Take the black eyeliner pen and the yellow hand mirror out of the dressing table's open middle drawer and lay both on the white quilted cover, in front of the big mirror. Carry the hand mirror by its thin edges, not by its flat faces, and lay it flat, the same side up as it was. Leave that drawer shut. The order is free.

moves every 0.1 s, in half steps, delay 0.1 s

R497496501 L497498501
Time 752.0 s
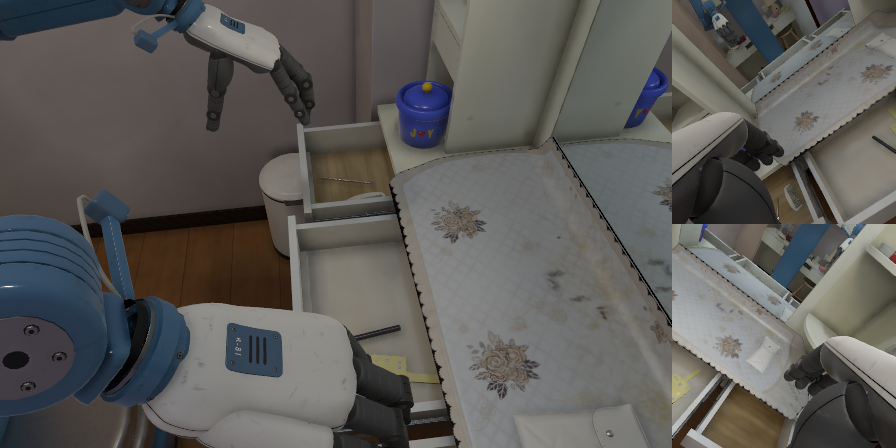C548 R487614294501600500600499510136t521485675i530648677m506649678r482650673l460647646e358562236 L462628430500600500401500490136t521515675i530352677m506351678r482350673l460353646e325584456

Li499500500m500502500
Li497500500m500527498r500515502l500503502
R497498501 Li494500500m500563479r501559491l502531509
Li493500499m502576446r502583458l509576494
Lm503553440r503568425l510585454
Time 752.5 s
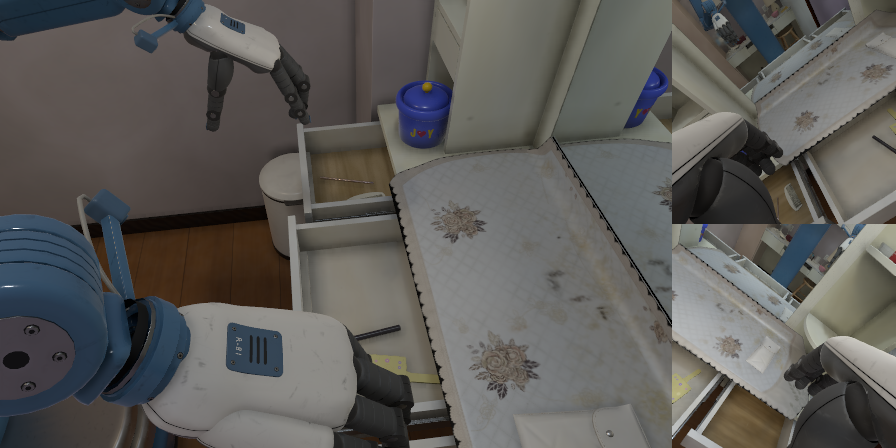C548 R487614294500600500600500510136t521485675i530648677m506649678r482650673l460647646e358562236 L462628430499600500401499490126t521516675i526351677m505385673r482376674l461363651e325584456

Lm502521459r502530436l506552436
Lm501504485l501513452
Lm501501491r501500492l500499483
Lm500500493r501500497l501500495
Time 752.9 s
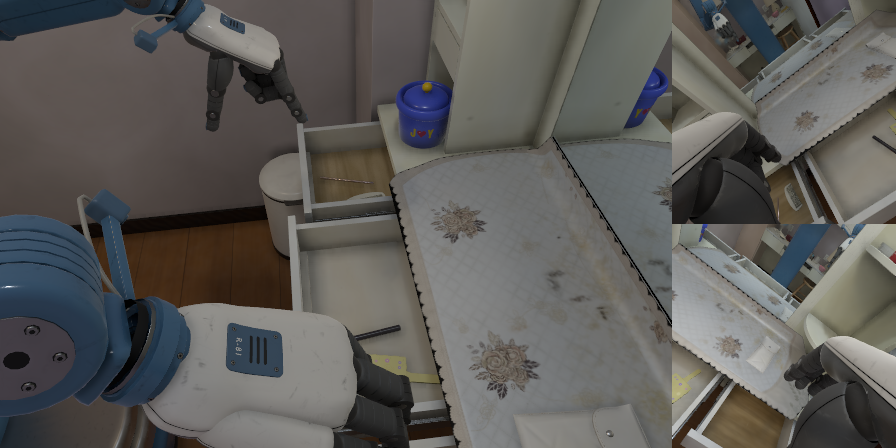C548 R487614294500600500600500510136t521485675i530648677m506649678r482650673l460647646e358562236 L462628430499600501401500490097t521516675i522357678m508438612r485443597l469446593e325584456

Ri499500500m500497500 Lm500500495l501500497
Ri497500500m500473498r500485502l500497502 Ll501500497
Ri494500500m501438479r501441491l502469509 Ll501499498
Ri493500499m502424446r502417458l509424494 Ll501499498
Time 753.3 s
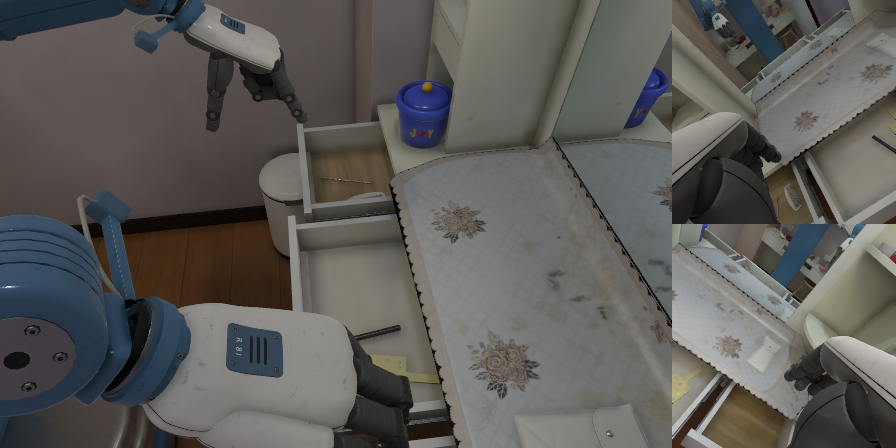C548 R487614294500600500600500510136t521485675i529648677m506640678r482646673l460646646e358562236 L462628430499600500401499490097t521516675i522357678m509438605r486443594l470446587e325584456

Rm503447440r503432425l510415454 Ll500499499
Rm502479459r502471436l506448436 Ll500499499
Rr501495468l501487452
Rm500499491l500501483
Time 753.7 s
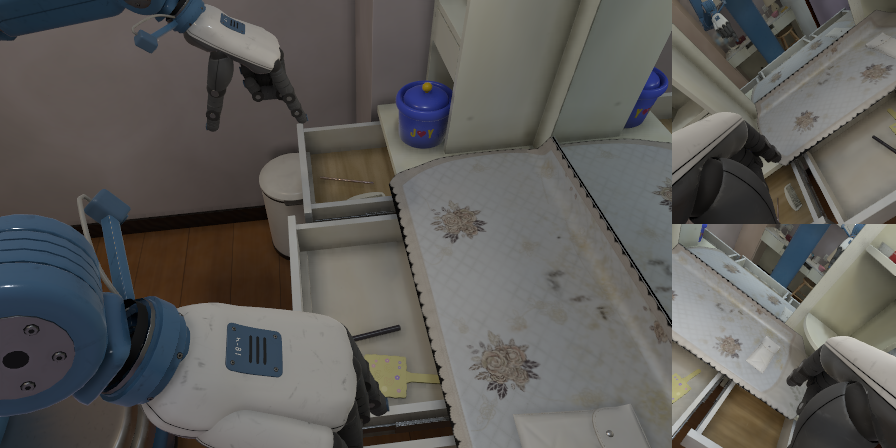C548 R487614294501600500600499510097t521484675i522643678m509563615r485557603l470553607e358562236 L462628430499600500401499490097t521516675i522357678m509438605r486443594l470445585e325584456

Ri500501500m500500493r501500497l501502492 Li500499500
R493492510501498498500t500503501i500498500 L501498496500504500500t500497501i500502500
R484486524502498494500t500507501i500494500 L507498490500508500500t500493501i500506500
R474478544502496488500t500510501i500491500 L517496478500516500500t500490501i500509500
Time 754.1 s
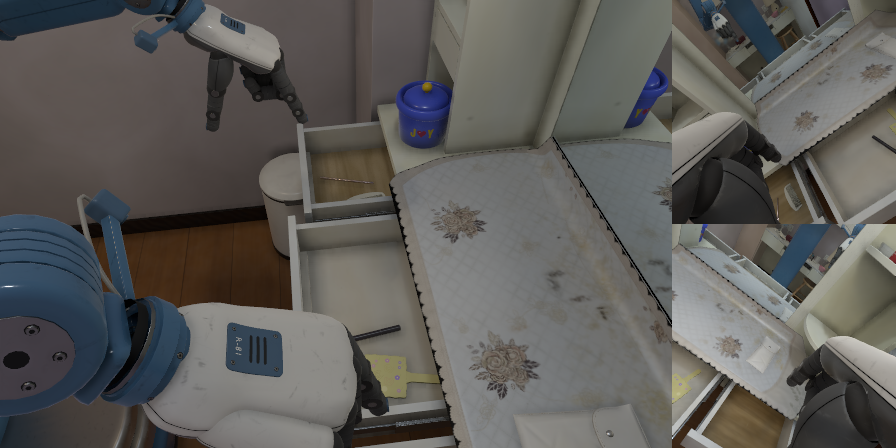C548 R487614295501600500599499510096t521485675i522643678m509562606r486557594l470555586e358562236 L462628429499600500400499490096t521515675i522357678m509438605r486443594l470444585e325584456

R464472562503494484500t500510501i500491500 L525496468498524499500t500490501i500509500
R461468572503492482500t500510500i500491500 L533496460499530497500t500490500i500509500
R460466576503490482500t500510500i500490500 L535498454499534497500t500490500i500510500
R459466577503490482500t500511500i500490500 L538496451498536499500t500489500i500510500
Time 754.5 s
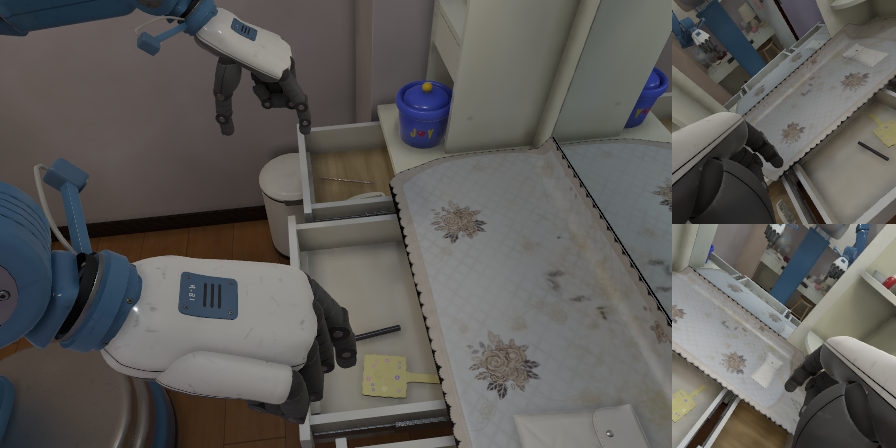C548 R481609305511599502598489514077t522498677i522630678m509562605r486557594l470556585e352565237 L467628423499600501400499506077t522502677i522370678m509438605r486443594l470444585e332582458

R457466577506492481500t499510500i499490500 L541496450498536499500t499490500i499510500
R458466575506492481500t500511500i500490500 L541496450499536497500t499489500i499510500
R458468575506492481500t500510500i500489494 L539496449497536497500t500490500i500511494
R457468577505490483500t500509499i500489488 L539496449496536499500t501491499i501511488
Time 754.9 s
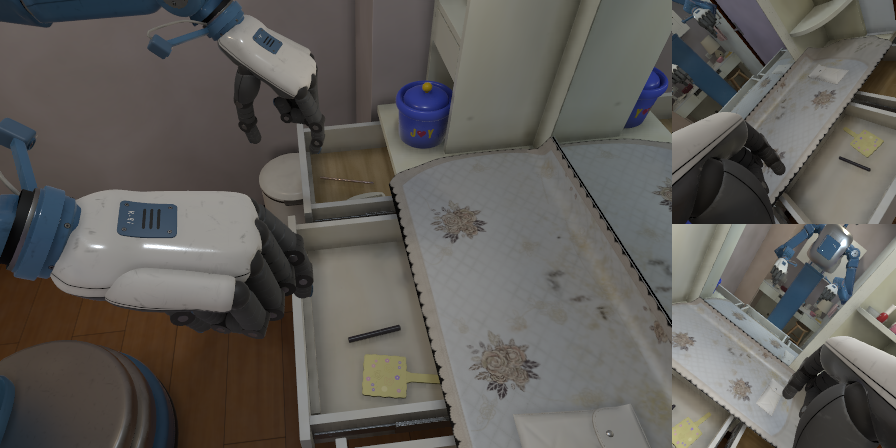C548 R474602320524597506595475519057t521512677i521617678m509562605r486557594l470556585e345570240 L476629413499600502405499531056t521488677i521383678m509438605r486443594l470444585e344577459

R457468577505490483500t500509494i501490483 L541496450496536499500t500491494i501509483
R460466576504490480500t501510486i502492485e477522528 L541496450498536499500t500490486i501508485
R460468574504492480500t501508483i502492491e475522532 L539496449497536497500t501491483i502509491
R460468576506492481500t500503491i501497496e474524536 L539494449497534497500t500497491i501504496
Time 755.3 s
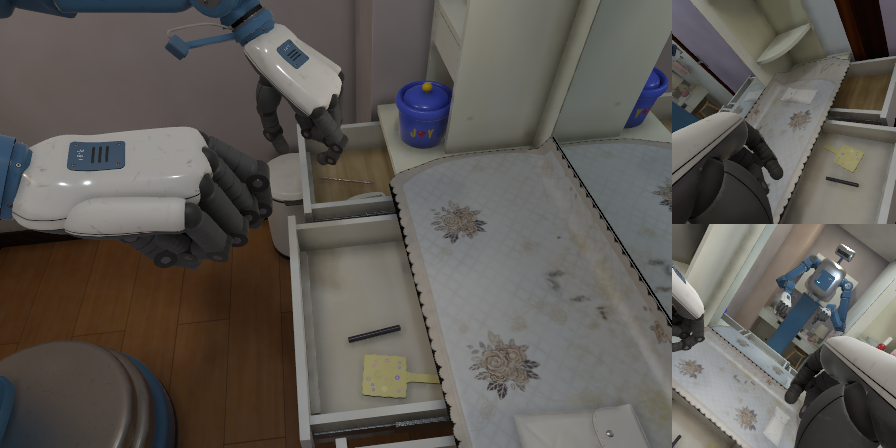C548 R467595335536593511590463524035t522525670i523601660m509562605r486557594l470556585e338575246 L484629403499600501416498554035t522475670i523398660m509438605r486443594l470444585e357571458

R458468575506492481500t500503491i500497499 L539496449497534497500t501497491i501503499
R458468575506490481500t501504494i500498500 L539494447498536499500t501494494i500503500
R461470572503492482500t501504495 L539496449498536499500t502491495
R467474561505492485500t501504499 L538494451499534497500t500498501i500503499m500500499l500500499
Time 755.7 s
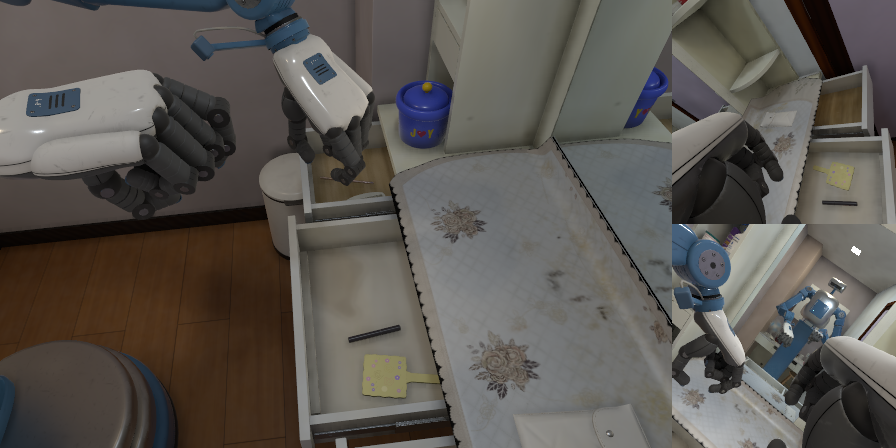C548 R460588350547587516582450527027t523531656i524597656m509562605r486557594l470556585e331580253 L492629393499600501432499574026t523468656i524404656m509438605r486443594l470444585e371564452

R473480546504494489500i500499500 L532496458499530497500t501492499i502511496m500500496r500499497l500500497
R483488526502496492500t501504500 L525494466499524497500t500498500i500501500m500500501r499500500l500501500
Rt500504499i500497499m500500499r500500499l500500499 L517496474498516499500t501493497i501504499m500500499r500500499l500500499
R497498503t500501500i500499500m500500501r499500500l500499500 L509496486498510499500t500501500i499495502m500500503r500500502l500500502
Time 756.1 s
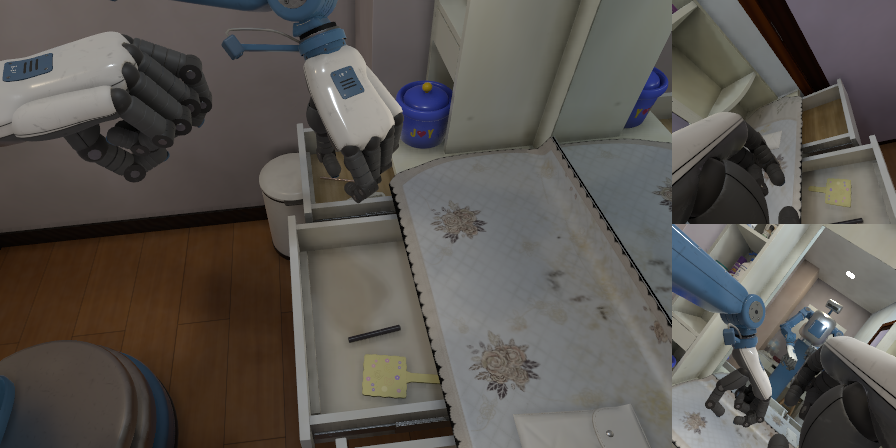C548 R455584360554582520577443529022t524536655i524596656m509562605r486557594l470556585e326583259 L500628384500600500450500587014t524460654i525411654m509438603r486443592l470445583e384555443

Rt500501500i500498500m501500500l500500499
Ri500501500m500500501r500500501l501500500 L498496499501500498500t500503501
Ll501500500
Ri500501500 L496498501
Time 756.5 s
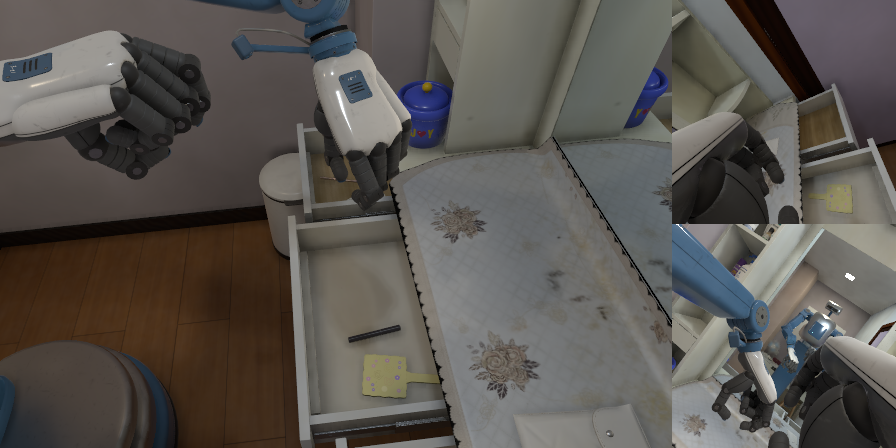C548 R455584360554582520577443529019t524538654i524594656m509562605r486557594l470556584e326583259 L501628382500600500454500589017t524461654i524406656m509438606r486443594l469445585e386553440

hold
hold
R496496501 L496496501
L495496503
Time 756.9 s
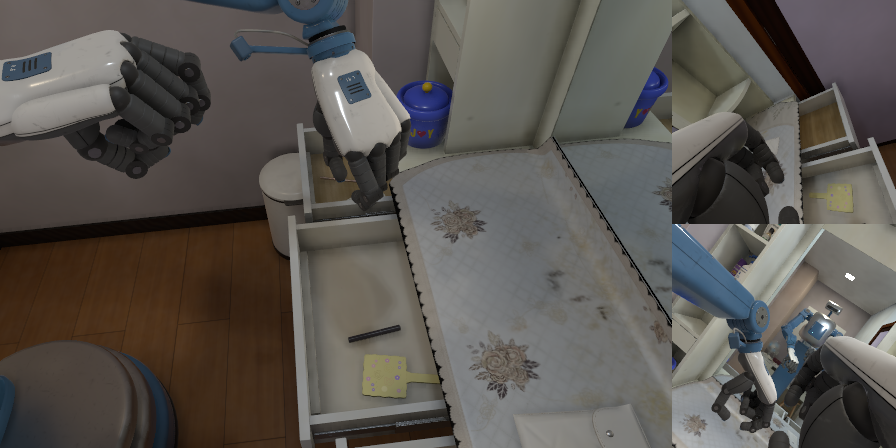C548 R455584360554582520577443529019t524538654i524595656m509562606r486557594l470555585e326583259 L501628382500600500454500589017t524461654i524406656m509438606r486443594l470445585e386553440

R495496503
hold
hold
hold
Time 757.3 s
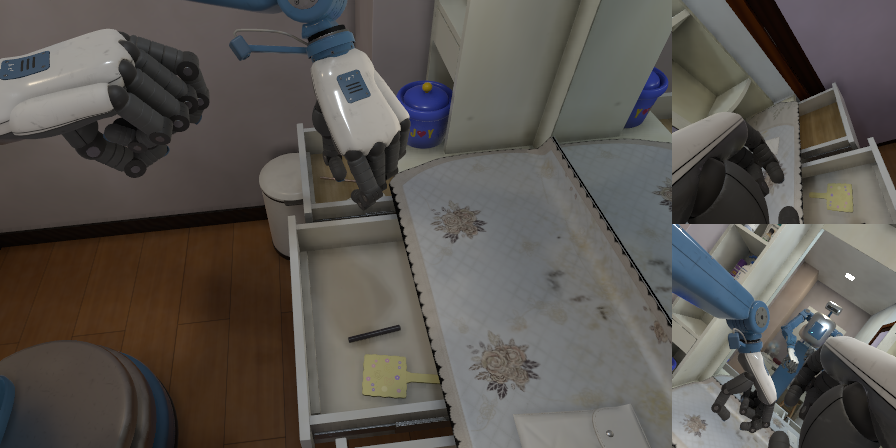C548 R454584361554582520576443529019t524538654i524595656m509562606r486557594l470555585e326583259 L501628382500600500454500589017t524461654i524406656m509438606r486443594l470445585e386553440

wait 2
R497502501
R497504501e511504497 Le509498492
R497508501e511508497 L496496501
R497510501e511512499 Le508506496
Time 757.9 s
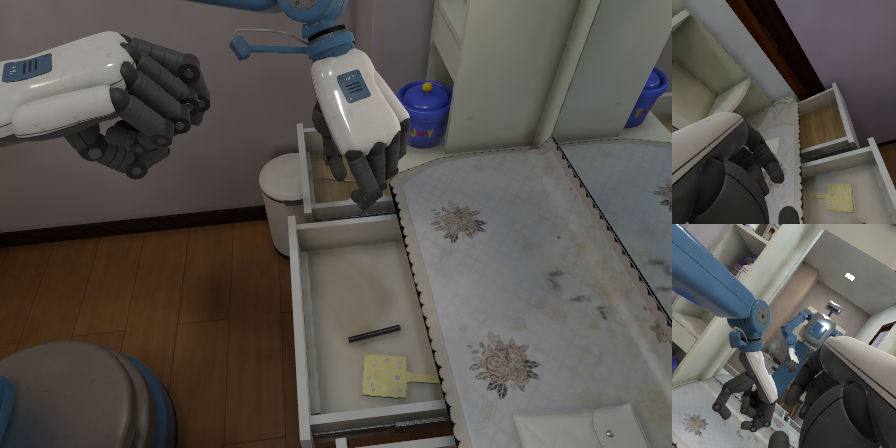C548 R455585361554582520576443529019t524538654i524595656m509562606r486557594l470555585e326583259 L501628382500600500454500589017t524461654i524406656m509438606r486443594l470445585e386553440

R497512501e508514502 L497496501e509506497
R497514501e508518502 Le509508497
R496516501e508520502 Le509510499
R496518501e508522500 Le509512499
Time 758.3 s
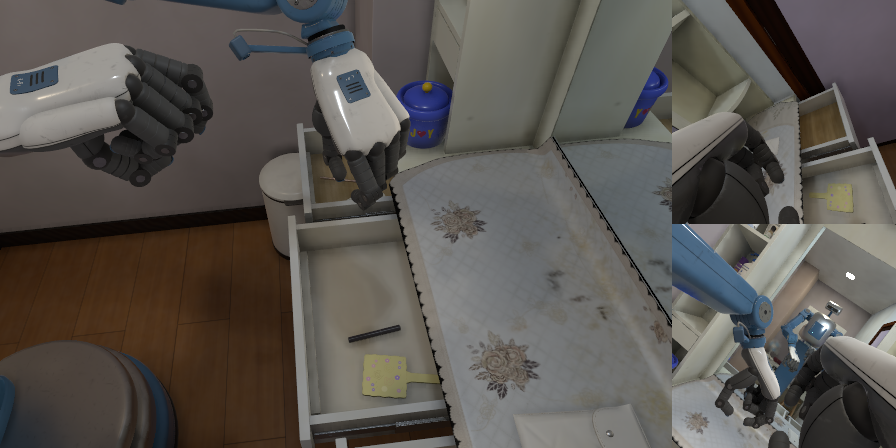C548 R455588361554582520577443529019t524538654i524595656m509562606r486557594l470555585e327586259 L501628382500600500454500589017t524461654i524406656m509438606r486443594l470445585e386556441

R497522501e508524500 Le510514501
R497524501e510526503 Le510516501
R497526501e510530503 L497496501e510518501
R497528501e508532502 Le511520499
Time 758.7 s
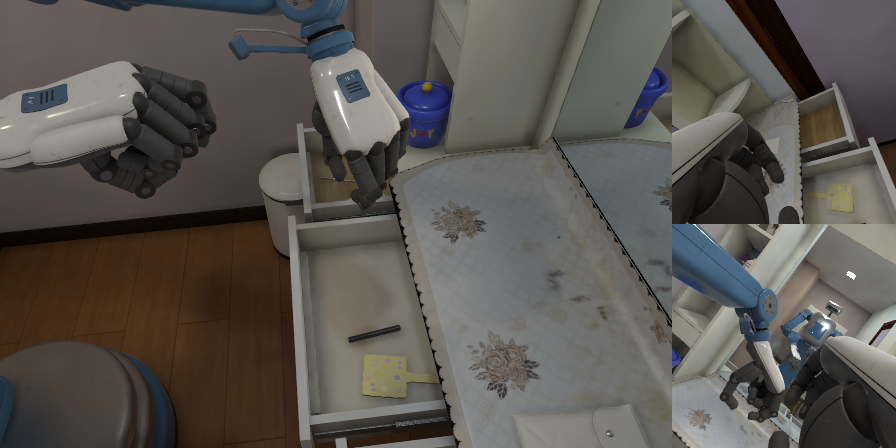C548 R454593361554582520576443529019t524538654i524595656m509562606r486557594l470555585e327591259 L501628382501600500454500589017t524461654i524406656m509438606r486443594l470445585e386561443

R497530501e508534502 Le511522499
R497532501e508534502 Le511522499
R497534501e508536500 Le512524502
R497536501e508538500 L497496501e512524502
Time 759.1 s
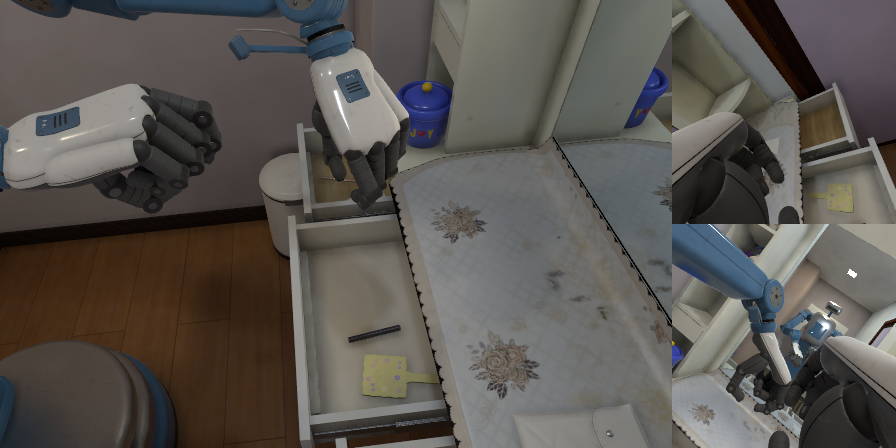C548 R455599361554582520577443529019t524538654i524595656m509562606r486557594l470555585e327598259 L501628382501600500454500589017t524461654i524406656m509438606r486443594l470445585e386567445

R497538501e508540502 Le514526502
R497540501e508542502 Le514526502
R497542501e508544502 Le515528500
R498542499e508544502 Le515528500
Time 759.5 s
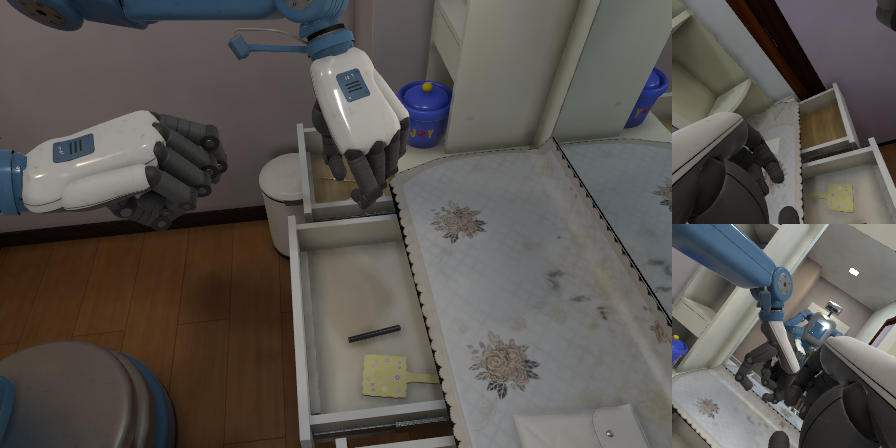C548 R455608361554582520577443529019t524538654i524595656m509562606r486557594l470555585e327606259 L501628382501600500453500589017t524461654i524406656m509438606r486443594l470445585e387573447

R498542499e506544502 Le515528500
R496544501e506544502 Le515526498
R496546501e506544502 Le515526498
R497548501e506544502 L498496499e515526498
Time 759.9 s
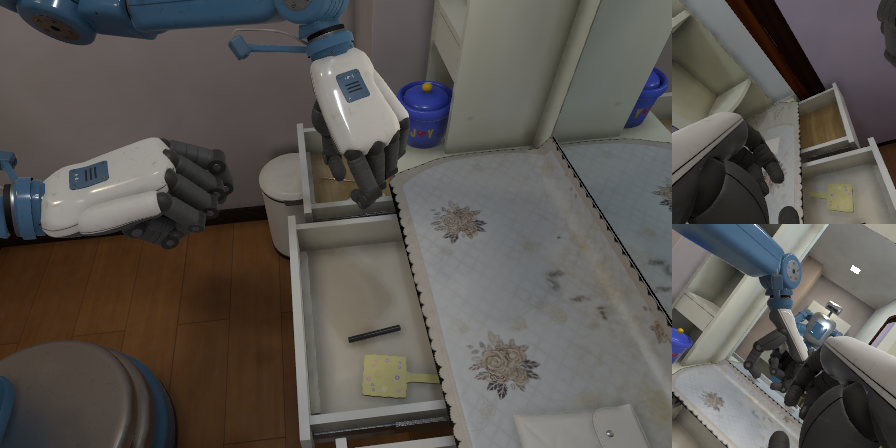C548 R454617361554582520577443529019t524538654i524595656m509562606r486557594l470555585e326615259 L501628382501600500454500589017t524461654i524406656m509438606r486443594l470445585e388580448

R497548501e505544504 Le515526498
R497546501e505544504 Le515526498
R497544501e506544502 Le515524498
R498540499e508544502 Le515524498
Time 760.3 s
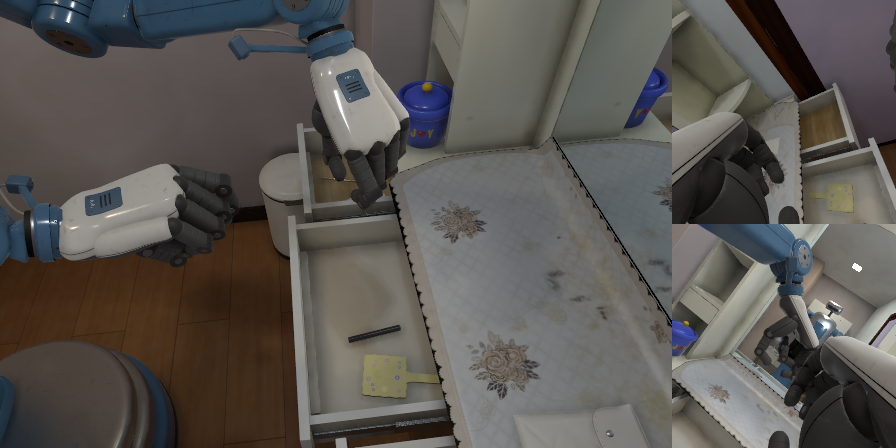C548 R454627361554582520576443529019t524538654i524595656m509562606r486557594l470555585e326624259 L501628382501600500453500588017t524461654i524406656m509438606r486443594l470445585e390587449

R498542499e508544502 Le517524499
R498544499e508544502 Le517524499
R497542501e508544502 Le515524498
R497542501e508544502 Le516524496
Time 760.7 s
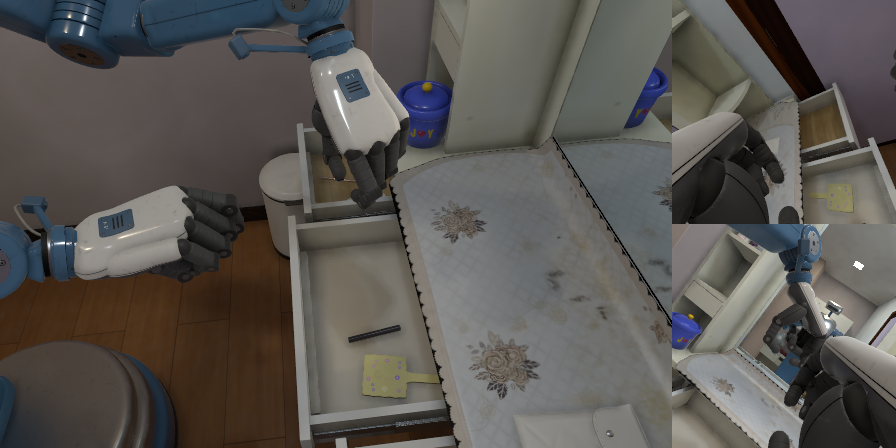C548 R455636361554582520576443529019t524538654i524595656m509562606r486557594l470555585e326633259 L501628382501600500453500588017t524461654i524406656m509438606r486443594l470445585e392593450

R497540501e508544502 Le516524496
R497542501e508544500 Le516524496
R497540501e508544500 Le516522496
R498542499e506544502 Le516522496
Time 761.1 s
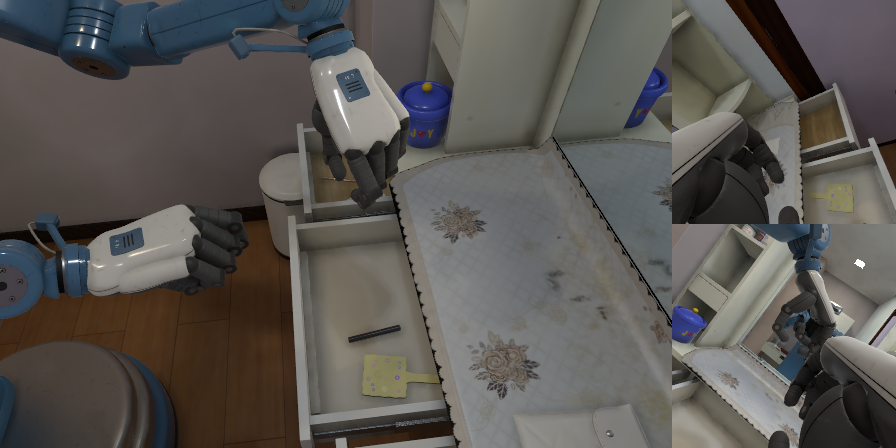C548 R454645361554582520576443529019t524538654i524595656m509562606r486557594l470555585e326642259 L501628382501600500453500588017t524461654i524406656m509438606r486443594l470445585e394599451

R498542499e506544502 Le516522496
R497542501e508544502 Le516522496
R497542501e508544502 Le516522495
R497540501e508544502 Le516520495
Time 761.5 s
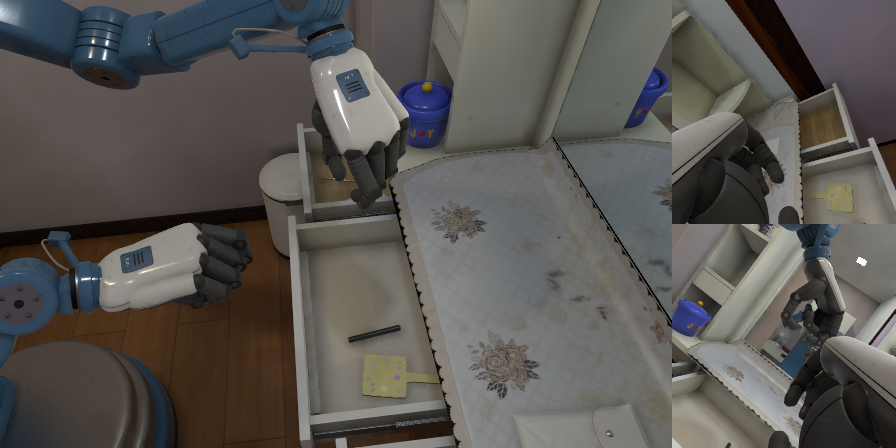C548 R454653361554582520576443529019t524538654i524595656m509562606r486557594l470555585e326651259 L501628382501600500453500588017t524461654i524406656m509438606r486443594l470445585e396605451

R498542499e506544502 Le516520495
R498540499e508544500 Le516520496
R497540501e508544500 Le516520495
R497538501e508544500 Le516520495
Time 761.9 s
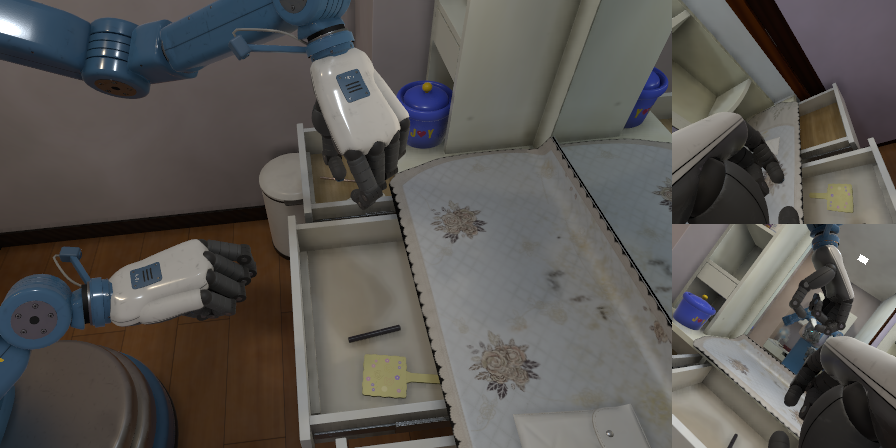C548 R454663361554582520576443529019t524538654i524595656m509562606r486557594l470555585e326660259 L501628382501600500453500588017t524461654i524406656m509438606r486443594l470445585e398610451

R497536501e508544500 Le516520495
R498534499e510544501 Le516520495
R497532501e510540501 L497498501e514516494
R497532501e508536502 Le513514493
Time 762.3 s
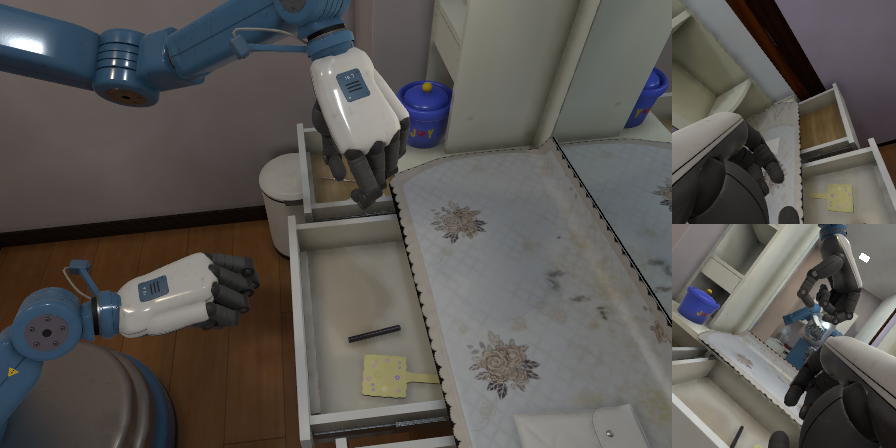C548 R454671361554582520576443529019t524538654i524595656m509562606r486557594l470555585e327669259 L501628382501600500453500588017t524461654i524406656m509438606r486443594l470445585e401615451

R497530501e506530502 Le512512495
R498528499e506528502 Le512510495
R498524499e506526502 Le510508495
R497522501e508524502 Le510508495
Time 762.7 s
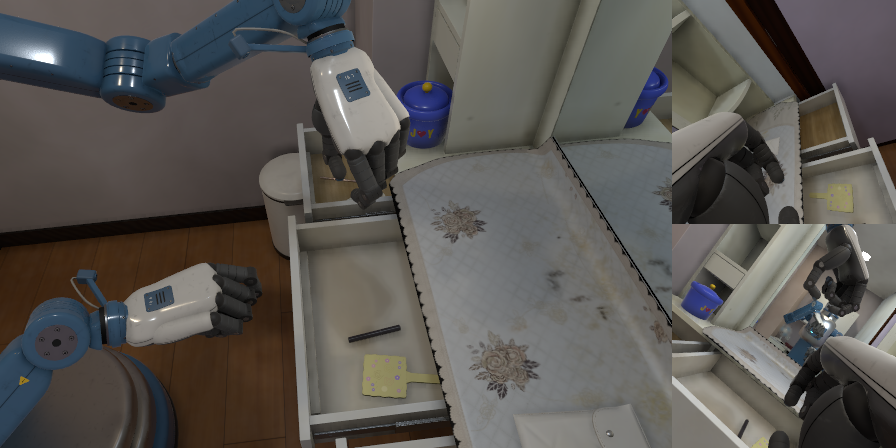C548 R454677361554582520576443529019t524538654i524595656m509562606r486557594l470555585e327675259 L501628382501600500453500588017t524461654i524406656m509438606r486443594l470445585e403618451

R497520501e508522502 Le508508494
R499518502e506520502 Le508506494
R500516500e506516502 Le508504494
R498512499e506514502
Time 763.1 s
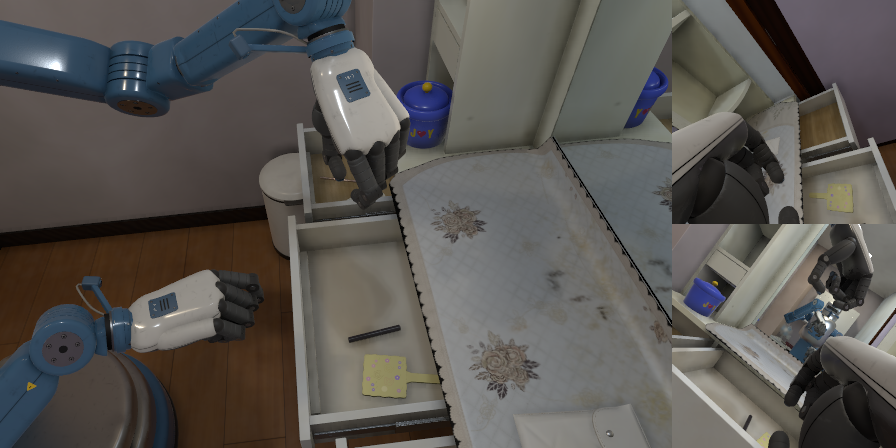C548 R454681361554582520576443529019t524538654i524595656m509562606r486557594l470555585e327680259 L501628382501600500453500588017t524461654i524406656m509438606r486443594l470445585e404620451

R498510499e506512502 L497500501
R497508501e506510502
hold
R497502501
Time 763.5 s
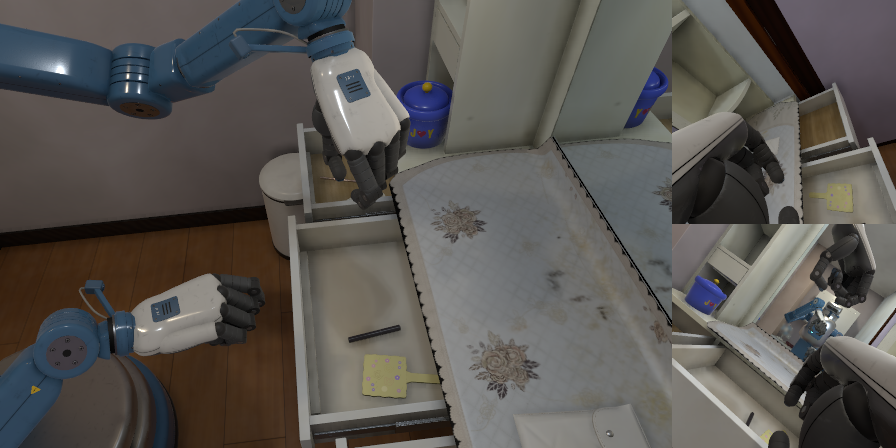C548 R454683361554582520576443529019t524538654i524595656m509562606r486557594l470555585e327682259 L501628382500600500453500588017t524461654i524406656m509438606r486443594l470445585e405621451

hold
hold
hold
R498500499 L498500499
R498506499e506510502 L498508499e503506497
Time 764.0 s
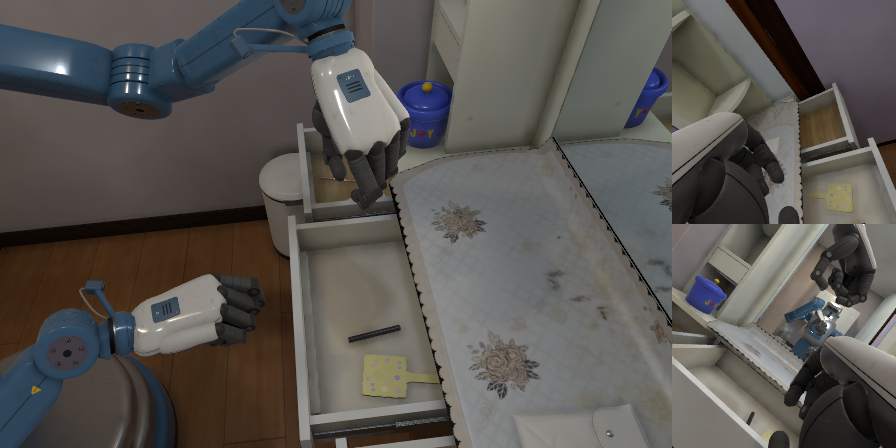C548 R454684361554582520576443529019t524538654i524595656m509562606r486557594l470555585e327683259 L501628382500600500453500588017t524461654i524406656m509438606r486443594l470445585e405621451

R497518501e508522502 L496518501e503518497
R497532501e508536502 L497532501e503532497
R499540502e506542502 L497540501e501540496
R500550500e501546503 L497550501e501546496
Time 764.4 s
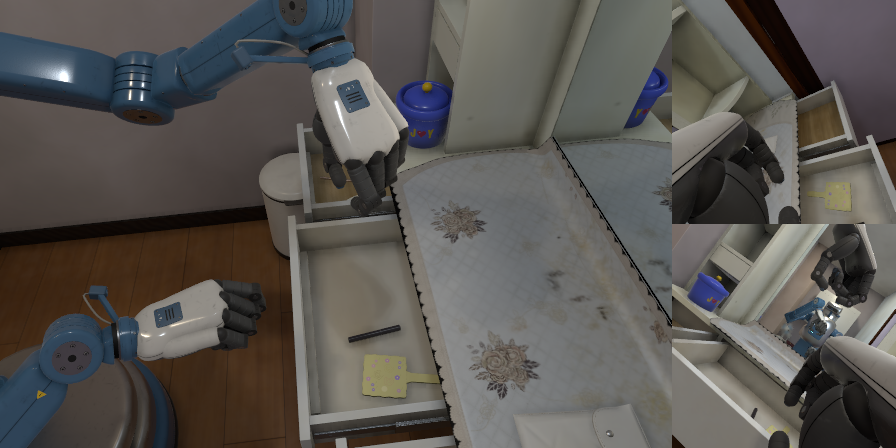C548 R454687361554582520577443529019t524538654i524595656m509562606r486557594l470555585e327687259 L501632382500600500453500588017t524461654i524406656m509438606r486443594l470445585e405625451

R497554501e499546502 L497552501e499548496
R498552499e499546502 L497552501e501546496
R497546501e504544501 L497546501e501544496
R498540499e506544502 L496540501e503540497
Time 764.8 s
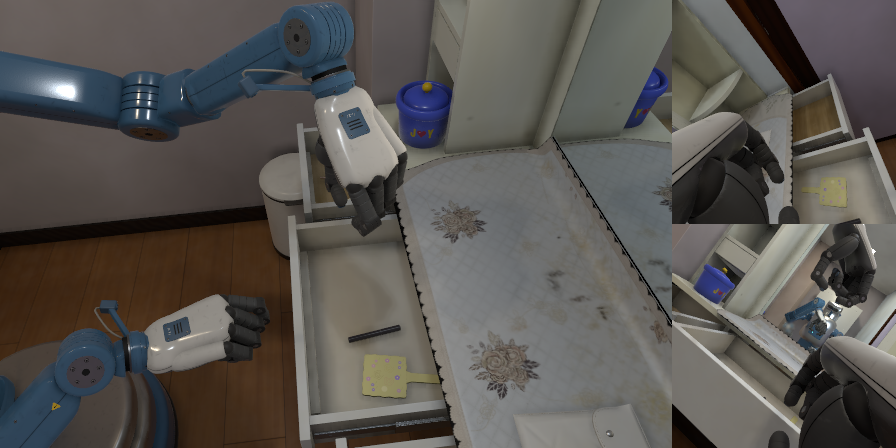C548 R454699361554582520576442529019t524538654i524595656m509562606r486557594l470555585e326696259 L501644382500600500453500588017t524461654i524406656m509438606r486443594l470445585e404635451

R498540499e506544502 L498540499e503540497
R498542499e506544502 L498542499e503540497
R499542502e506544502 L497540501e504540495
R499542502e506544502 L497540501e501542496
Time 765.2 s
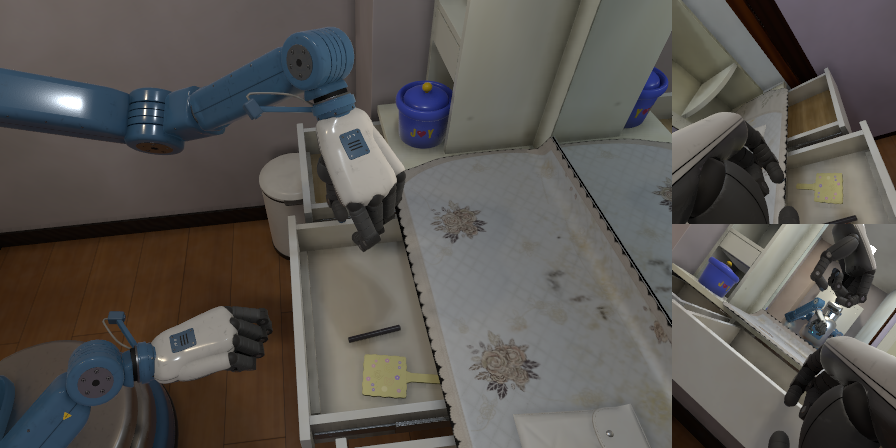C548 R454708361554582520577443529019t524538654i524595656m509562606r486557594l470555585e326705259 L501653382500600500453500588017t524461654i524406656m509438606r486443594l470445585e404644451

R497542501e506544502 L497542501e501542496
R498542499e504544499 L497544501e501542496
R498540499e506544500 L497540501e503540497
R498542499e506544502 L498540499e503542497
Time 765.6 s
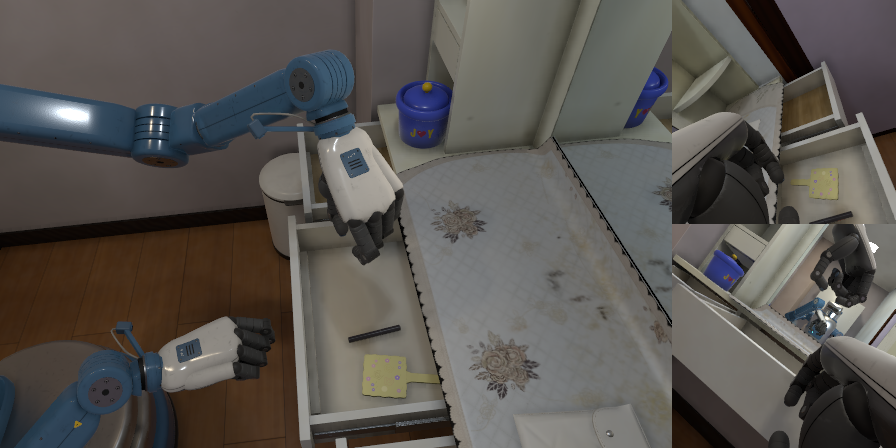C548 R454717361554582520576443529019t524538654i524595656m509562606r486557594l470555585e326714259 L501662382500600500453500588017t524461654i524406656m509438606r486443594l470445585e404653451

R497544501e504546501 L498542499e501542496
R499542502e506544502 L497542501e501542496
R499540502e506544502 L497542501e501542496
R498536499e508544500 L497536501e503538497
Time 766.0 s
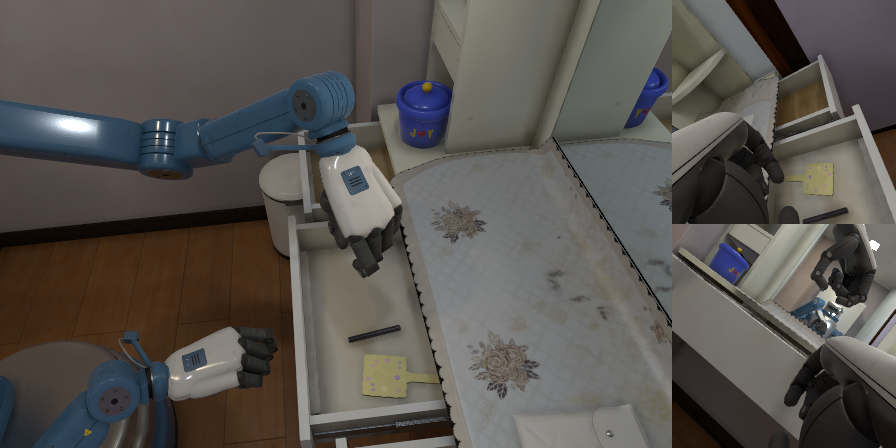C548 R454726361554582520576442529019t524538654i524595656m509562606r486557594l470555585e326723259 L501671382500600500453500588017t524461654i524406656m509438606r486443594l470445585e405662451

R498528499e511540499 L498526499e506532495
R498514499e511526499 L498512499e506518495
Re508508502
hold
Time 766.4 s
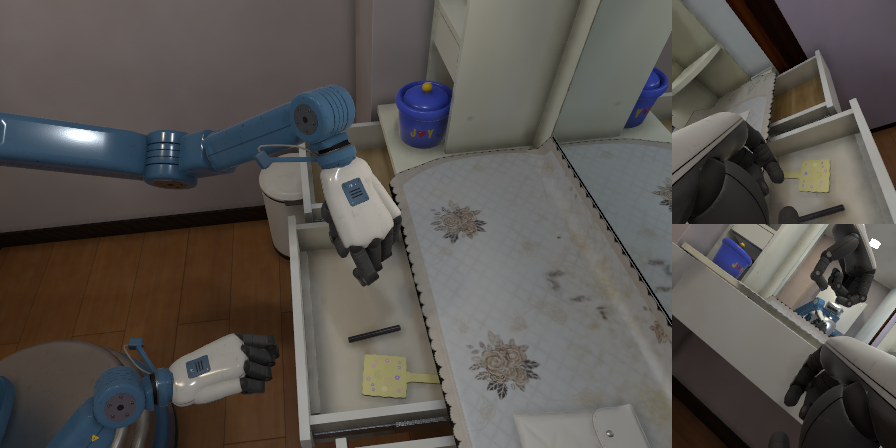C548 R454731361554582520576442529019t524538654i524595656m509562606r486557594l470555585e327731259 L501676382500600500453500588017t524461654i524406656m509438606r486443594l470445585e405669451

hold
L497500501
hold
L498498499500502500500
L504500495501506498500
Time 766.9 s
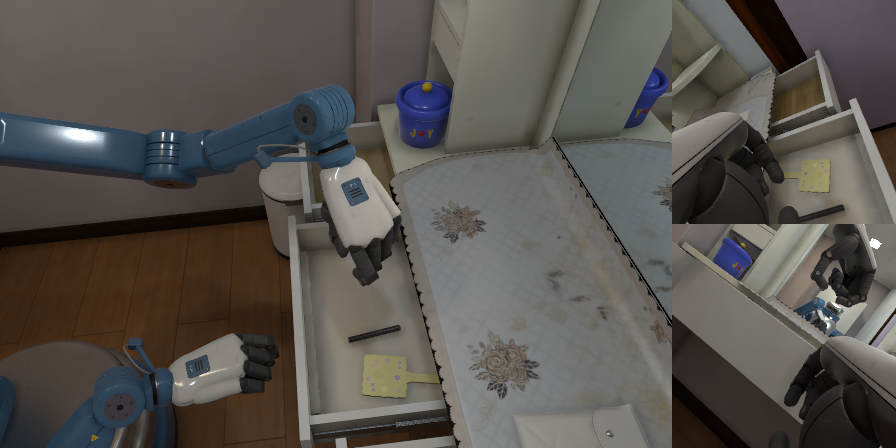C548 R454731361554582520577443529019t524538654i524595656m509562606r486557594l470555585e327730259 L501676382500600500453500588017t524461654i524406656m509438606r486443594l470445585e405669451

L507504490502510494500
L514510481503516490500
L519518479504524489500
L520524475504528487500
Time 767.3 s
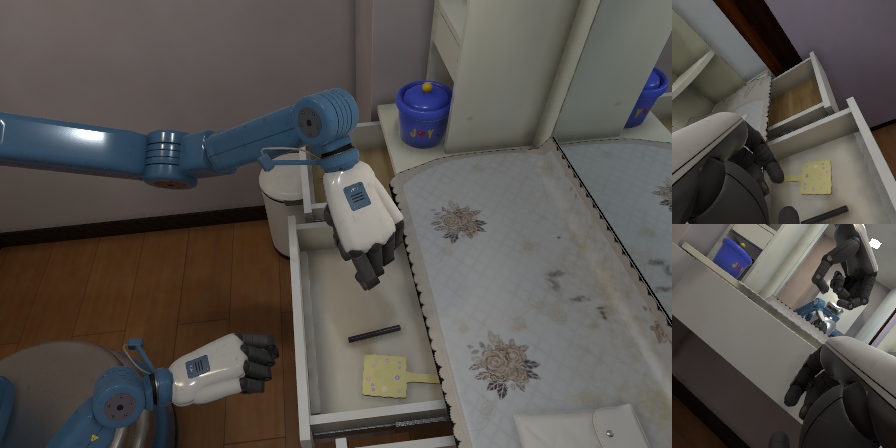C548 R454731361554582520576443529019t524538654i524595656m509562606r486557594l470555585e327730259 L503677380504600501460500591017t524461654i524406656m509438606r486443594l470445585e406668449

L519534479505528485500
L517558478504518489500
L516582482500508494500
R499498502 L510592488
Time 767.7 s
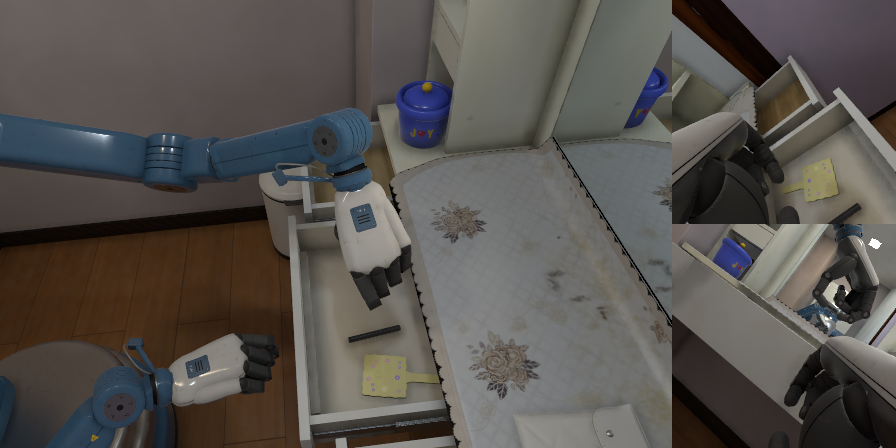C548 R454731361554582520576443529019t524538654i524595656m509562606r486557594l470555585e327730259 L508684375512599503477500597017t524461654i524406656m509438606r486443594l470445585e407667445

L503584497
L498562499
L497542501501500498500
L497520501
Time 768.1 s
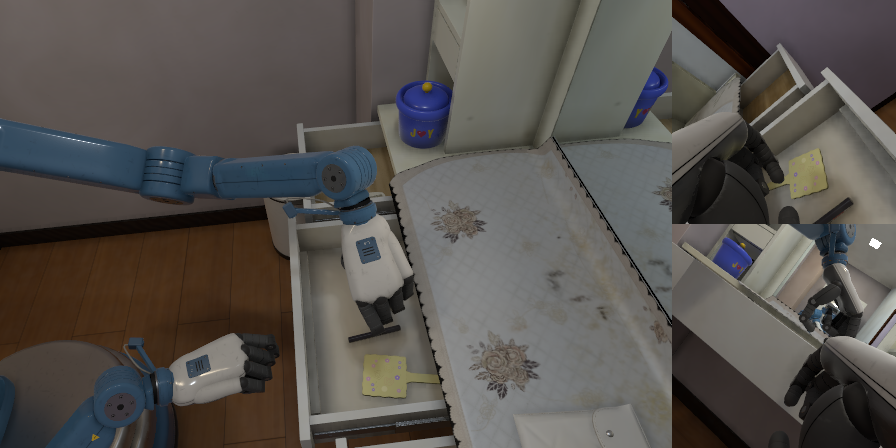C548 R454731361554582520577443529019t524538654i524595656m509562606r486557594l470555585e327730259 L510701373513599503478500598017t524461654i524406656m509438606r486443594l470445585e404674443

hold
hold
hold
hold
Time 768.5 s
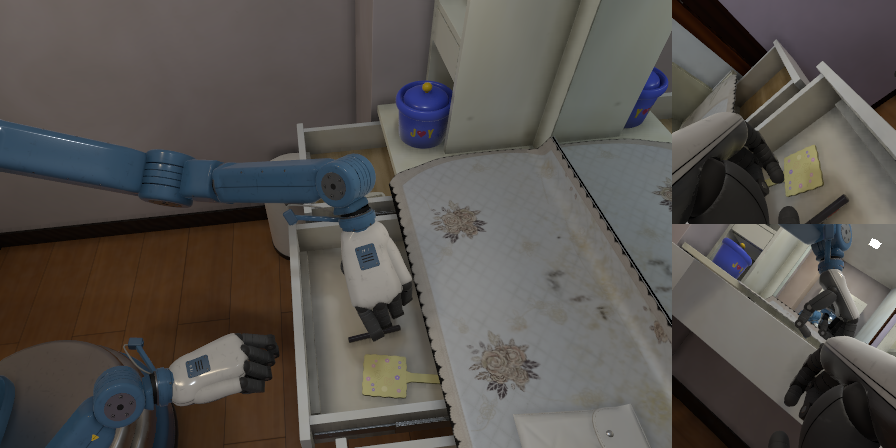C548 R454731361554582520576443529019t524538654i524595656m509562606r486557594l470555585e327730259 L510704373513599503478500598017t524461654i524406656m509438606r486443594l470445585e403675443

hold
L499496502
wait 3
L497514503
L496536505500498500500
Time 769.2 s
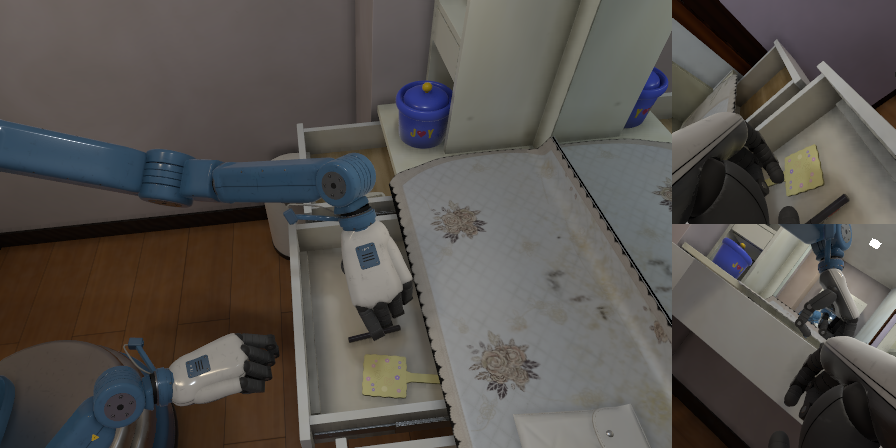C548 R454731361554582520576443529019t524538654i524595656m509562606r486557594l470555585e327730259 L510704373513599503478500598017t524461654i524406656m509438606r486443594l470445585e403675443

L496566507500496500500
L495582509
L494586506501498498500
L495574503
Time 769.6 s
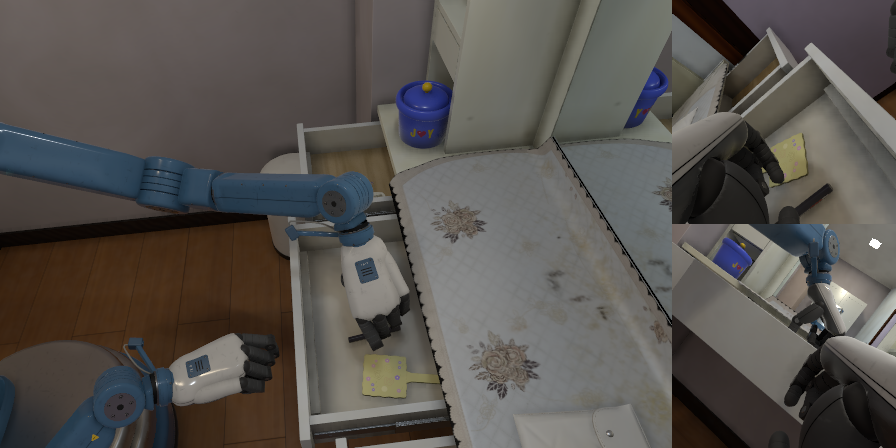C548 R454731361554582520577443529019t524538654i524595656m509562606r486557594l470555585e327730259 L509718375513599503476500597017t524461654i524406656m509438606r486443594l470445585e401680443

L497554501
L497536501
L497524501
L498520499
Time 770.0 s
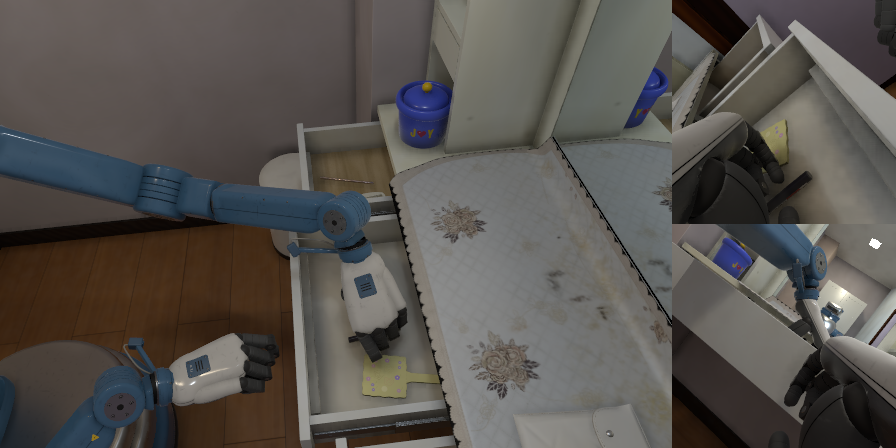C548 R454731361554582520576443529019t524538654i524595656m509562606r486557594l470555585e327730259 L509729375514599503476500597017t524461654i524407656m509438606r486443594l470445585e398685442

L497518501i500499501
hold
Li499498502
R500498500 Lt500500502i499498503
L495516503i499497503
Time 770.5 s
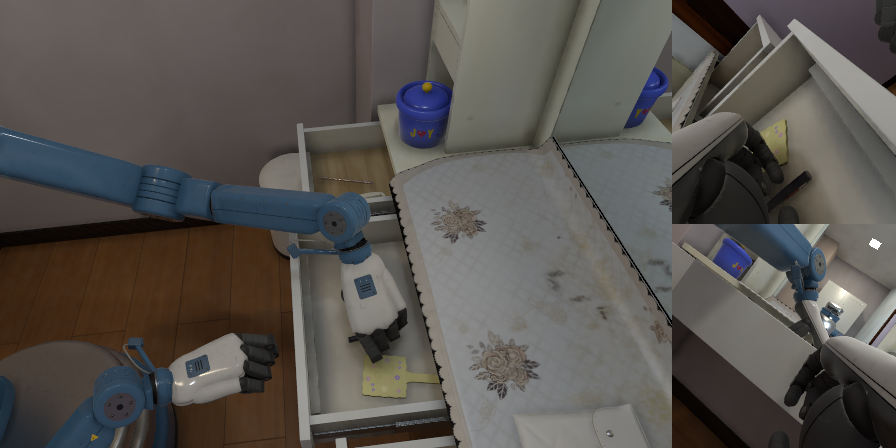C548 R454731361554582520576443529019t524538654i524595656m509562606r486557594l470555585e327730259 L509729375514599503476501597017t524461654i524407655m509438606r486443594l470445585e398685442

L495512503t501497501i500501502
L495504503t500495501i500503502
L497500501
L497500503i500504501
Lt500498500i500504501
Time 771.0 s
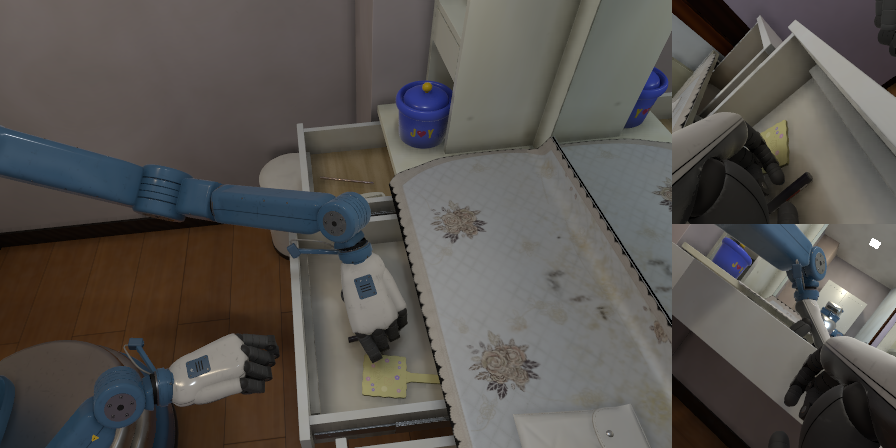C548 R454731361554582520577443529019t524538654i524595656m509562606r486557594l470555585e327730259 L509729374514599503476500597011t524456655i525409656m509438606r486443594l470445585e398685442

Li500504501
L497502503t500498500i500504501
Lt500497500i500505500
Lt500497500i500505500
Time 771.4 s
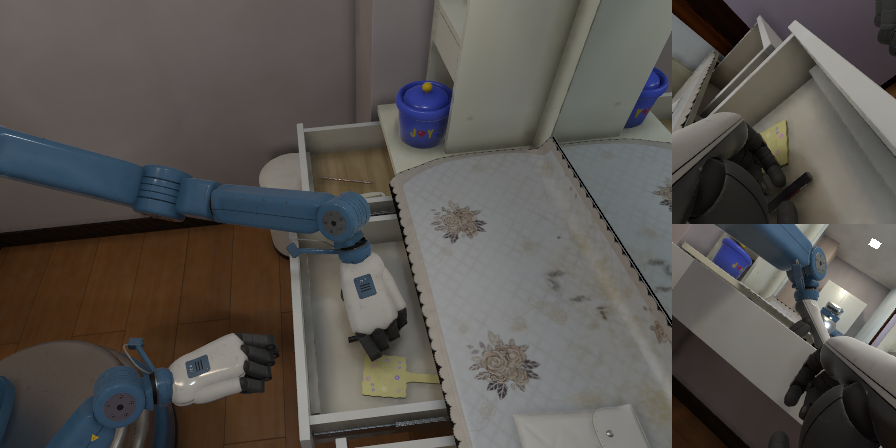C548 R454731361554582520576443529019t524538654i524595656m509562606r486557594l470555585e327730259 L509728375514599503476500597007t524454655i525413657m509439606r486443594l470445585e398685442

Lt500497500i500505500
Lt500497500i500504501
Lt500497500i500504501
Lt500496500i500504501
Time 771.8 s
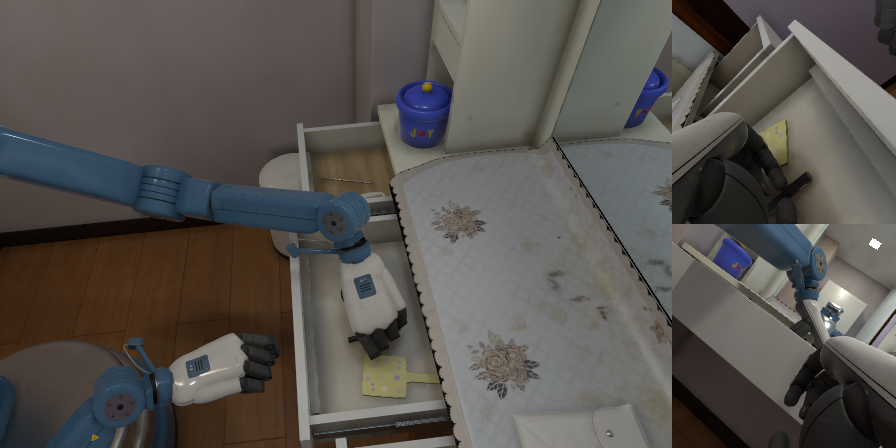C548 R454731361554582520576443529019t524538654i524595656m509562606r486557594l470555585e327730259 L509729375514599503476500597002t524451655i526417656m509439606r486443594l470445585e397685442

Lt500496499i500505500
L497500503t500496499i500505500
L497496503t501498499i501502499m500500499r500500499l500500499
L497484503t501495497i501505497m500500496r500500496l500500497
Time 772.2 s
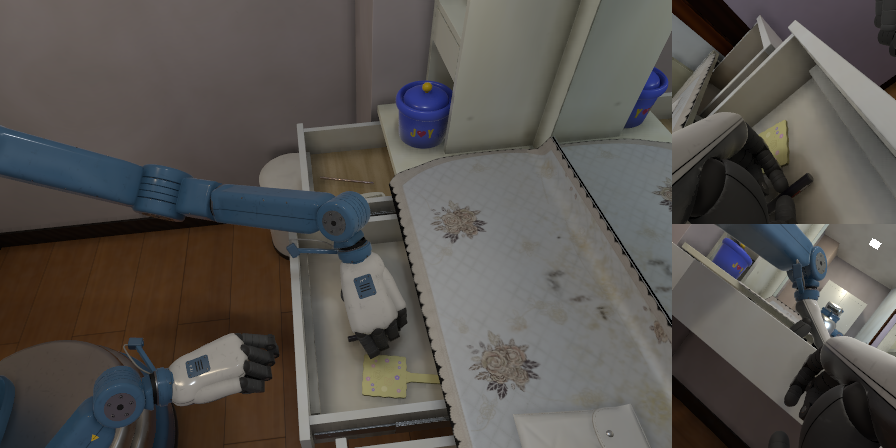C548 R454731361554582520576443529019t524538654i524595656m509562606r486557594l470555585e327730259 L509728375514599503476500597000t524448655i526421657m509439605r486443594l470445585e398685442

L497464501t502492496i502508495m500501495l501500496
L500436500m500500495r500500496l501499496
L500414500t501491496i501509496m500500495r500500496l501499496
L497400501t501492497i501508497m500500495r500500496
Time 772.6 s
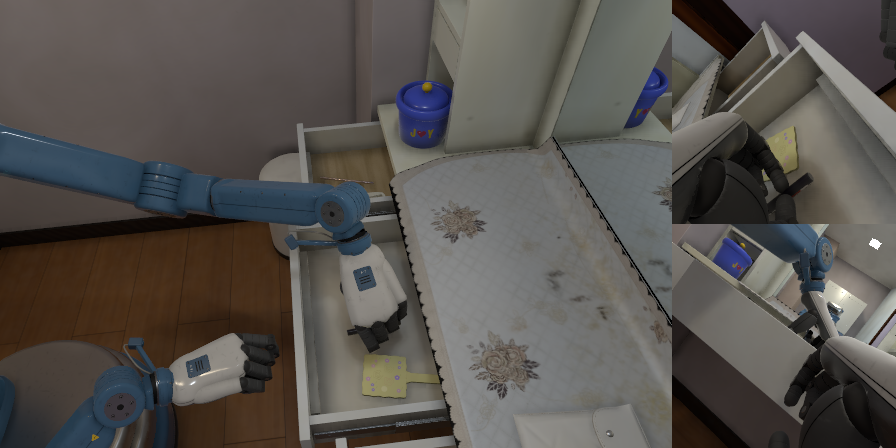C548 R454731361554582520576443529019t524538654i524595656m509562606r486557594l470555585e327730259 L509720375514599503476500597000t525447654i527421656m509439600r486443589l470444580e398684443

L497390501499500502500t501493497i501507497m500500496r500499496l500499497
L499384502t501492496i501507496m500500496r500499496l500499497
L500382500t501491496i501508495m500500496r499499496l500499497
L508394502499496502500m500499496r499499496l500499497
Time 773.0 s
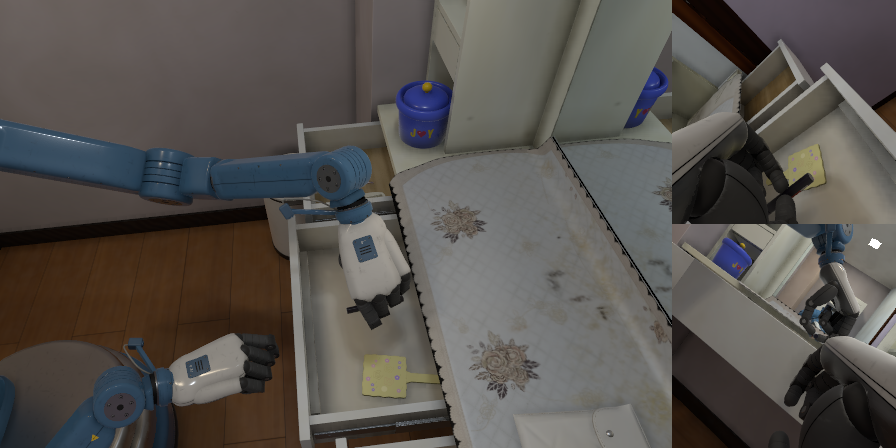C548 R454731361554582520576443529019t524538654i524595656m509562606r486557594l470555585e327730259 L509698375514599503476500597000t524448655i526421657m509439594r487442584l470442576e403676444

L521414507500490500500m500499497l500499497
L532442512500480500500m500498498r500498498l500499498
L532468512500472500500t501492496i501507496m500498498
L532486512500466500500t501493497r500498499
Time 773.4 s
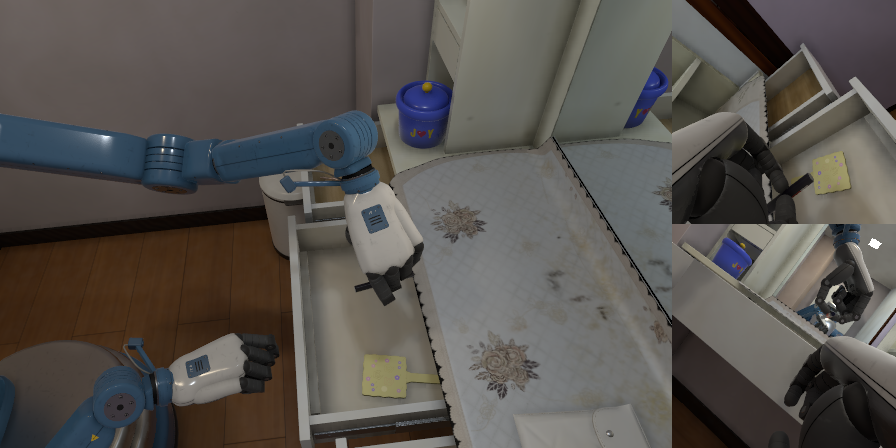C548 R454731361554582520576443529019t524538654i524595656m509562606r486557594l470555585e327730259 L514683377513599504466500594000t524448655i526421657m509437590r486441580l469441573e408666443

L534494511500464500500t501492496r499498499
L538500512501462498500i502508495
L540506512501462498500
L541508515501462498500
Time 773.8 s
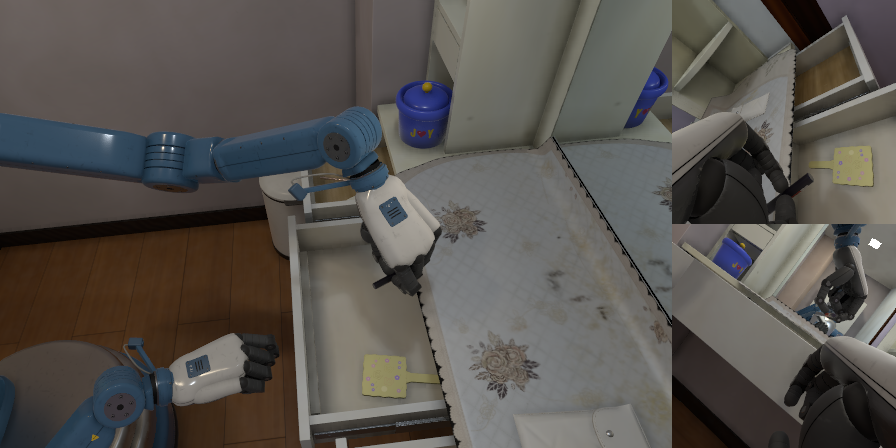C548 R454731361554582520576443529019t524538654i524595656m509562606r486557594l470555585e327730259 L521682379510599507443500582000t524448655i526421657m509436589r485439579l469441572e409663442

L543506516501462496500
L543506516501462496500
L543506516501464496500
L544508514501464496500
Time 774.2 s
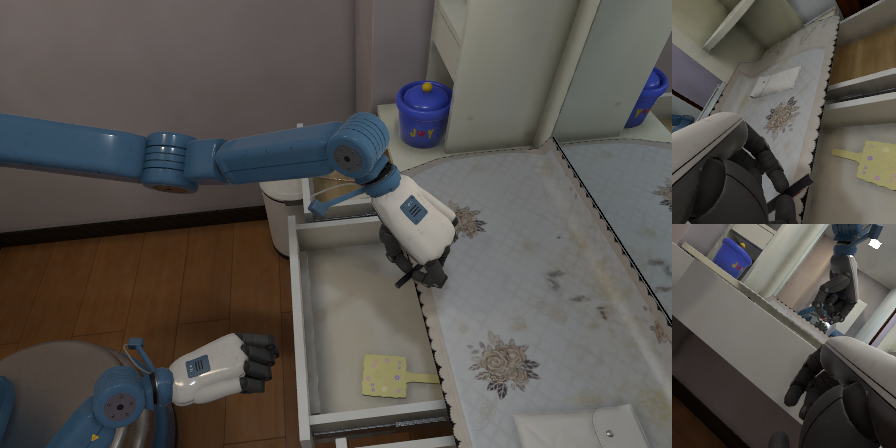C548 R454731361554582520577443529019t524538654i524595656m509562606r486557594l470555585e327730259 L530684382507599510424499565000t524448654i527421656m509436589r485439579l469441572e410661439

L542510513501462496500
L541512515501462496500
L541514515501462496500
L540516514503464497500
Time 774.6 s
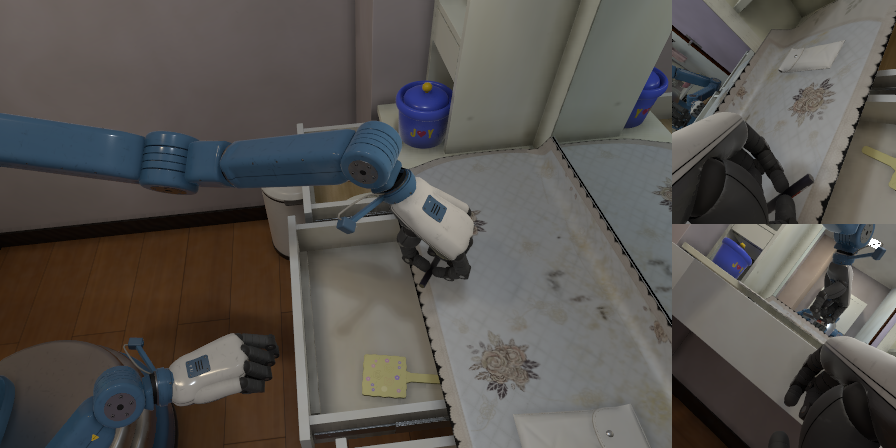C548 R454731361554582520577443529019t524538654i524595656m509562606r486557594l470555585e327730259 L539686385504599511410499543000t524448654i527421656m509436589r485439579l469441572e412657434

L536516511503468497500e511464466
L529512509501474496500e510464476
L518510510501480496500e509472484
L511504505501488496500e503480490
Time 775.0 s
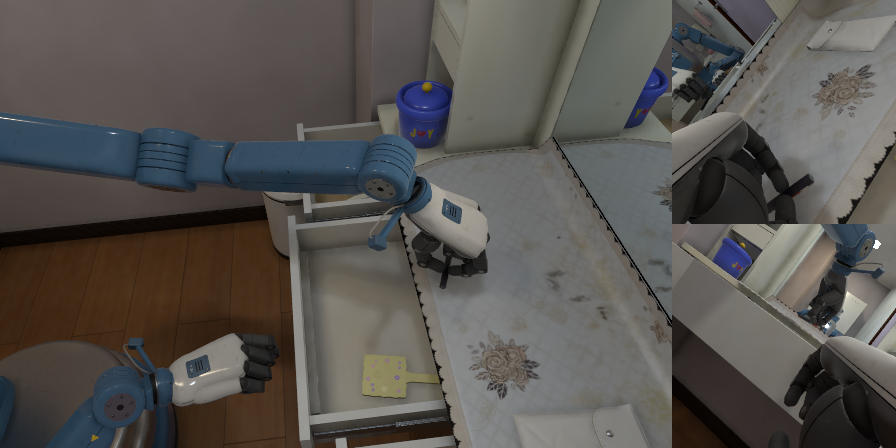C548 R454731361554582520577443529019t524538654i524595656m509562606r486557594l470555585e327730259 L547690388502599513403499523000t524448654i527421656m509436589r485439579l469441572e415650427

hold
L499498502t501494498i500506497
L496500501501500498500t501497499i500504498
Lm500500501
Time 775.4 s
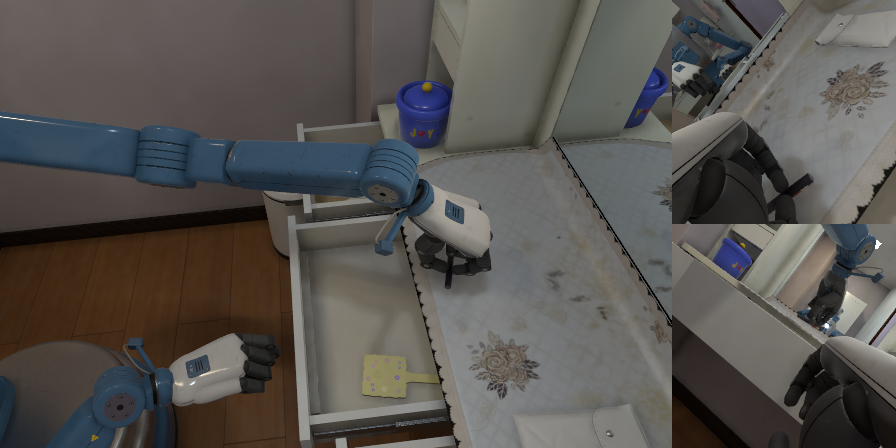C548 R454731361554582520576443529019t524538654i524595656m509562606r486557594l470555585e327730259 L548690388502599513402500519000t524448655i526421657m509436589r485439579l469441572e415647427

hold
L497498501r500500501
L497506501
L497516501
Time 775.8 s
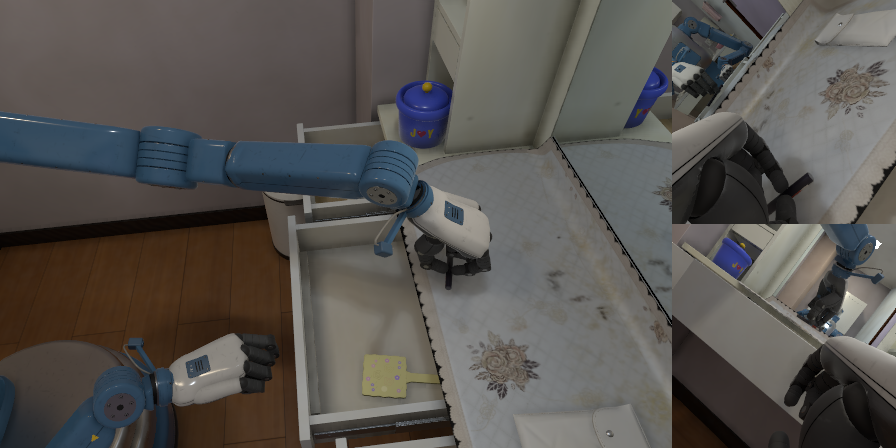C548 R454731361554582520576443529019t524538654i524595656m509562606r486557594l470555585e327730259 L548691388503599514402500519000t525448655i526421657m509436590r486439580l469441572e415648427

L497522501e501496498
L497520501e502492501
L497514503t501496498
L495512503
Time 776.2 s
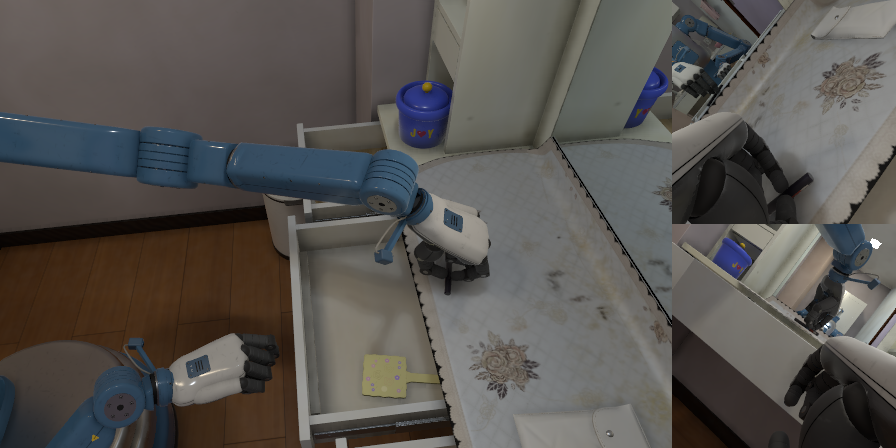C548 R454731361554582520576443529019t524538654i524595656m509562606r486557594l470555585e327730259 L548695388503599514402500519000t525448655i526421657m509436590r486439580l469441572e415648428

Lt500499499i500501499
Lt500501500i500499500
hold
L497500501t500501500i500499500
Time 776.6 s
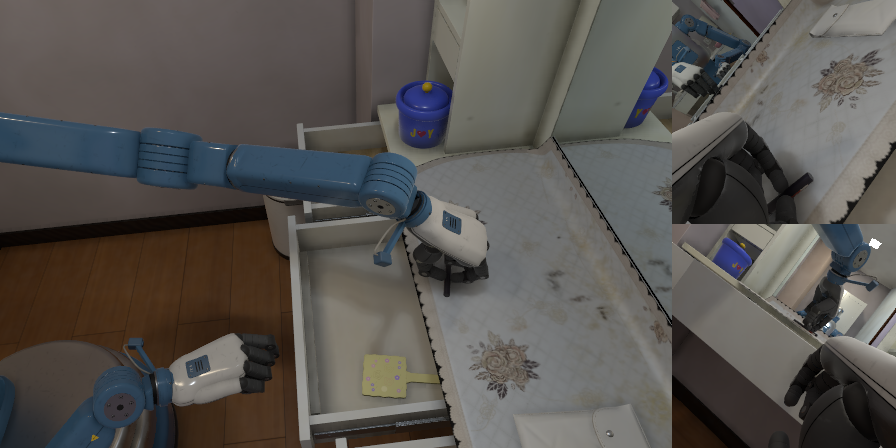C548 R454731361554582520576443529019t524538654i524595656m509562606r486557594l470555585e327730259 L548697388503599514402500519000t525449655i526420656m509436590r486439580l469441572e415649429

Lt500501500i500499500
Lt500504500i499496500
Lt500508500i498491500m500501504r500501502l501502503
Lt500511500i498487500m500501508r500500505l500501505
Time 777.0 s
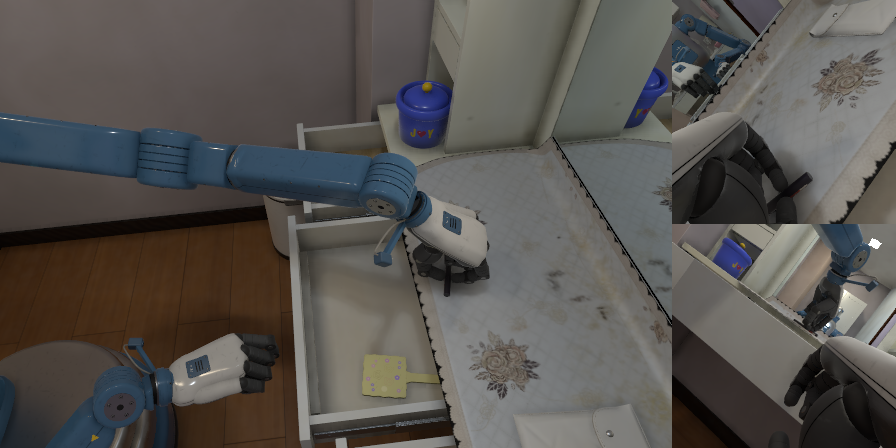C548 R454731361554582520577443529019t524538654i524595656m509562606r486557594l470555585e327730259 L548697388503599514402500519003t524451655i526418656m509436590r486439580l469441573e415649428

Lt500511500i498485500m500500508r500501506l501504506
Lt500506500i499488500m500500508r500501504l501502507
Lt500501500i499493500m500501507r500501503l501501506
Lt500496500m500501506r500502507l501500505
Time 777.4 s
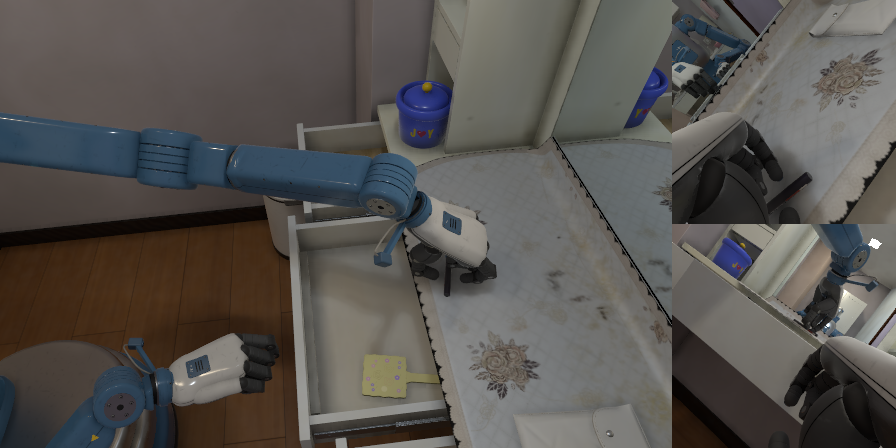C548 R454731361554582520576443529019t524538654i524595656m509562606r486557594l470555585e327730259 L548697388503599514402500519022t524462654i524401656m509437601r486441587l469445581e415649428

Lt500492499i500505499m500501502r500502505l501500502
Lt500490498i501509498m500500496r500500499l501499497
Lt501491497i502511497r500500496
Li501507498m500500495r500500496l501499496
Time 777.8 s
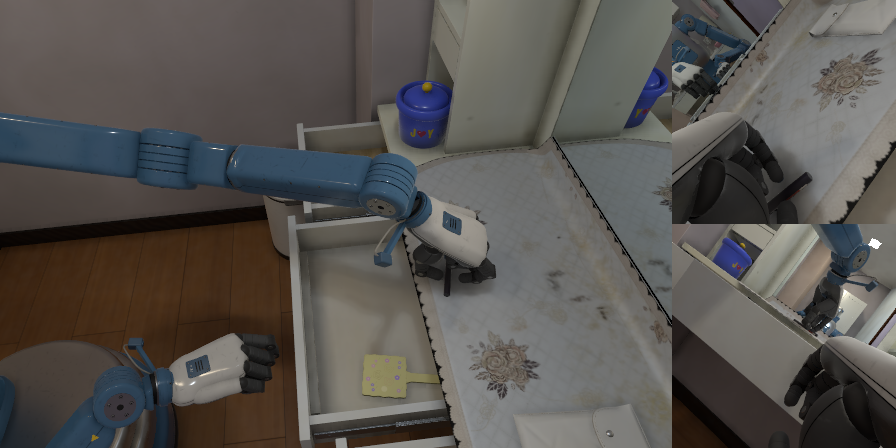C548 R454731361554582520576443529019t524538654i524595656m509562606r486557594l470555585e327730259 L548697388503599514402500519009t524453653i525407654m509438601r486442590l470444582e415649428

Lm500500496r500499496l501499497
L497494501t499512503i499493503m500500503r500500503l500500502
L497480501t498517503i498489503m500500503r500500503l500500504
L496462501t498517505i498487505m499500507
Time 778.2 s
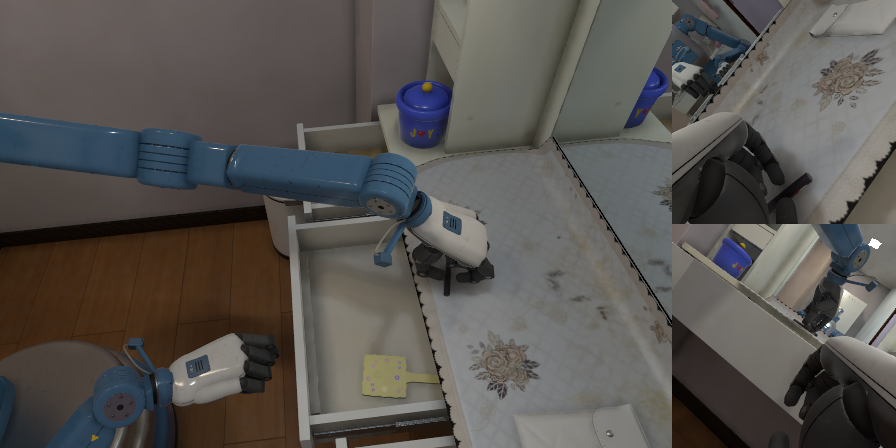C548 R454731361554582520576443529019t524538654i524595656m509562606r486557594l470555585e327730259 L548697388503599514402500519012t525456653i525407655m509438600r486442589l470444581e415649428

L494436498t495513510i497490509r500500503l500500502
L488422492t496511514i498490514l500501502
L467428471497498501500t499507515i499490518m500500501r500500503
L443448447495496503500t502507511i501494511
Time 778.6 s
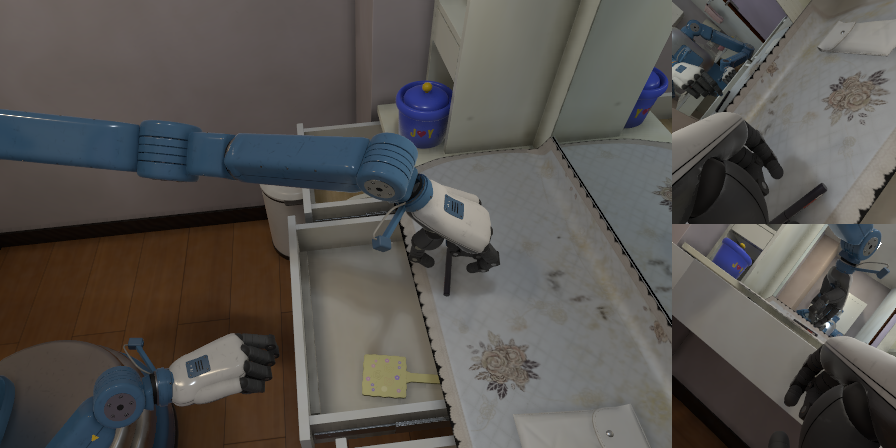C548 R454731361554582520576443529019t524538654i524595656m509562606r486557594l470555585e327730259 L547684387503599513402501519039t520475667i521391669m508438605r486442593l469444584e415646429

L428470429493496502500t503508507i500491506r500500501
L425482424492496504500t503510503i500490501
L423488424492496504500t503512501i500488500
L423488424492496506500t502512501i500491500e494524486
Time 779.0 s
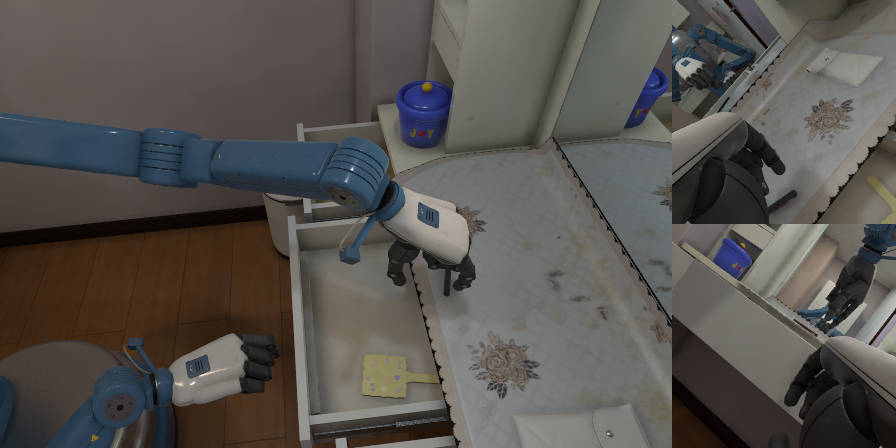C548 R454731361554582521576443529019t524538654i524595656m509562606r486557594l470555585e327730259 L535679375504600509401502516053t523484676i521381678m508438605r486442594l469444585e414652432

L421488423494496506500t497508500i500495500e495518484
L423488424494496506500
L424496422492496504500
L426512427492496504500
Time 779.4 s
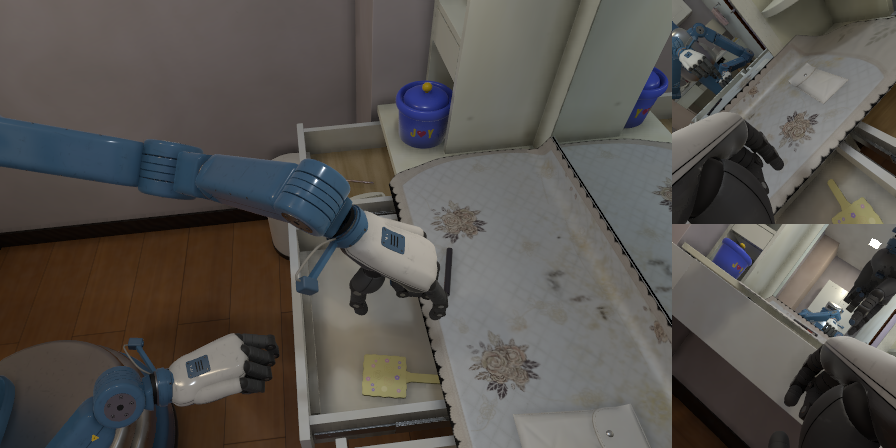C548 R454731361554582521576443529019t524538654i524595656m509562606r486557594l470555585e327730259 L518676357502600504401502512069t522495676i521372678m508438605r486442594l469444585e412658431

L441546442494496505500
L458574460
L477590480
L490584493
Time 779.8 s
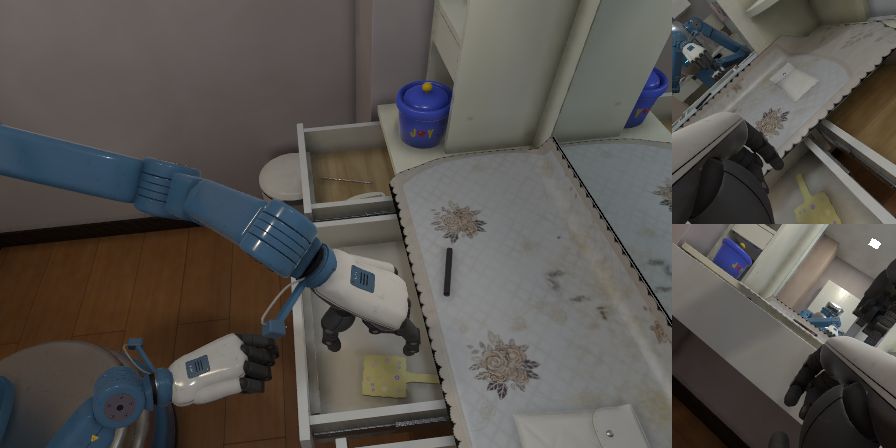C548 R454731361554582520576443529019t524538654i524595656m509562606r486557594l470555585e327730259 L508686346501600501400501509069t521495676i521372678m508438605r486442594l469444585e409667427

L496564499
L497542501
L497518501
hold
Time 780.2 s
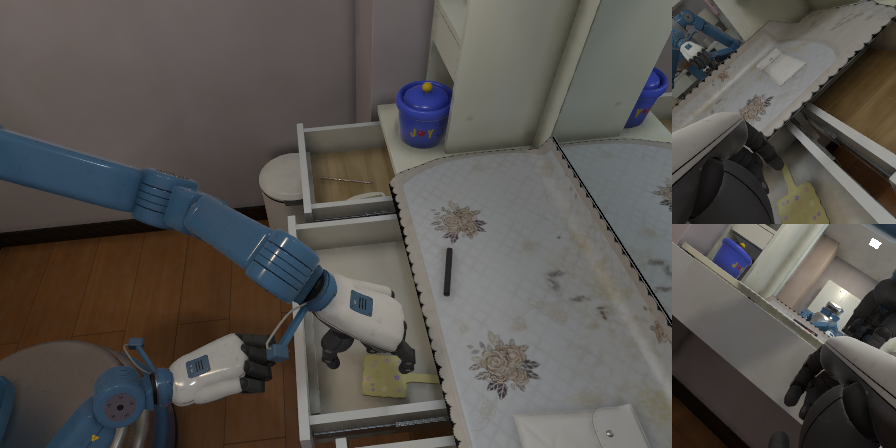C548 R454731361554582520577443529019t524538654i524595656m509562606r486557594l470555585e327730259 L507699345500600501400500510069t521495676i521372678m508438605r486442594l469444585e405674427

L497498501
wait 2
L500514500
L503534499e496508501
L507562498
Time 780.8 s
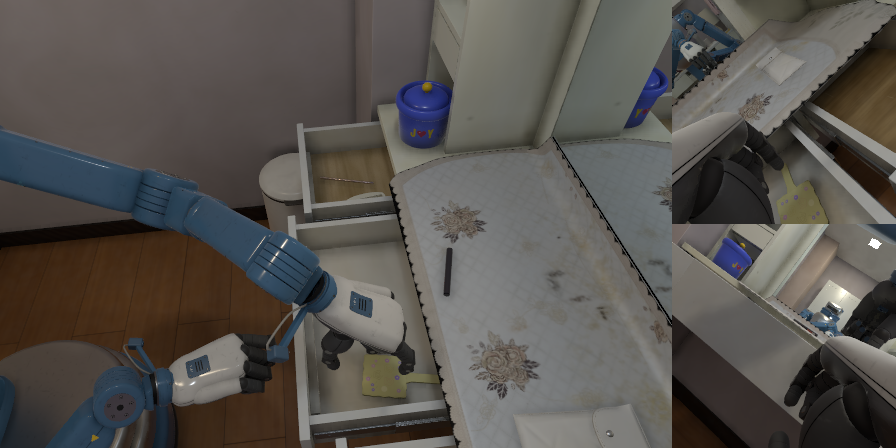C548 R454731361554582520576443529019t524538654i524595656m509562606r486557594l470555585e327730259 L507700345500600500400500510069t521495676i521372678m508438605r486442594l469444585e405675427

L511574499498500499500
L516578501
L524566503e497504495
L522550503e507486504
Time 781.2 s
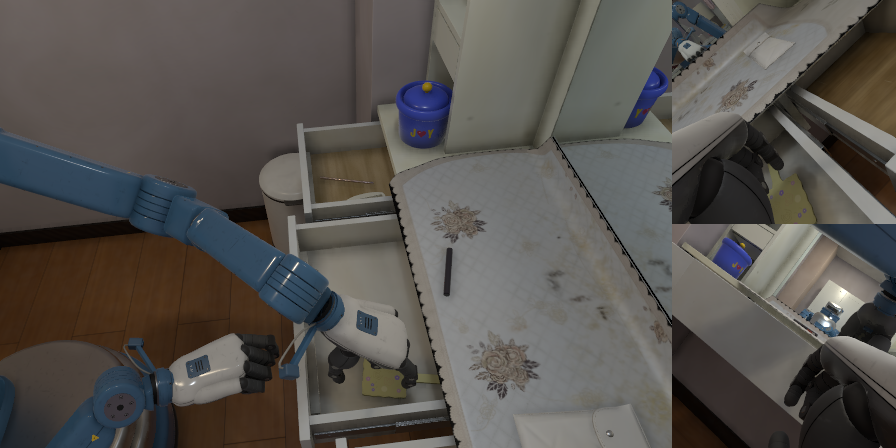C548 R454731361554582520577443529019t524538654i524595656m509562606r486557594l470555585e327731259 L510714345499600500400499510069t521495676i521372678m508438605r486442594l469444585e403679426

L514534502e506488506
L506524502
L503518503
hold
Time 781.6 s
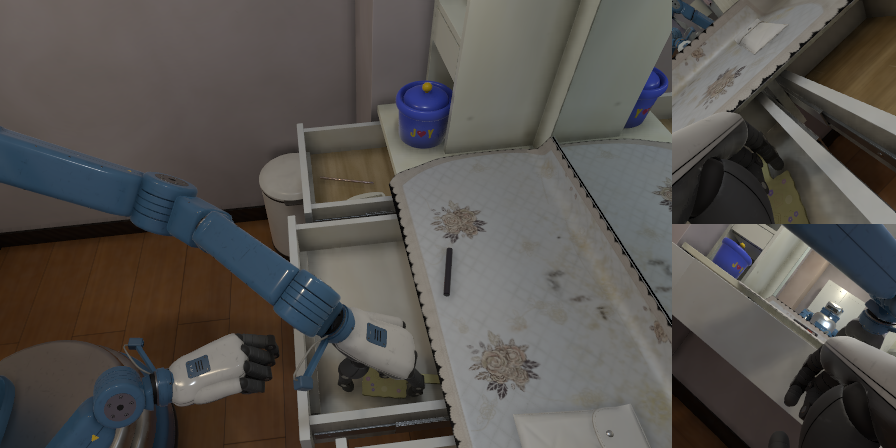C548 R454731361554582520577443529019t524538654i524595656m509562606r486557594l470555585e327730259 L513723345500600500400499510069t521495676i521372678m508438605r486442594l469444585e404677426

L497508503
hold
Li500498500
hold
L499506504t500494500i500504500
L499502504t500491500i500508500
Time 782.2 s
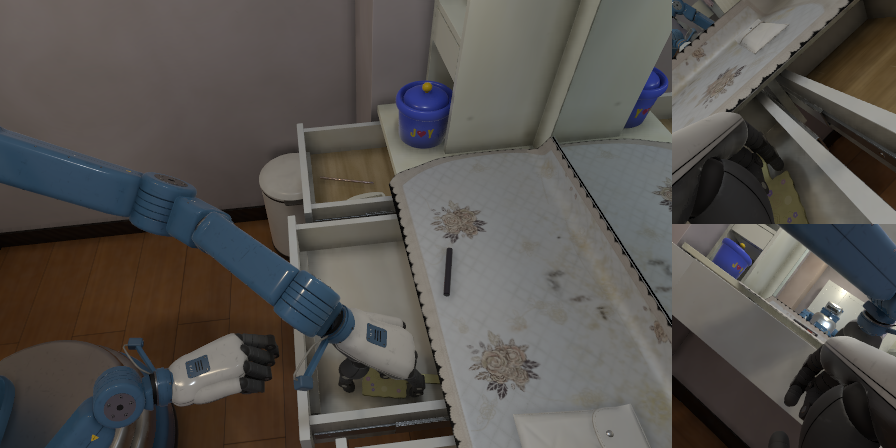C548 R454731361554582520576443529019t524538654i524595656m509562606r486557594l470555585e327730259 L514723345500600499400500510069t521495676i521373678m508438605r486442594l469444585e403678427

L499500504t500487500i500511500
Lt500487500i500512500
Lt500495500i500504500m500500499r500500499
L497502501t501492500i501507500m500500496r500500496l501500497
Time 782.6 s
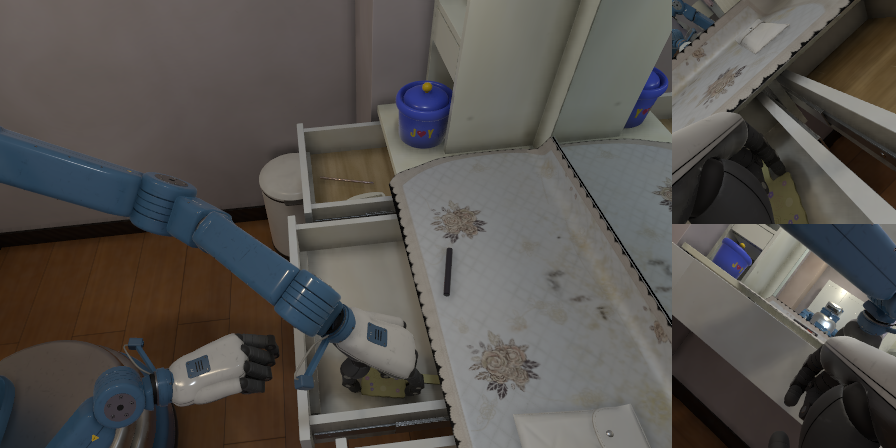C548 R454731361554582520576443529019t524538654i524595656m509562606r486557594l470555585e327730259 L514723345500600499400500510052t521484676i521383678m508438605r486442594l469444585e403678427

Lt501489500i501510500m500500495l501499496
Li501511500m500500495r500500496
Lt500494500i500506500m501500496r500500496l501499496
Lt500493500i500506500m501500496r500500496
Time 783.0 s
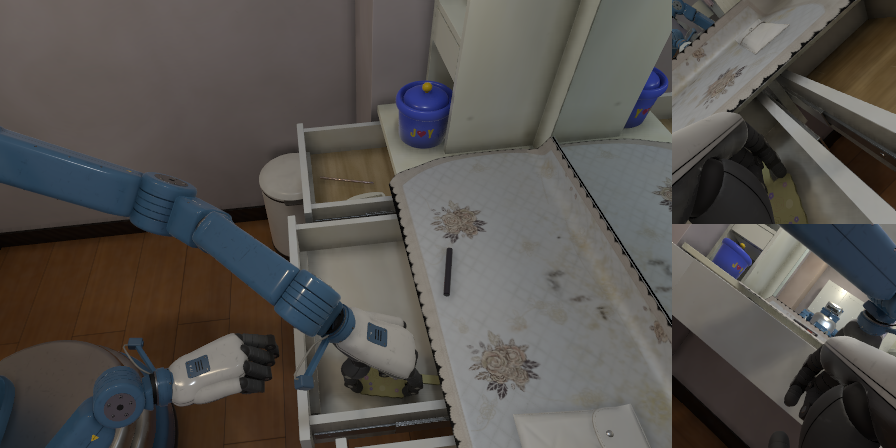C548 R454731361554582520576443529019t524538654i524595656m509562606r486557594l470555585e327730259 L514723345500600500400500510047t521481677i522386678m509438600r486442589l470444581e403678427

Lm500500496r499499496l500499497
Ll500499498
L497502503500504500500m500499498r499498498
L494502506500510500500t501494500m500499498r500498498l500500498
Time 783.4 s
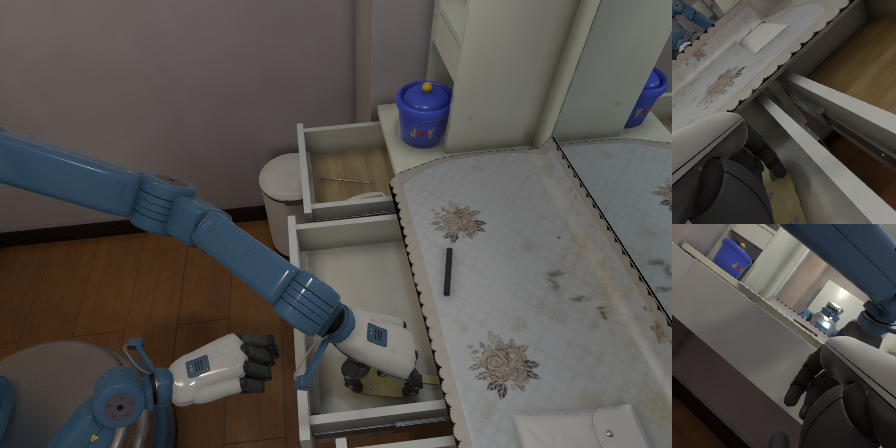C548 R454731361554582520576443529019t524538654i524595656m509562606r486557594l470555585e327730259 L514723345500600500400500510047t521480677i521386678m509438595r486442585l470442577e404678427

L491502510500518500500t500495500i501505500
L487502515500526500500t499497500l501500500
L485502516500532500500m500500501
L484502518500536500500t499496499
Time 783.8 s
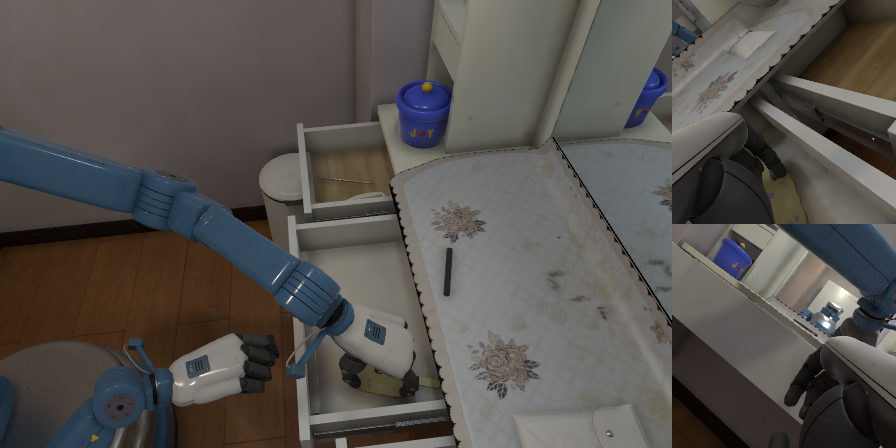C548 R454731361554582521576443529019t524538654i524595656m509562606r486557594l470555585e327730259 L512723346500600500402500521047t522480677i521386678m509437593r486440583l469442575e403678430

L482502517498538499500t499495499i500506499m500501500
L483502520497540501500m500500499l500500499
L481502519497540501500
L483502520499538502500
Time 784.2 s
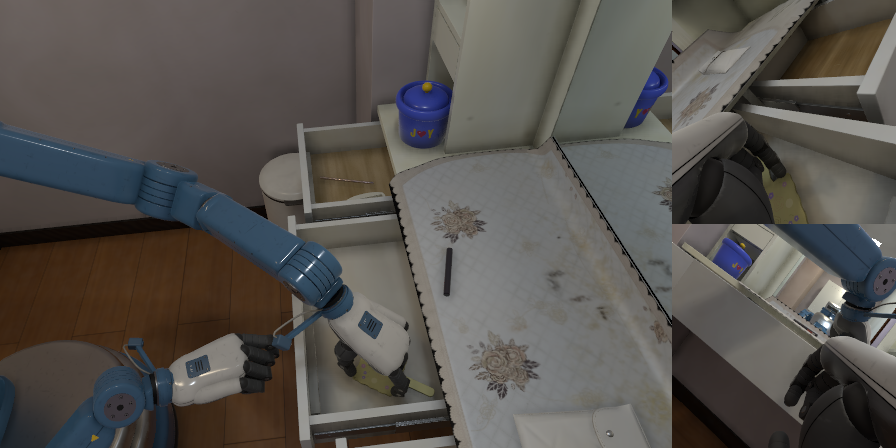C548 R454731361554582521576443529019t524538654i524595656m509562606r486557594l470555585e327730259 L509723350500600500413500549046t522480676i521386678m509437594r486440583l469442575e402679438

L482502517499538502500t499498500i501504500l501500501
L484502518499540502500t500498500i501503500m500501502r500501502
L483502520497540501500t500499500i500502500m500501503r500501503l501501503
L483502520497538501500m500501504r500501504l500501503
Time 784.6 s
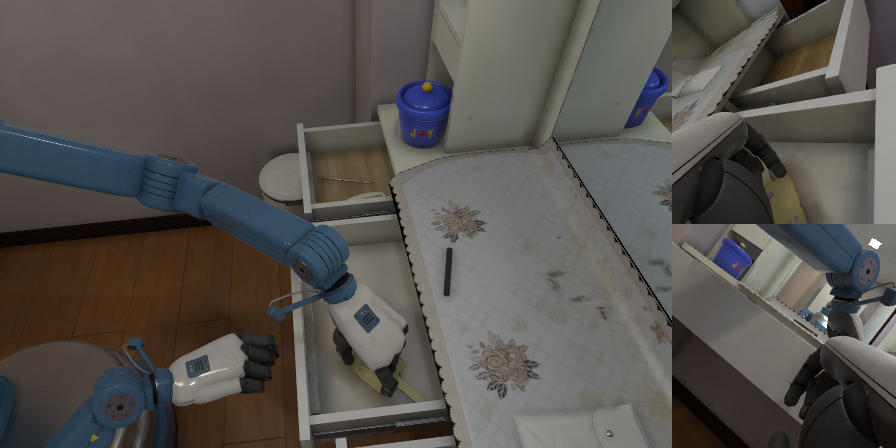C548 R454731361554582520576443529019t524538654i524595656m509562606r486557594l470555585e327730259 L506723353500600500429500571046t522480676i521386678m509438595r486441584l470442576e402678443

L482502517499538502500i500502500m500500504r500501503l500501503
L484502518500538500500t500500501i501502500m500500504r500501503l501501503
L484502518500538500500m500500503r500501503e508486502
L484502518499536502500t499501500i500501500m500500503l501500502
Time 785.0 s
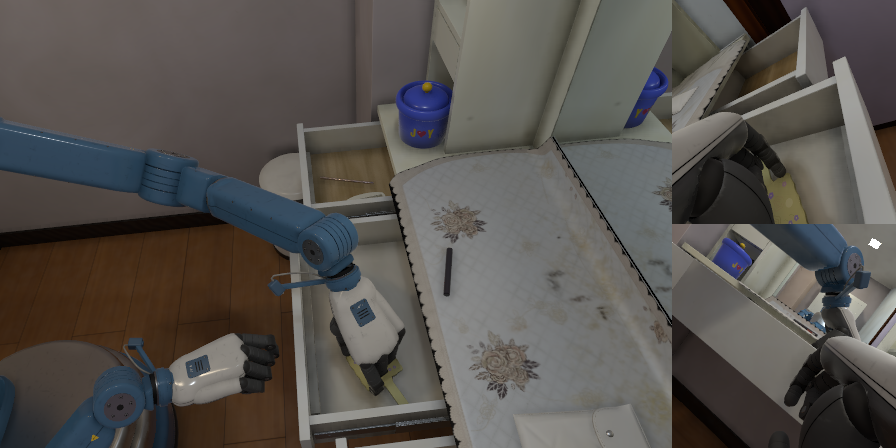C548 R454731361554582520576443529019t524538654i524595656m509562606r486557594l470555585e327730259 L503723355501600500447500585046t522480676i521385678m509438599r486442588l470444580e402677446

L487504515499530502500
L490504512499522502500r500500501l500500501
L493502508499512502500t500501500
Lt500500501i501500500m500500499r500500499l500500499
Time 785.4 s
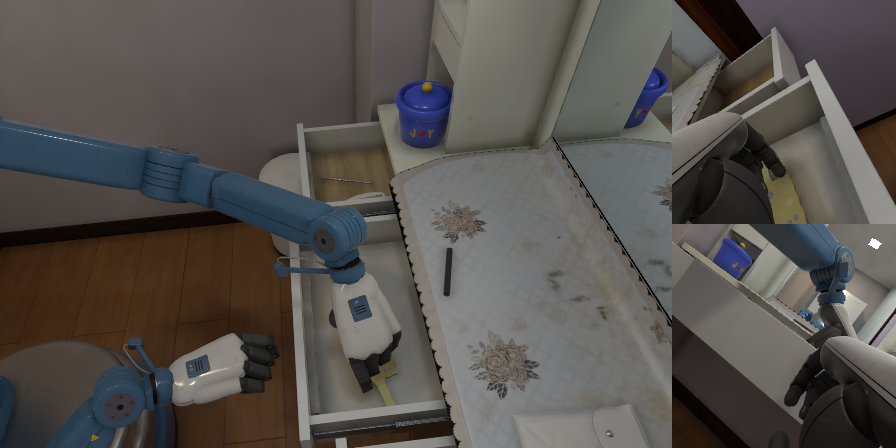C548 R454731361554582520576443529019t524538654i524595656m509562606r486557594l470555585e327730259 L501723358501600500467500595046t522480676i521385678m509438602r486442591l470444582e403675446

Lr500500499
Lt500501500i500499500
Lt500502500i500499500
Lt500503500i500498500
Lt500508500i500494500
Lt500513500i500491500m500500502r500500502l500500502
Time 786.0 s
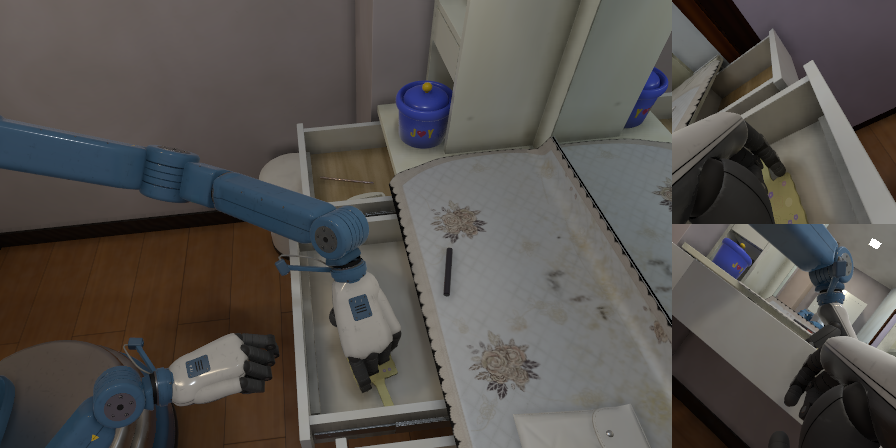C548 R454731361554582520576443529019t524538654i524595656m509562606r486557594l470555585e327730259 L501723358500600500468500595047t522479677i521383678m509438601r486442590l470444581e403674446

Lt500515499i500494500m500500503r500500503
Lt500512499i500498500m500500503l500500502
Lt499508499i500501500m500500502r500500502l501500502
hold
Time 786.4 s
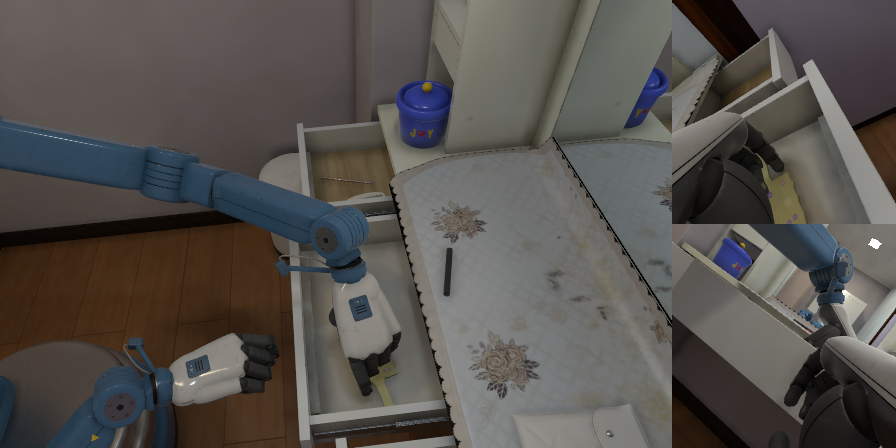C548 R454731361554582520576443529019t524538654i524595656m509562606r486557594l470555585e327730259 L501723358500600500468500595063t522492676i521376678m509438603r486443592l469444583e403674446

L497500501t499501500m500500501
Lt500495501i500504501
Lt501489501i501508500m500500497r500500497l500500498
Lt501485501i501512500m500501495r500500496l500500496
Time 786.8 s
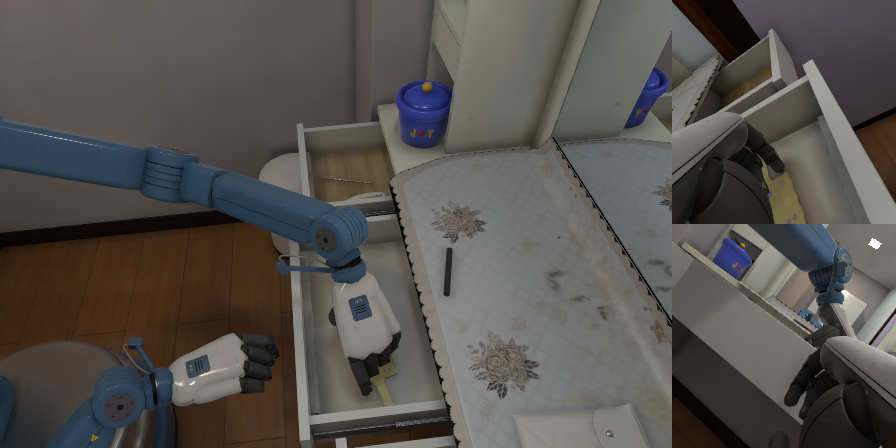C548 R454731361554582520576443529019t524538654i524595656m509562606r486557594l470555585e327730259 L501723358500600500468500595066t521495676i521377678m509438605r486442593l470444584e403674446

L497500501500498500500r500500496l501500496
L498498499498492499500t500492500i500501500m500500495r500500496l501499496
L498494499498482499500t500488499i500508499m500500495r499500496l501499497
L497490501497474501500t500493500i500504500m500500496r499499496l500499497
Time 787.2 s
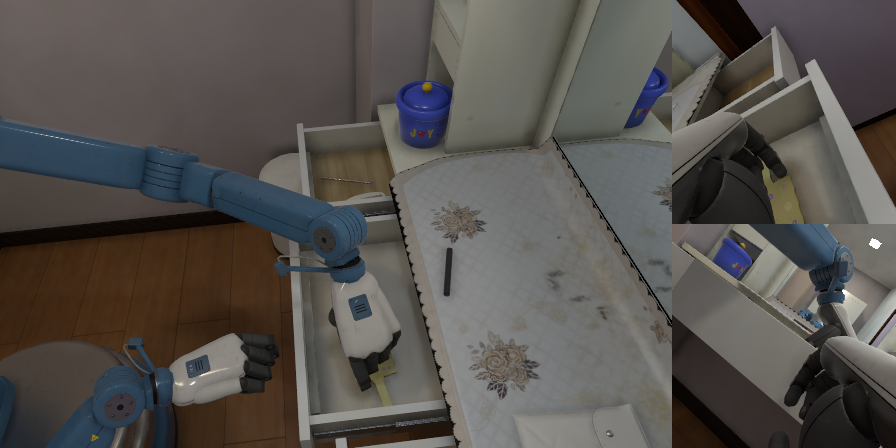C548 R454731361554582520577443529019t524538654i524595656m509562606r486557594l470555585e327730259 L501723359499600500465500594050t521484677i522386678m509439598r486443588l470443579e403674446

L496484499496468501500t500494500i500506500m500499496r500499496l500499497
L498484499496464501500t500495500i500504498l500499498
L499484497498462499500t500495499i500505497r500498498
L501486496498462499500t500495500i500504498m500499498r499498498l500499499
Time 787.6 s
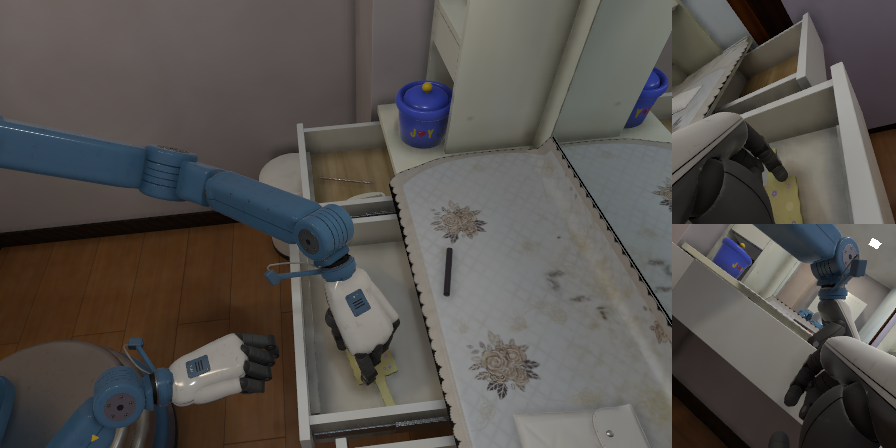C548 R454731361554582520577443529019t524538654i524595656m509562606r486557594l470555585e327730259 L501721358499600498444501583037t521475676i522395676m509438594r486442584l470442576e401677450

L500488492497462501500t500504497i499495495m500500512r500501510l501503509
L502492492497462501500t500502491i500498489l501503509
L503492490497462501500t501497482i501502484
L504494489498462499500t501494483i502507487e499506489
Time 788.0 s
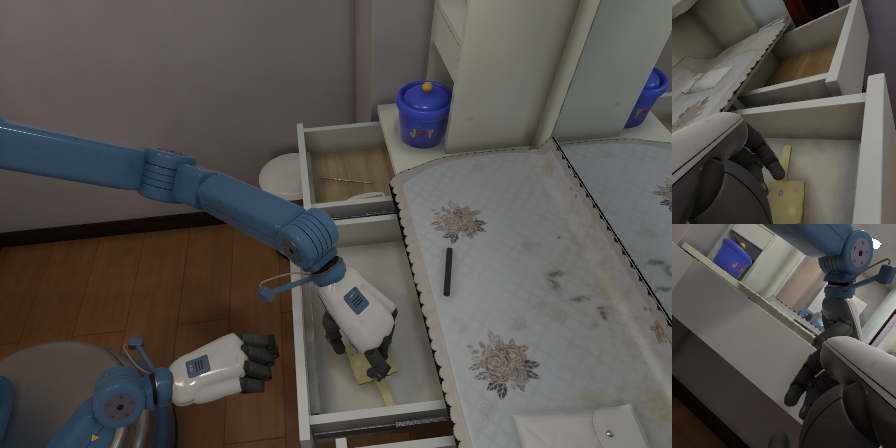C548 R454731361554582520576443529019t524538654i524595656m509562606r486557594l470555585e327730259 L502719357499600495423502564036t522474670i522395666m509438604r486443592l470445584e399680451

L504494487498462499500t500498492i501504493
L504496487500464500500t501497495i501504498
L501496490500472500500t501496497i500504499
L500498494i500503500
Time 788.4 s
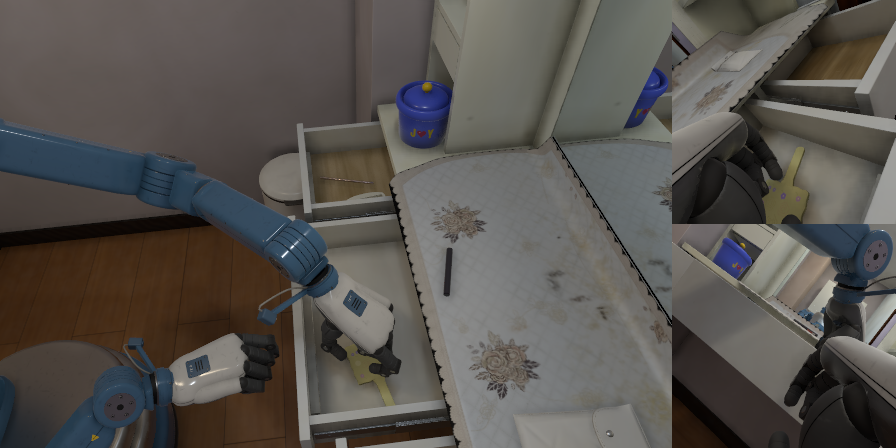C548 R454731361554582520576443529019t524538654i524595656m509562606r486557594l470555585e327730259 L503718354499600493409502542027t523468656i524402656m509438605r486442593l470445584e399681449

Lt500497499
Lt500497500
Li500502499
L498498499500496500500t501500500i500501500
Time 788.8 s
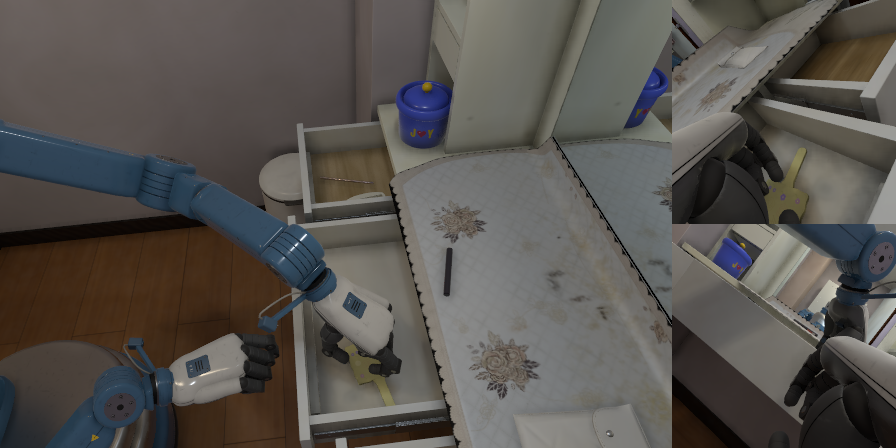C548 R454731361554582520577443529019t524538654i524595656m509562606r486557594l470555585e327730259 L503718354500600494408502539022t523464654i524404657m509438605r486442593l470445584e399682447

L501498498498490499500t501499500
L502500494497484501500
L504500493499476502500
L507500490499468502500
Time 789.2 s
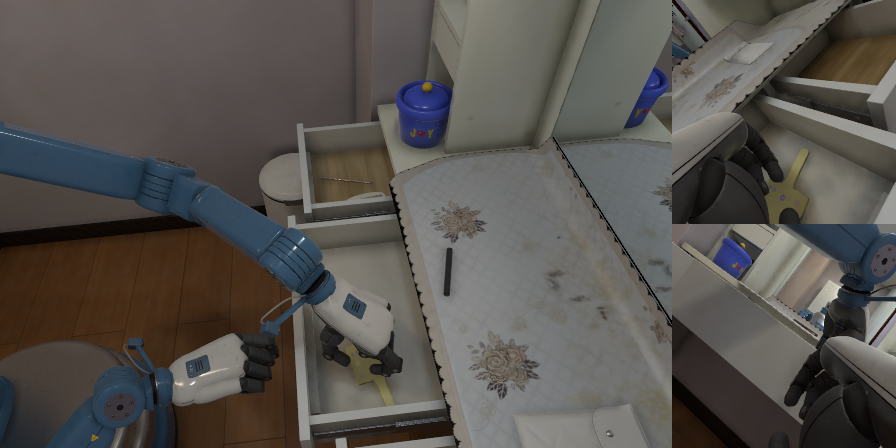C548 R454731361554582520576443529019t524538654i524595656m509562606r486557594l470555585e327730259 L504719353500600493406502533021t524463654i524404657m509438605r486442593l470445584e399683446

L509500490498462499500
L508500488498462499500
L508500488500462500500
L508502488499460502500
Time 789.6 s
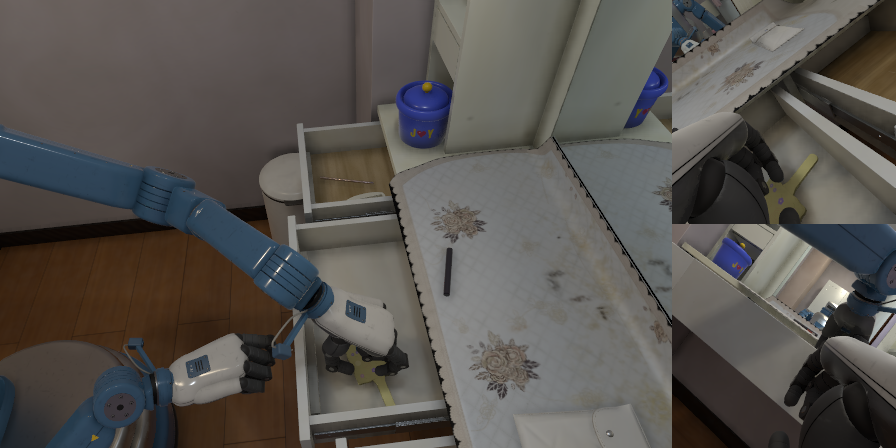C548 R454731361554582520577443529019t524538654i524595656m509562606r486557594l470555585e327730259 L506719351501600491400502506020t524463654i524404657m509438605r486442593l470445584e399684439

L509504490499460502500
L509504490500462500500
L509506490500464500500e512484455
L513514491500472500500e518472470
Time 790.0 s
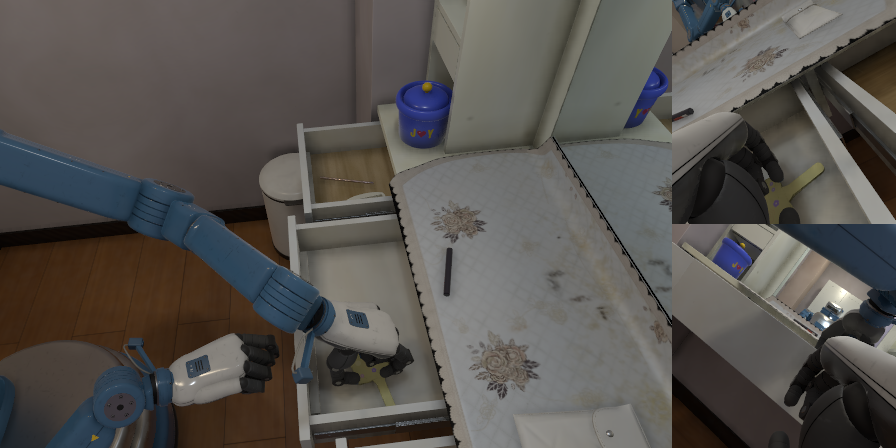C548 R454731361554582520577443529019t524538654i524595656m509562606r486557594l470555585e327730259 L508720349502599489402500481020t524463654i524404657m509438605r486442593l470445584e399685429

L522528496e517474480
L523536501502496501500e510482486
L514532502e506490494
L506516502e504492499
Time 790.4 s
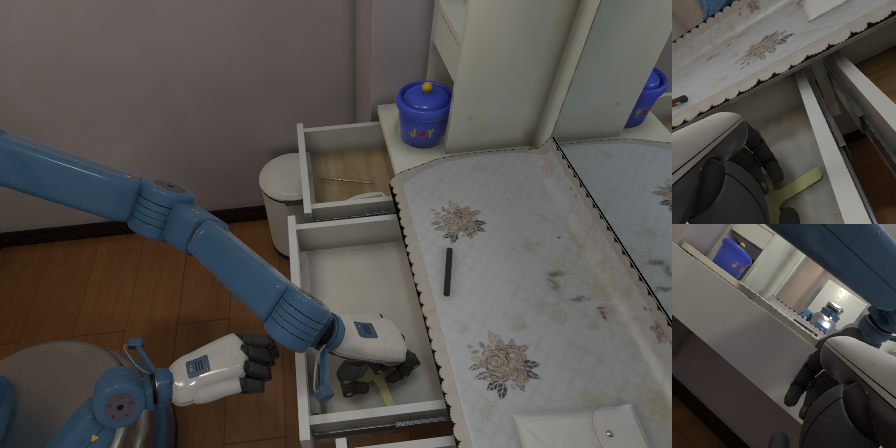C548 R454731361554582520577443529019t524538654i524595656m509562606r486557594l470555585e327731259 L512727348502599490405499469020t524463654i524404657m509438605r486442593l470445584e402680425

L499506502e501496503
L497500501
hold
Lt500497500i500503500
Lt500496500i500505500
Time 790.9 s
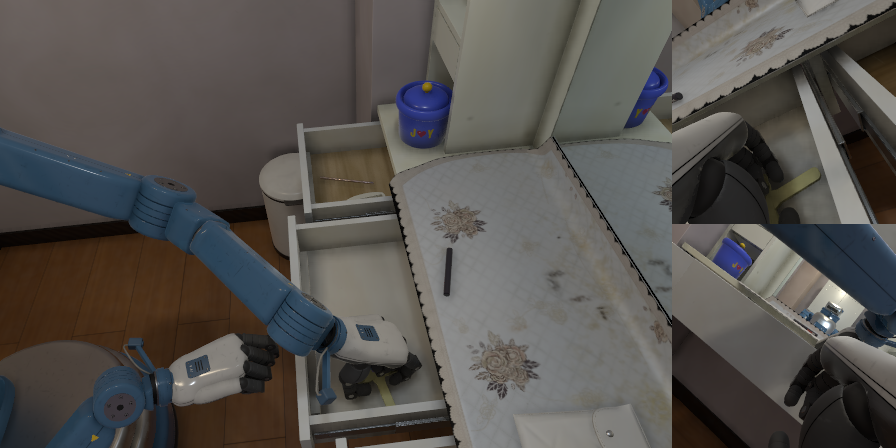C548 R454731361554582520576443529019t524538654i524595656m509562606r486557594l470555585e327731259 L513729348503599490405500469020t524463654i524404656m509438605r486442593l470445584e403679426

Lt500496500i501505500
Lt500497500i501505500
Li501505500
Lt500498500i500505500
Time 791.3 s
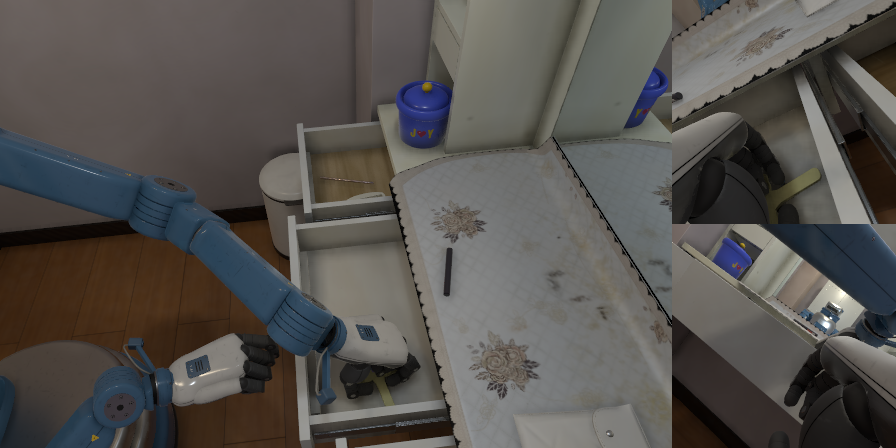C548 R454731361554582520576443529019t524538654i524595656m509562606r486557594l470555585e327731259 L513729348503599490405500469013t524458655i525409656m509438605r486442593l470445584e403679426

Lt500497500i500505500
Lt500497500i500505500
Lt500496500i501505500
Lt500499499i500501499
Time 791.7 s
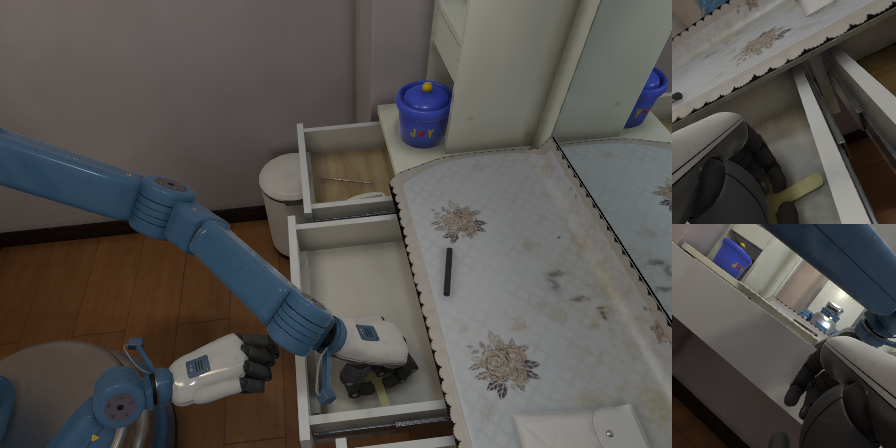C548 R454731361554582520576443529019t524538654i524595656m509562606r486557594l470555585e327731259 L513729348503599490405500469007t524455655i525415657m509438605r486442593l470445584e403679426

Lt500497498i500503498m500500498r500500498l500500498
Lt500496498i500505498m500500496r500500497l500499497
Lr499500497
Lt501495498i501506498m500500496r499500497l500499498
Lt501494498m500500497r500499497l501500498
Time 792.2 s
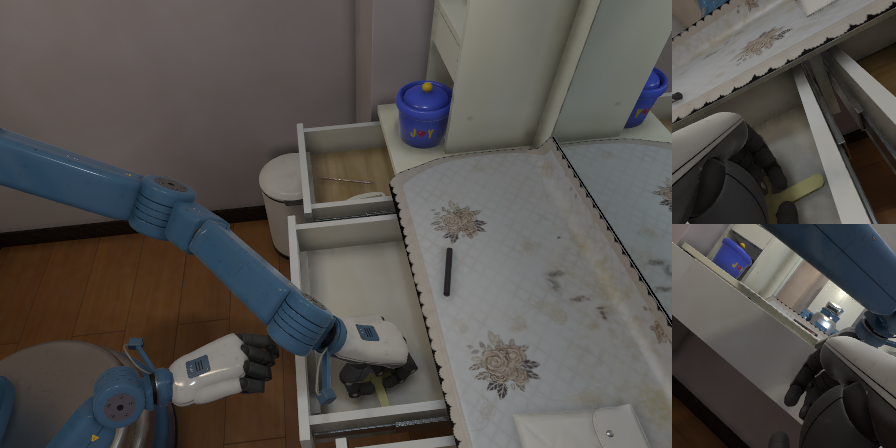C548 R454731361554582520576443529019t524538654i524595656m509562606r486557594l470555585e327731259 L513729348503599490405500469007t524455655i525416657m509438602r486442590l470444582e403679426

Lt501493498i501506497m500500497r500499497l501500497
hold
Lt501492497i502508496m500500498r500500498l500499498
hold
Lt501491497i502509496m500500498r500499498l500499499
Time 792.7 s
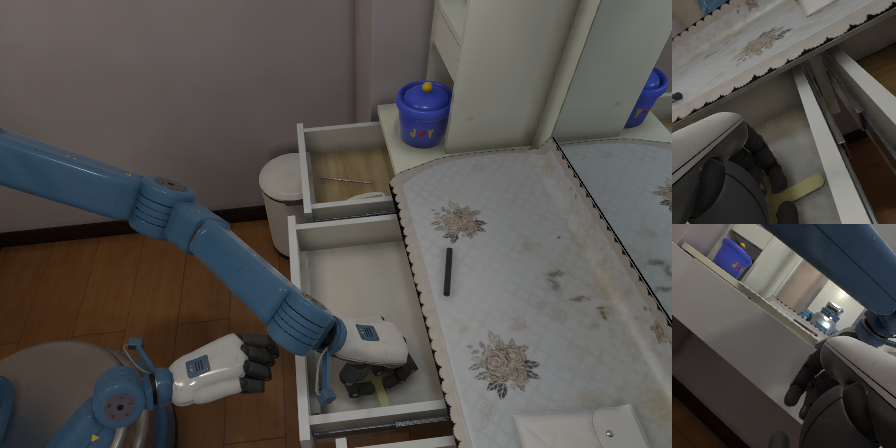C548 R454731361554582520576443529019t524538654i524595656m509562606r486557594l470555585e327731259 L513729348503599490405500469007t525455655i526416657m509438597r486442586l470443578e403679426

hold
Lt501490496i501510495m500500498r500499498l501500499
hold
Lt501489495i502511494m500500498r499499498l501500498
L497496501
L499492502t501487495i502512494m500499498r500499498l500499498
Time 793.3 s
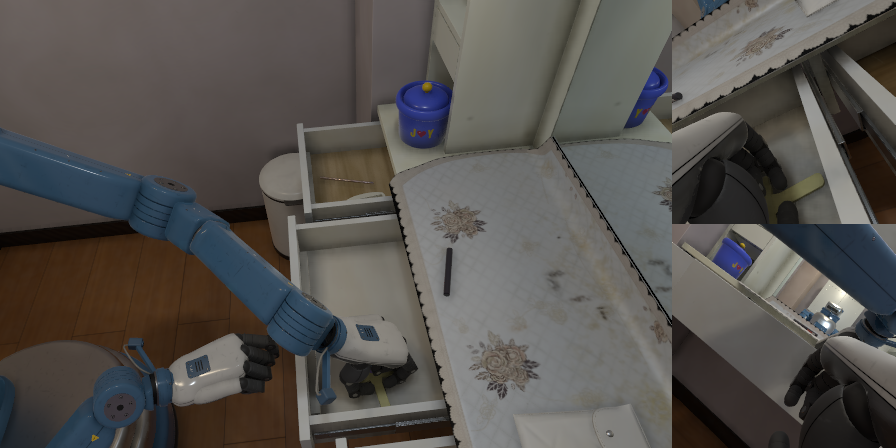C548 R454731361554582520576443529019t524538654i524595656m509562606r486557594l470555585e327731259 L513729348503599490405500469007t525455655i526416657m509438595r486441584l470442576e403679426

L499480502
L499462502t501486494i502513493m500499498r500499498
L497442501
L499420502t501485494i502514493m500500498l500500499
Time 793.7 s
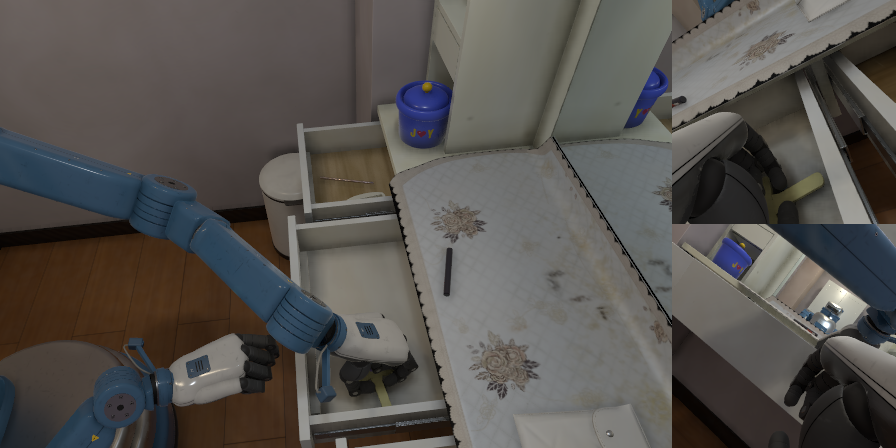C548 R454731361554582520577443529019t524538654i524595656m509562606r486557594l470555585e327731259 L513726348503599490405500469007t525455655i525416657m509437592r486440582l469441574e403678426

L499400502t501484493i502515492m500500498r499500499
L499388502e523450499
L497384501i503515492r500499498l500499499e526444498
L499382502e525440493
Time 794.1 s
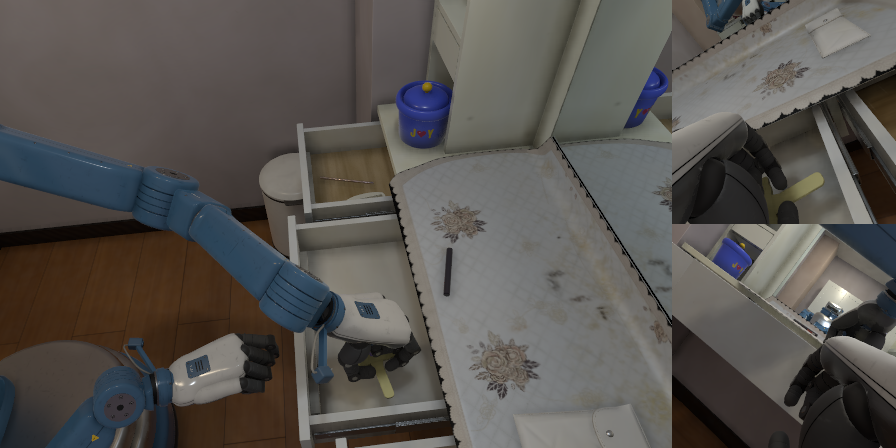C548 R454731361554582521576443529019t524538654i524595656m509562606r486557594l470555585e327731259 L513708348504599490405500469007t525455655i525416657m509436590r485440581l469441574e407672427

L505388512e521444498
L517398534500502500500e521444513
L529424563500506500500e515458532
L540458588499508502500
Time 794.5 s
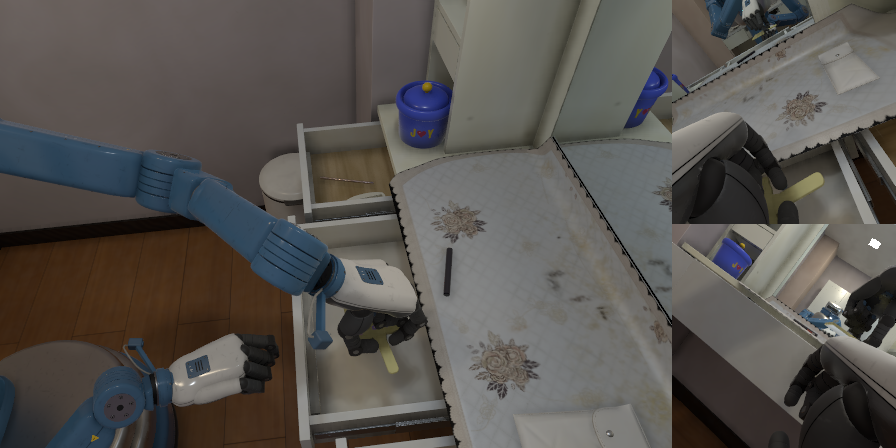C548 R454731361554582521576443529019t524538654i524595656m509562606r486557594l470555585e327730259 L514686350504599490405501469007t525455655i525416657m509436590r486439579l468440573e411661428

L546486600499510502500
L549500605500510500500
L548502603501510498500
L548502603499508497500
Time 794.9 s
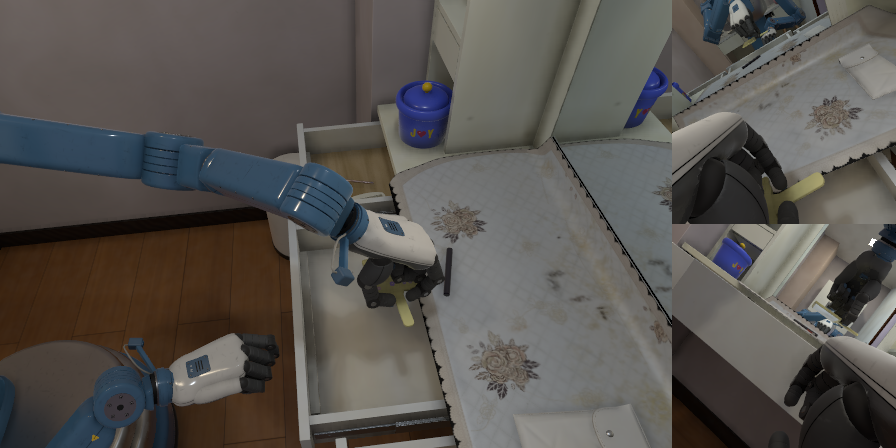C548 R454731361554582520577443529019t524538654i524595656m509562606r486557594l470555585e327730259 L523681369502600490403499476007t525455655i525416657m509436590r486439579l468440573e412657438

L548500603499508497500e496486547
L549500605499508497500
L550500603499510497500
L547504605499508497500
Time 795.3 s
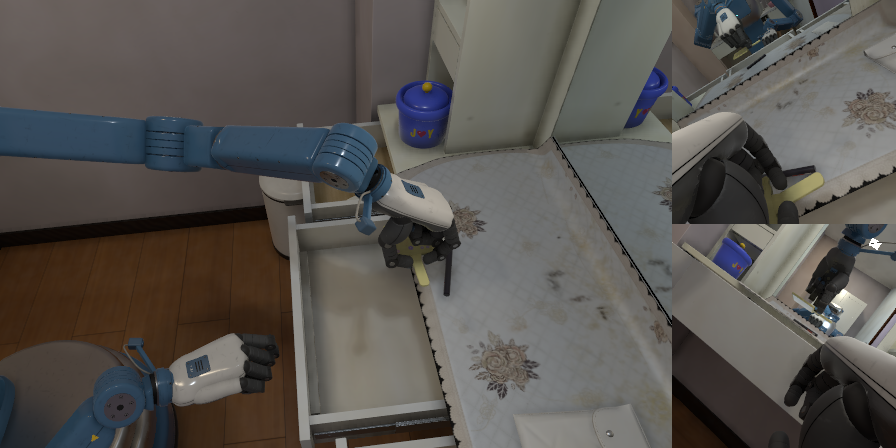C548 R454731361554582520576443529019t524538654i524595656m509562606r486557594l470555585e327730259 L533682389501599490402499482007t525455655i525416657m509436590r486439579l468440573e411654448

L548506603499508497500
L548508603501508496500
L547512598501508496500
L542516588501508496500
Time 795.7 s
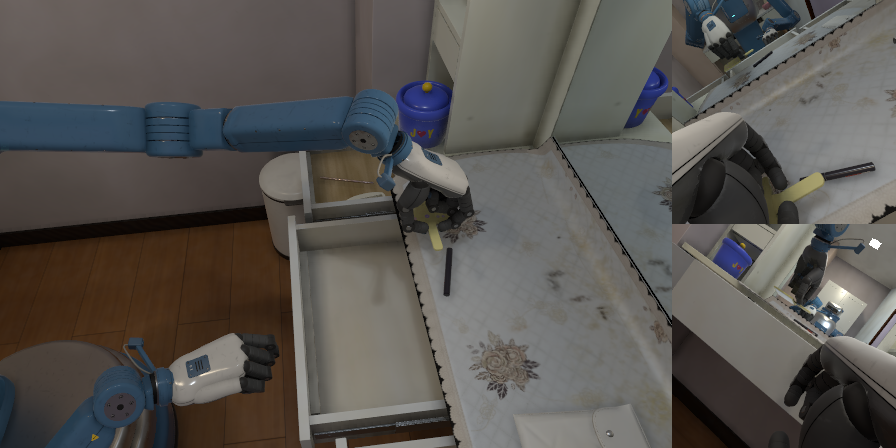C548 R454731361554582520576443529019t524538654i524595656m509562606r486557594l470555585e327730259 L543684410500599489401498489007t525455655i525416657m509436590r486439579l468440573e411650452

L534516573
L523510553501504496500
L513506531
L504500514
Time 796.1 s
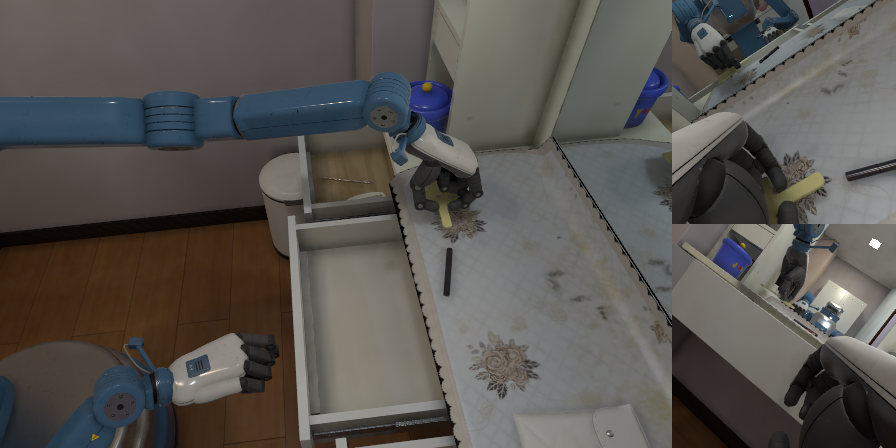C548 R454731361554582520577443529019t524538654i524595656m509562606r486557594l470555585e327730259 L550687426499599489400498494007t525455655i525416657m509436590r486439579l468440573e413644452

hold
hold
hold
hold
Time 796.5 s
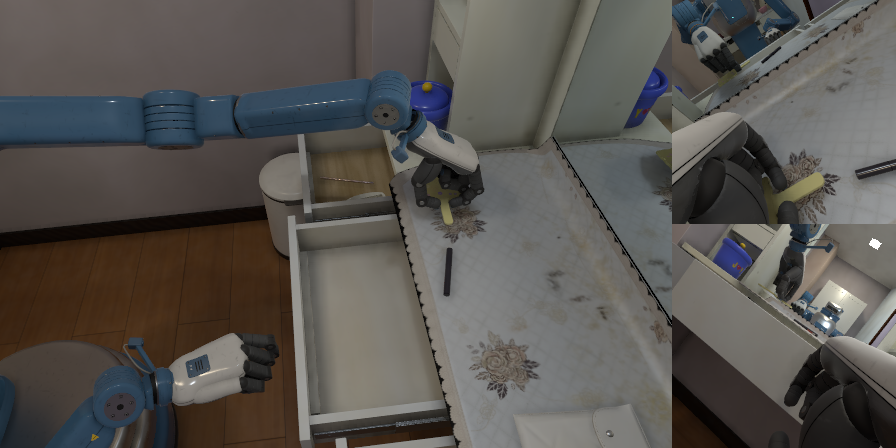C548 R454731361554582520576443529019t524538654i524595656m509562606r486557594l470555585e327730259 L551688427500599490400500495007t525455655i525416657m509436590r486439579l468440573e413644452

hold
L497496497
hold
L497496497
hold
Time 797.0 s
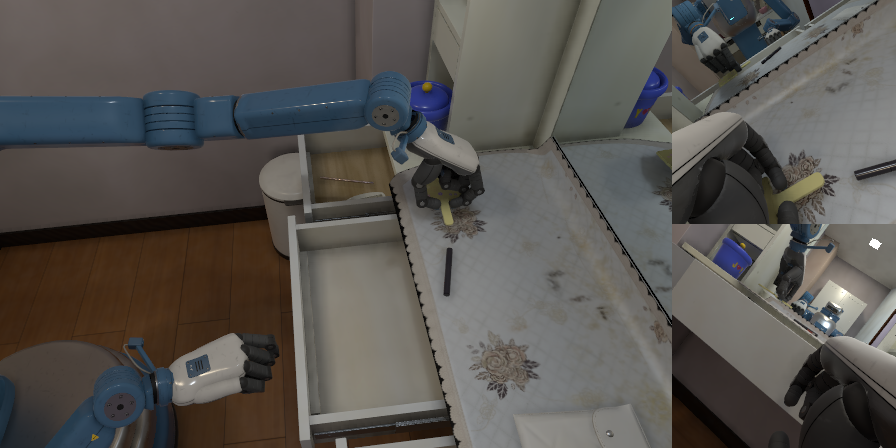C548 R454731361554582520576443529019t524538654i524595656m509562606r486557594l470555585e327730259 L551688427500599490400500494007t525455655i525416657m509436590r486439579l468440573e413645452

hold
R513500504 L502510501
R531502509 L506524500
R544502514 L510534501
R546504514 L508532502
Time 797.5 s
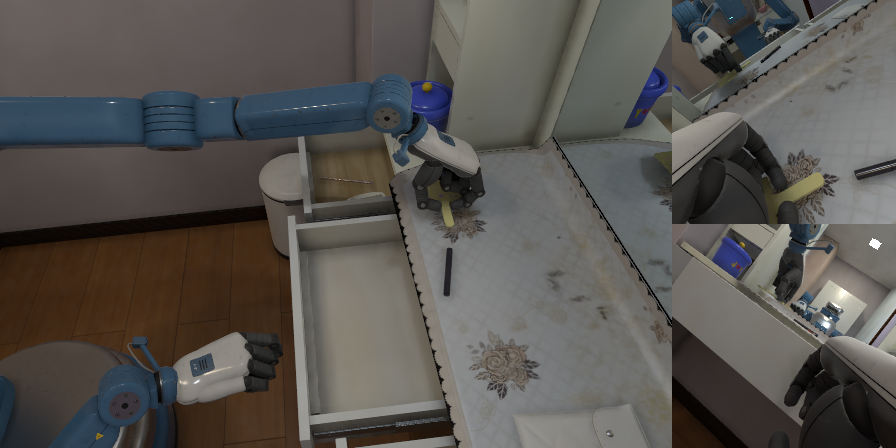C548 R456731361554582520576442529019t524538654i524595656m509562606r486557594l470555585e329730260 L552689427500599490400500494007t525455655i525416657m509436590r486439579l468440573e413644450

R553500512 L502524501
R562498511 L498516499t501488495i502511495m500500499
R577498507 L498508499t500496498i500504498m500500499
R588498506i499503501e580486520 Lt500501500i500499500m500500501
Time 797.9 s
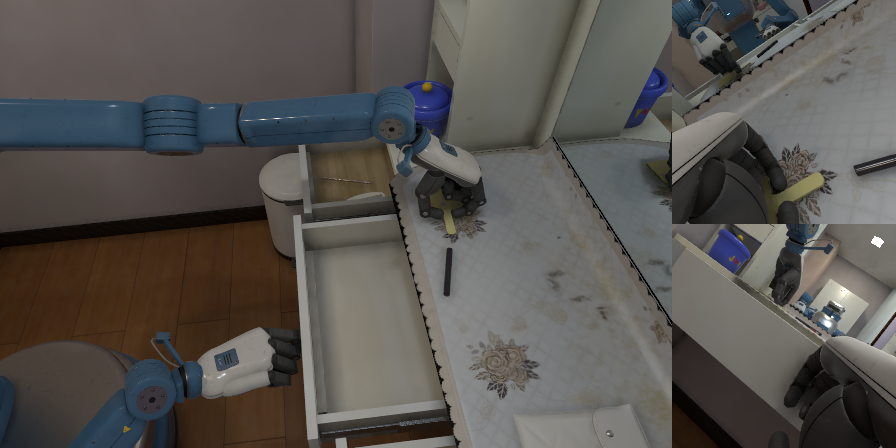C548 R468732364554582520576443529018t524538654i524593656m509562605r486557594l470555585e338730264 L554696427500599490400499495007t525455655i525416657m509436590r486439579l468440573e414644447

R592498508e581482521 L496498501m500500501
R594498508500502500500e578480524 Lt500502500i500499500
R592496508 Lt500502500i500498500
R592496506i499502501 Lt500504500i499497500
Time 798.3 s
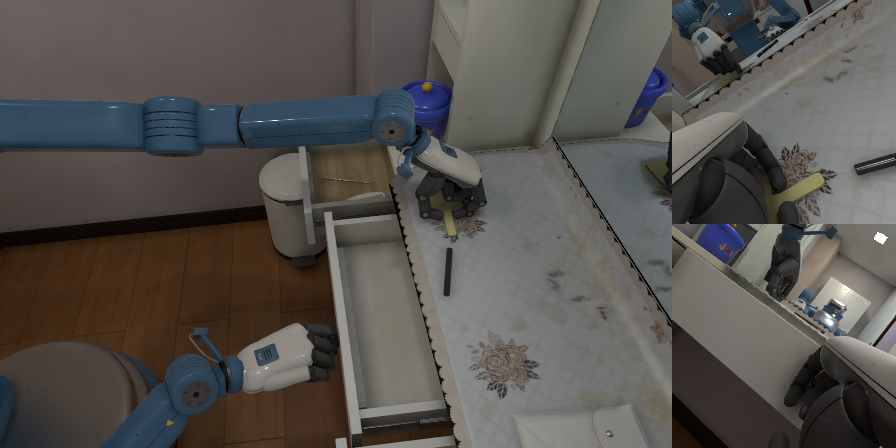C548 R487733366554582520577443529019t524538654i524595656m509562606r486557594l470555585e353727268 L554697427500599490400500494009t525456655i525415657m509436590r486439579l468440573e414645447

R592496506 Lt500506500i499492500m500501505r500502505l501503503
R592496506i499503501 L496492501t499508500i499490499m500501508l501502504
R592496506 L496478501i499492499m500500508r500503509l501503508
R588496506 L494458500t499502500m500500508r500501506l501501505
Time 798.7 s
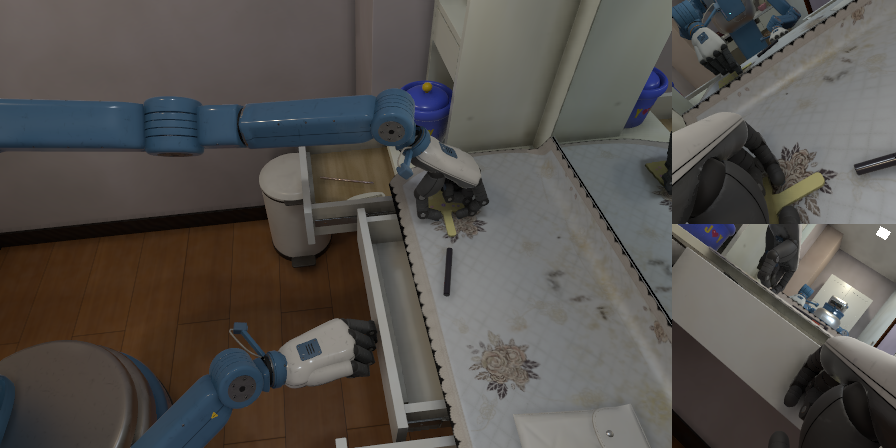C548 R506733368553582520577443530019t524538654i524595657m509562606r486557594l470555585e368722274 L554697427500599490400500494019t524462655i524407657m509437595r486441583l469443575e413645447

R578496505 L491432501m499501507r500500505
R563496505e551470524 L484414504r500500503l501500502e505462512
R546496502 L466404508m500500503r500500503l501501503
R533494502i500501500 L443408516r500500503l500500502
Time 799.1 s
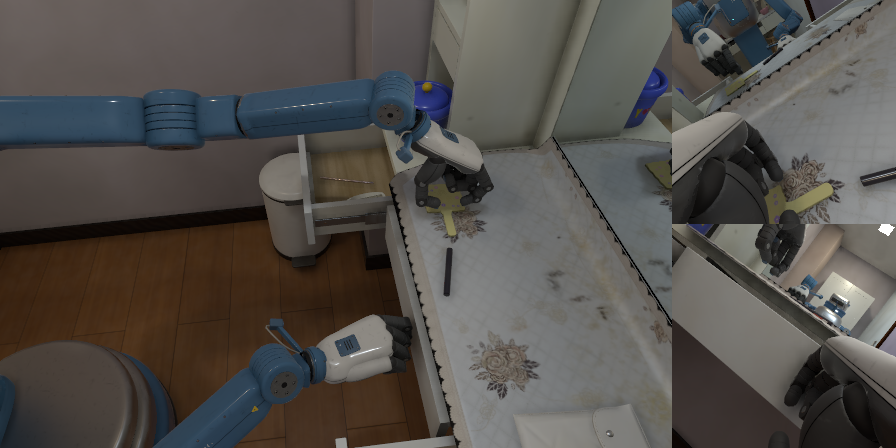C548 R521733370553582520577443530019t524538654i524596657m509562606r486557594l470555585e380715279 L554688428501599490400500494023t523465655i524403656m509438604r486442590l469444580e413642451

R525496501 L428424524r500501502l500500503
R525496501 L428444524
R523498501i500501500 L442464520r500501501
R522498503i500499500 L460476513
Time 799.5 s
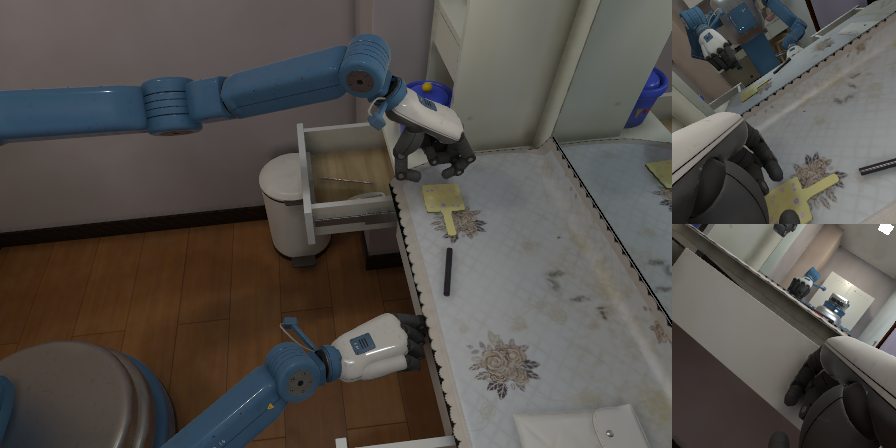C548 R528732370553582520577443529020t524538654i524597657m509562606r486557594l470555585e384712281 L541670431503600491400502494023t523464655i524403656m509438605r486443593l469444585e408646467

R513498500 L479486506
L492494500
Ri499505502
Ri498506502
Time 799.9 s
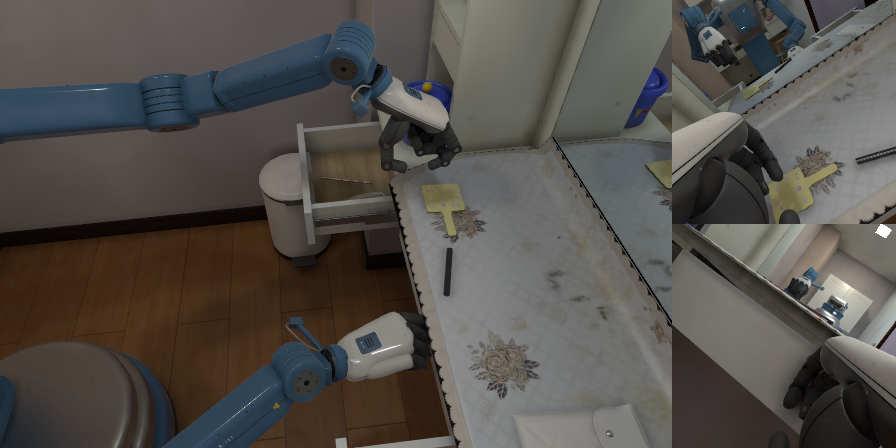C548 R531732370555581520576442529017t524538654i525591655m509562605r486557594l470555585e386712283 L535666433502599490400501494023t523464655i524403656m509438606r486443594l470444585e406647471

Ri498507502
Ri498508502
Ri498509503 L498498499
R504502499i498510503 L501498498
hold
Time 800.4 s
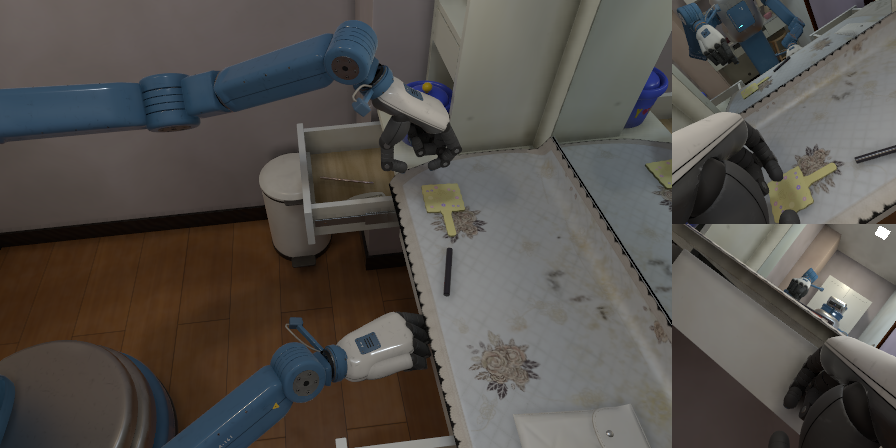C548 R531732371555581520575441529017t524538654i525592655m509562605r486557594l470555585e385712283 L535667433501599490400500494023t523464655i524403656m509438605r486443594l470444585e406647471

Ri498511503
hold
Ri498512503
hold
R496500499t500497500i497514503
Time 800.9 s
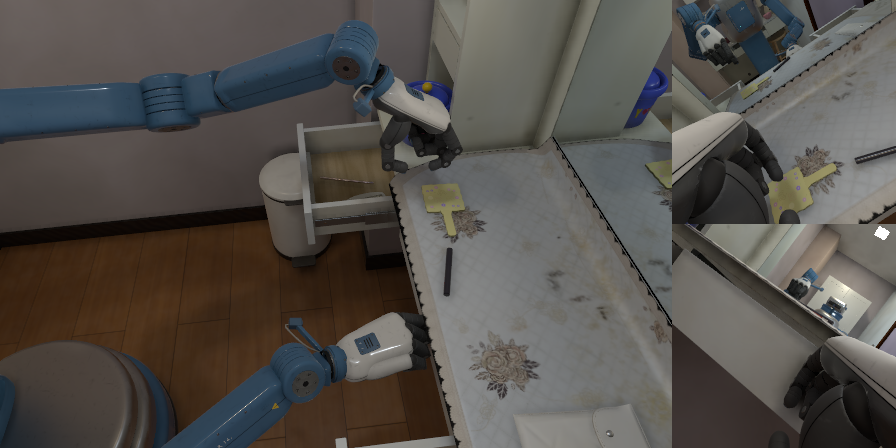C548 R531732371555581520575441529018t524538654i524593656m509562606r486557594l470555585e385712283 L536667433501599490400500494023t523464655i524403656m509438606r486443594l470444585e406646470

R480500498t500494500i497519503
R456494493t499493502i497520504
R429484486i497514503
R414478480i500499501
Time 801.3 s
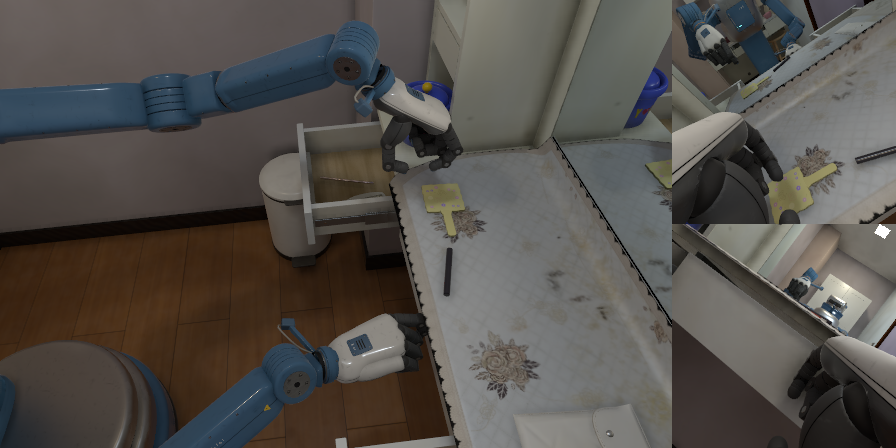C548 R527732370555581520576442529032t524533655i522610659m509562606r486557594l470555585e382714281 L536667433500599490400500494023t523464655i524403656m509438606r486443594l470444585e406646470

R414470473i502490499 L496496499
R430466474i502489498e469508451
R450472478i501493498
R471482487
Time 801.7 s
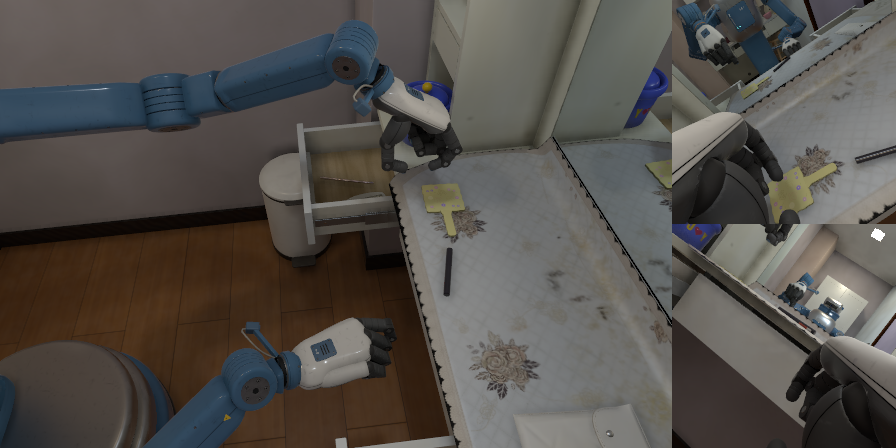C548 R510726364555581520576442529031t523531656i523604659m509562606r486557594l470555585e372719272 L536667433501599490400500494023t523464655i524403656m509438605r486443594l470444585e406647471

hold
R494498498
hold
hold
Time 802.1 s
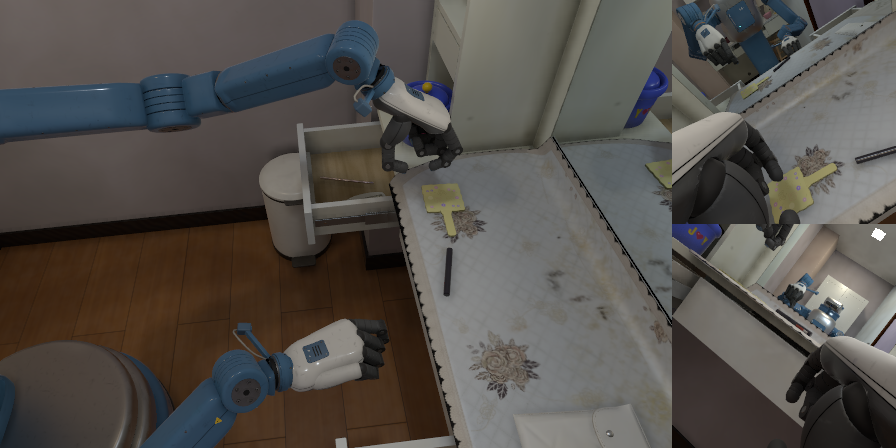C548 R507725363554582520577443529030t523531656i523602658m509562606r486557594l470555585e371719269 L536667433501599490400500494023t523464655i524403656m509438606r486443594l470444585e406646470

hold
hold
hold
hold
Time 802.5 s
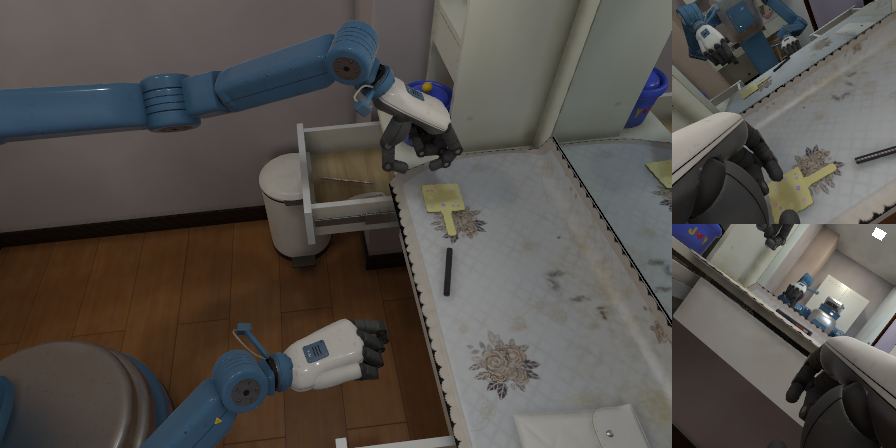C548 R507725363554582520577443529030t523531656i523602658m509562606r486557594l470555585e371719269 L536667433501599490400500494023t523464655i524403656m509438606r486443594l470444585e406647470

hold
hold
hold
hold
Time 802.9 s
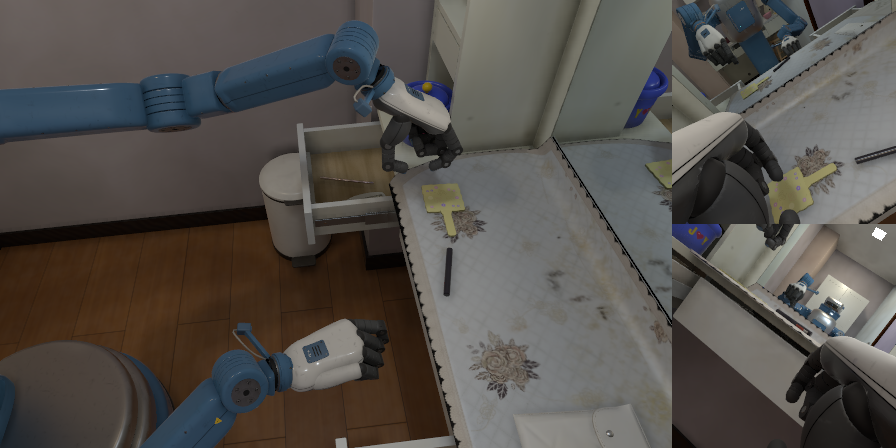C548 R507725363554582520577443529030t523531656i523602658m509562606r486557594l470555585e371719269 L536667433501599490400500494023t523464655i524403656m509438606r486443594l470444585e406647470

done
